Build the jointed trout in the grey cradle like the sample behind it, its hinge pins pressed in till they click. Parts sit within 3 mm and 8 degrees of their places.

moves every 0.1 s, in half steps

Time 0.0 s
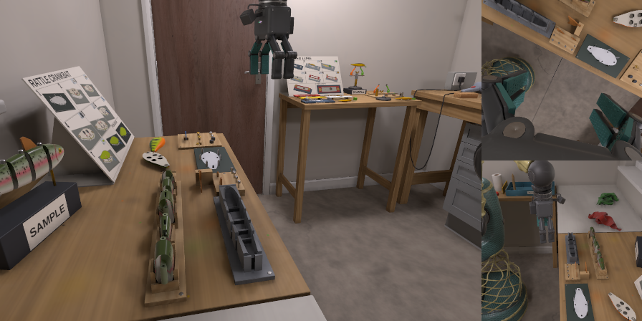C521 R520519433500600500464500593112e611424365

hold
B500500494
B500500479
R502500502 B500500461
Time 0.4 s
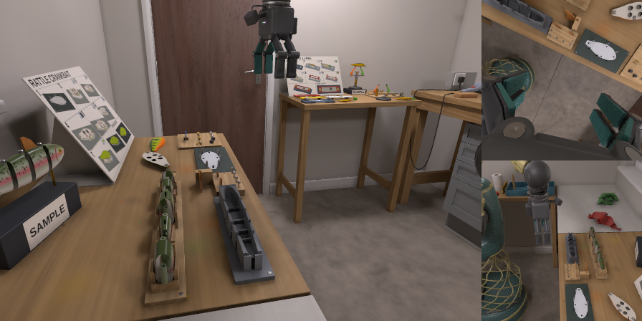C521 R524519439500600500468500595112e612424366

R503500505 B500500450
R504500503 B500500451
B500500461
R499498496 B500500478
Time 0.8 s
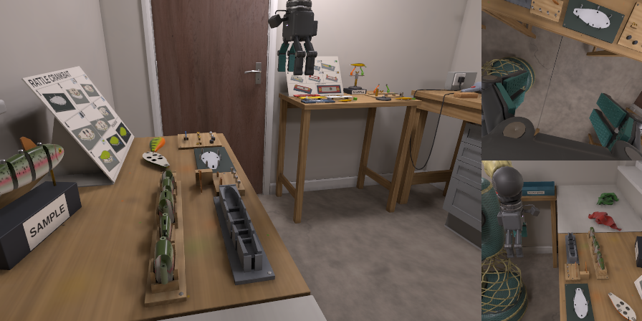C521 R540519458500600500480500598112e617424375

hold
R497500495
hold
hold
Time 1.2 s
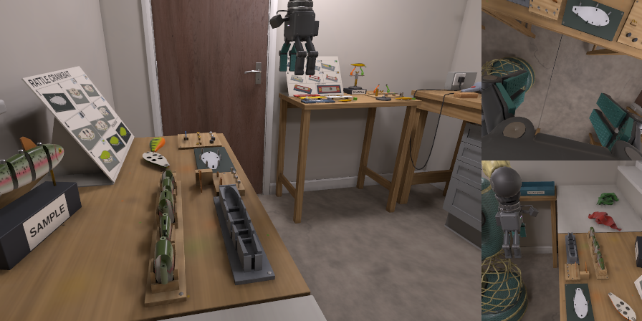C521 R540519458500600500480500598112e618424375

hold
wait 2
R498500498
R496504497500502498500
R493508494501504496500e494500509
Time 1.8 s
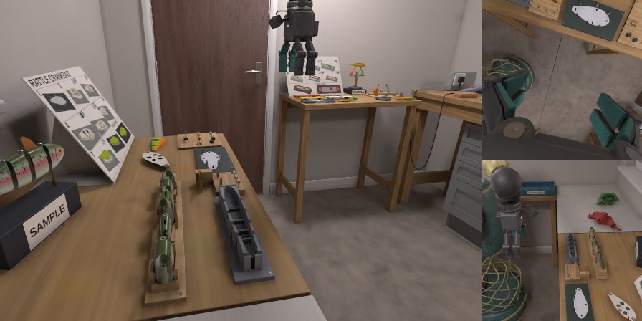C521 R539519458500600500481500598112e617424375

R487512491499504496500e494500517
R486516491499506494500e490502518
R480522488500508492500e484504519
R475524485500508492500e481504523
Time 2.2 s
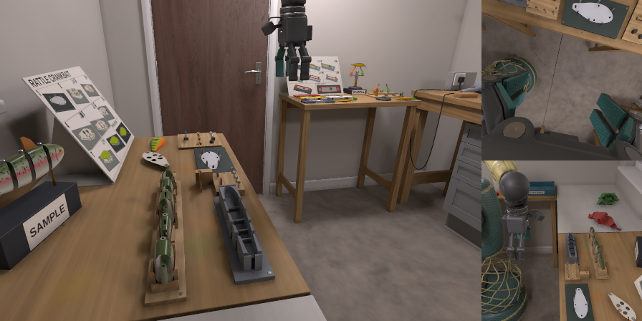C521 R536523456505600500485501599112e615425378

R473528482500510492500e480504527
R471530480502512490500e478504528
R468534477502514488500e475506532
R466536475502514488500e472508537
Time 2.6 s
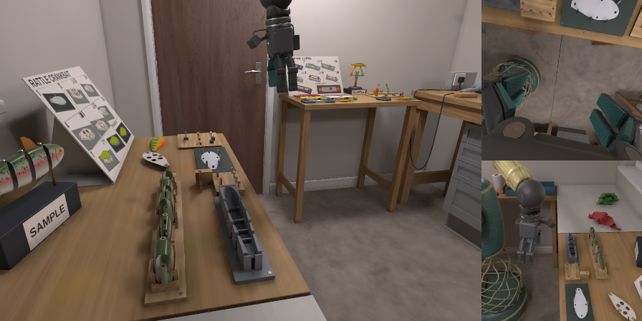C521 R530529452513599500494501600112e609426384

R463538472502514488500e472510539
R462538468504516489500e471510541
R460540465506516489500e470512545
R459540463506516491500e470514547
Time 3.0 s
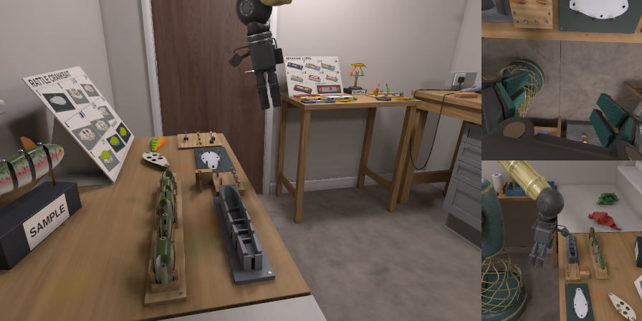C521 R521538445522597502506497600112e603428393

R459540463508518491500e470516549
R457538461509520494500e468518549
R456536456509520494500e467520551
R456534454509520496500e469524553
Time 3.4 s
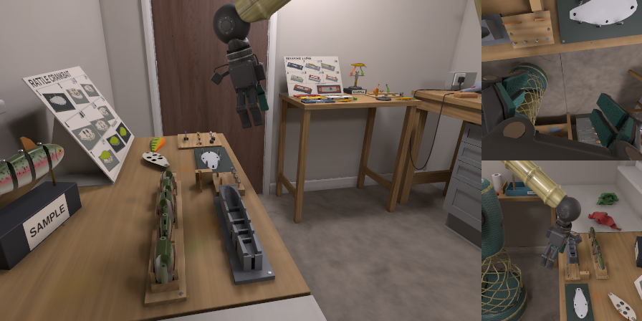C521 R512546437529596505520489597112e595432403

R456532454511520498500e471524553
R456530454510522500500e468526555
R453526452510522502500e470528557
R455522452511524504500e472530556
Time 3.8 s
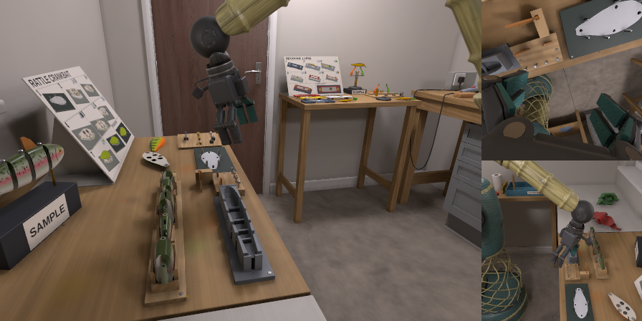C521 R503552428530595508533482593112e588438414

R457518452511524506500e475530554
R457512452508526510500e477530554
R456510454508526510500e477532554
R457506459508526512500e477534553
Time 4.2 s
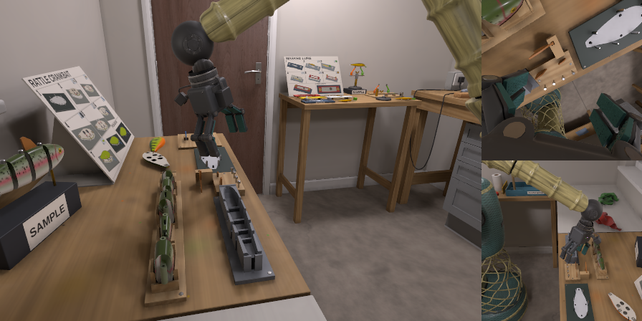C521 R492556417527596510552476582112e582445425

R459500459505528513500e481534551
R463496462505528513500e483534552
R462492464503530513500e484534550
R464490468501530515500e485534546
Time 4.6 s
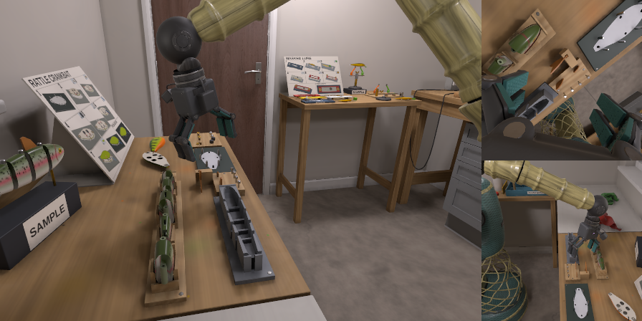C521 R483555409520597510571479568112e578452435

R465486470501528515500e487534544
R468482475501528515500e490532541
R472482478500528512500e490530539
R473482480498526512500e492530537
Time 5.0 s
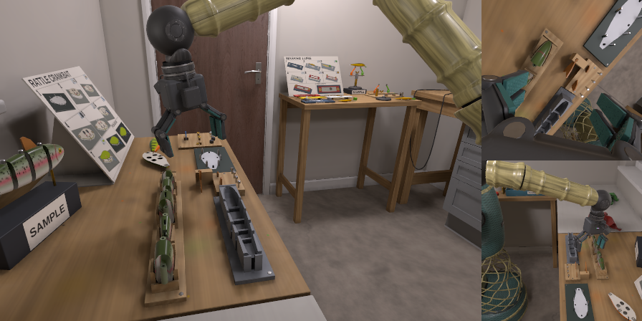C521 R476552403512599507585486550112e575459443

R475482485498526512500e493528533
R480482488496524509500e496526530
R482482486496522509500e497522526
R484484489496520509500e497520524
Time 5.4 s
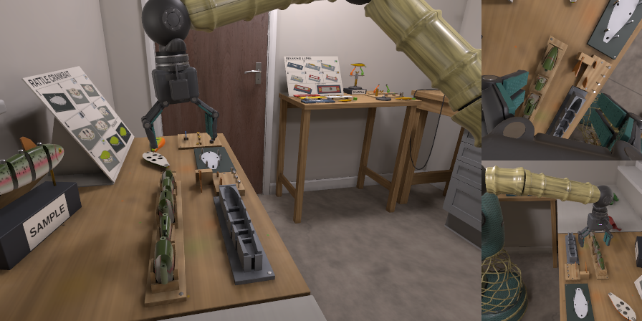C521 R471548400505600504594494534112e574464449

R485484493496518507500e498518522
R489486496497516505500e498516518
R493488496497512504500e499512514
R495490497497508504500e500510510
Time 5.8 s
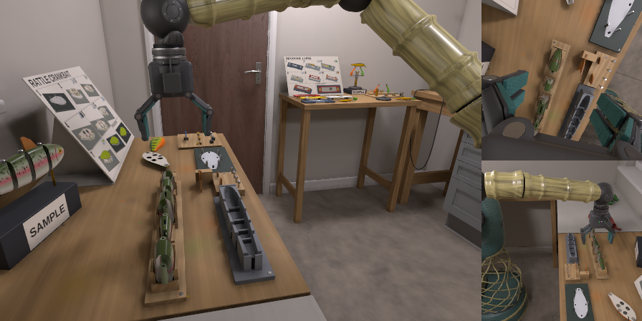C521 R469545399501600501597499523112e573468453

R496492497499506504500e501506506
R498496498500504502500
hold
hold
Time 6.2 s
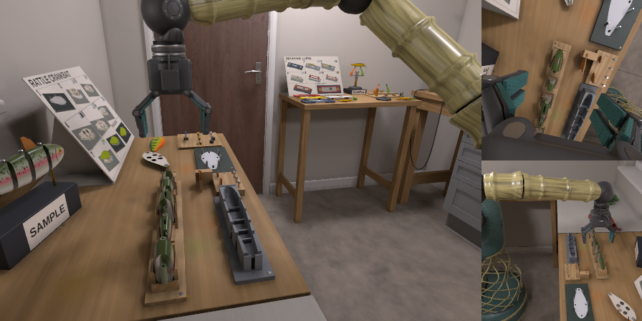C521 R468544399500600500598500520112e573469454

R495508505500500500460
R487520512500500500460
R477538522502500500460
R469552531502500500460e476526505
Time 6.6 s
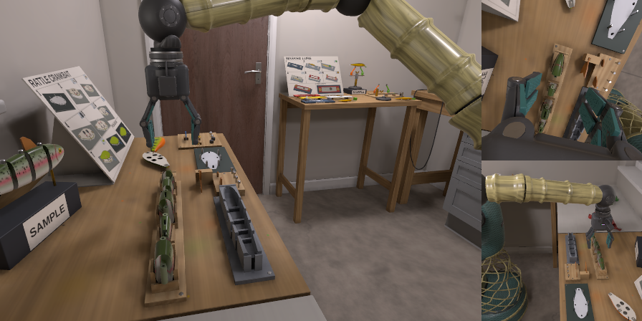C521 R465549401500600500598500520071e571470454

R469554531502500500468e474530507
R474548527
R485534515
R495522505
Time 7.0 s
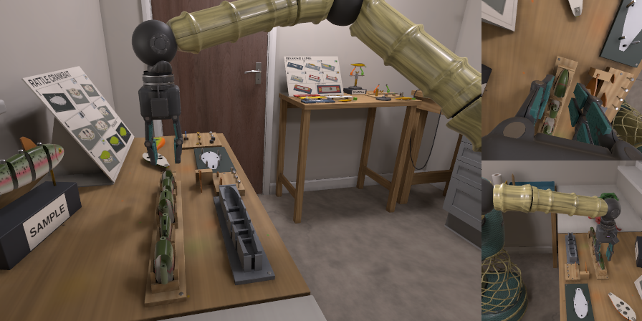C521 R460559407500600501598500520039e567475455

hold
R502502498
hold
hold
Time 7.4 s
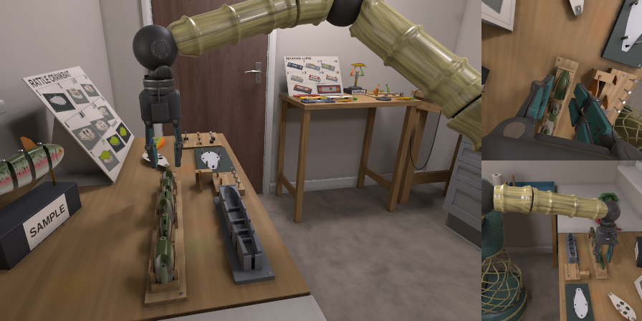C521 R460560407500600501598500520039e566476455

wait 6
R500498498
hold
hold
hold
R502506500
R502516498
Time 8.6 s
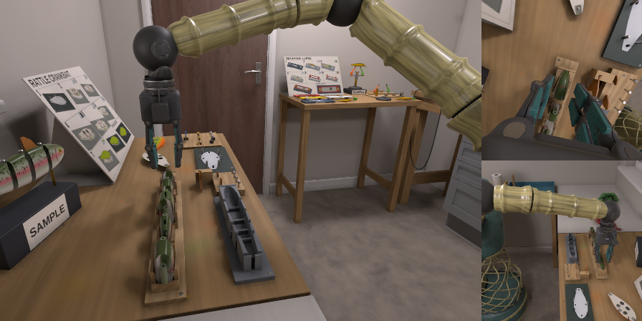C521 R460561407500600501598500520039e566476455

R502528498500498502500
R502534498
R502528500e495512505
R500518500502500500500e495510503
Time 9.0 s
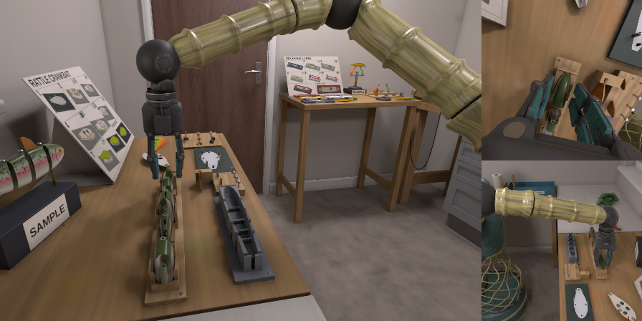C521 R460567407499600501598501521039e566477456

hold
R502500498
hold
hold
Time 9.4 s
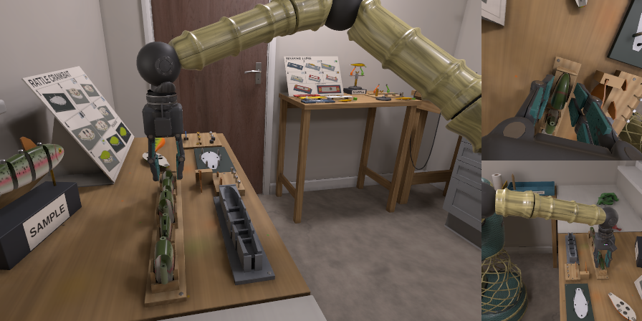C521 R460568407499600502598501521039e565478456

R500500498500500500477
hold
hold
hold
R500496500
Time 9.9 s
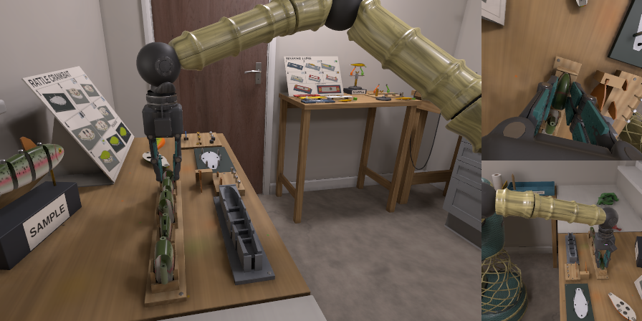C521 R460568407499600502598501521025e565478456

R500482500
R500466498
R503440496
R505424495e517478497
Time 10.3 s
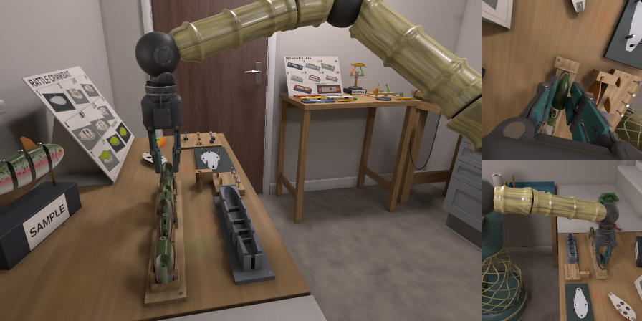C521 R460561407499600502598501520025e567475455

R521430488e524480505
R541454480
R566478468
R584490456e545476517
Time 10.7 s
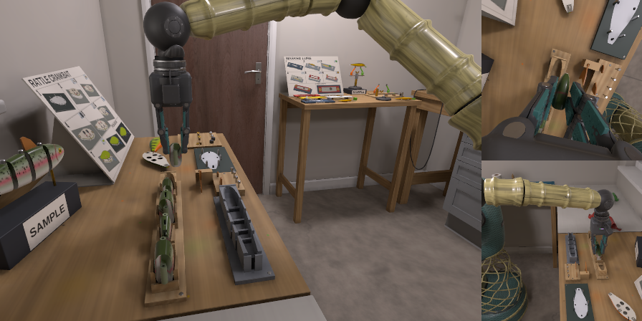C521 R469551403498600502598501520025e574470457

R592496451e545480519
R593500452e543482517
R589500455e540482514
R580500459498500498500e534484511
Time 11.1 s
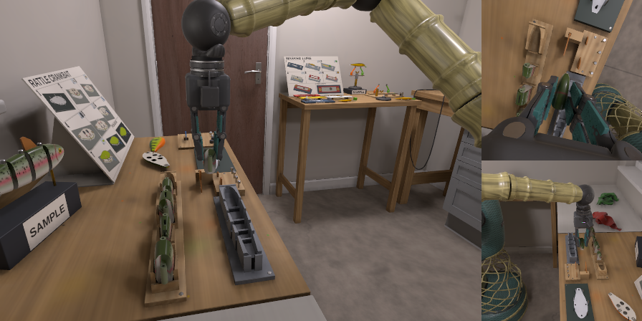C521 R488551393498600502598502521025e584466460

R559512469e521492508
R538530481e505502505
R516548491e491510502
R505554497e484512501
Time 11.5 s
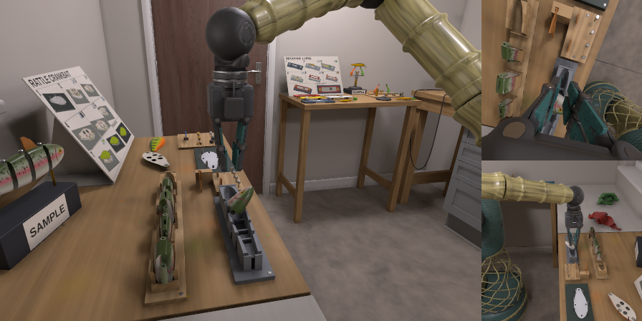C521 R497556389499600502598501521016e586465462

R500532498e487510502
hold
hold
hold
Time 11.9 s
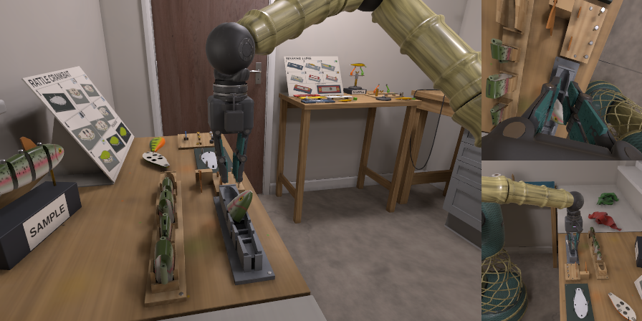C521 R497561388499600501598501520016e585466462

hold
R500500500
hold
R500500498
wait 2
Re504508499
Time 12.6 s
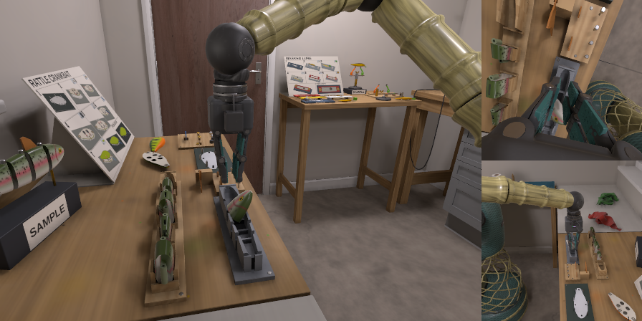C521 R497561388499600501598501521016e585466462

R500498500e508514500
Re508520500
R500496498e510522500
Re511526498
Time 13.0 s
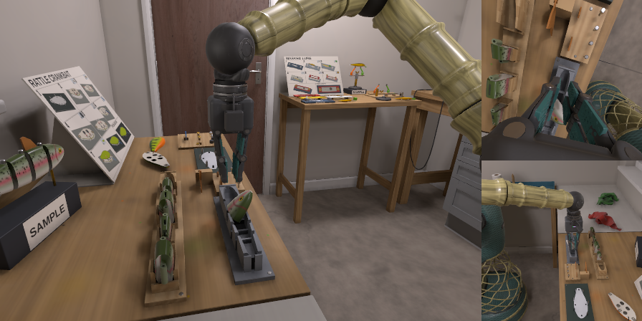C521 R497561388499600501598501521016e586470462

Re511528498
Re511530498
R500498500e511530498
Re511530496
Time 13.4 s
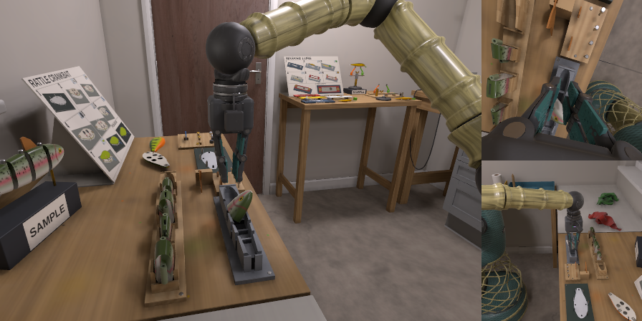C521 R497560388499600501598501520016e589477462

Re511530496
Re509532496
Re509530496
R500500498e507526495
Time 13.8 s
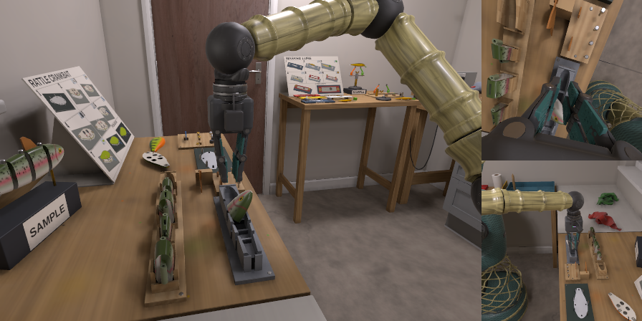C521 R497560388499600501598501521016e591483461

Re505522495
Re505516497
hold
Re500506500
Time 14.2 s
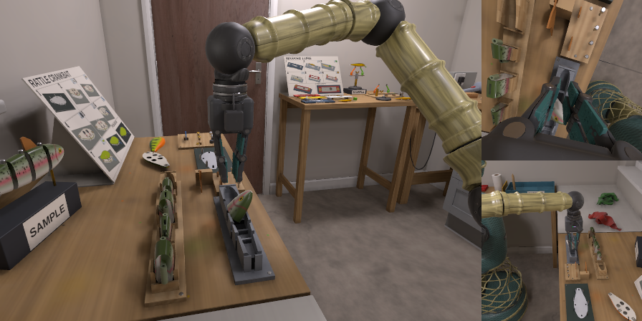C521 R497560388499600501598501520016e592487460

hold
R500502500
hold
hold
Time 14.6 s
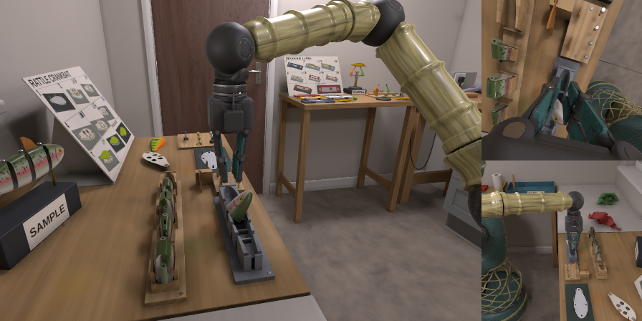C521 R497561388499600501598501520016e592487460

R505496495501500506520
R511490488502500513500
R520482480502500523500e529502520
R524478470500502529500e531516537
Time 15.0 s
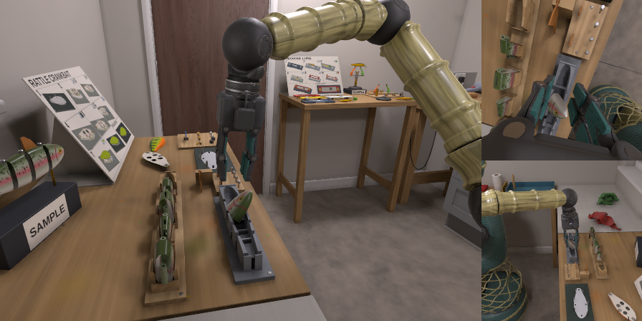C521 R500558385487599502597513520036e596487462

R528482471500502531500e527522540
R528486471502502531500e521524537
R526490473502500531500e515528536
R524498474502500531500e509530535
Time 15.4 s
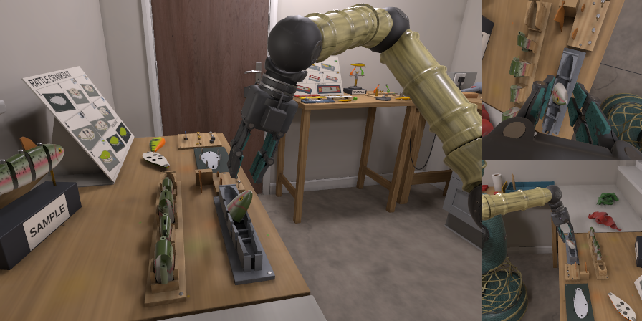C521 R506555379464593504592535520036e601492470

R526506475501502533500e506530532
R528508471501502535500e503528527
R531508469501500535500e498526522
R530510471501500533500e490526518
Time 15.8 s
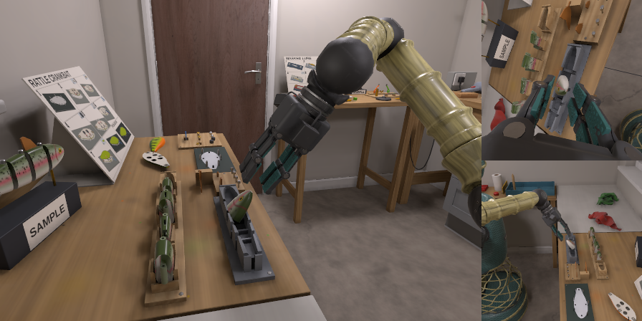C521 R512557373441581505580557520036e601498476

R523510476500500529500e482530517
R514508482500500522500e477530512
R506516483500500518500e466530507
R502524480501502515500e457526499
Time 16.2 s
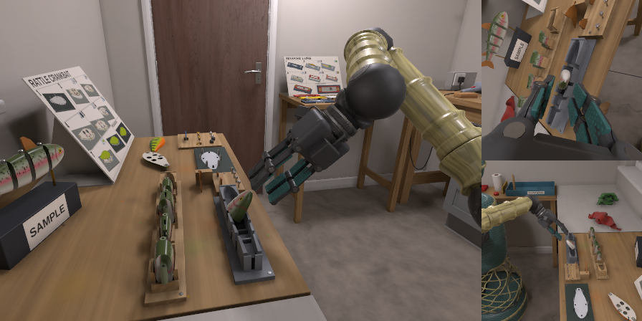C521 R514560369428569506569570519036e596504478

R498526481502502513500e458522494
R497522487500500510500e473516494
R497512493e486510499
R498504498
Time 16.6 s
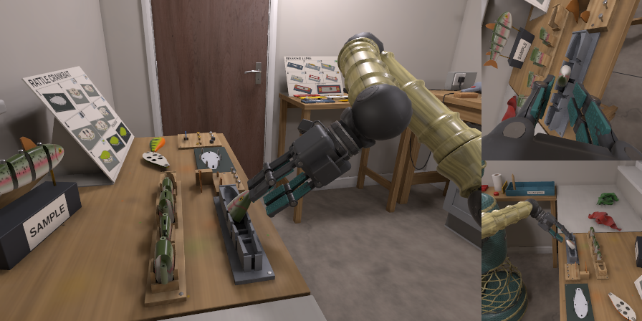C521 R514564367424565506565574519036e590507478

hold
hold
hold
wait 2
R496500499501502496500e490506498
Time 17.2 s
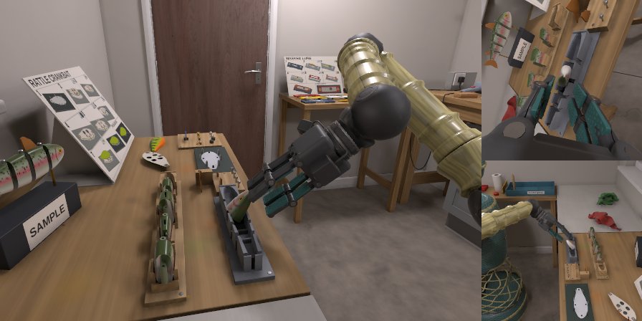C521 R514564367425566506565573519036e590507478

R492502498500504492500e482512498
R486506499498504487500e476518499
R482506498497504483500e476512495
R482508498498504487500e483504493
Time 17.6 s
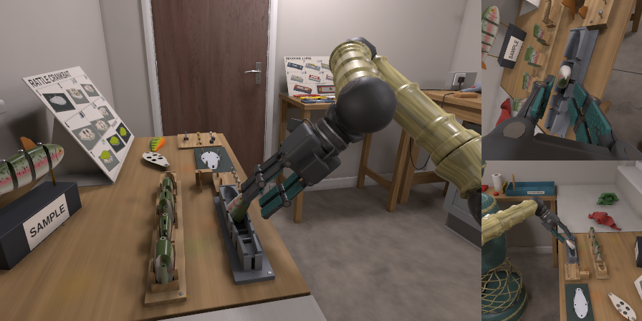C521 R510565367432573507573567516036e585510477

R484510499499504494500
R487512502
R487512502
hold
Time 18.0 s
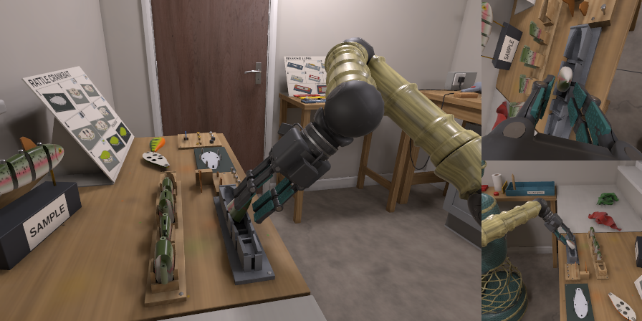C521 R507567367433574508574565515036e583510476

R498502498
hold
hold
R500500500500500500476
hold
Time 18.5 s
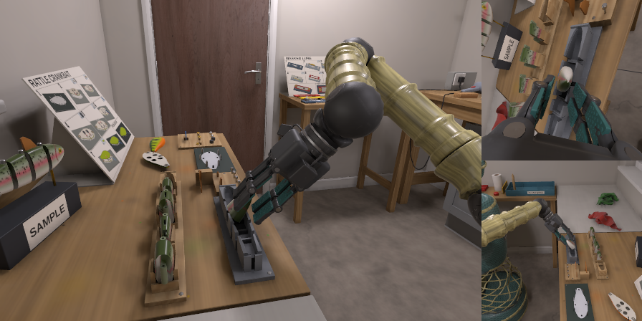C521 R507568367433574508574565515036e583510476

hold
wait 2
R500498498500500500491
hold
hold
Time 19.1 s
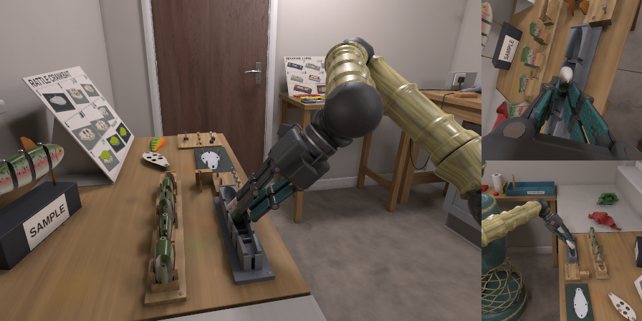C521 R507567367433574508574565515019e583510476

R502500500
hold
hold
R504486501500500498500
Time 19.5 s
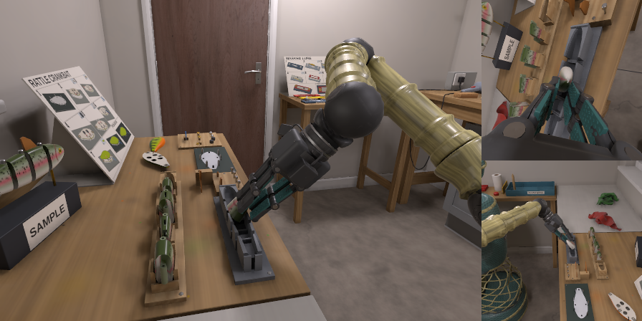C521 R507567367433574508574565515019e583510476

R506474501
R506470501496498497500
R502474502493496496500
R496472509487494491500
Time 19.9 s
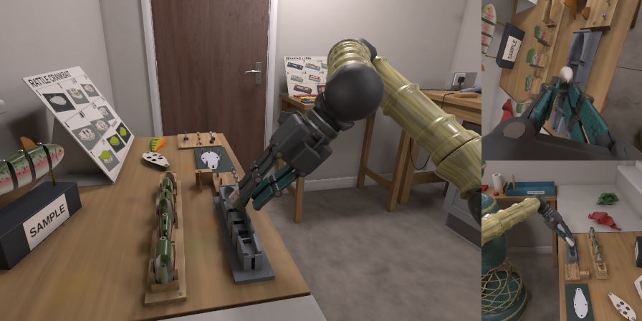C521 R508561368435576504576564514019e586511478

R493470513480492486500
R491474513478492485500
R491480513480492486500
R491486513480492486500e506546532
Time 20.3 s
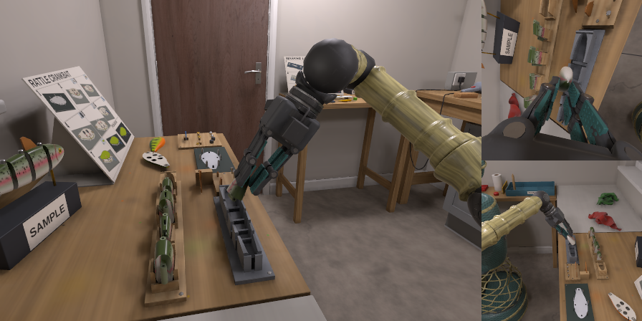C521 R507556371445582488582556510019e589518485

R493490515479490483500
R490494520475490483500
R491494523473490480500
R491492523473488480500
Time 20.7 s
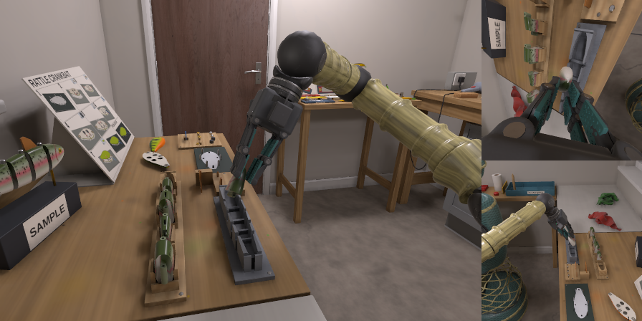C521 R505555375458585469589546507019e591530492

R489492522473488480500
R490494520473490480500
R492494521473490480500
R491494523471488480500
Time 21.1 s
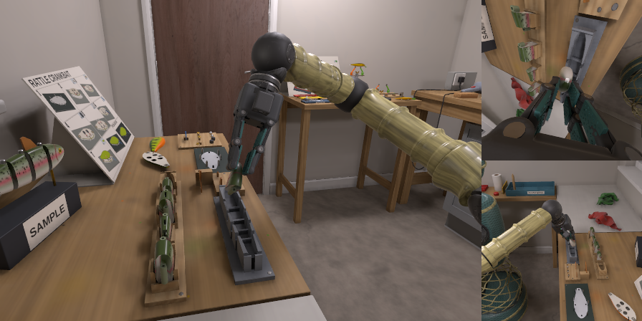C521 R503553380475582449594533506019e593539496

R489496522471488480500
R487500522473490480500
R489502522473490480500
R489502522473488480500
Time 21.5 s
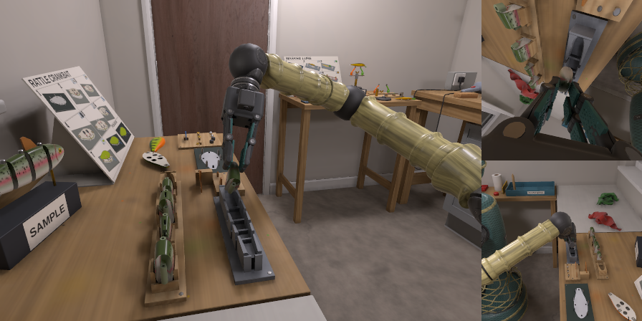C521 R500553385492572431598520509019e593546499

R489502522473488480500
R490502520473488480500
R490500520473490482500e491528502
R491500516477492483500
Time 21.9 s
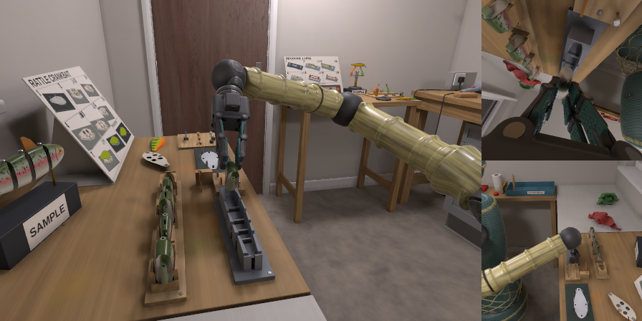C521 R498554390507557418599509514019e592552500

R493504513480492486500
R496506509482492488500
R496512509484494489500
R494512509487496491500
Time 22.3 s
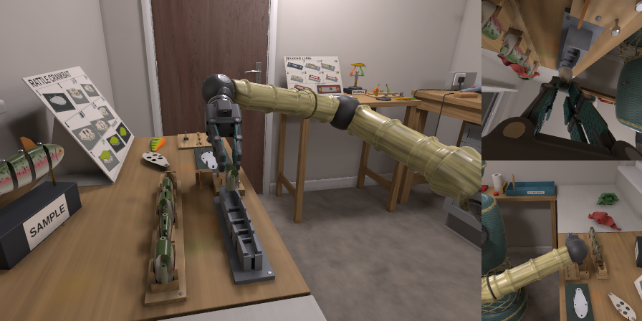C521 R496556393516545412598501519019e591555500

R497508505491496494500
R500502500
hold
hold
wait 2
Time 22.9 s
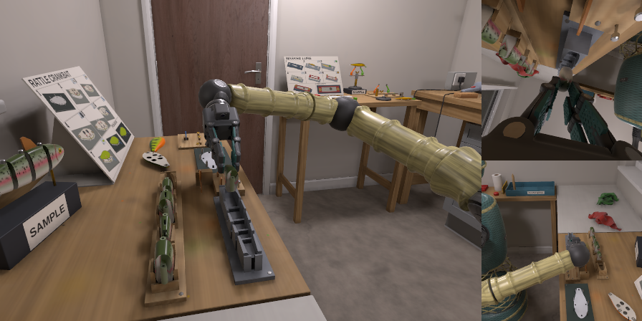C521 R496557393518542411598500520019e590555500

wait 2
R501508496
R502516492
R502522492
R503522495
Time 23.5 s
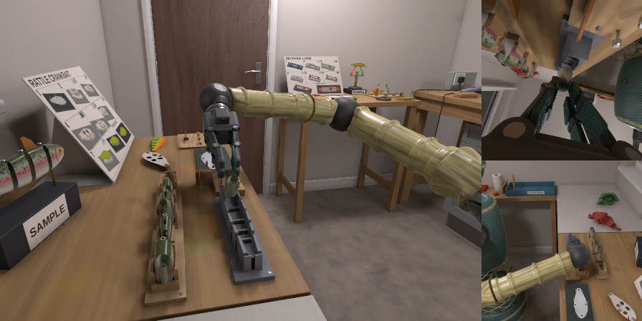C521 R496560392518542411598500520019e590556500

R503520496
R500514498
hold
R500500498
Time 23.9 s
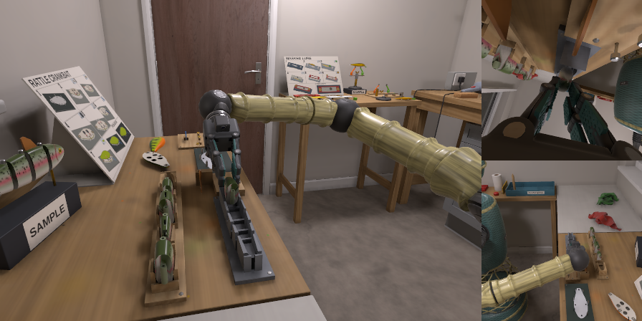C521 R496563392518542411598500520019e590557500

hold
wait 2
R500504498
R500508498500500498500
R500508498
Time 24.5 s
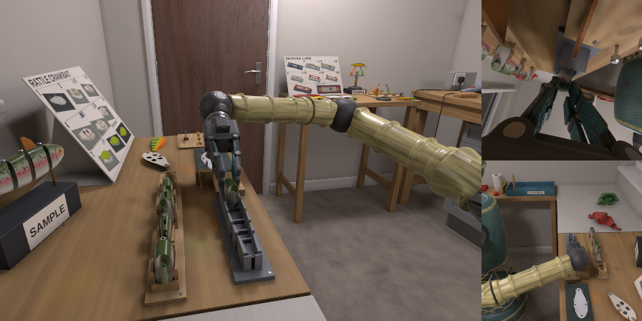C521 R496564392518542411598500520019e590557500

R500508500
R502508502
R501506504
R499506504
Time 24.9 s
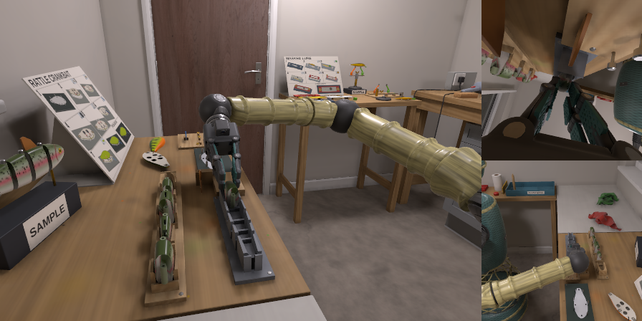C521 R496566392519542411598499520019e591558500

R499506504
hold
R500502500
hold
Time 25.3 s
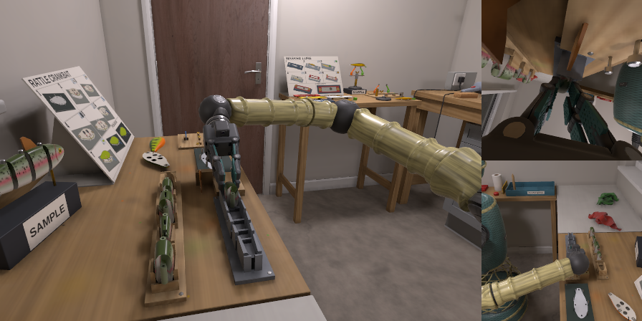C521 R496566393519542411598499520019e591558500

hold
R500502498500500500520
hold
hold
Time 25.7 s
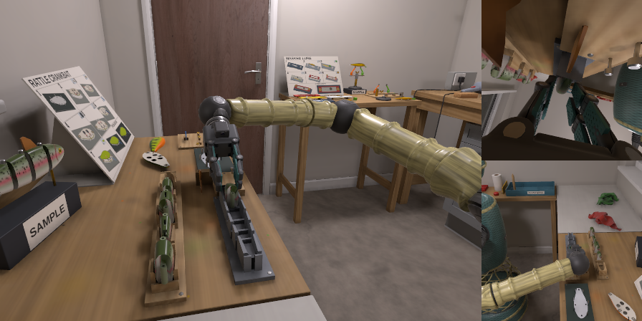C521 R496567393519542411598499520031e591558500

hold
hold
hold
R500490498
R500474498
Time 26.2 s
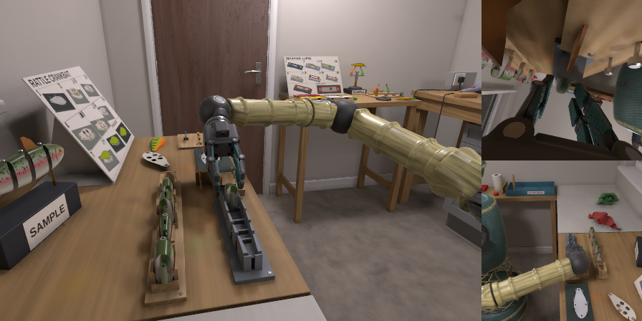C521 R496566393519542411598499520039e591558500

R500460498
R497452495
R495460493504500503500
R493476493512500502500
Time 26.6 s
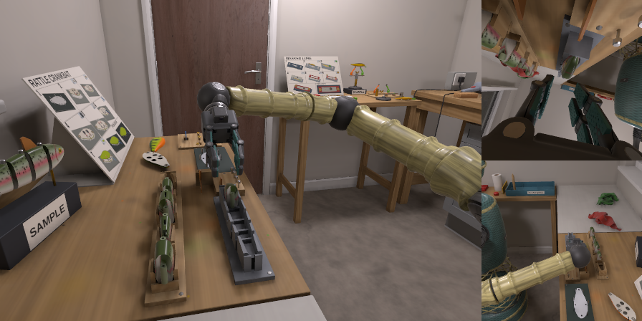C521 R495558392518543412598500520039e589554499

R490486490520500504500
R483490484527500506500e472462476
R480492480533498507500e464454468
R476492479533500507500
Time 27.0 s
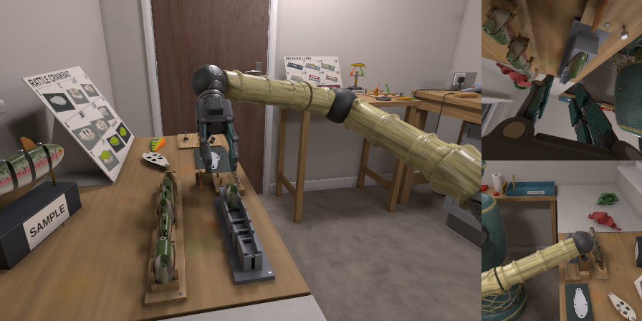C521 R492555390517559421598499521039e584546494

R476490479535500507500
R476490479535500507500
R474492476535500509500
R474494478535500509500
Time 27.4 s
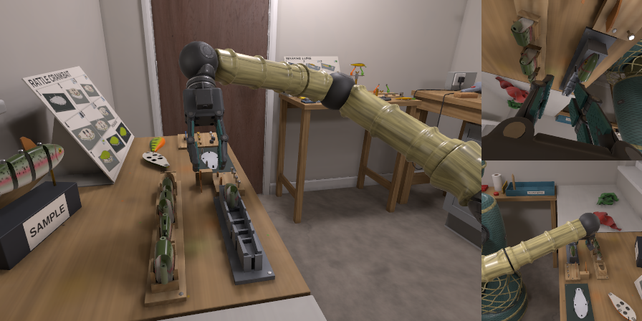C521 R486554385513578439598500520039e577533485

R474496478535500507500
R472500476535500507500
R469504473535500507500e467448442
R467506473535500507500
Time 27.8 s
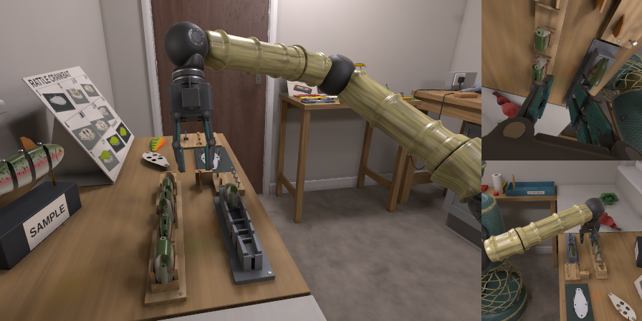C521 R480554381509592461598499520039e570521473

R464510474535500507500
R465510472535500509500
R467510473533500509500
R468510475531500508500e470464435
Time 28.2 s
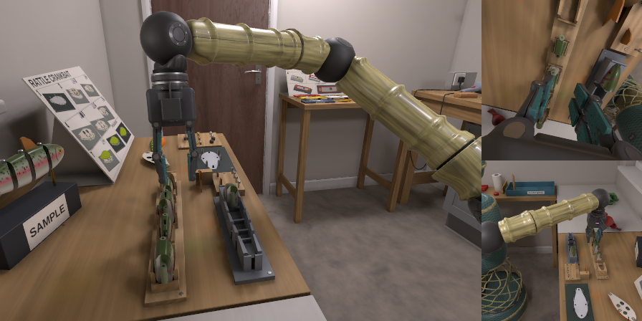C521 R472556375504599486598500520039e564510458

R473510480527500506500
R484508487520500504500
R491510492511500504500
R496518497
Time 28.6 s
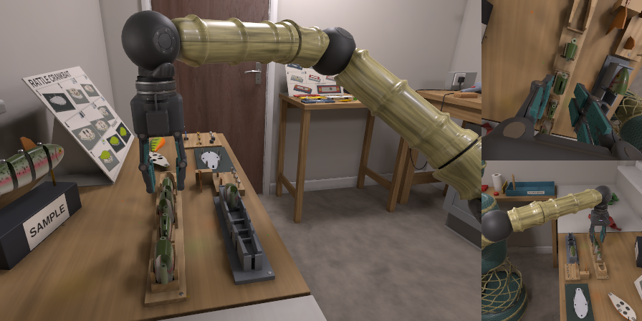C521 R468558372500600501598500520039e560505449

R496518497
hold
R500500498
hold
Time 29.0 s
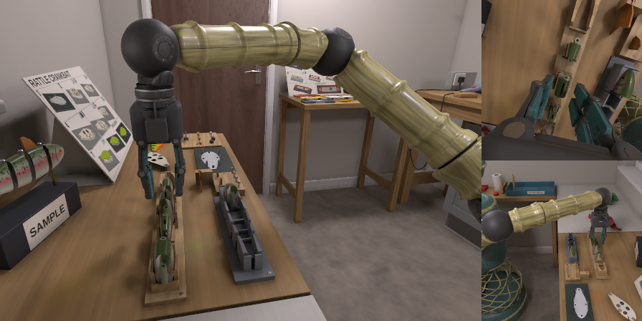C521 R467560372500600501598500520039e559506449

hold
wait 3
R500508500
R500518500500498498500
R500530500e493514507
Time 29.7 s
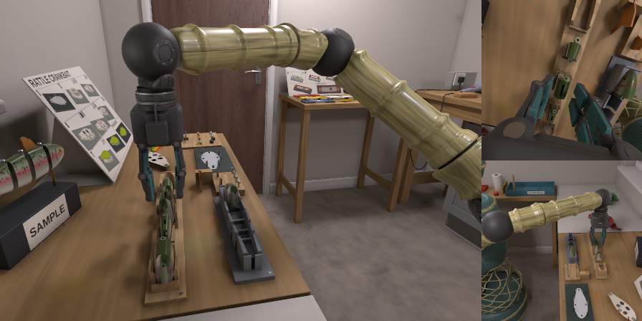C521 R467562372500600501598500521039e559506449

R500534500e494516509
R502528500e496512507
R502518500
hold
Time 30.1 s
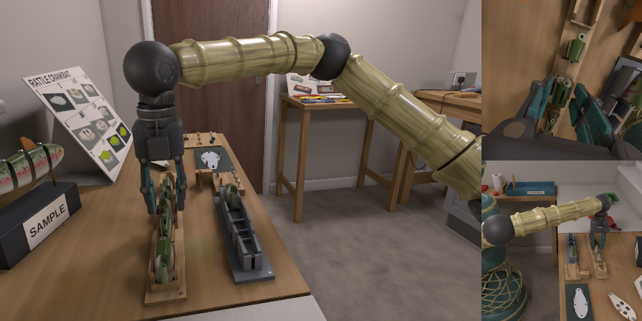C521 R467568372500600501598499521039e558509451

hold
hold
R500500498500500502478
hold
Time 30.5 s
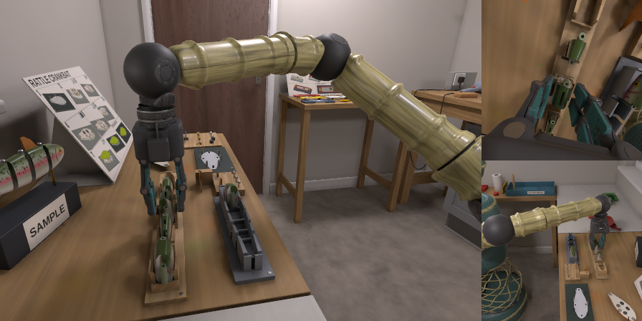C521 R467569372500600501598500521035e558509451

R500498500500500500500
hold
R500496498
R502484498
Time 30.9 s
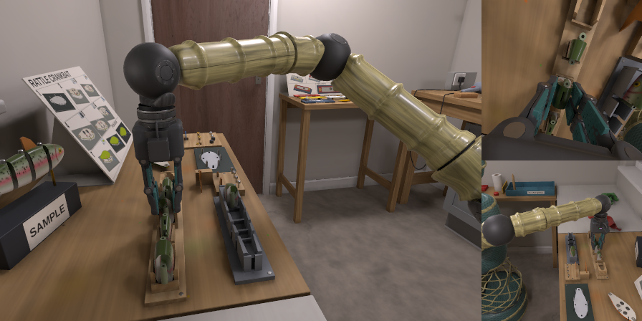C521 R467569372500600501598500521026e558509451

R502464498
R502438498e508482491
R508422500e512478490
R526434501e522478502
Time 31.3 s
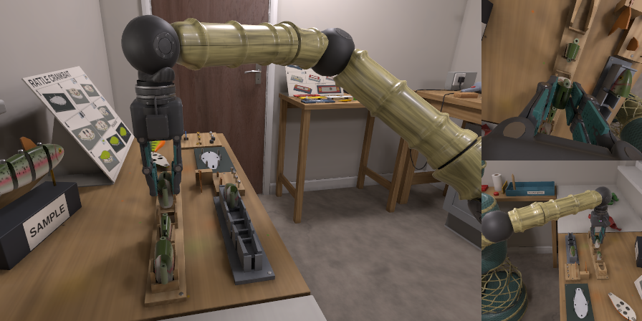C521 R468557372500600501598500521026e560505449

R550456504e531484520
R578478508e543492541
R596492509e552498555
R602498508e552502555
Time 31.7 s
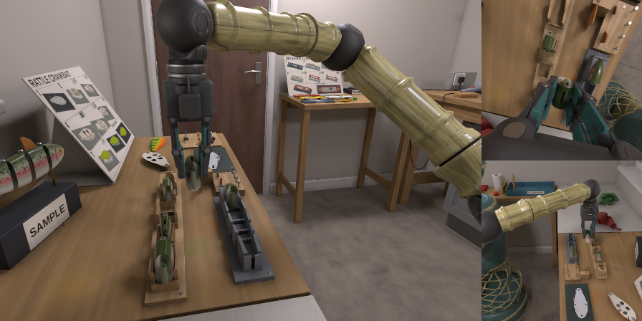C521 R483551374499600501598501521026e569503457

R594502509e547506550
R572514506e533510539
R546526505
R522544502
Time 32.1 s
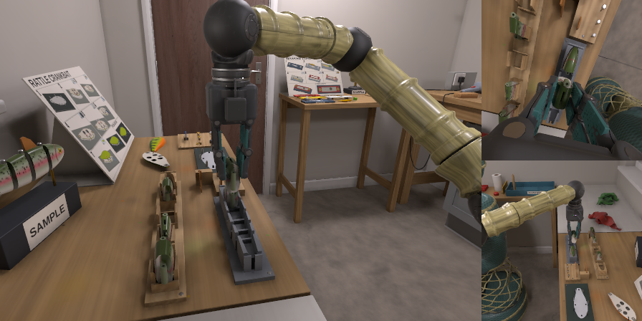C521 R499554375499600501598500521026e577505466

R508556502
R500548500e492520509
R500534500
R500514500
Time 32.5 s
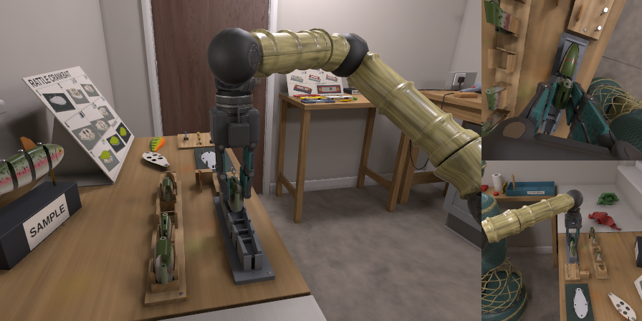C521 R500564376500600501598500521026e576508468

hold
R500500498
hold
hold
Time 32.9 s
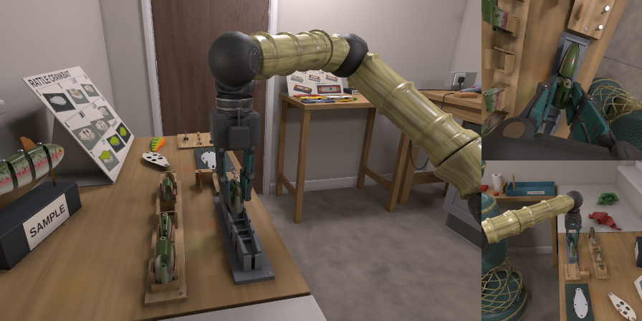C521 R500565376500600501598500521026e576508468

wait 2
R500500500
R500504500
R500508500
R500508500
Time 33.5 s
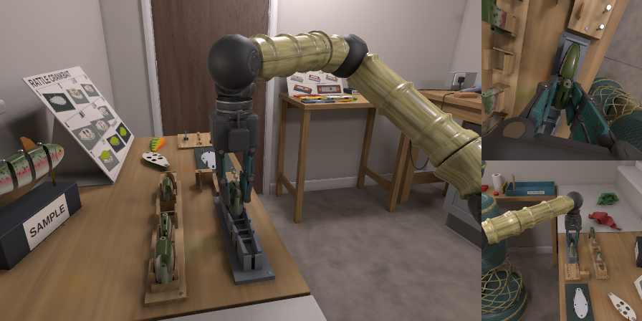C521 R500566376500600501598500521026e576509469

R500508500
R502510500
R502510500
R500510500
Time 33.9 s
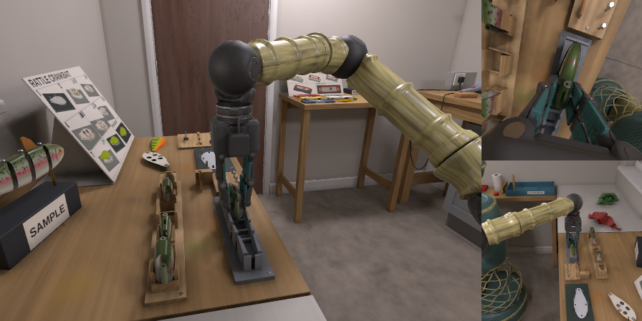C521 R500568376500600501598500521026e576509469

R500508498
hold
hold
R500500500500500500513
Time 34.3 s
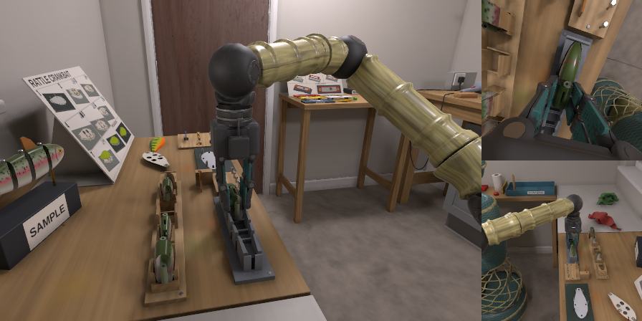C521 R500569376500600501598500521026e575509469

R500500500
hold
hold
R500498498
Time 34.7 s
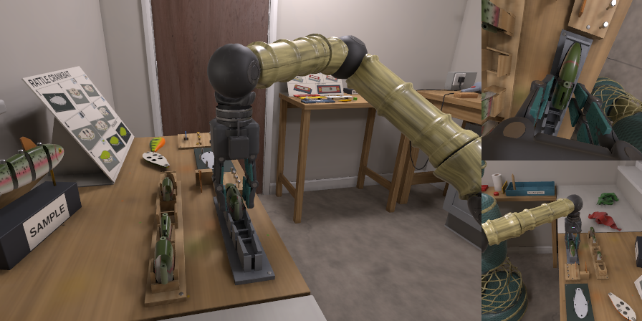C521 R500569376500600501598500521039e575509469

R500486498
R500472498e502496500
R499458494e501490494
R494454489e499482485
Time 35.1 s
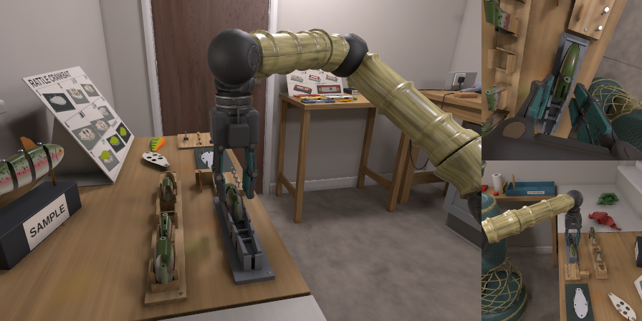C521 R499562376500600501598500521039e576508468

R482466468e484476466
R470484445e468474447
R458496424e455472430
R454496415e449474420
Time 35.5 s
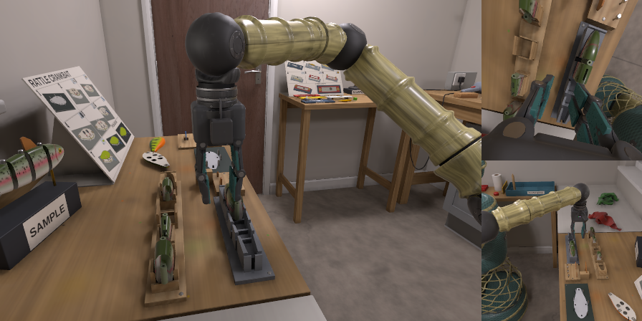C521 R492559363500600501598499521039e569502457

R453496411e450478416
R451498410e450482414
R450498412e452486415
R452498413e455490418
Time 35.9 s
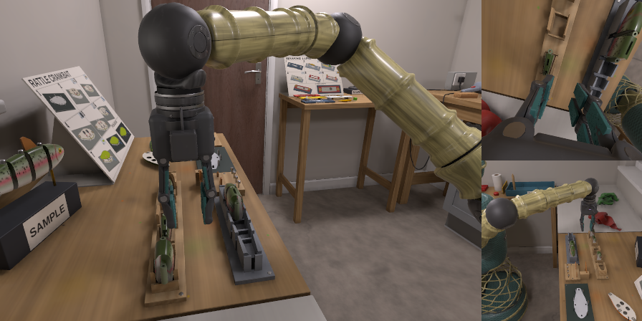C521 R482558344501600501598499521039e558498439

R460500427e463496429
R469502443e473500443
R480508465e482504468
R491512482
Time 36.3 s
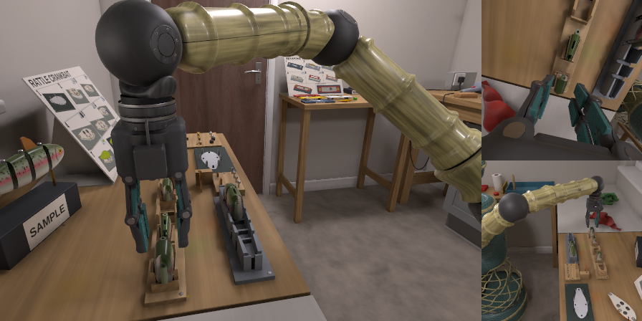C521 R476560333500600501598499521039e552498426

R497510493
R500504500
hold
hold
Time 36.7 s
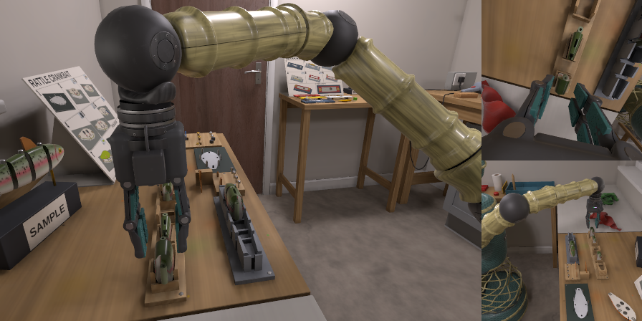C521 R476561333500600501598500521039e551498426

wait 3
R500508498
R500518498
R500530500
R500534500
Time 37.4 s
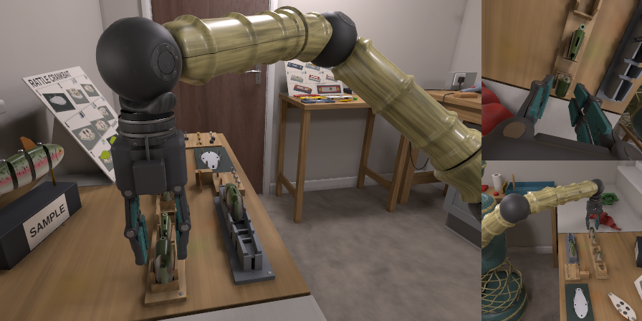C521 R476564333500600501598500521039e551499426

R500528500
R500518500e495510505
hold
hold
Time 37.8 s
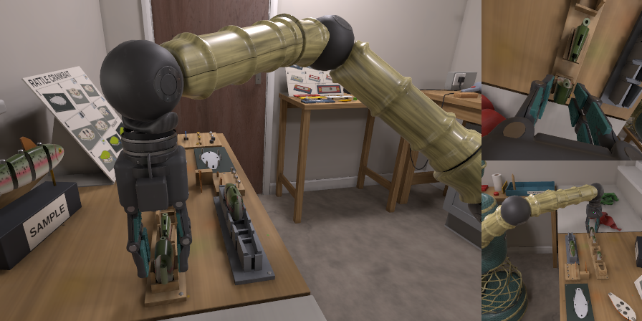C521 R475569333500600501598500521039e550501426

hold
R500500498500500500477
R500500498
hold
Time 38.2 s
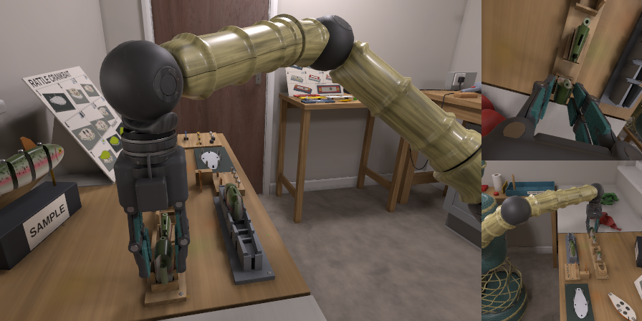C521 R475569333500600501598500521025e550501426

hold
R500498500
R500484500
R502466500
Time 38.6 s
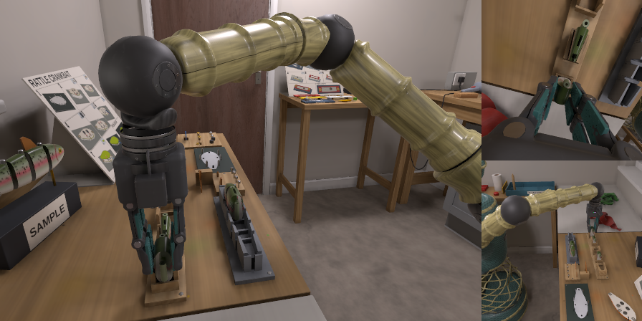C521 R475567333500600501598500521025e550500426

R502440498e511484496
R504424503e515480497
R515434517e522480513
R530454535e530486533
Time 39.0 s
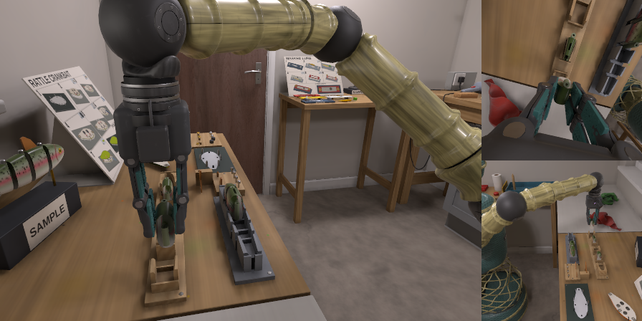C521 R478553335500600501598500521025e554496427

R546476554e539494561
R561492572e547502581
R568498579e551506590
R568500579e552510586
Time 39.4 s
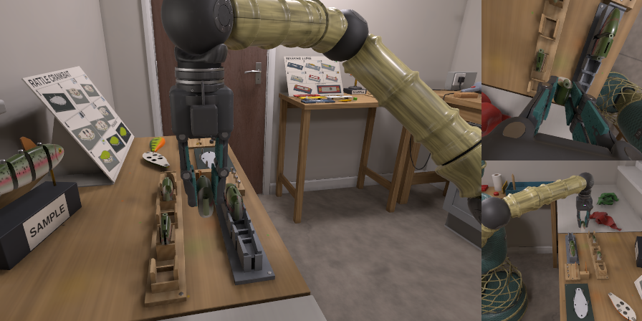C521 R491551351499600501598501521025e563496443

R563500574e551514580
R556502566e547518571
R543512550e532518553
R528528532e517518538
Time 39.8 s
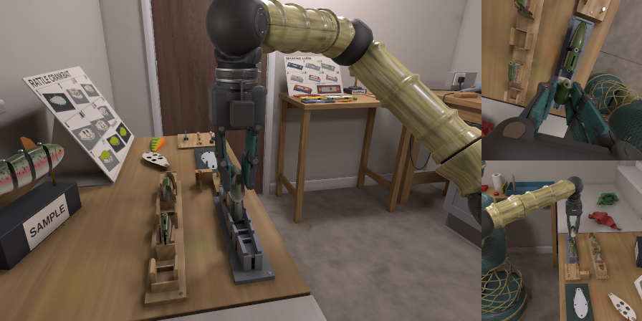C521 R501553363499600501598501521025e573500458

R511546515e502518521
R503554505e494518511
R500546500e493516507
R500532500
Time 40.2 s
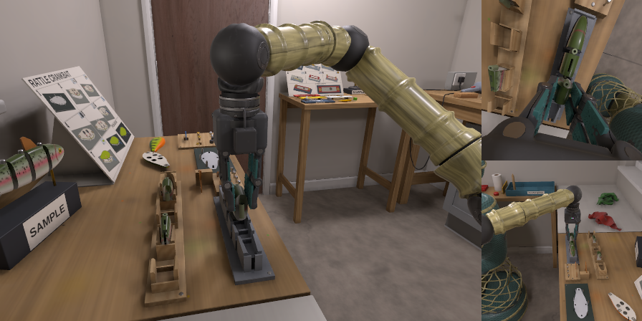C521 R502563365500600501598500521025e573503462

R500514500
hold
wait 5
R500502500
R500506500
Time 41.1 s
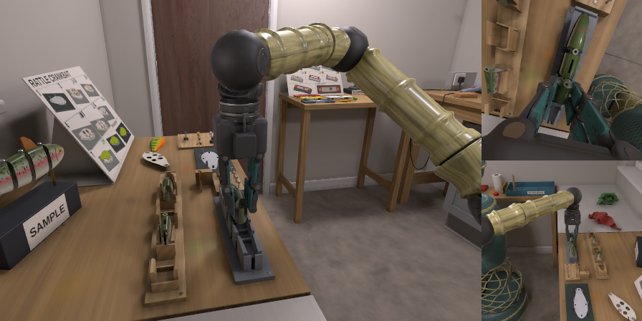C521 R502565365500600501598500521025e572504462

R500510500
R500508500
R500508500
R500510500
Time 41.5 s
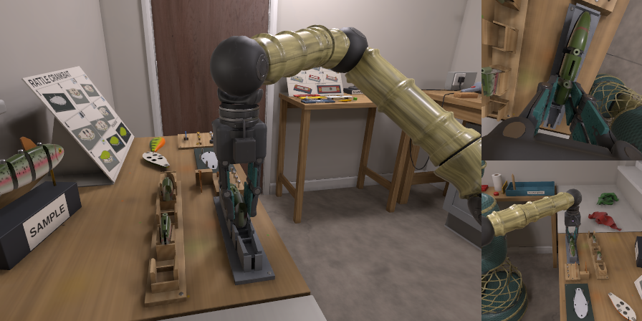C521 R502567365500600501598500521025e572505462

R500510500
R502510500
R502508500
R500504500
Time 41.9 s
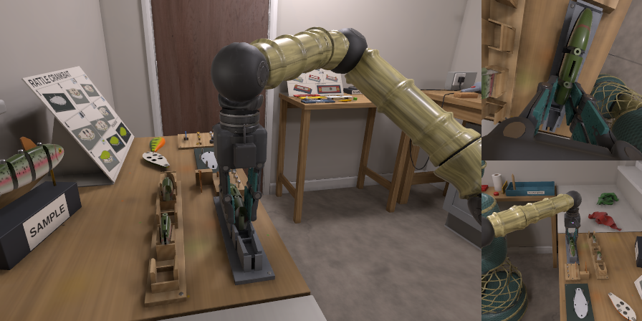C521 R502569365500600501598500521025e572505462

hold
hold
R500500500500500500511
hold
hold
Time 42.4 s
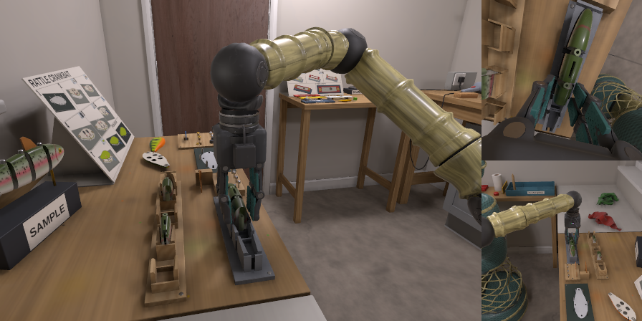C521 R502569365500600501598500521036e572505462

R500500498
R500492498
R500478498e502496500
R498462502e504494499
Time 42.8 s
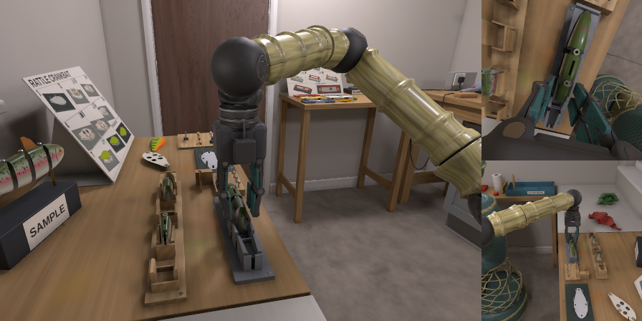C521 R502566365500600501598500521036e572505462

R491454504e505490497
R474460515e501494496
R447476530e493504496
R426492544e483512494
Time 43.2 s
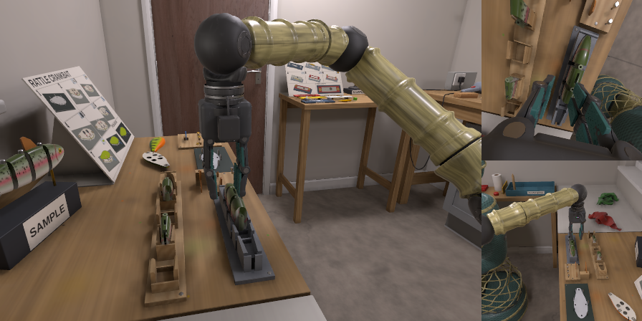C521 R494559370500600501598500521036e572504462

R414498552e479514494
R407496555e476514489
R408496553e473514484
R414498550e473512484
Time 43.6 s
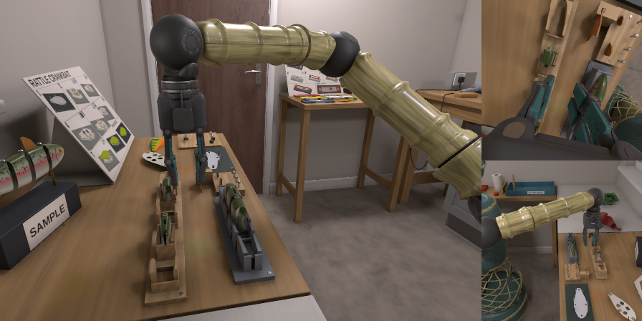C521 R474558382501600500598499521036e567507459

R426498544e475510485
R447504532e482510488
R470512516
R489514506
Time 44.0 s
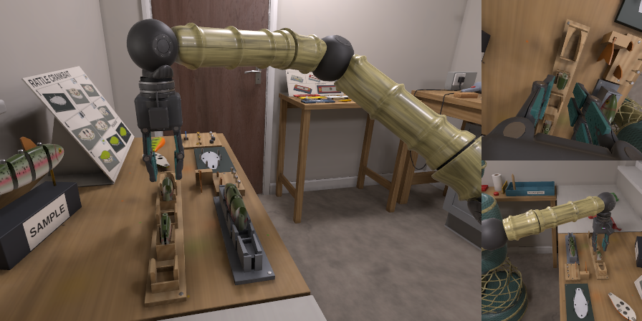C521 R464560388501600501598499521036e562510457

hold
R500502498
hold
hold
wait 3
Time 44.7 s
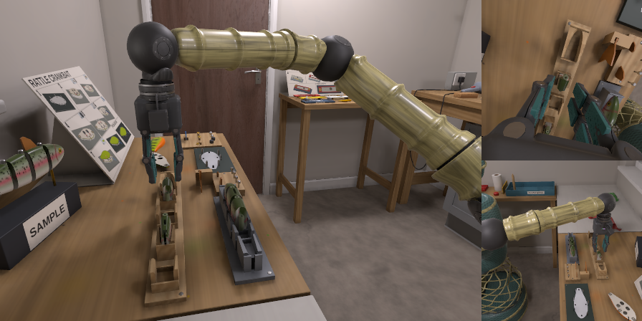C521 R464560388500600501598500521036e562510457

R500506498
R500518498
R500530500
R500534500
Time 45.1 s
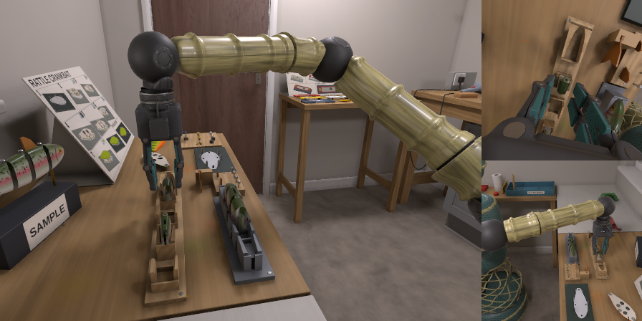C521 R464565388500600501598500521036e562511457

R502526500
R502518498e498512508
hold
R500502500
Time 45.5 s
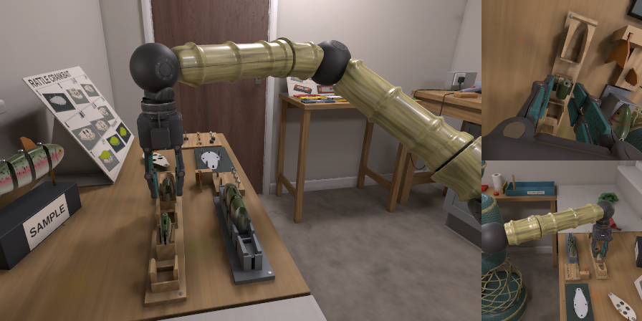C521 R464569388500600501598500521036e561513458

hold
hold
R500500498500500500477
hold
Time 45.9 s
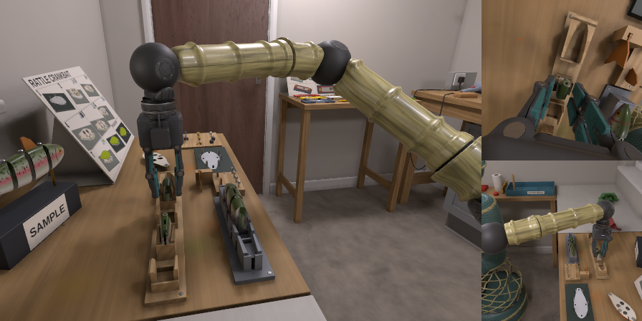C521 R464569388500600501598500521024e561513458

hold
R500498500
R500496500
R500484500
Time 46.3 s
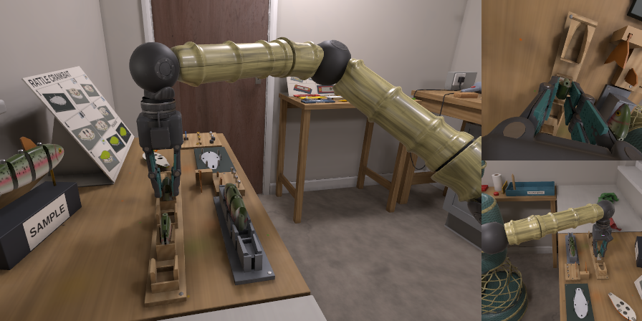C521 R464568388500600501598500521021e561513458

R500466498
R503440496
R505424495e509476487
R518432483e510480492
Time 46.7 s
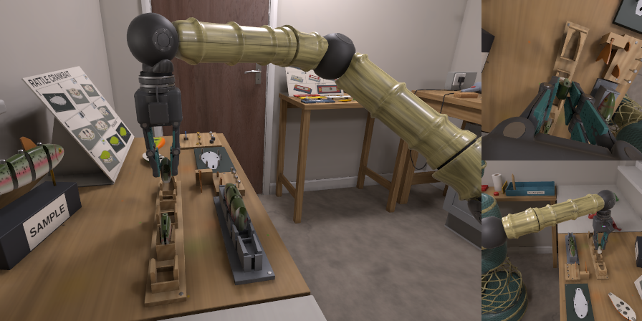C521 R465555387500600500598500521021e563508456

R535454470e513480497
R554478454e518480502
R572492439e522482504
R581498433500500500500e522482504
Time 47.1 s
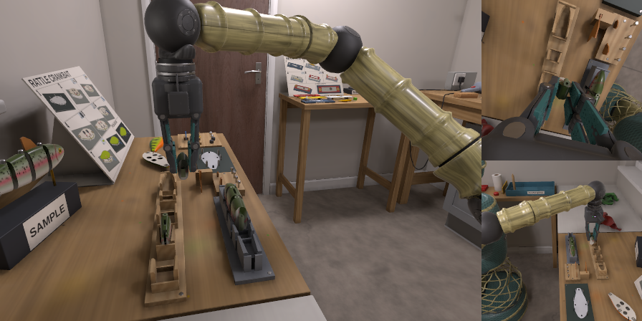C521 R477551377499600501598500521021e566504456

R581498431e520480500
R581498433e517480497
R579500432e515480495
R574500437e512480490
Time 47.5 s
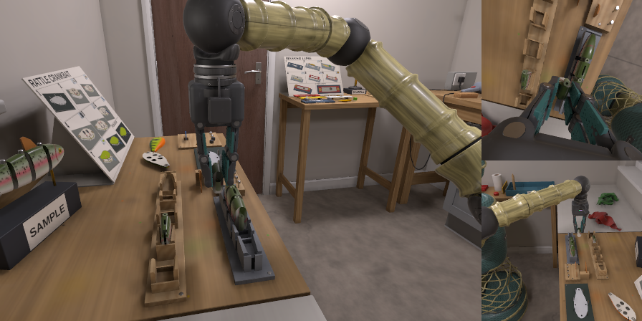C521 R495551362499600501598501521021e570499455

R569502443e510482490
R551514457e506490493
R532528474e498500498
R513546488e491512504
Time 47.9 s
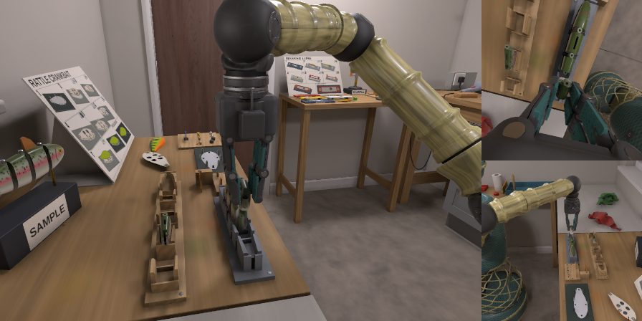C521 R504555355499600501598500521021e572497454

R502556498e488516508
R500546502e490516508
R500530502
R500514500
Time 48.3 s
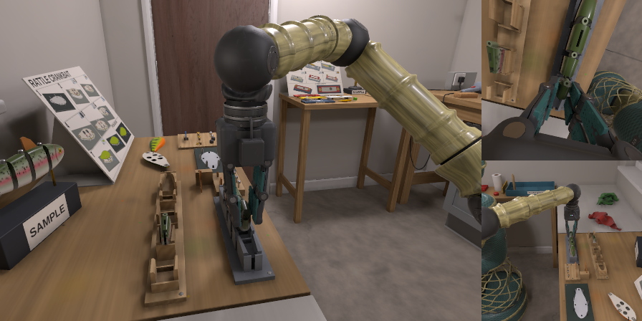C521 R504564355500600501598500521021e570500455

R500504498
hold
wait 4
R500502500
R500506500
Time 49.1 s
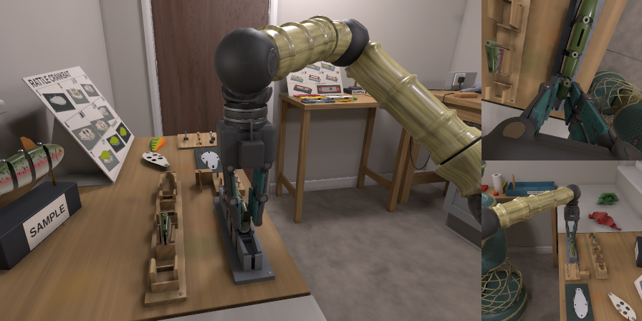C521 R504565355500600501598500521021e570500455

R500510500
R500508502
R500508502
R500510500
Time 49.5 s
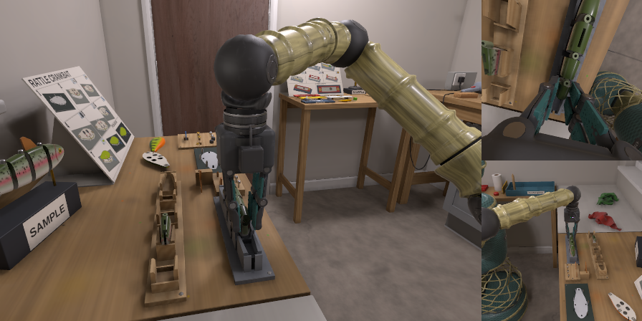C521 R504567355500600501598500521021e569501455

R500510498
R500510498
R502508500
hold
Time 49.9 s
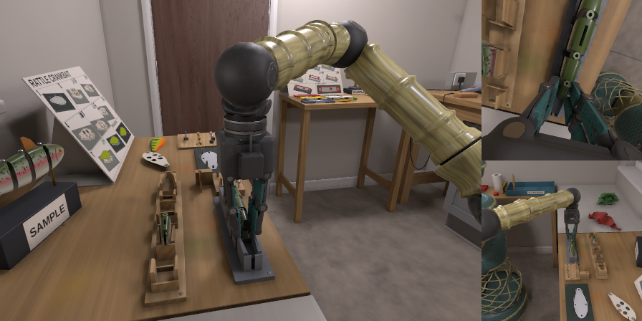C521 R504569355500600501598500521021e569501455

hold
R500500498
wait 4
R500502500
hold
hold
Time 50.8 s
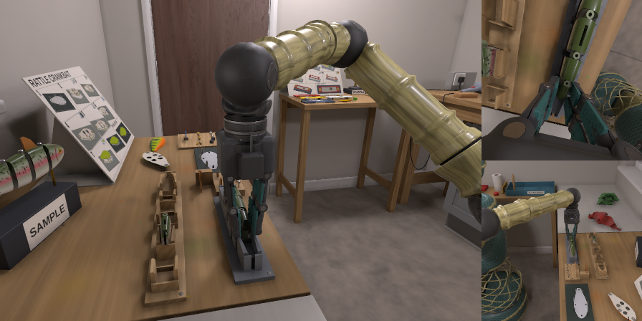C521 R504569355500600501598500521021e569501455

R500502498500500500510
R500502498500500500509
hold
hold
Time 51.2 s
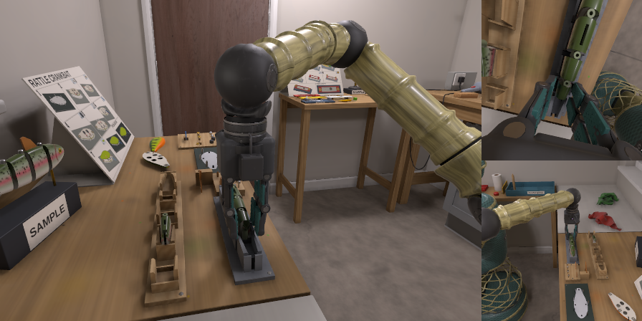C521 R504569355500600501598500521031e569501455

R500490500
R500476500
R496462499e504494499
R488454498e501494494
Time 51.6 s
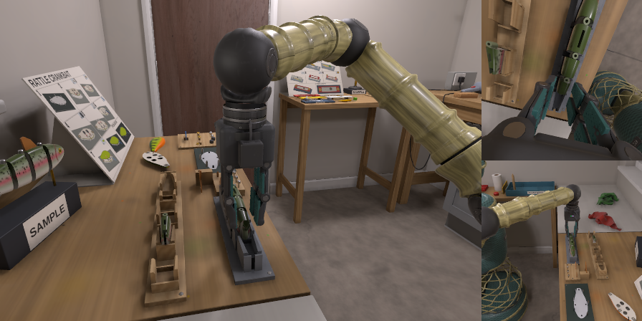C521 R503563355500600501598500521031e570500455

R468462498e491492482
R438476494e476496469
R412492492e462502458
R397498493e455506450
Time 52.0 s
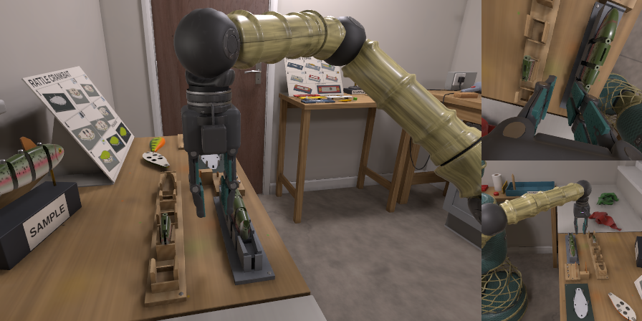C521 R488559354500600501598500521031e565499449

R401496494e455508450
R416496493e460508455
R438502496e470508467
R464512497
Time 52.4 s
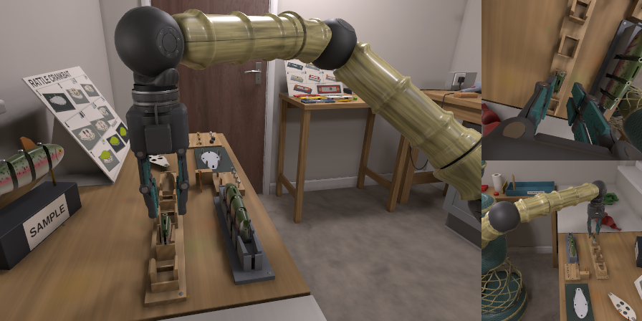C521 R472559353501600501598499521031e556501439

R486516499
R496508499
hold
hold
hold
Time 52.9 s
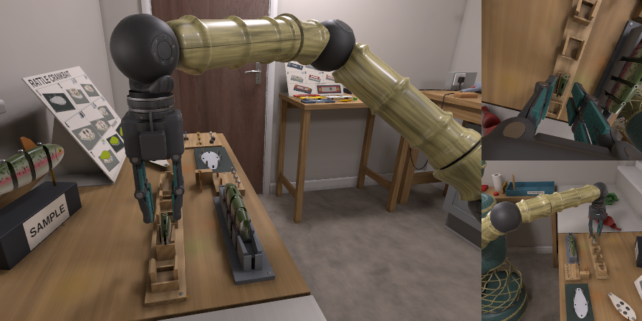C521 R471561353500600501598500521031e555502438

hold
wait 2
R500508500
R502518500
R502528500
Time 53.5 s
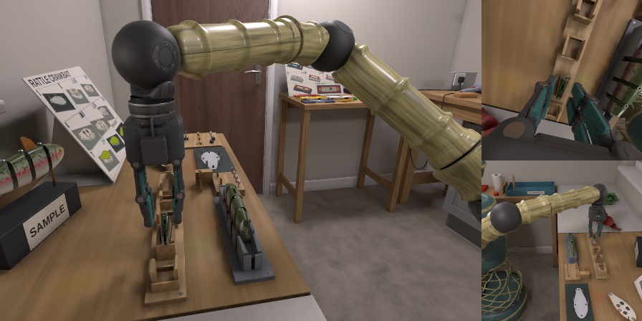C521 R471563353500600501598500521031e555502439

R500534498
R500530498e493514507
R500520500
hold
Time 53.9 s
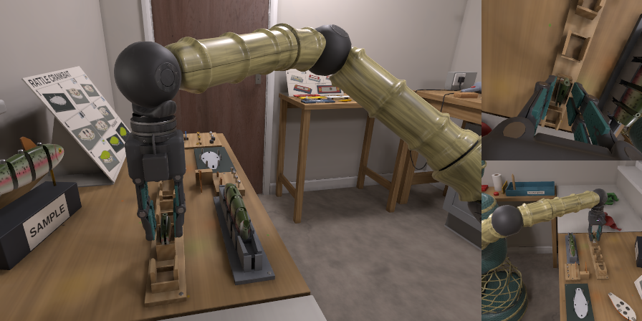C521 R471569353500600501598500521031e554504440

hold
hold
hold
R500500500500500500478
hold
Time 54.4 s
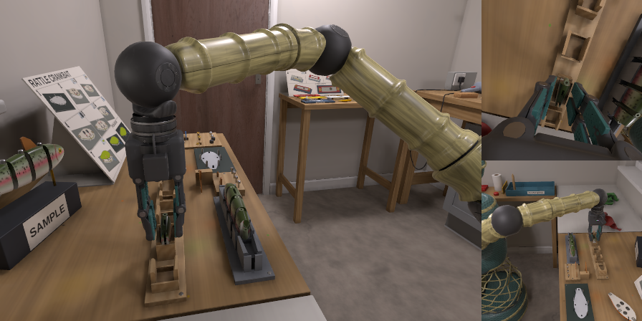C521 R471569353500600501598500521027e554505440

hold
hold
R500496498
R500482498
R502462498
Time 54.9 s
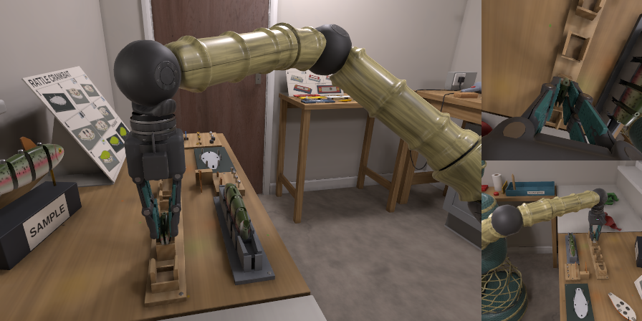C521 R471567353500600501598500521017e554504440

R504436499e511482494
R509422498e514480493
R530436494
R556460487
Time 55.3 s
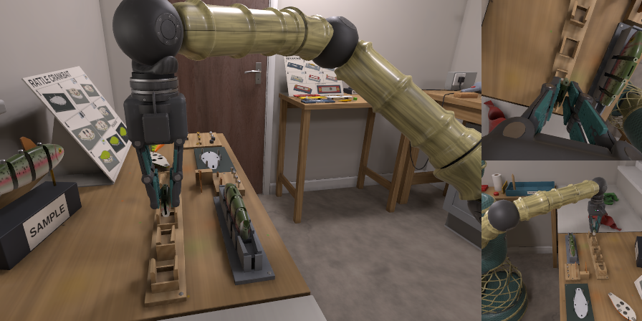C521 R474554353500600501598500521017e558499439

R581480482e534480525
R600492479e538484532
R606500479e538486532
R598502479e534488525
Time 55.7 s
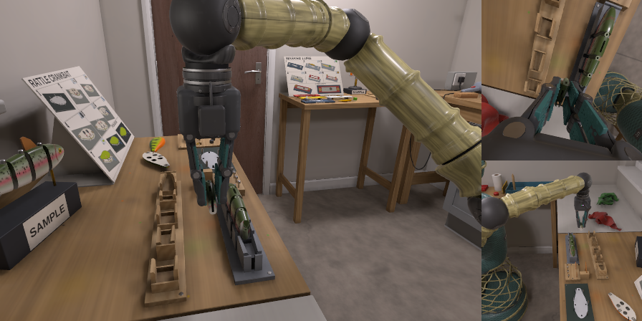C521 R494551349499600501598501521017e566495445

R577510483e525492519
R553522490e513500515
R526544495e498510512
R506558499e490516508
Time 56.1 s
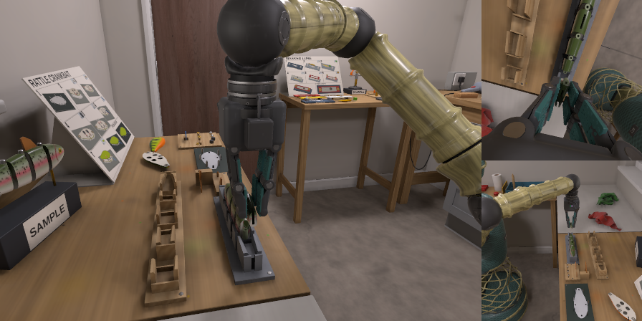C521 R506556346499600501598501521017e569495448

R500552502e489514506
R500534500e493510505
R500516500
hold
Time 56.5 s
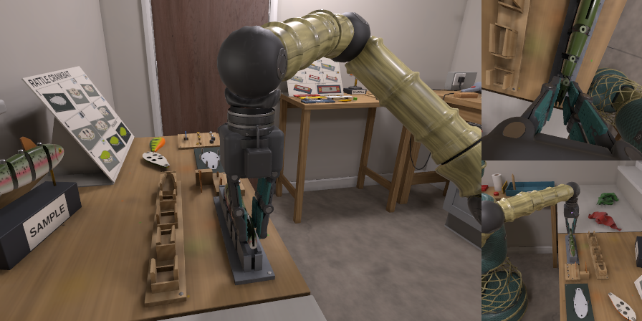C521 R506565347500600501598500521017e567497449

hold
hold
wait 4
R500504500
R500508500
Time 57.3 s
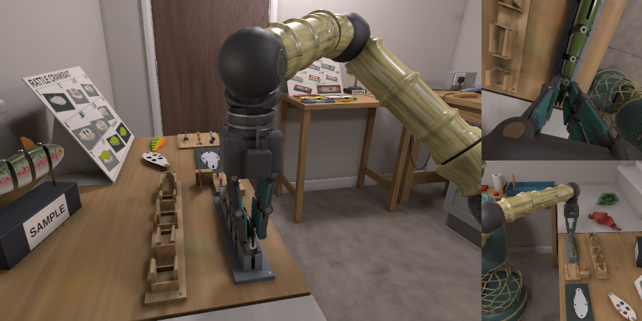C521 R506565347500600501598500521017e567497449

R500510502
R502508502
R502506502
R500508500
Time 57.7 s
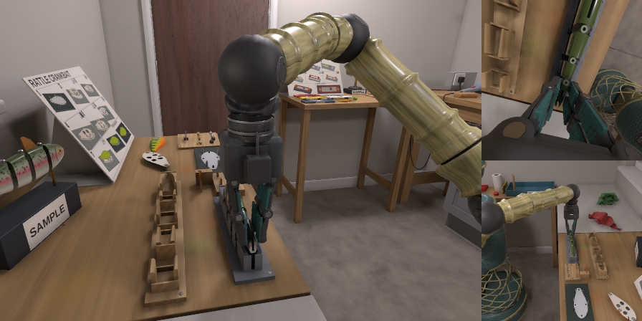C521 R506567347500600501598500521017e567498450

R500510498
R500510498
R500506498
hold
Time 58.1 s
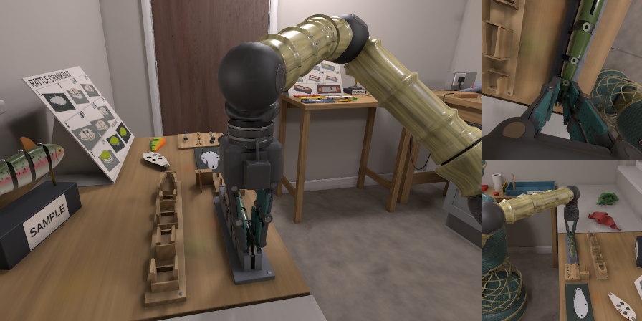C521 R506569347500600501598500521017e567498449

hold
R500502498500500500510
R500502498500500500508
hold
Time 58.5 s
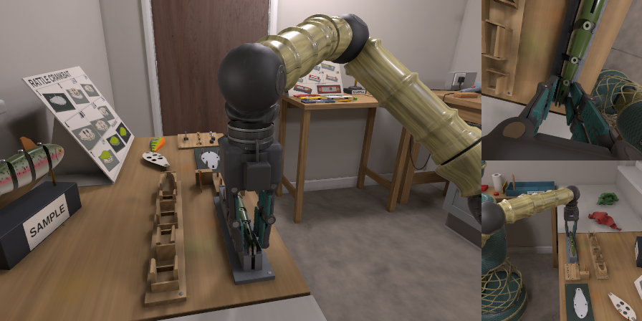C521 R506569347500600501598500521027e567498449

hold
R500494500
R500482500e501502504
R500466500
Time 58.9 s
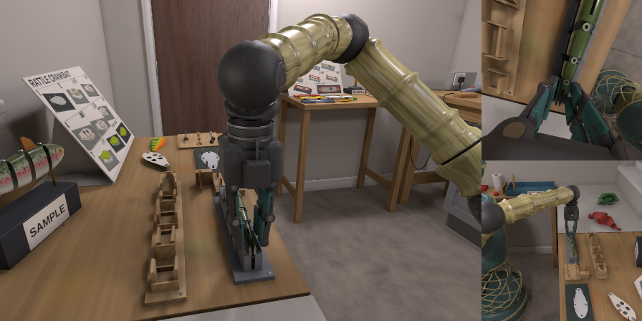C521 R506568347500600501598500521025e567498449

R500452502
R500448510
R498462532502500500500e516500520
R494482558504500501500e518512534
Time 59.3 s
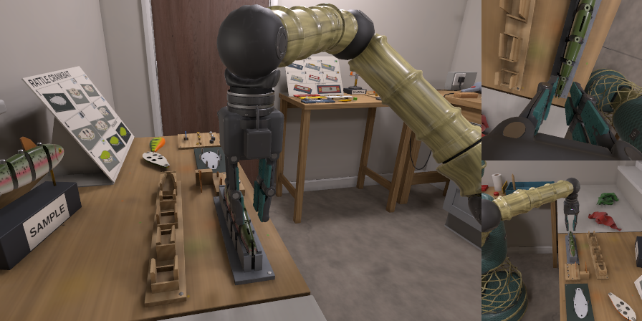C521 R506558350499600501598500521025e570496451

R490496582508500502500e523518546
R491498596510500502500e530522553
R490498602510500502500e532526555
R489500606510500502500e532526553
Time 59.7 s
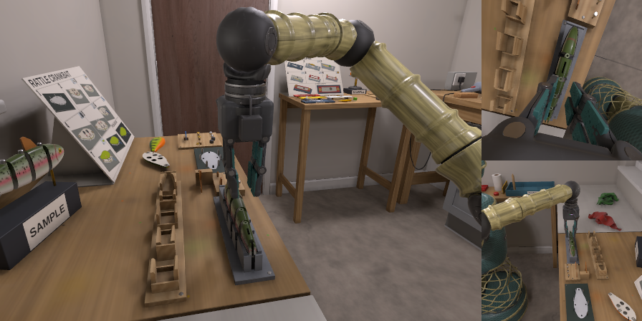C521 R503557370498600507598500521025e576501462

R487500604510500502500e530528551
R489500604512500502500e531528549
R489500604512500502500e529530547
R489500604510500502500e530532545
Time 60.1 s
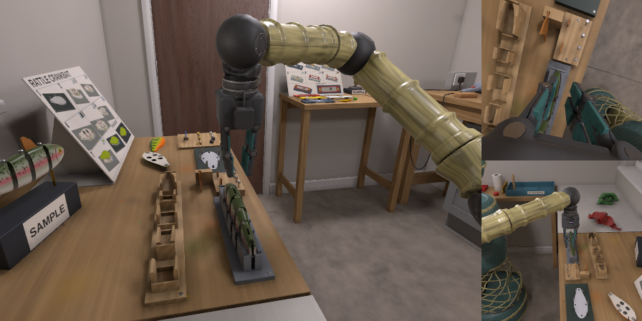C521 R501557393497599514598500521025e583508474

R487498604510500502500e528532542
R487500604512500502500e529534540
R489500604512500502500e527534538
R490504602512500500500e525536536
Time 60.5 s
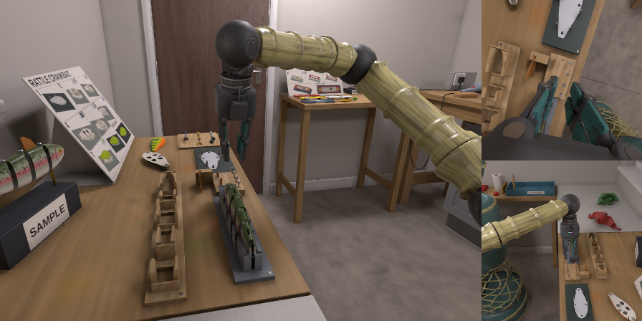C521 R498558415495598520598500521025e589516483

R490514590510500502500e522534533
R491532576510500502500e516538530
R494550550e509536524
R497560526e502534519
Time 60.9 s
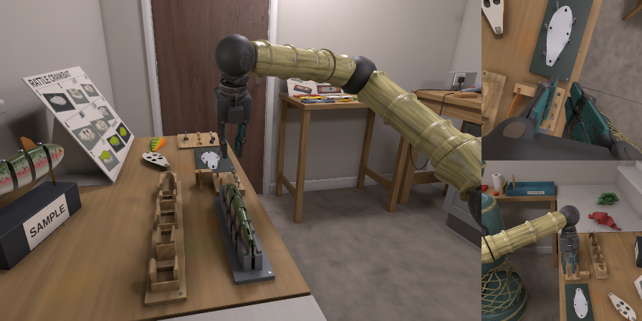C521 R496564431495597525598500521025e593524490

R500546508
R502530500
hold
hold
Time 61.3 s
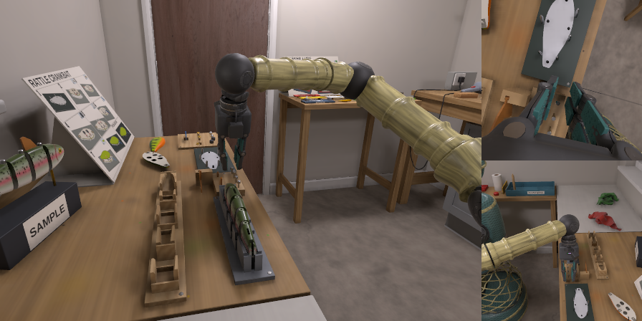C521 R496572433494596526598500521025e593527492

R500498498
hold
R500500498
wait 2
R500498498500500500475
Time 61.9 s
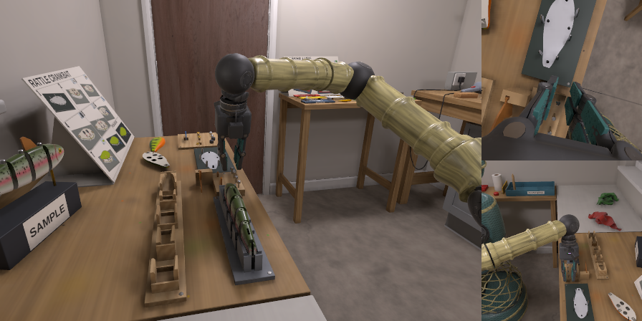C521 R496572433494596526598500521025e593527492

hold
hold
hold
hold
R500490500
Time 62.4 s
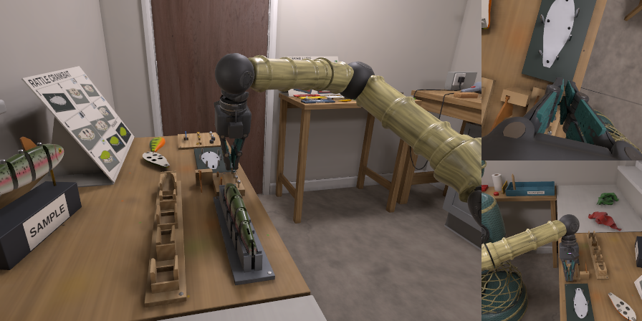C521 R496571433494596526598500521006e593527492

R500476500
R500452498
R501430494e501472486
R503422484e498468481
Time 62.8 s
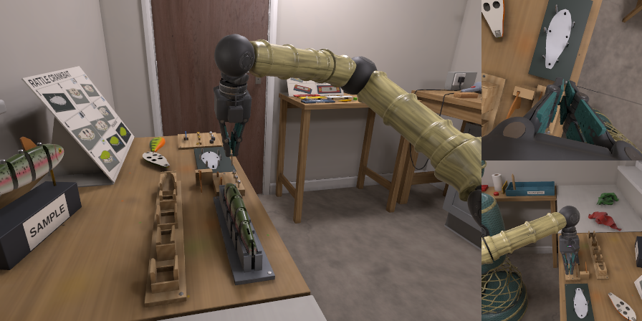C521 R496560432494597526598500521006e594523490

R503432474
R506454450
R507474424
R509490404e472456456
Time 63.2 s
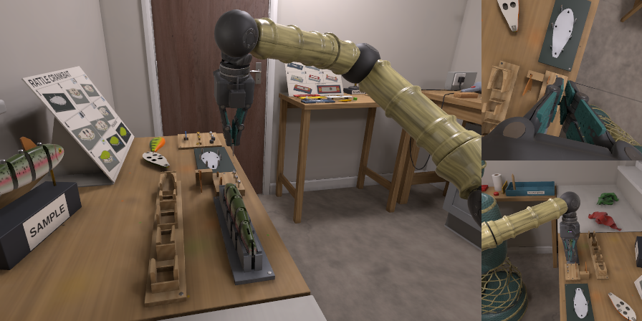C521 R497551419494596526598500521006e591514483

R510498398e469460453
R511500396e470458449
R511500394e468456445
R511498394e467456442
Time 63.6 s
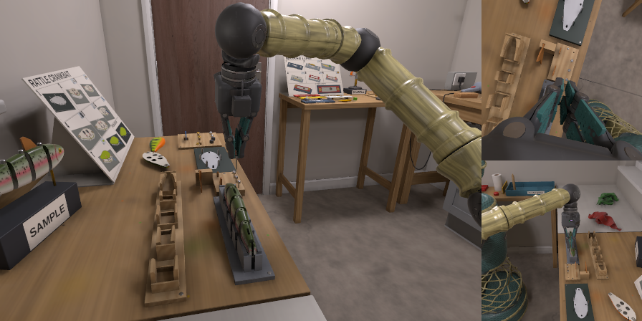C521 R500551397494596527598500521006e585504472

R511500394e468458438
R511500394e468460436
R511500396e468464434
R511498396e467466430
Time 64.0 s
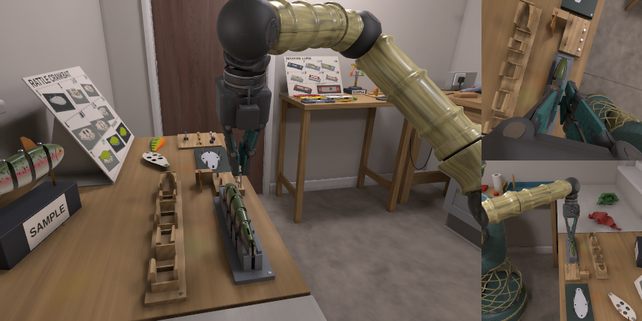C521 R502551375494596527598500521006e578495458

R510500402e471470433
R507502416e473476440
R505508436e479484455
R504514460e485494474
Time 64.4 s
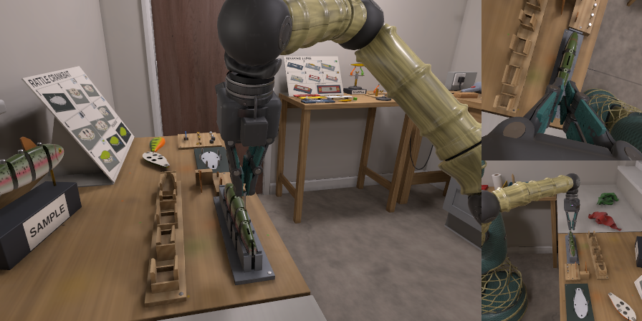C521 R503553358494596526598500521006e572490445

R503522484
R501518496
hold
hold
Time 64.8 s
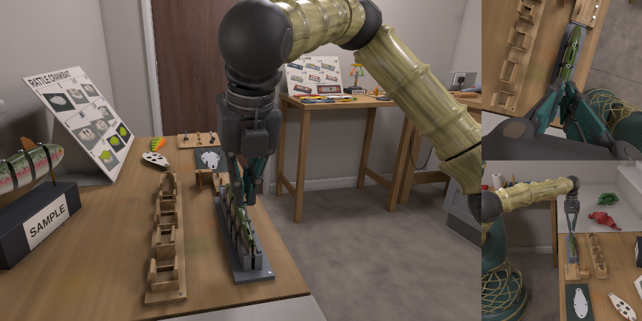C521 R503556357494596526598500521006e571490443

hold
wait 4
R500502500
R500504500
R500506500
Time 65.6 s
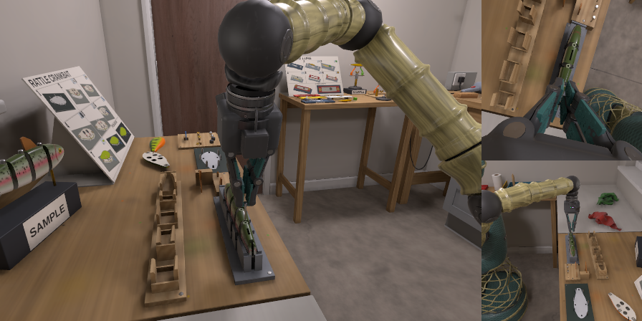C521 R503556357494596526598500521006e571490443

R502506500
R502508500
R500510500
R500508500
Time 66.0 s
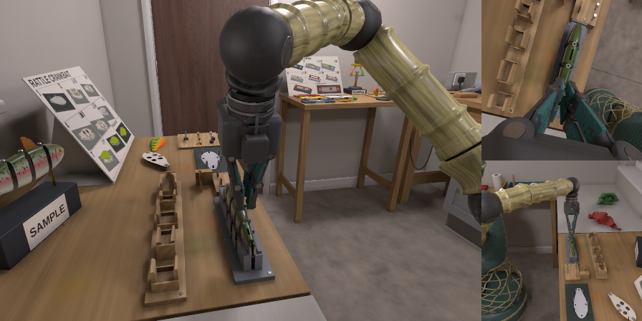C521 R504558357494596526598500521006e570490444

hold
R500500498
hold
hold
R500502500
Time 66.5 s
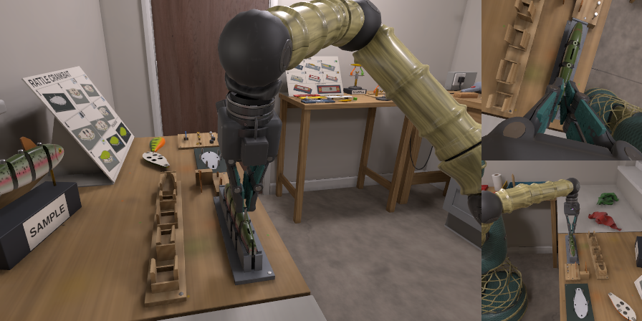C521 R503558357494596526598500521006e570490444

R500504500
R500508500
R502510500
R502512498e493508503
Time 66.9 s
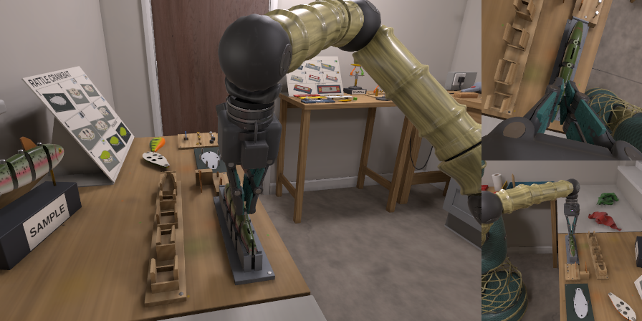C521 R504560357494596526598500521006e570491444

R500512500
R500514500
R500512500
R500514500
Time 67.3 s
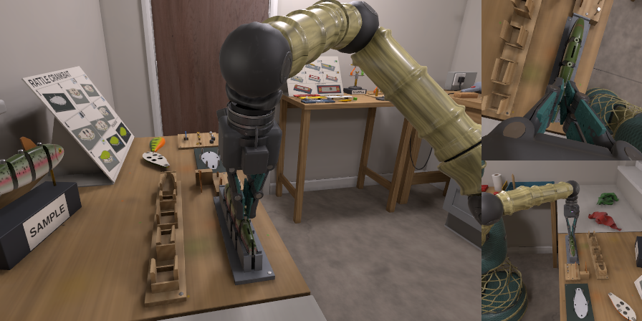C521 R504562357494597525598500521006e569492444

R500518500
R500518500
R500514500
R500510500
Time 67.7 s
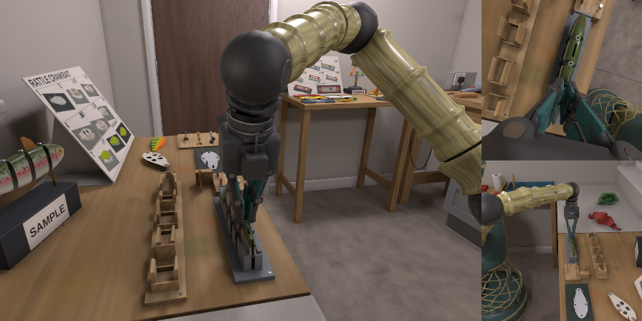C521 R504564357494597525598500521006e569492444

hold
hold
R500500500500500500500
hold
hold
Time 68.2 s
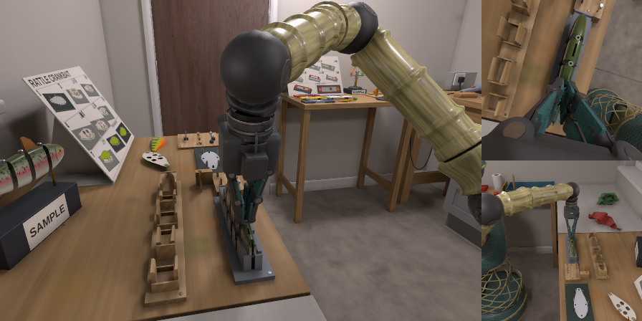C521 R504564357494597525598500521006e569492444

hold
R500500500500500500511
hold
hold
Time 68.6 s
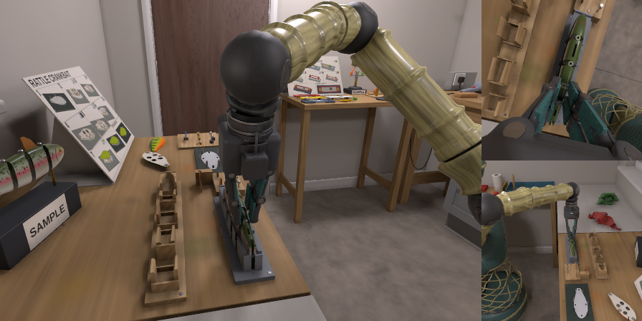C521 R504564357494597525598500521017e569492444

R500500498
R500496498
R500486500502500500500
R499476504
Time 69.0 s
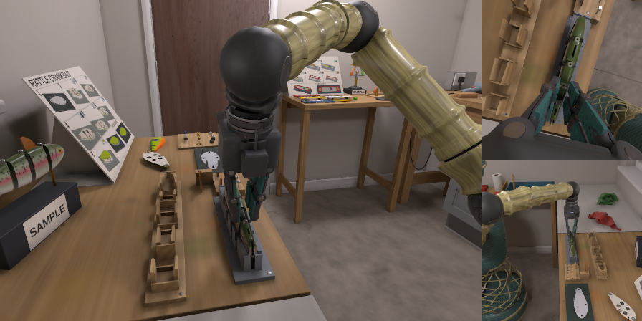C521 R503562357494596526598500521018e570491444

R500468512e509498508
R498470532e513506525
R496482562e521516547
R493494586e528526563
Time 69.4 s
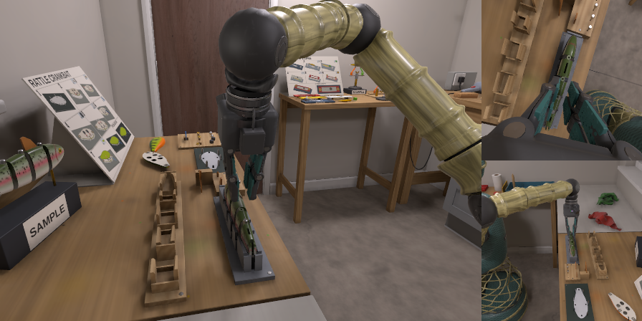C521 R503557367494596526598501521018e573492450

R492500600e531532570
R491500604e532538572
R493500603e533540568
R492500602e534542564
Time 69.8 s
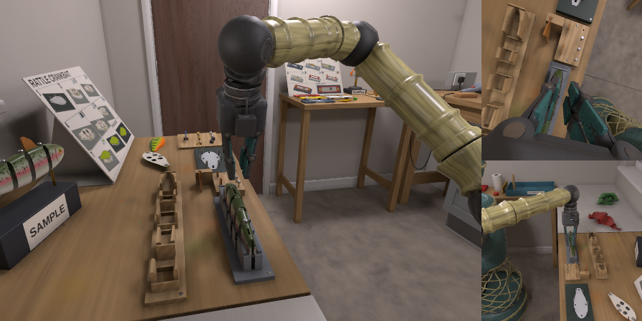C521 R501557389494597525598500521018e580501465

R491500604e534542562
R492500602e533544560
R493498605e534546556
R492504600e530546551
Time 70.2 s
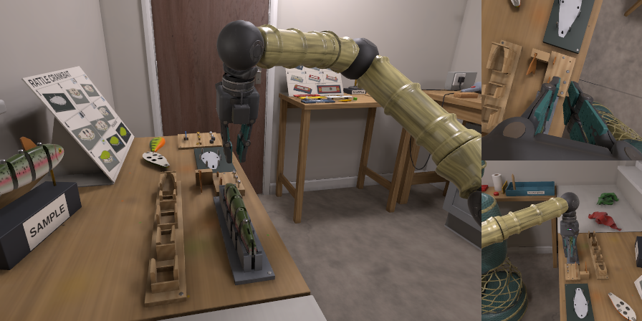C521 R499557412494597525598500521018e588511479

R492518588e526546544
R494536570e517546538
R497554544e509542528
R498558522e500532518
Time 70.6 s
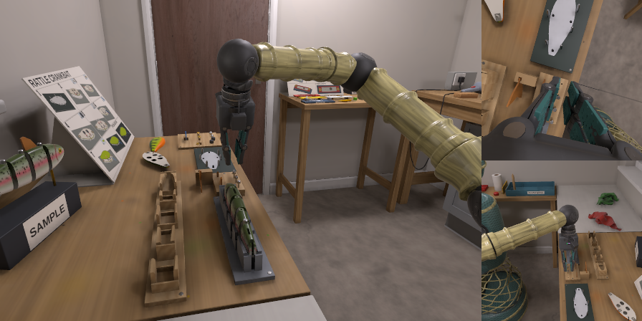C521 R498565425494597525598500521018e592521488

R499546506
R502526498
hold
R500500498
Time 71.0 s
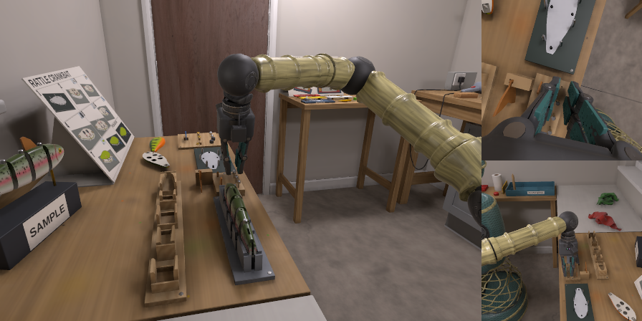C521 R498571426494596526598500521018e592523489

hold
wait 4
R500500500500500500482
hold
hold
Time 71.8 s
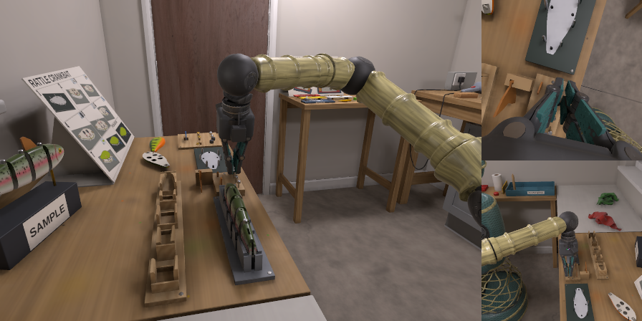C521 R497572426494596526598500521007e592524489

R500498498
R500492498
R500478498
R500456498
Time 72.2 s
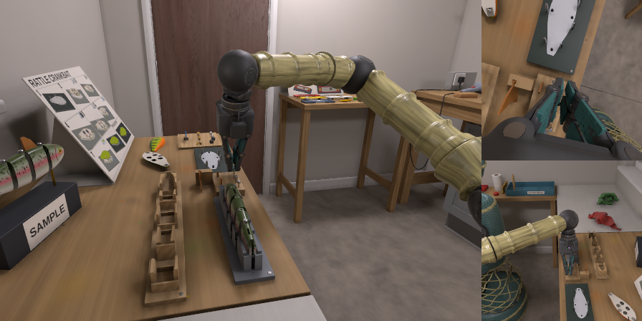C521 R497569426494596526598500521006e592523489

R501432496e503474486
R503420486e500468482
R504428472e495460474
R504448450e489454465
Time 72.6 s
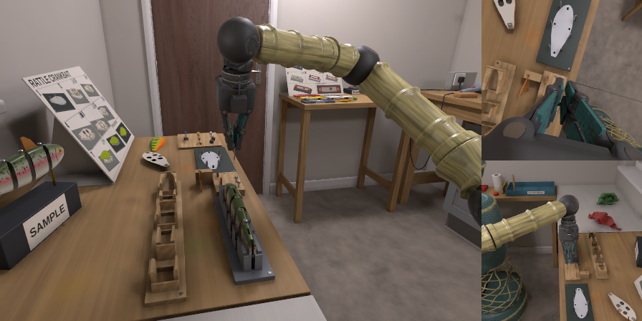C521 R498553422494596526598500521006e592516485

R505474424e478454457
R507490404e470454449
R508496391e467452442
R508498389e466454438
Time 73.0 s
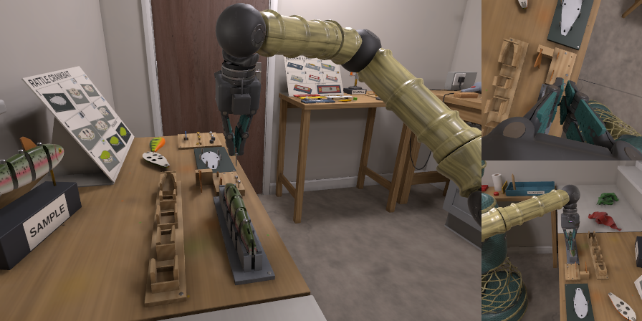C521 R499551401494596527598500521006e586505474

R508500389e464456436
R508500391e464458434
R508500391e465460430
R508500398e469466432
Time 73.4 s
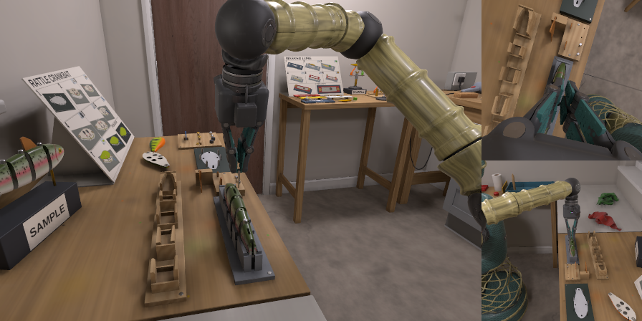C521 R501551377494596527598500521006e579495459

R508502412e471472441
R505506436e478482457
R503514464
R501516484
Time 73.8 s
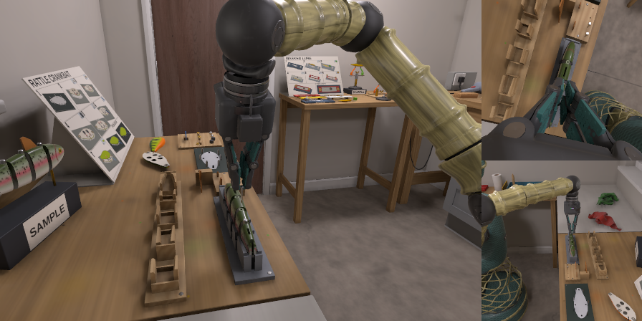C521 R502553366494596526598500521006e574491449

R501510496
hold
hold
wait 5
R498502500
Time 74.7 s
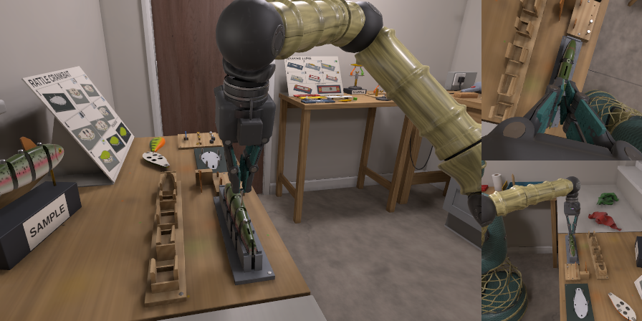C521 R502554365494596526598500521006e574491449

R498504500
R500506500
R500506500
R500508500
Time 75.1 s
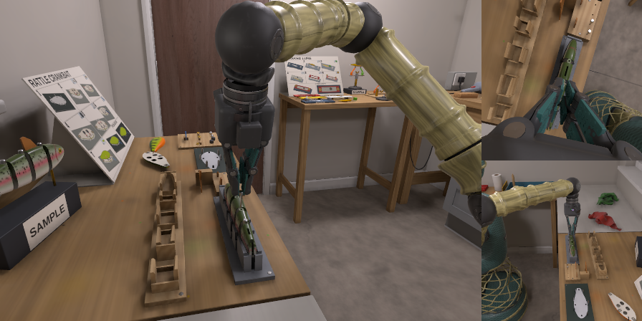C521 R502555366494596526598500521006e574491449

R500512498
hold
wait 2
R500500500
hold
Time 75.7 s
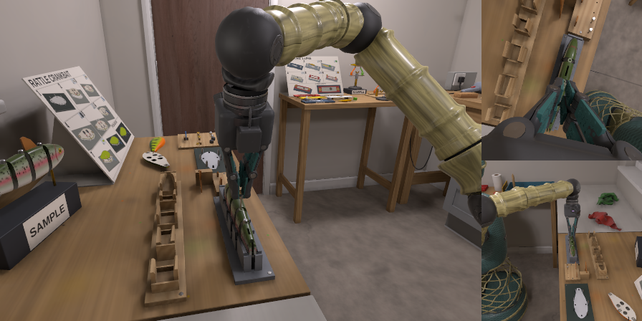C521 R502557366494596526598500521006e573492449

R500502500
R502506498
R502510498
R500510500
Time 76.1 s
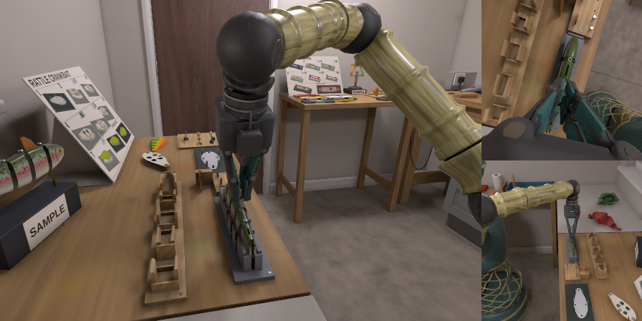C521 R502558365494596526598500521007e573492449

R500512500e493508503
R500514500e491510502
R500514500
R500512500
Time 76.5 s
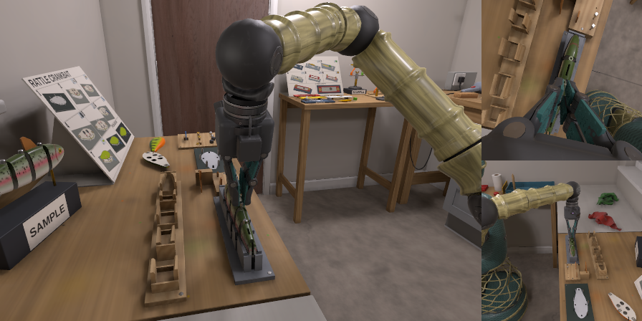C521 R502560365494597526598500521006e572493450

R500514500
R500518500
R500518500
R500514500
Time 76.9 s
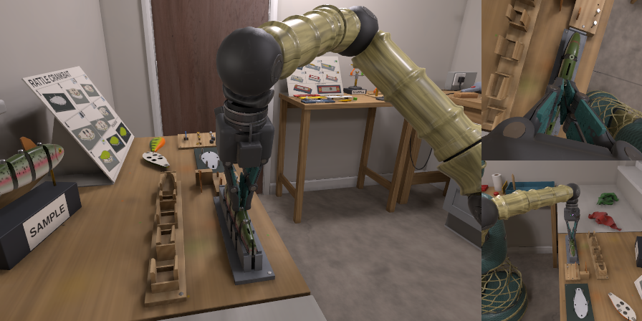C521 R502562365494596526598500521006e572494450

R500510500
hold
hold
R498500500500500500500
hold
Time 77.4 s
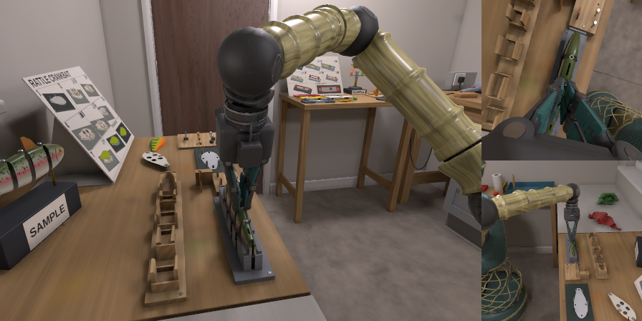C521 R502562365494597525598500521006e572494450

hold
hold
R500500498500500500511
hold
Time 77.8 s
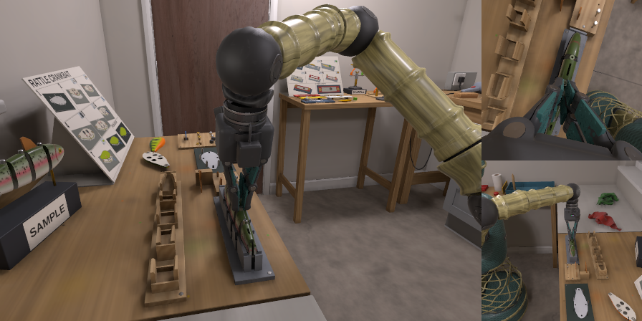C521 R502562365494597525598500521011e572493450

hold
R502500500
R502498500
R500488500
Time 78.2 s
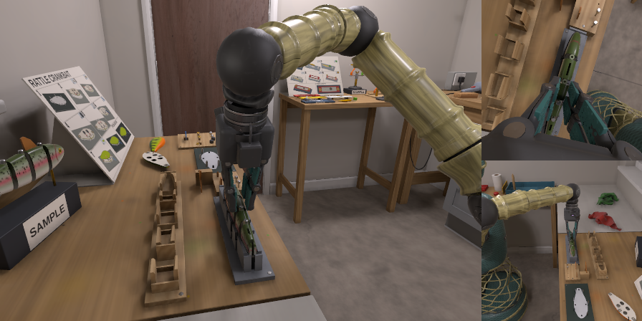C521 R502563365494597525598500521018e572493450

R499478504502500500500
R498474520
R498478542e516510530
R497486573e523526556
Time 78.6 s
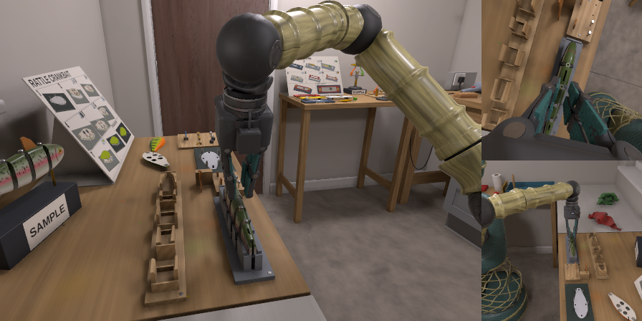C521 R502558370494596526598500521018e575493453

R495496597e531536570
R495500607e536540575
R494500609e537542571
R494498609e537546567
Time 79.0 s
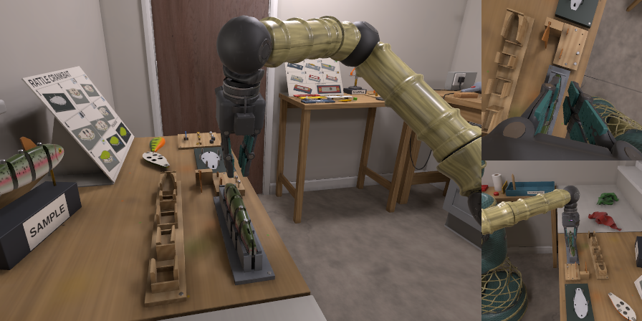C521 R500557392494596526598501521018e582502468

R497502607e536548562
R496512601e533550558
R496524589e526550552
R497546563e514546540
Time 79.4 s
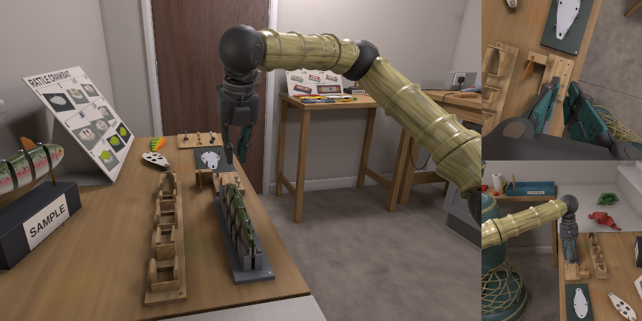C521 R499560414494597525598501521018e590513482

R499562535e505536526
R500554512e497526514
R500534502
R500516498
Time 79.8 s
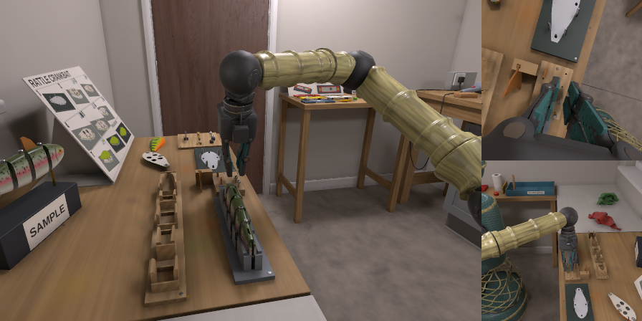C521 R499571419494596526598500521018e590519486

R500504498
hold
hold
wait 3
R502500498500500498482
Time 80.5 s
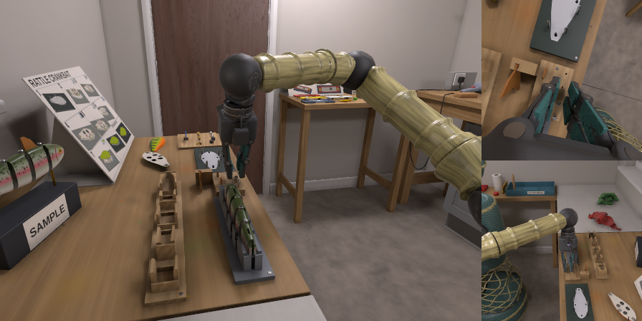C521 R499571419494596526598500521018e590519486

hold
R500500498500500500500
hold
R500490500
R500478500
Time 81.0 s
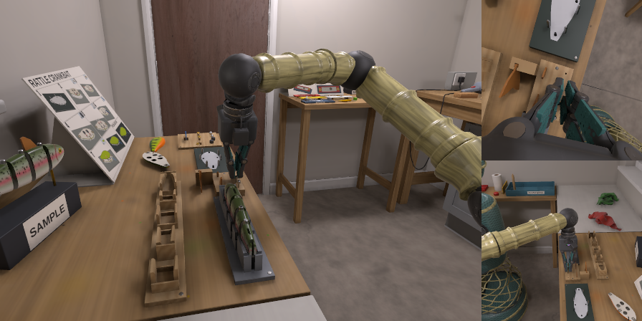C521 R499571419495596526598500521007e590519486

R500456498
R501434494e504476489
R501426486e502470482
R501430476e499464475
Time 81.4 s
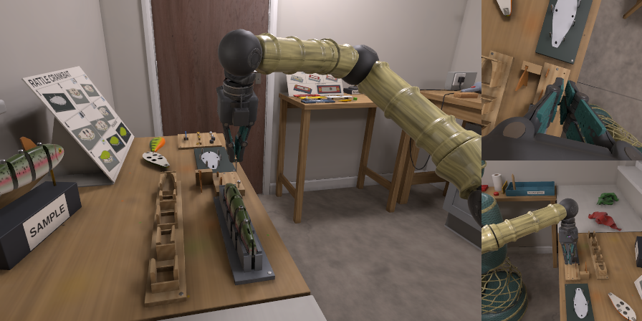C521 R499559418494596526598500521006e591514483

R501448455e491460465
R502470431e480456457
R502488411e472454447
R502496400e467456442
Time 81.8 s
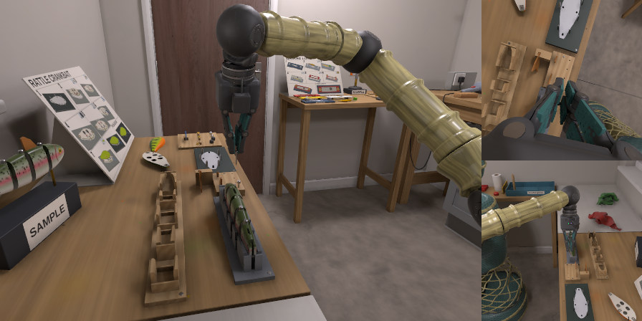C521 R499551404494596527598500521006e587505474

R502498398e466458438
R502498398e466460436
R501500406e469466441
R501500423e473474450
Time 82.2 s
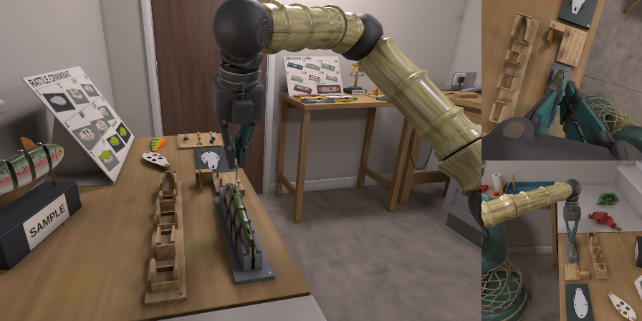C521 R500551383494596527598500521006e580496460

R501504447e480486467
R500512471
R500512488
R500508498
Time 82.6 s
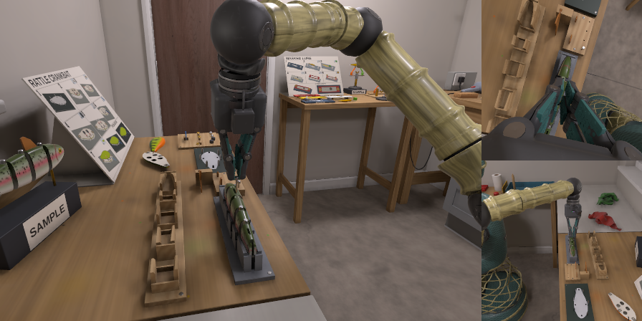C521 R500553375495596526598500521006e577494455

hold
hold
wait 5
R500502498
R500504498
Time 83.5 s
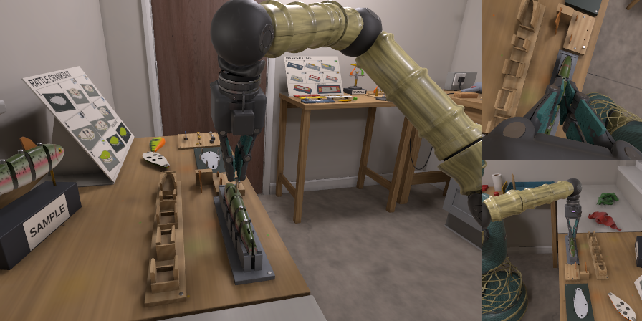C521 R500553375494596526598500521006e576494455

R500506498
R502508500
R502510500
R500510500
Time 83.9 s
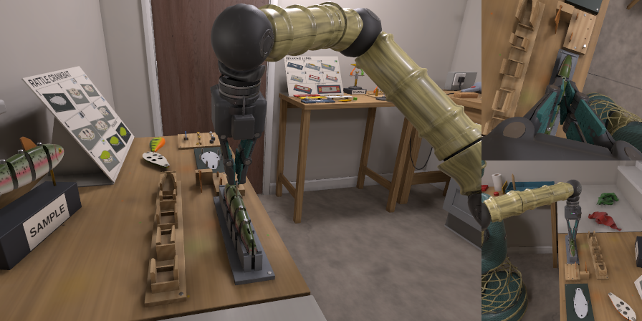C521 R500555375494596526598500521006e576494455

R500506498
hold
hold
hold
R500502500
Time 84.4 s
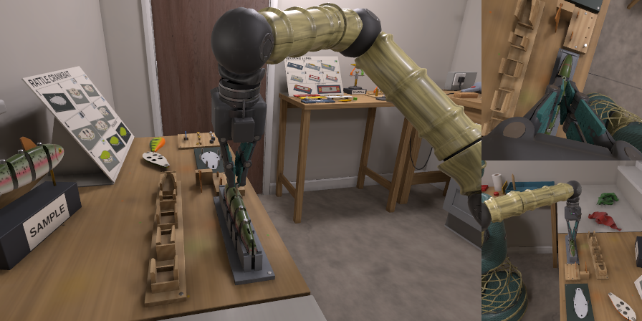C521 R500556375494596526598500521006e576494455

R500504500
R500508500
R500510498
R500512498
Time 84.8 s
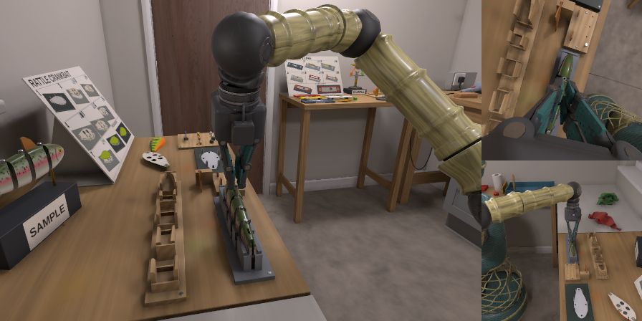C521 R500557375494596526598500521007e576495455

R500512500
R500512500
R500512500e495508505
R500514500e493510505
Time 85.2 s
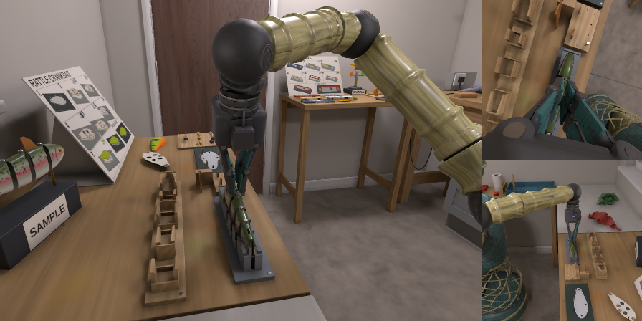C521 R500559375494596526598500521006e575495456

R500516500
R500516500
R500514500
R500512500
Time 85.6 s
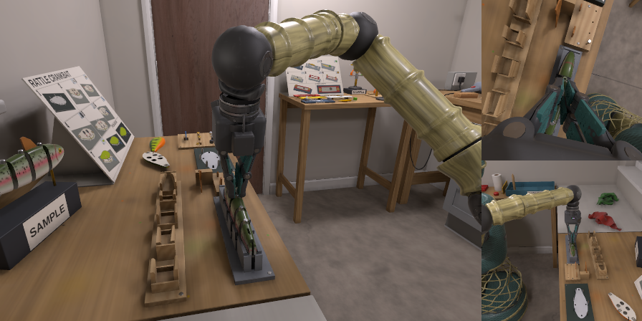C521 R500561375494596526598500521006e575496456

hold
hold
R498500500500500500500
hold
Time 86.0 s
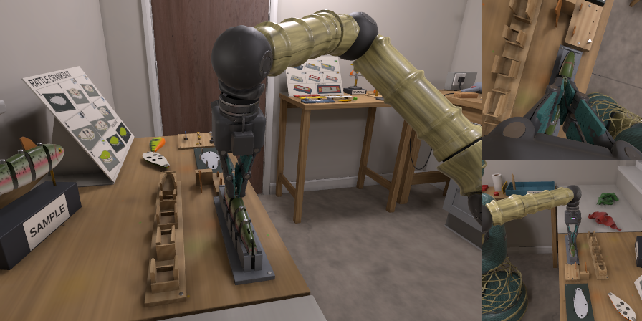C521 R500561375494597525598500521006e575496456

hold
hold
R500500498500500500511
hold
hold
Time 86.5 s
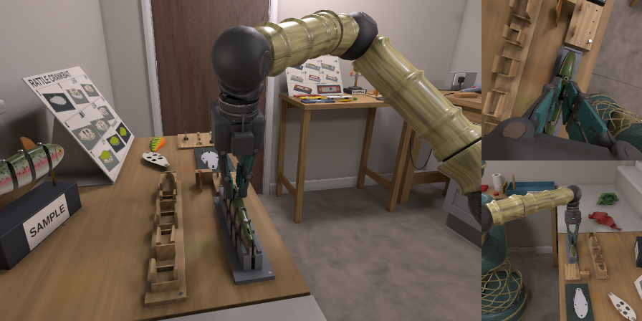C521 R500562375494597525598500521017e575496456

hold
R502496500
R502486502502500500500
R502478511
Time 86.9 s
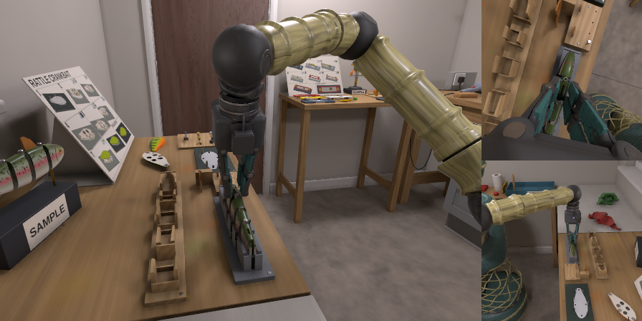C521 R500560375494596526598500521018e575496456

R502478531
R501484557e522520541
R501492586e530536563
R502498602e538544573
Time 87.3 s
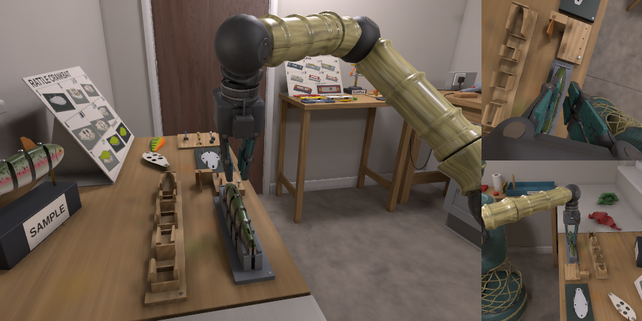C521 R500557387494596526598500521018e580499464

R502500609e543546572
R504506603e538546565
R502520580e528544553
R501536553e515538538
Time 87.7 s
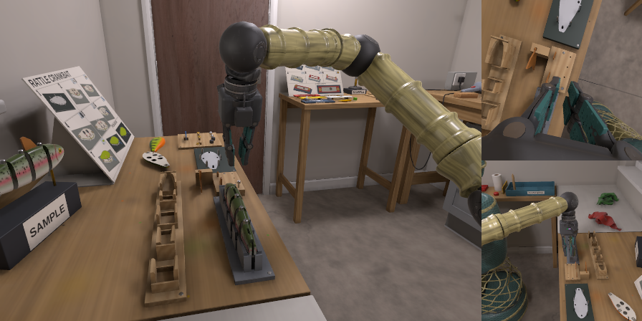C521 R500559408494597525598500521018e588510479

R501550525e503530523
R500554508e498520512
R502546500e495514505
R500528498e495512505
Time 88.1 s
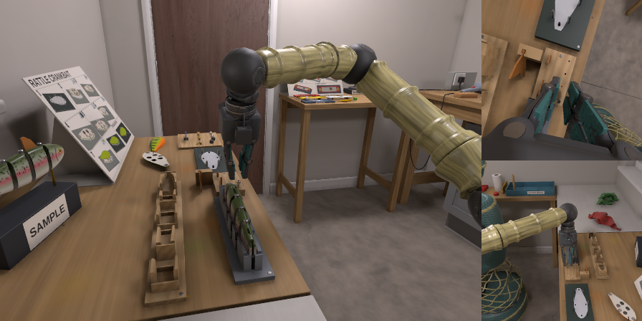C521 R500570412494596526598500521018e588515482

R500512498e497506504
hold
R502500498
hold
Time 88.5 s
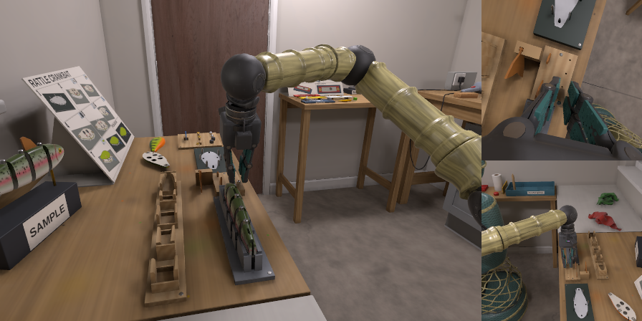C521 R500571412494596526598500521018e588515483

hold
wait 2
R500498500500502500482
hold
R500500498500500500500
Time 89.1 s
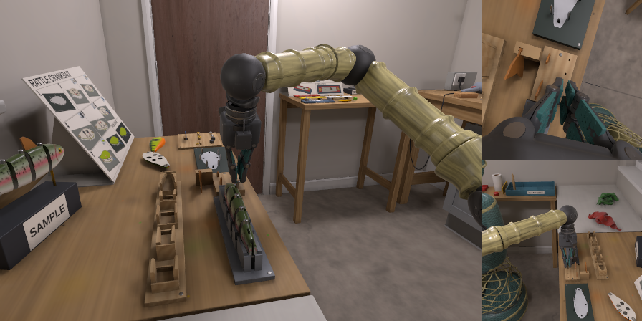C521 R500571412495596526598500520007e588515482

hold
R500496498
R500480498
R500458498
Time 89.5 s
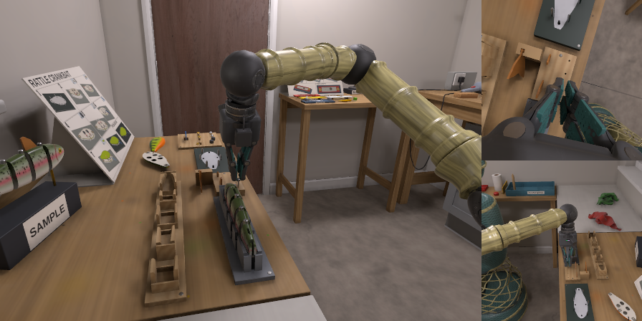C521 R500570412495596526598500521006e588515482

R501434496e508478489
R500422490e506472483
R499428473e498462471
R495446452e486458460
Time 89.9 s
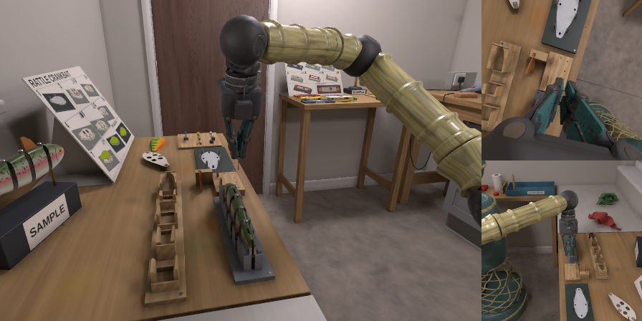C521 R500554408495596526598500521006e589509478

R491470425e472454445
R488490408e464454438
R489498412e463462440
R492500429e471474453
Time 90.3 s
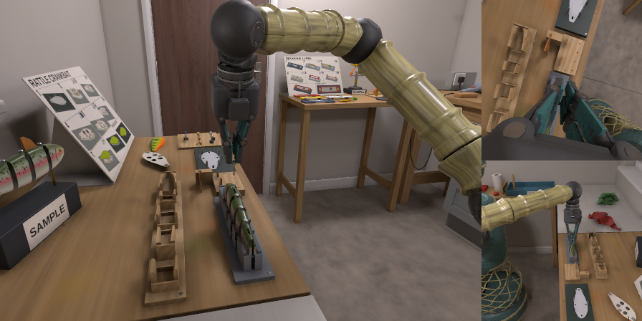C521 R498551390495596527598500521006e582499465

R496510460
R498516481
hold
hold
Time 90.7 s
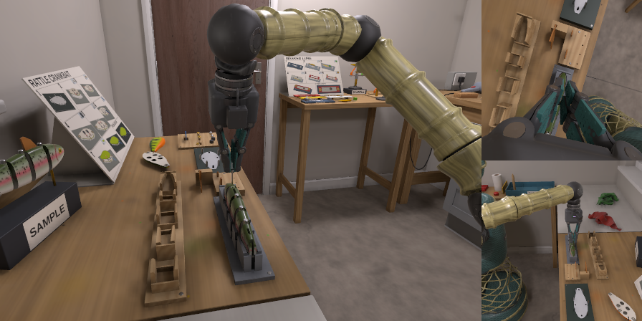C521 R497553386495596526598500521006e580497462

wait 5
R500500498
R500502498
R500504498
R502506498
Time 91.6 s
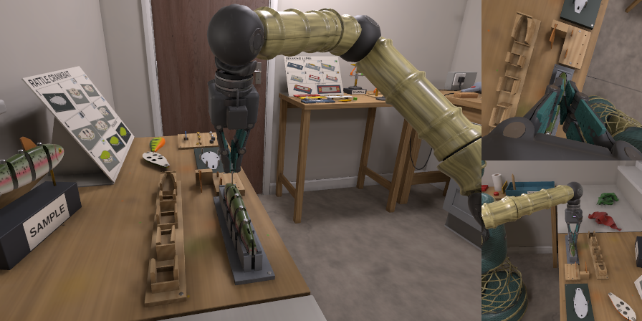C521 R497554386494596526598500521006e579497462

R502506500
R500508500
R500510498
R500508498
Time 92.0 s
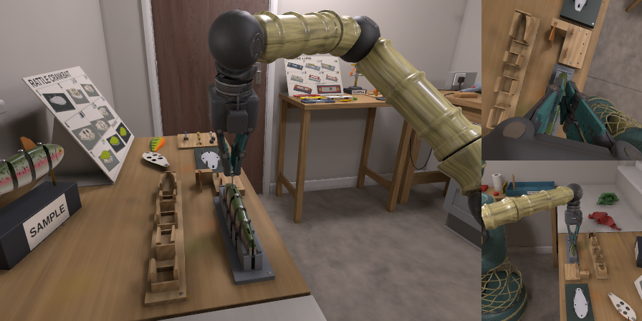C521 R498556386495596526598500521006e579498462

hold
hold
R500500500
R500504500
R500508500
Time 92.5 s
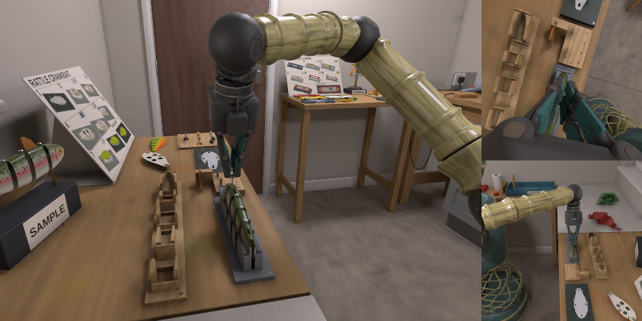C521 R497556386494596526598500521006e579498462

R500510498
R500512498
R500514500
R500514500
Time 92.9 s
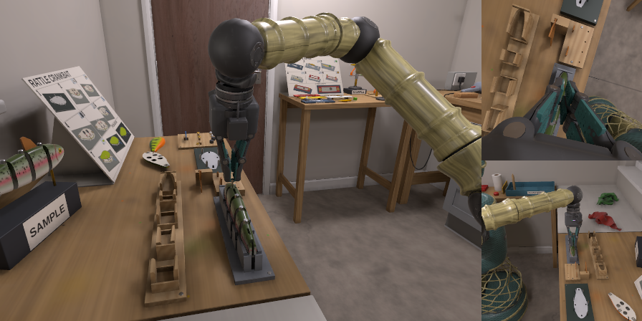C521 R497559386494596526598500521006e579498462

R500512500
R500514500e495510505
R500518500
R500520502
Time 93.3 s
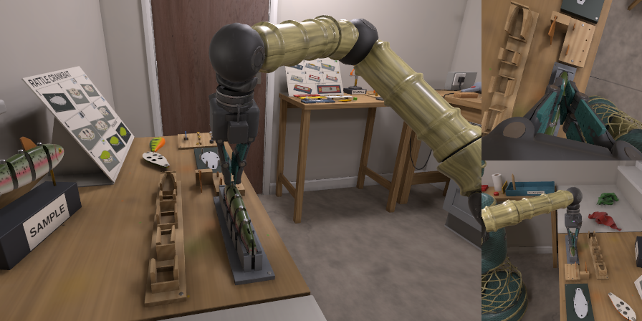C521 R498561386494596526598500521006e578500463

R500518502
R500514500
hold
hold
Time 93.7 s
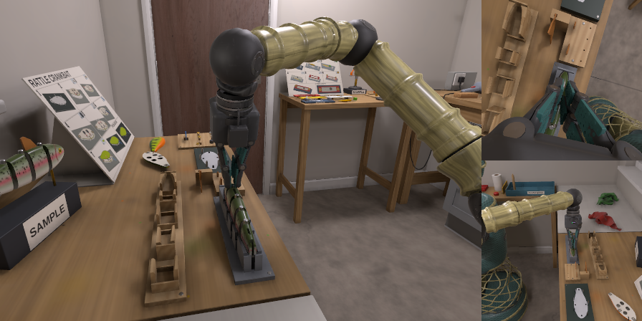C521 R498562386494596526598500521007e578500463

hold
R500500500500500500500
hold
hold
hold
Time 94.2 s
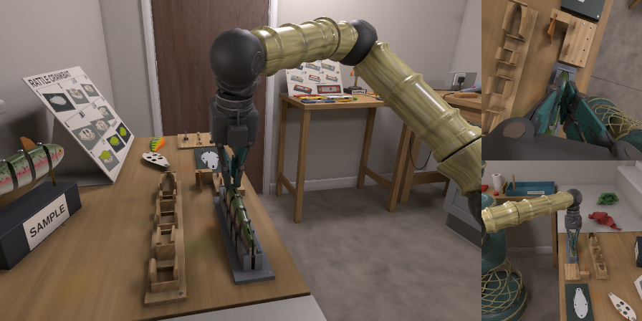C521 R498562386494597525598500521006e578500463

R500500498500500500510
R500500498500500500507
hold
hold
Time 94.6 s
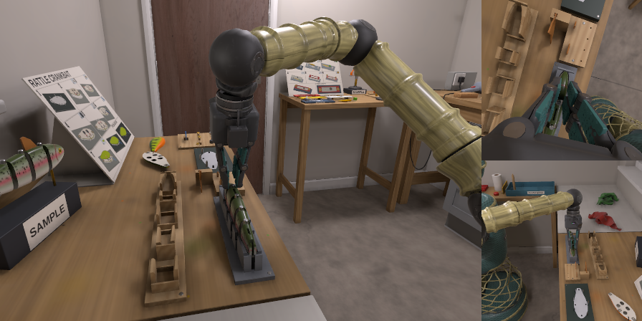C521 R498562386494597525598500521014e578500463

R500498500
R500490500
R499480504502500498500
R496476520
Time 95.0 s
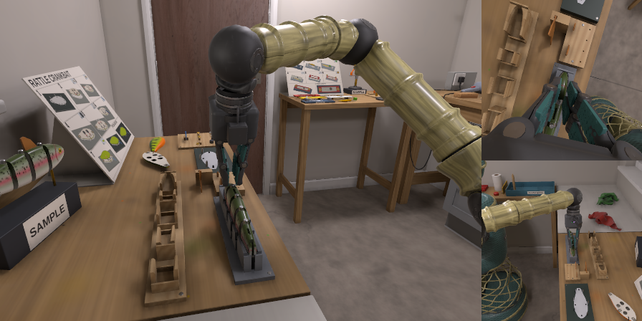C521 R497560387495596526598500521014e579499463

R490480541500500500500e512512523
R484488570e518528540
R477496591e523536549
R475500603e525540550
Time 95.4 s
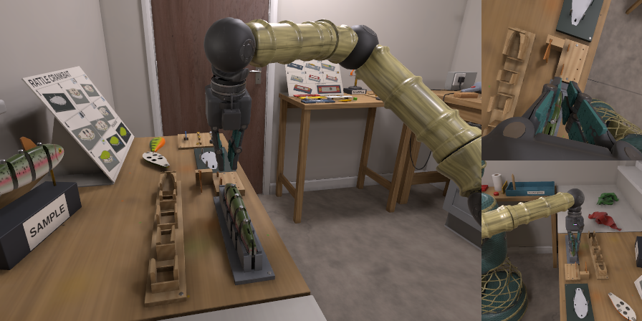C521 R494557400495597526598500521014e582504470

R475500605e523538548
R476506597e520536541
R478514587e517536536
R485534564e508536530
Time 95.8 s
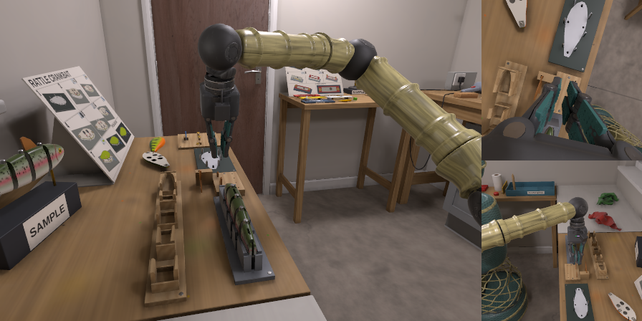C521 R489559422495597525598500521014e587512480

R490552537e502532523
R495552513
R500536502
R502514498
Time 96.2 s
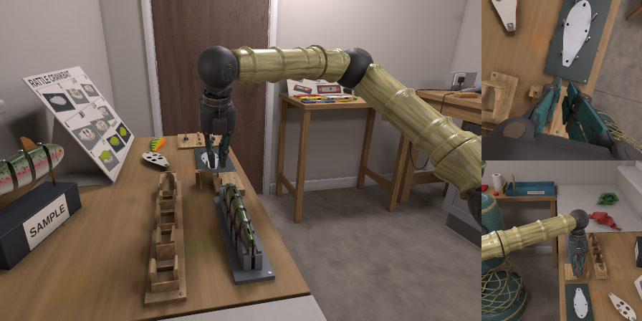C521 R487568427495596526598500521014e587517483

hold
hold
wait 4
R500500498500500500494
hold
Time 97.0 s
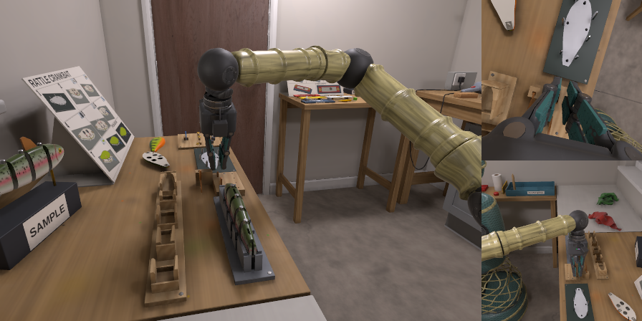C521 R487569427495596526598500521013e587518483

hold
hold
R500500500
R500502500
R500506498
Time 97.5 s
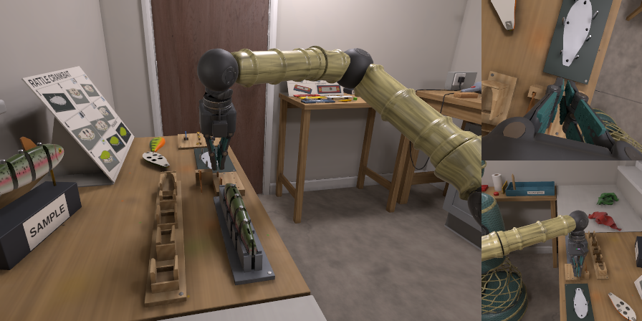C521 R487569427495596526598500521005e587518483

R500508498
R500508498
R502508498
R502510500
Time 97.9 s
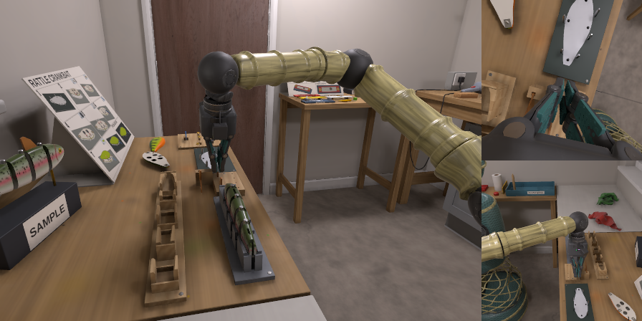C521 R487571426494596526598500521005e587518483

R500500500
hold
hold
hold
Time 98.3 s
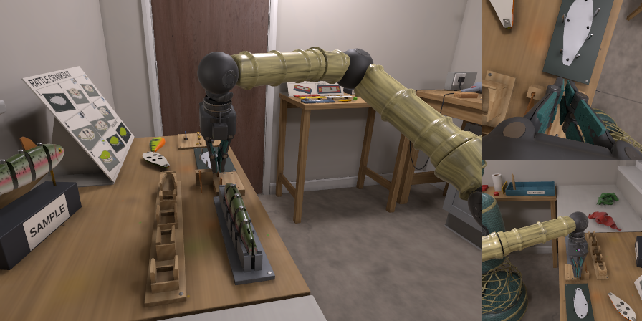C521 R487571426495596526598500521005e587518483

hold
hold
R502498498
R500494498
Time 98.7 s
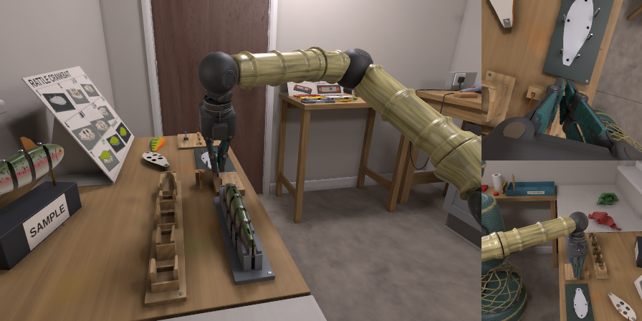C521 R487571427495596526598500521005e587518483

R498492498
R498496498
R500504498
R502508500
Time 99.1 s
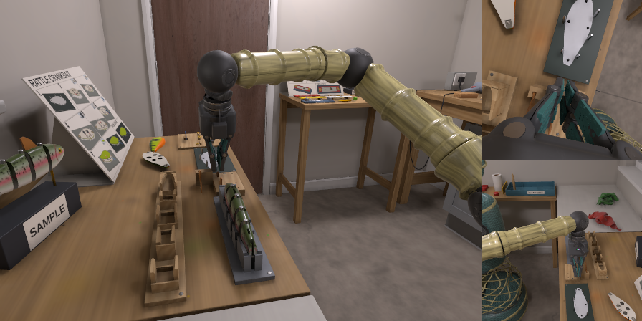C521 R487570426495596526598500521005e587517483

R502510500
R502512500
R502510498
R500504498
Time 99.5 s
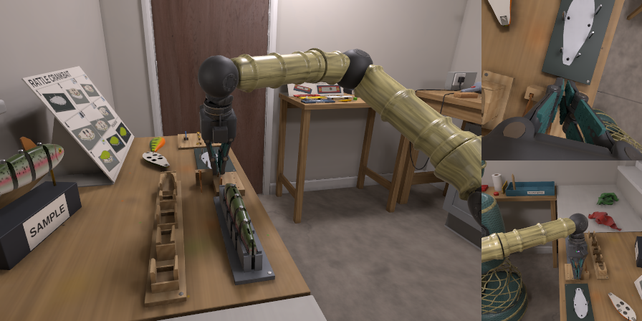C521 R488573427495596526598500521005e587518484

hold
hold
hold
hold
hold
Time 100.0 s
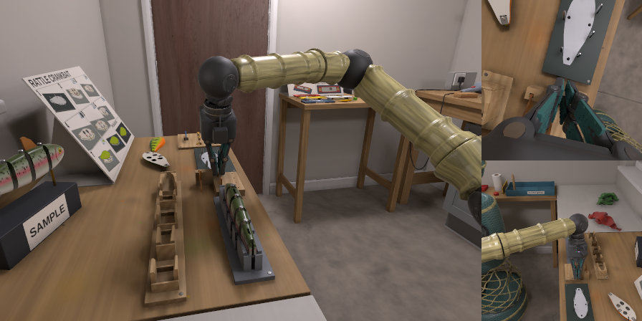C521 R487573427495596526598500521005e587518484

R502498498
hold
R500498498
hold
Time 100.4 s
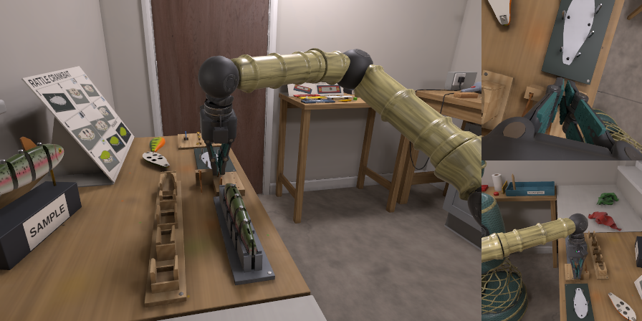C521 R488573427495596526598500521005e587518484

hold
hold
R500498498500500500494
hold
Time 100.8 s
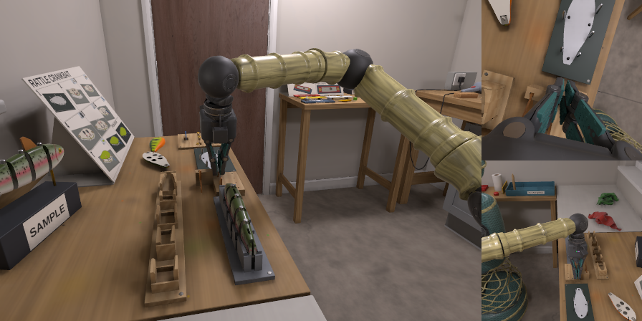C521 R487573426495596526598500521005e587518483

hold
hold
R502498500
R502488500
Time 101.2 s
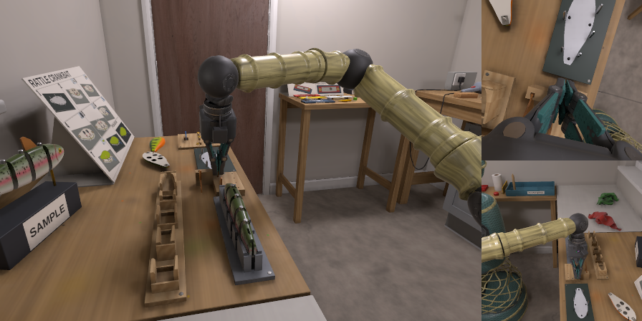C521 R487572426495597526598500521002e587518483

R502472500
R502448498e504486493
R503432496e504478489
R503432486e501472484
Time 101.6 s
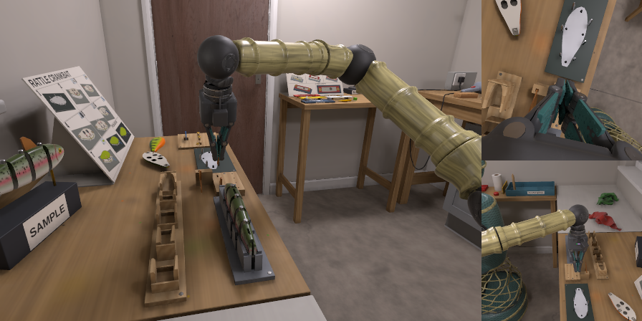C521 R488561426495597525598500521002e588515482

R506440471e498468477
R512462441e491468472
R519482416498500500500e484468466
R522496402e481466462
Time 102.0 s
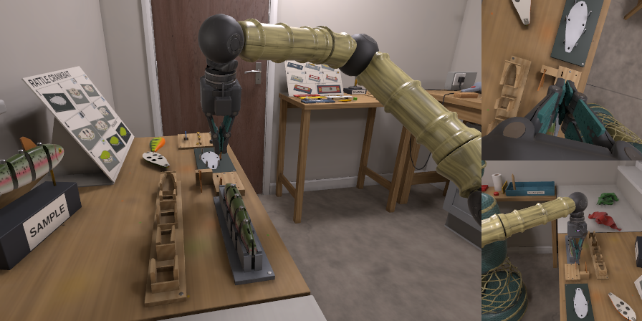C521 R491554412495597525598500521002e586508476

R525500399496500499500e480466459
R525500395e478466457
R525500395496500499500e477468454
R523500395496500499500e475468450
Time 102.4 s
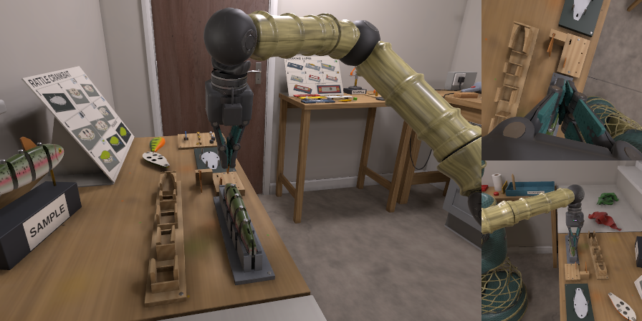C521 R496554390495597524598500521002e581500466

R523500397496500499500e476468446
R523500395496500499500e475468444
R525500395494500499500e475470442
R525500397e477470440
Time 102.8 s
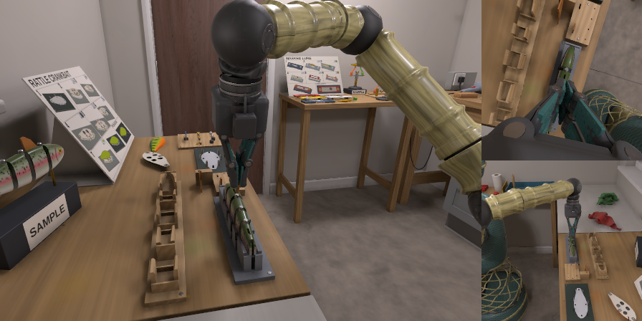C521 R501554368495598522598500521002e576493453

R522500402496500499500e477474440
R519502414496500499500e480478447
R516504430e484484458
R510512461
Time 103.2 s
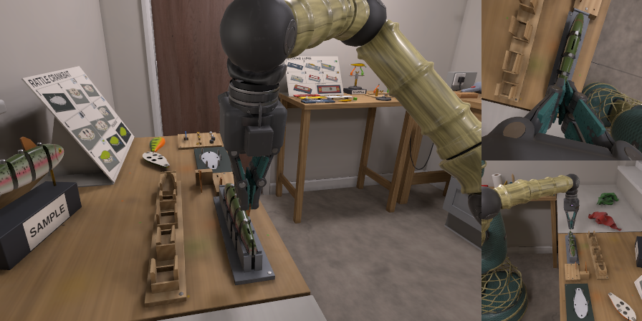C521 R505555351496598520598500521002e572488442

R504518482
R501512494
hold
hold
hold
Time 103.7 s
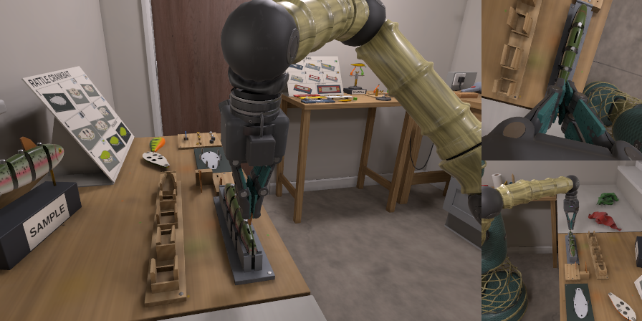C521 R505557350496598520598500521002e571488440

R500500500
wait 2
R496506499503500484500
R492514498506500469500e459516469
R486518497508500463500e449522461
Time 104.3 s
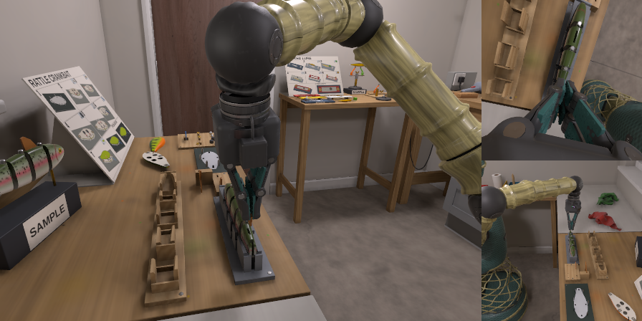C521 R505558350507597522597489521002e567489437

R488514498507500467500e455520462
R496508497504500478500
R500508498
R500504500
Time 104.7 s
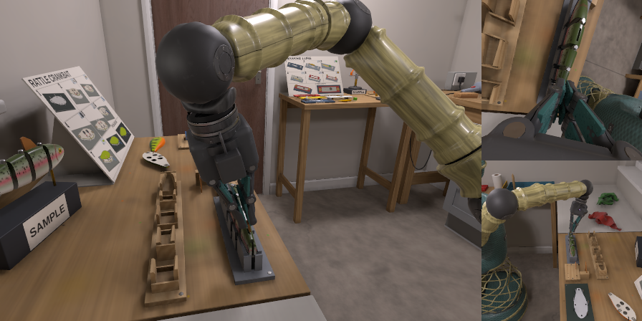C521 R503561350523594525594472520002e560492432

R498502500
hold
R498500500
R498500500499500504500
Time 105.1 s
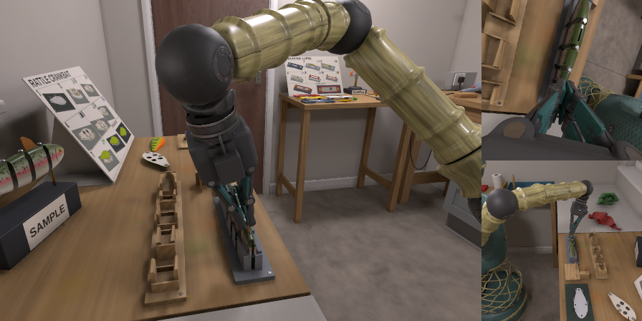C521 R503561350523594525594472520002e560492431

R500500500498500508500
R506498501496500518500
R509498504494500529500e534488535
R513498505493500533500e540490543
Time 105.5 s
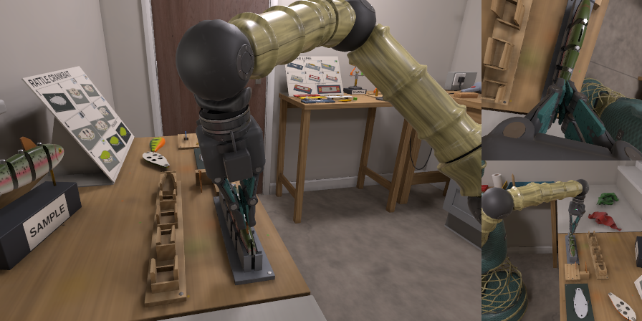C521 R503561350510597523597485521002e564490436

R514498503494500531500e539490539
R508500500496500520500
hold
hold
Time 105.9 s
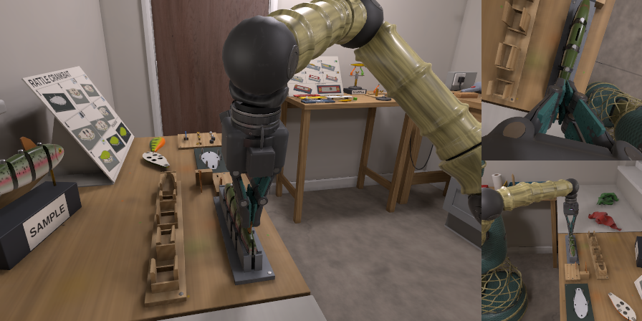C521 R505561350495598519598501521002e570489441

hold
hold
hold
R500500500
R500500502
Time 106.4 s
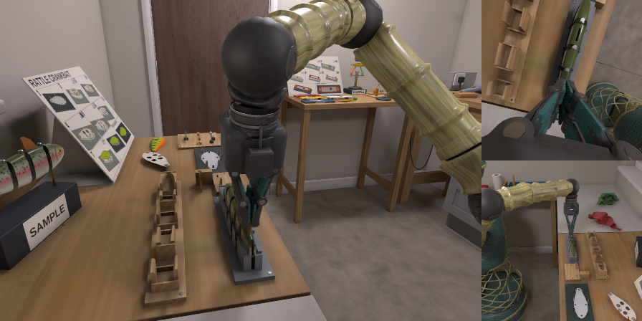C521 R505561350496598520598500521002e570489441

hold
hold
hold
R500500498502500500500
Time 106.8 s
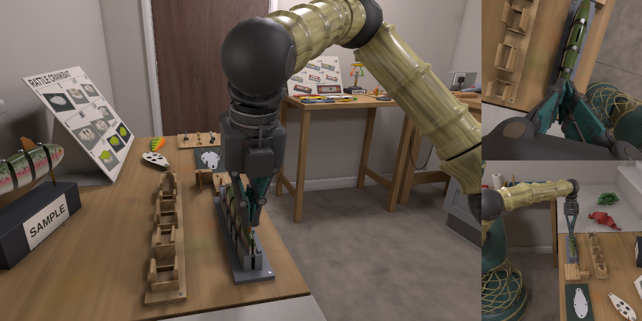C521 R505561351496598520598500521002e570489441

R502502498506500501500
R503504496508500502500
R501504496510500502500
R501506496508500502500
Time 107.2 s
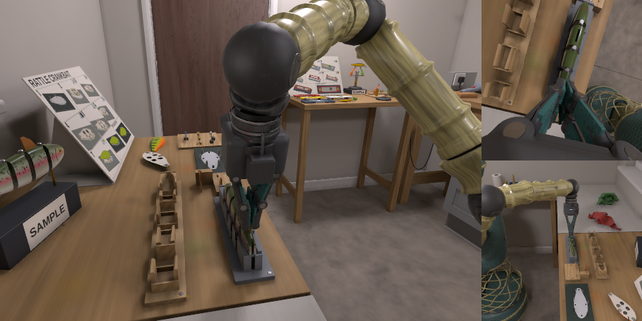C521 R505562350495597525598500521002e570487438

R500508498
R500506500
hold
hold
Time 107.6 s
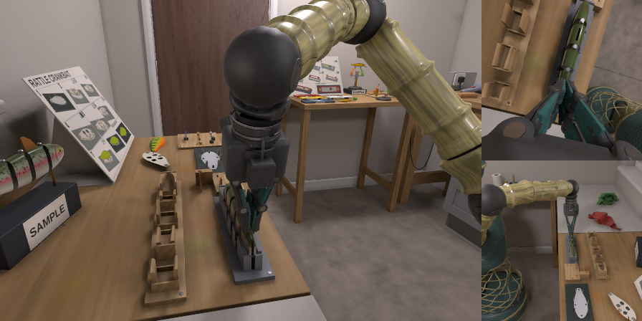C521 R505563350494596526598500521002e569487437

R500502500500500500510
hold
hold
hold
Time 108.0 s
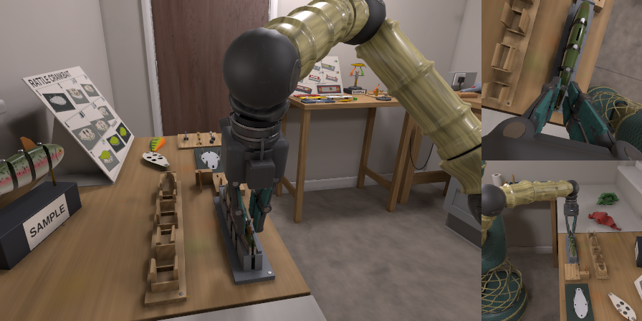C521 R505564350495596526598500521016e569487437

R500490498
R500476500
R496468507e507498507
R491472523498500500500e506508522
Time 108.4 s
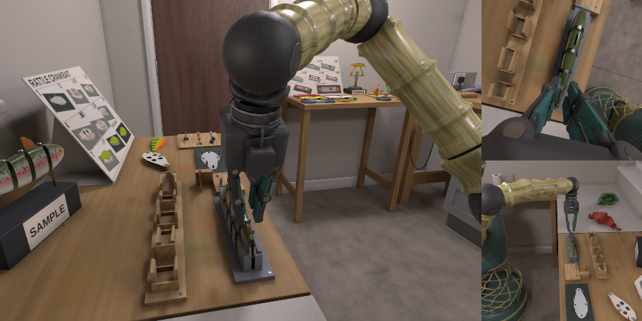C521 R505559351494596526598500521016e570486437

R480484547494500499500e510518541
R469494573492500498500e512530562
R461498590490500498500e512540572
R458502598490500498500e514544574
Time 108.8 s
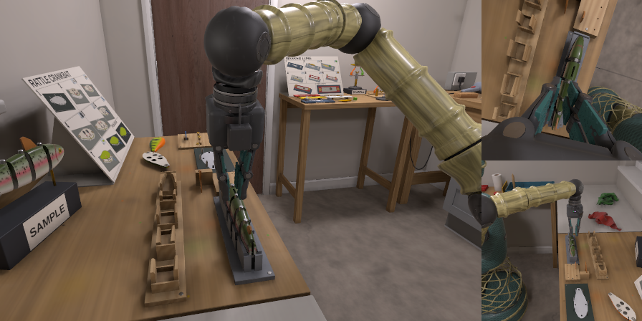C521 R498557367496598519598500521016e573492449

R457502600490500498500e516548571
R459500600490500498500e517548567
R457498600490500498500e516546560
R457498600490500498500e514544554
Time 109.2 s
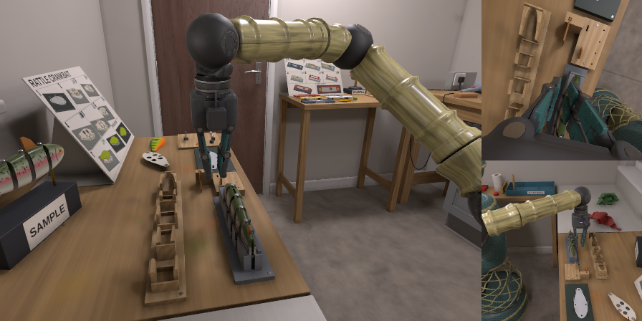C521 R488557389498599511598500521016e576502464

R458500598492500498500e512544549
R460500596492500498500e512540543
R465510583492500498500e509536535
R473524562494500499500e505532527
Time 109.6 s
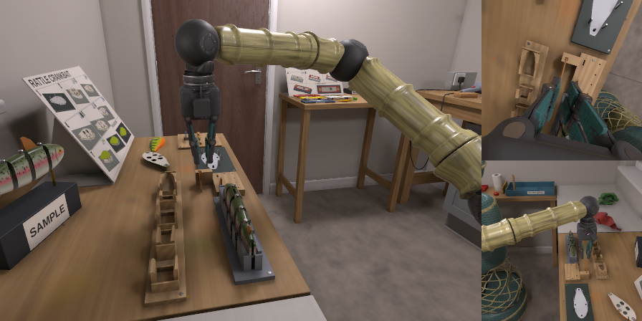C521 R480559409500600504598499521016e579512474

R482540537e502528521
R493552515e499524516
R502550502
R502540498
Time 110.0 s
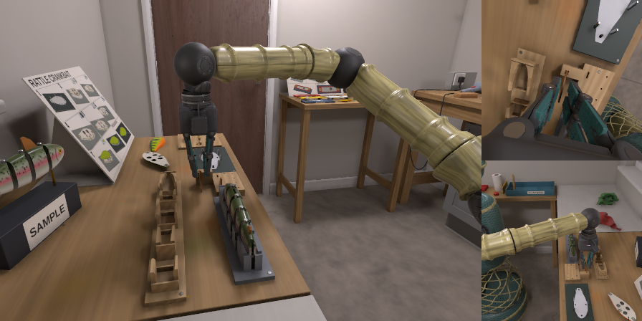C521 R478568412500600504598499521016e578517477

R501524496
hold
hold
hold
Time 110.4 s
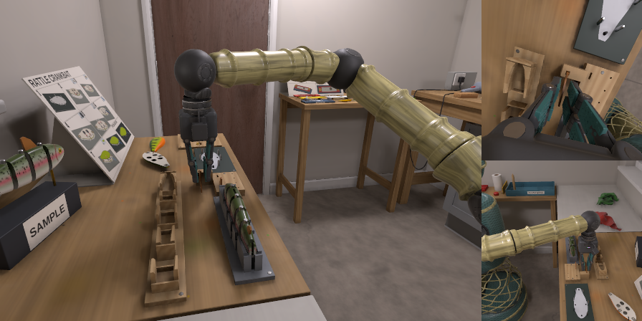C521 R478571412500600504598500521016e578518477

hold
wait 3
R500498500500500500484
hold
hold
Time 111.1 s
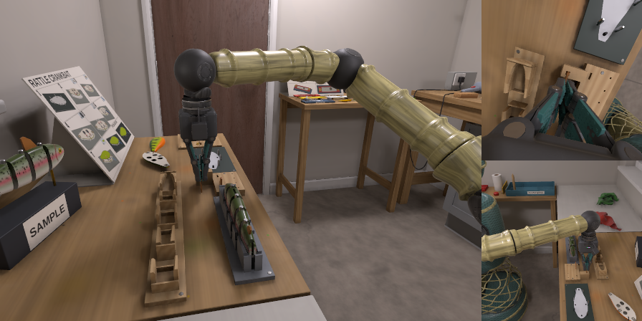C521 R478571412500600504598500521002e578518478

R502500498
R502492498
R500478498
R500456498
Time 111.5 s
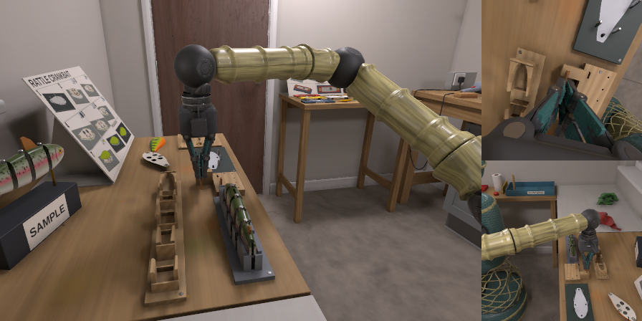C521 R478568412500600504598500521002e578517477

R502434498e504482491
R504424491e505478487
R508426479e502472480
R515446456498500500500
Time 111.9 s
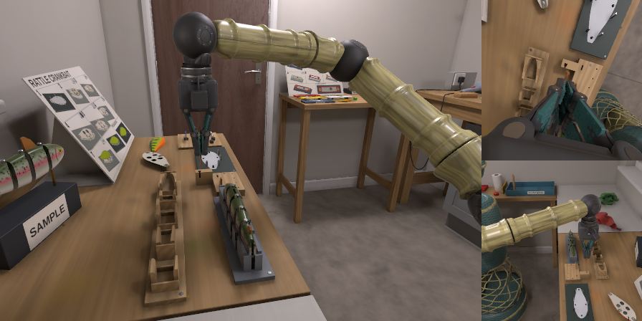C521 R480553409500600503598500521002e579512474

R526472430494500499500
R532492413492500498500e493482482
R536498403492500498500e490484480
R539500398492500498500e489482475
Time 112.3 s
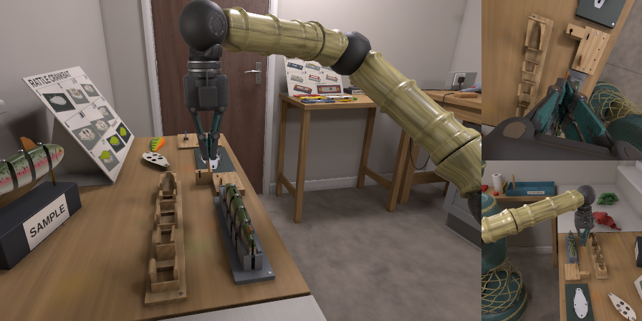C521 R487551390500600499598500521002e578507469

R539500398490500498500e489480473
R539498400490500498500e488478471
R539500398492500498500e486478469
R539500398492500498500e484480466
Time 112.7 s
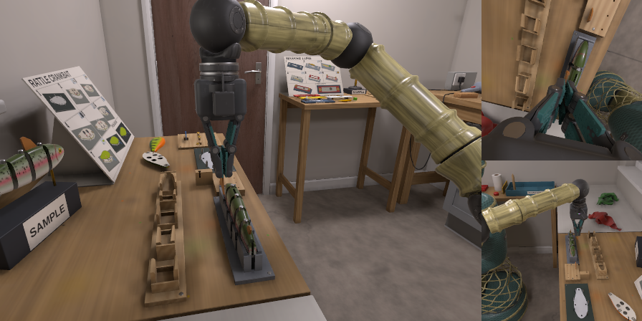C521 R495551369501600493598500521002e575502463

R539500400490500498500e485480464
R539500400490500498500e483478462
R539500398490500498500e482478458
R538502402492500498500e482480458
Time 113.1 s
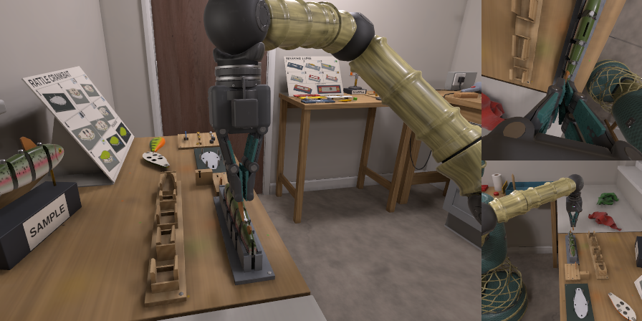C521 R504551347503599488598500521002e572496454

R534502411492500498500e484484460
R526512434492500498500e485490473
R515532458e487500485
R508540479e489506496
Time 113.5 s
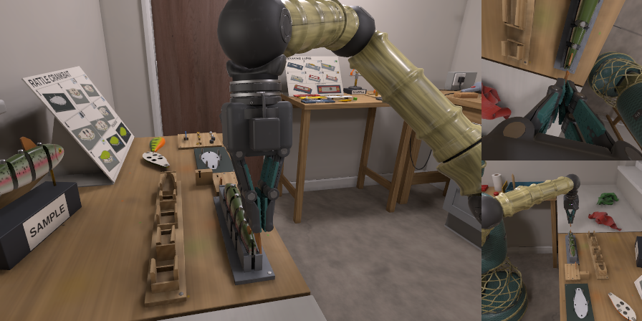C521 R508556335503599484598500521002e569494447

R501536494e492510500
R500522498e495506503
hold
R500500500
hold
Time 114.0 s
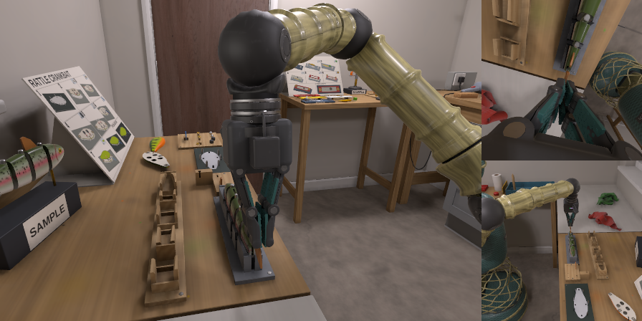C521 R508560334503599484598500521002e567495447

hold
hold
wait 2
R496502499503500484500
R492506500506500469500
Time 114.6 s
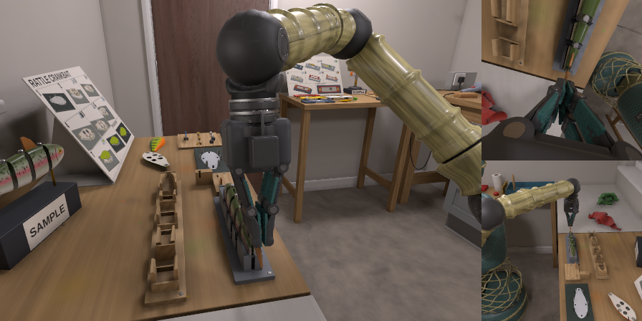C521 R508559335507599485598496521002e566495446

R488512498508500463500e455518462
R492512498507500465500e456522465
R496510499504500478500
R498508500
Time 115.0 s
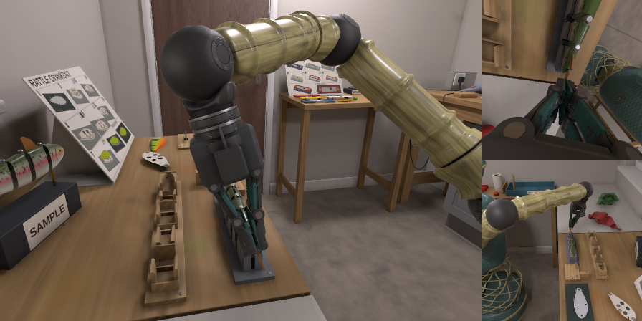C521 R506562334530595489594472520002e558499439

R500502500
R498502500
hold
R498502498
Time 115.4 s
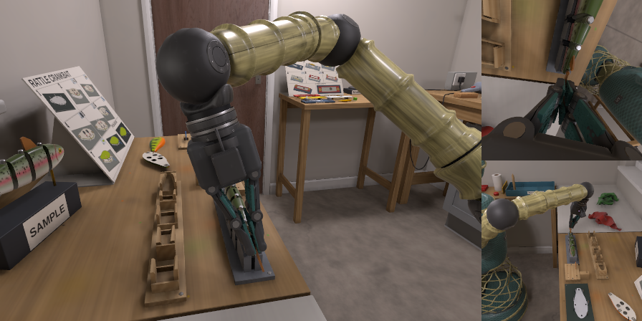C521 R506562334530595489594472520002e558499439

R498502498499500504500
R500502500498500508500
R504502501496500520500
R508502502492500529500e533492537
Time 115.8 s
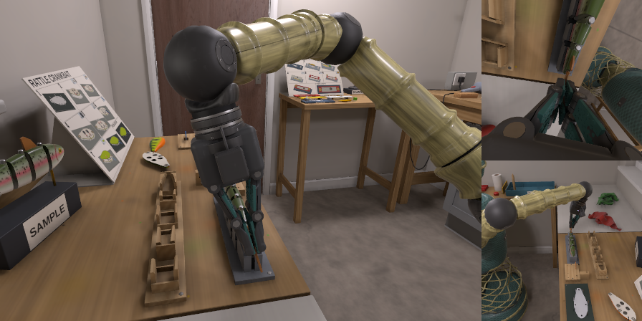C521 R506562335524597489596479520002e560498440

R514500503491500533500e538492544
R514496503494500531500e539492540
R510498502496500520500e524494523
hold
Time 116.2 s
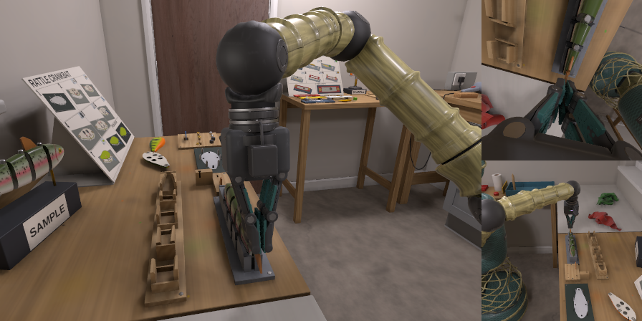C521 R508562335503599484598500521002e567496448

hold
R500500498
hold
R500500498502500500500
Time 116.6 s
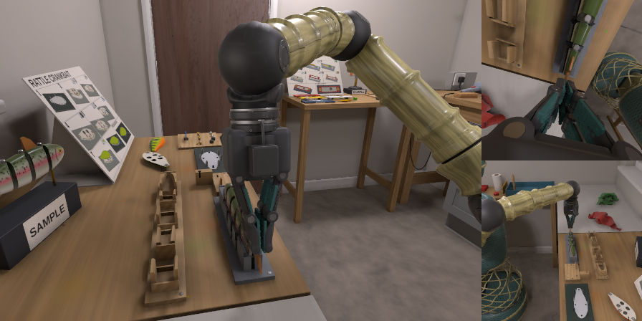C521 R508562335503599484598500521002e567496448

R500504498510500502500
R501506494518500504500
R504508493520500504500
R501508494518500504500
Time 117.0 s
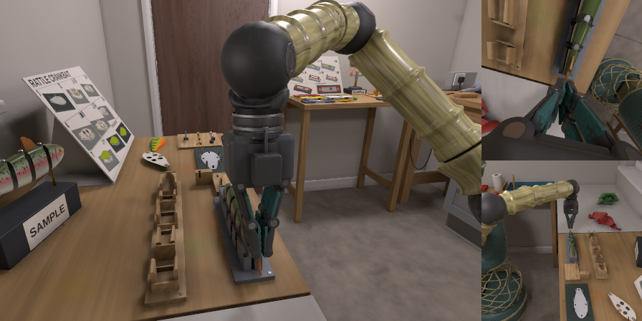C521 R509564334501600494598500521002e567491442

R501510496514500503500
R501510496510500502500e494494480
R500510498
R500512500
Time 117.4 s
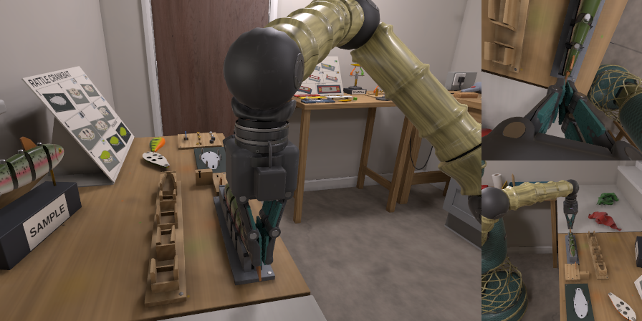C521 R509566334500600501598500521002e566489437

R500512498
R500512498
R500510500
R502506500
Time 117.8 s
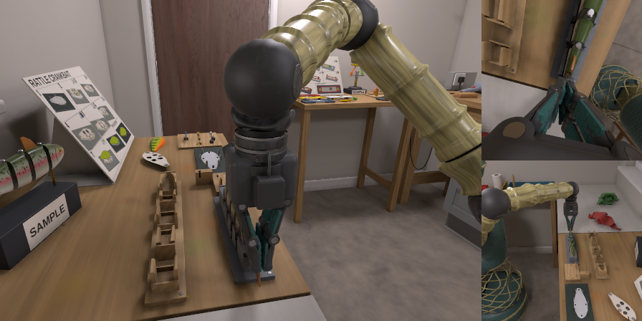C521 R508568334500600501598500521002e566490437

hold
R500502498
hold
hold
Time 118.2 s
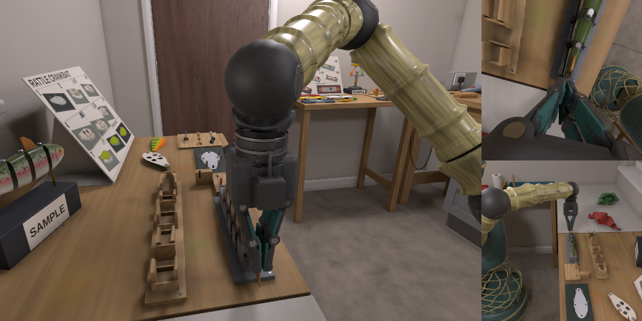C521 R509568334500600501598500521002e566490437

R500502498498500500510
hold
hold
hold
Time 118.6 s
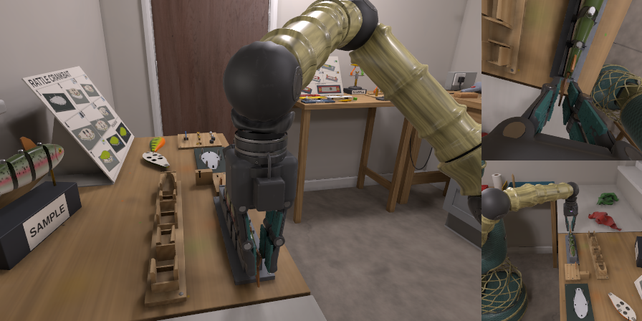C521 R509569334500600501598500521016e566490437

R500496500
R500484500
R500468500
R502452502e512492502
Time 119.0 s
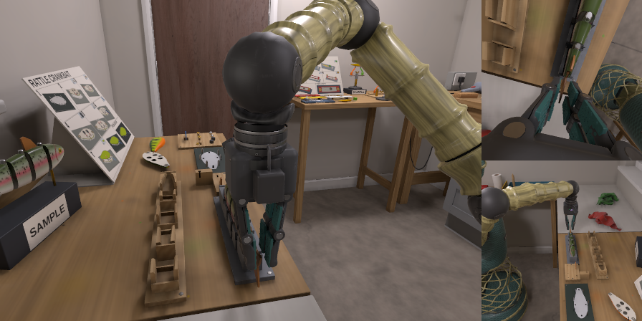C521 R509565334500600500598500521016e567489437

R498446512502500500500e513494509
R490462537504500501500e516498520
R486482560506500501500e518504532
R481496584508500502500e519512545
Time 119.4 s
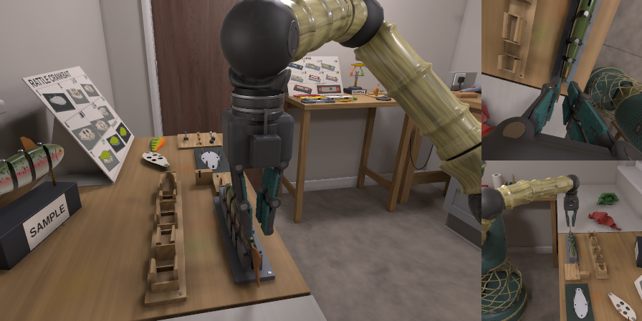C521 R507557341499600503598500521016e570489441

R478500600510500502500e522518551
R477500603512500502500e524520554
R477500603512500502500e524520552
R475500605512500502500e525520550
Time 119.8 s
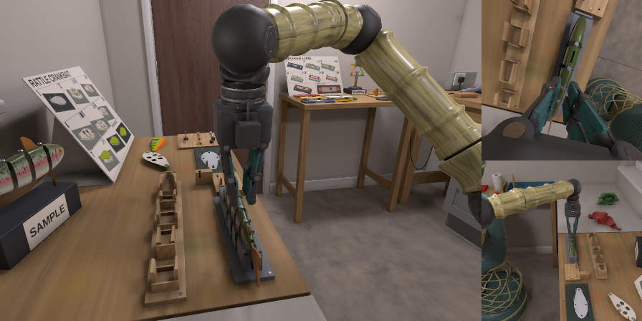C521 R502557363498600510598500521016e575493453

R477498605512500502500e525522548
R477498603512500502500e523522546
R475500603512500502500e524522544
R475500605512500502500e524522542
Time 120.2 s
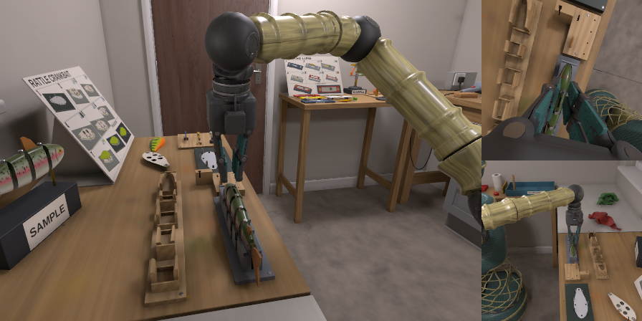C521 R496557386496598517598500521016e580498464

R475500603512500502500e523524539
R478500598512500502500e520522535
R480506588512500502500e516520530
R485524562e509522524
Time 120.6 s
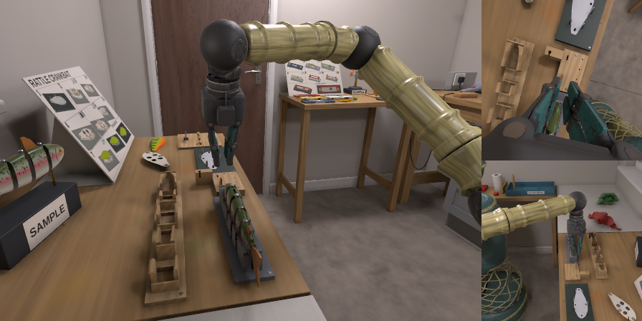C521 R492558405495597523598500521016e585504472

R490542537504500501500e502524521
R495552515e495520513
R499552504e492516509
R502544500e493514507
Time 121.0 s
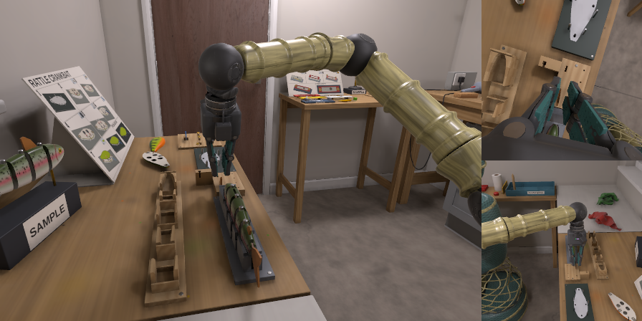C521 R490568412495596526598500521016e584508475

R500530498e495510503
R500514498
hold
hold
hold
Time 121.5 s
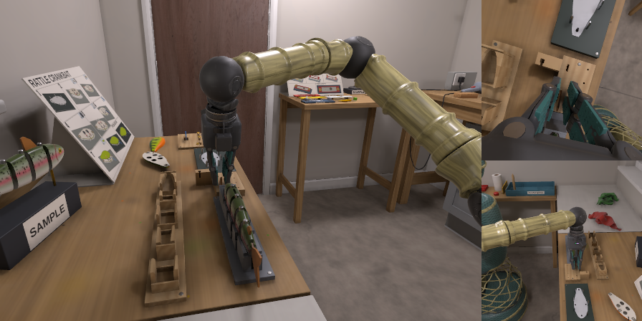C521 R490572412495596526598500521016e584510476

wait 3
R502500498500500500484
hold
R500498500
hold
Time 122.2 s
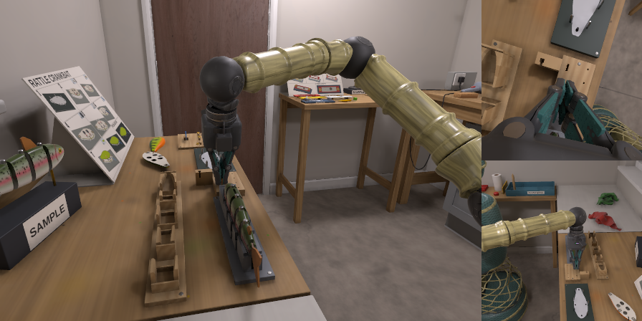C521 R490572412495597526598500521002e584510476

hold
hold
R500492498
R500480498
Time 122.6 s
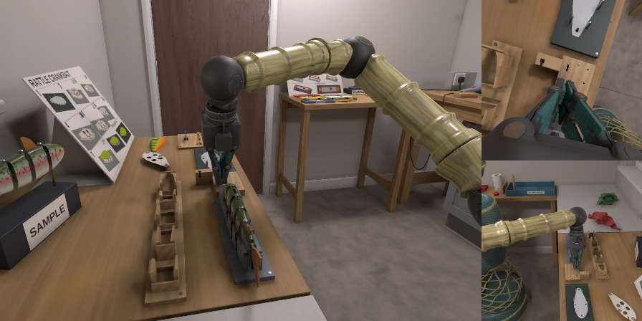C521 R490572412495597526598500521002e584509476

R500460498
R500438498e508482491
R501426494e507478487
R504426489e506474483
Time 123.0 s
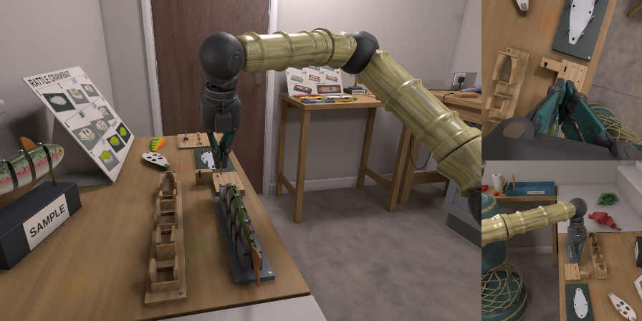C521 R490560412495597525598500521002e586506474

R508442469504500501500e502466472
R515464444510500502500e493456456
R520484422514500503500e485452444
R523494407514500503500e479450434
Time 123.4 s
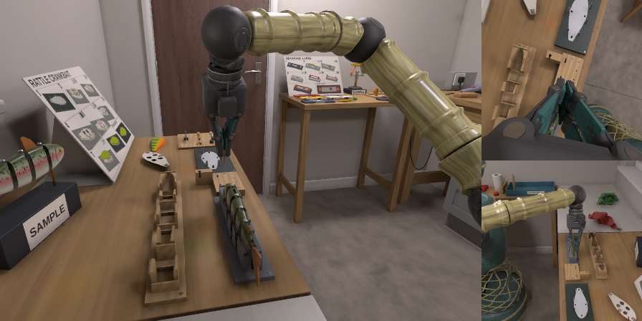C521 R493551401493595531598500521002e584497465

R525500407514500503500e477454432
R524500413512500502500e481458433
R521500427510500502500e484466440
R513500446508500502500e487476454
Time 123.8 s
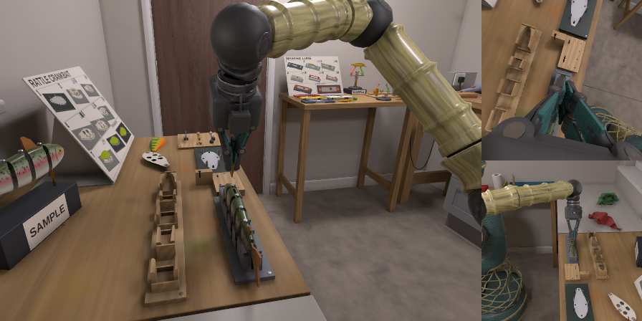C521 R498551382491591541598500521002e580487451

R509504467
R506510483
R504510493
R501506496
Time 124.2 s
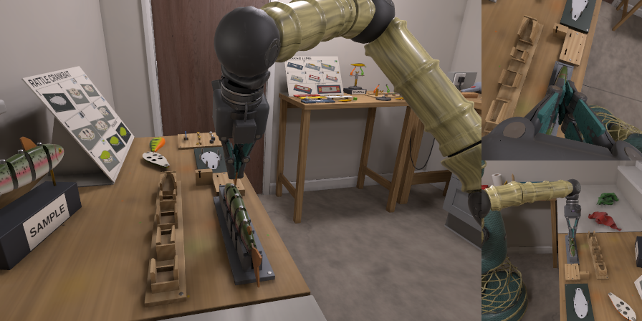C521 R499553378491590542598500521002e579486447

hold
hold
hold
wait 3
R496506499503500484500
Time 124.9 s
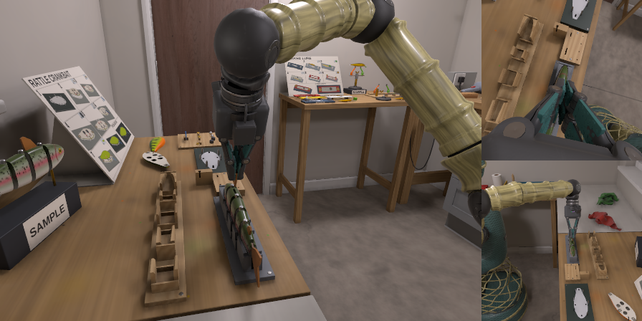C521 R499553377491590542598500521002e579486447

R490512498506500471500
R487516495510500463500
R489512496509500465500
R495510497504500478500e480492459
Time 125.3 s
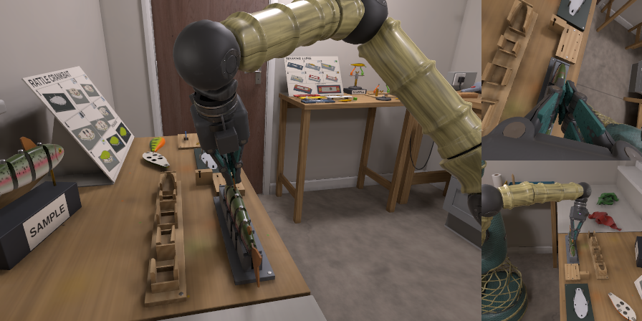C521 R497556377513588547595475520002e570486437

R498508500e501484474
Re506488489
R500500498
R496502499
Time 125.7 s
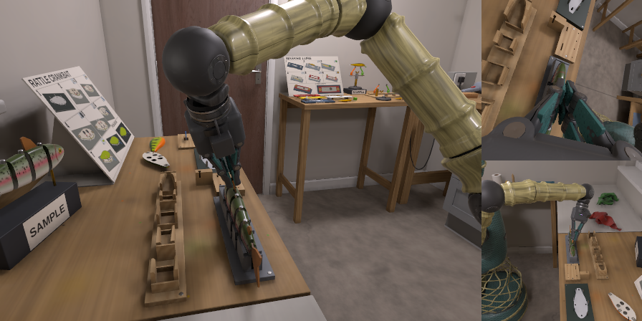C521 R497557377516587547594472520002e570484434

hold
R500500498499500504500
R500500498498500508500
R506498499496500518500
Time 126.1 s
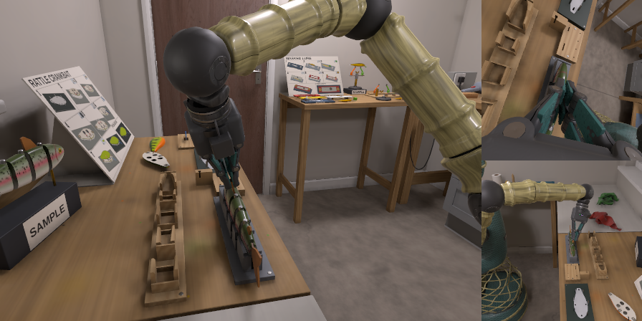C521 R496557377513587547595475520002e571484434

R513498498494500527500e534494535
R516498499493500533500e534506552
R514500501494500531500e532508551
R508500502494500517500
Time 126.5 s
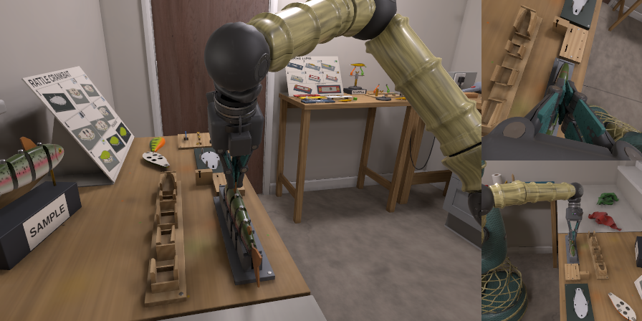C521 R499557377493590543598497521002e578484443

R504498499499500506500
hold
R500500498500500500500
R500500500498500500500
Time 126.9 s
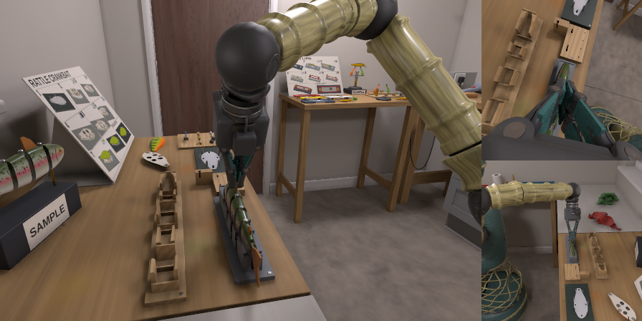C521 R500557377491590542598500521002e579484445

R499502504490500498500
R499504506482500496500
R500506508478500496500
R499508506480500496500
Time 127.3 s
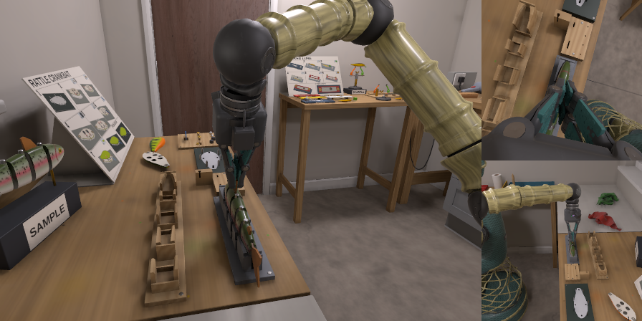C521 R499558378493594532598500521002e580488451

R499508504486500497500e498526530
R500508502
R500508500498500500500
hold
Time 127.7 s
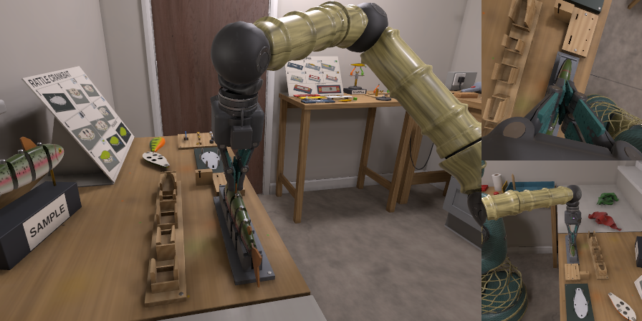C521 R499560379494596526598500521002e580491455

hold
hold
R500500500500500500540
R500500500500500500540
R500500500500500500540
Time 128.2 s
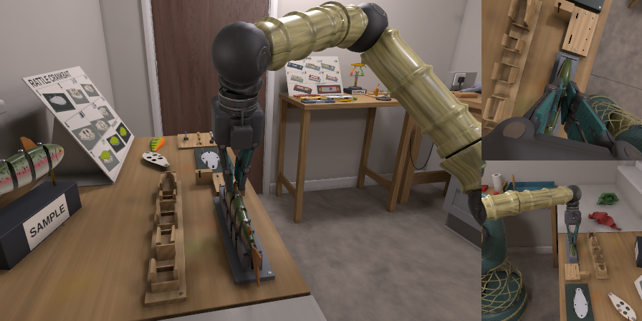C521 R499560379494596526598500521021e580491455

R500500500500500500540
R500500500502500500527
hold
R500500498500500500500
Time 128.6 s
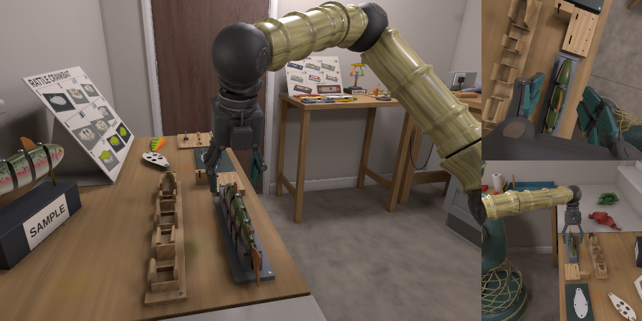C521 R499560379494596526598500521070e580491455

hold
R500492500
R500480498
R500464498
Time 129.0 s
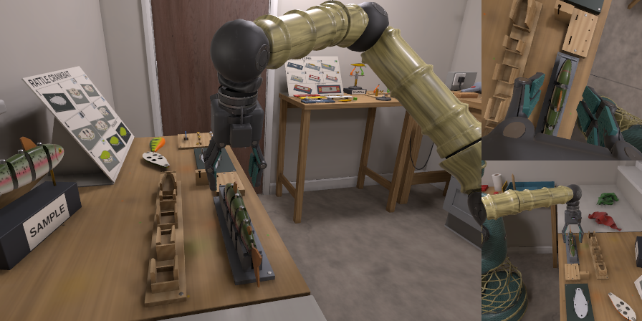C521 R499558379494596526598500521070e580490454

R501448496e509488494
R501446494498500500500e507492495
R499460494496500499500e504496499
R498466489488500498500
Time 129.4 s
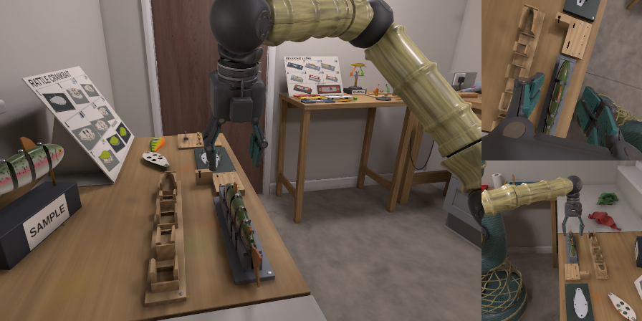C521 R499548378495597525598500521070e582489454

R498462481478500496500
R497456477475500495500
R497456475475500495500
R496466479480500496500e494512511
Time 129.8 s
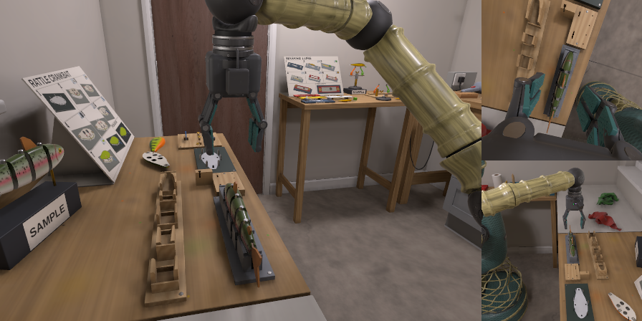C521 R498540373498600508598500521070e582490456

R497476487486502497500
R499490494492502498500
R501496494496500499500
hold
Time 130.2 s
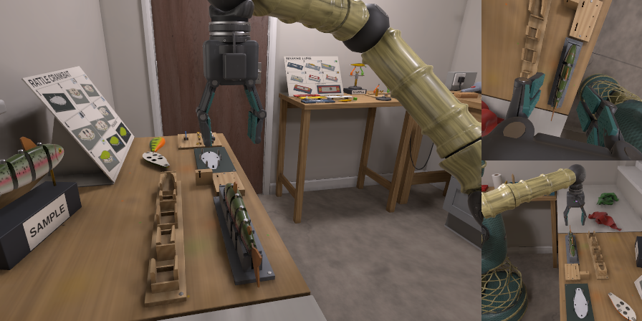C521 R498536372500600501598500520070e582491457

hold
hold
R500498500
hold
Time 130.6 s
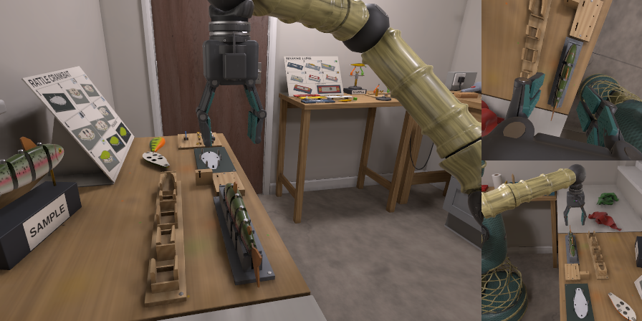C521 R498536371500600501598500521070e581491457

hold
hold
hold
hold
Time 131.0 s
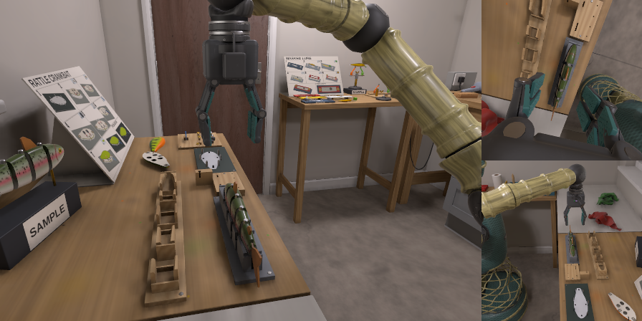C521 R498536372500600501598500521070e581491457

done
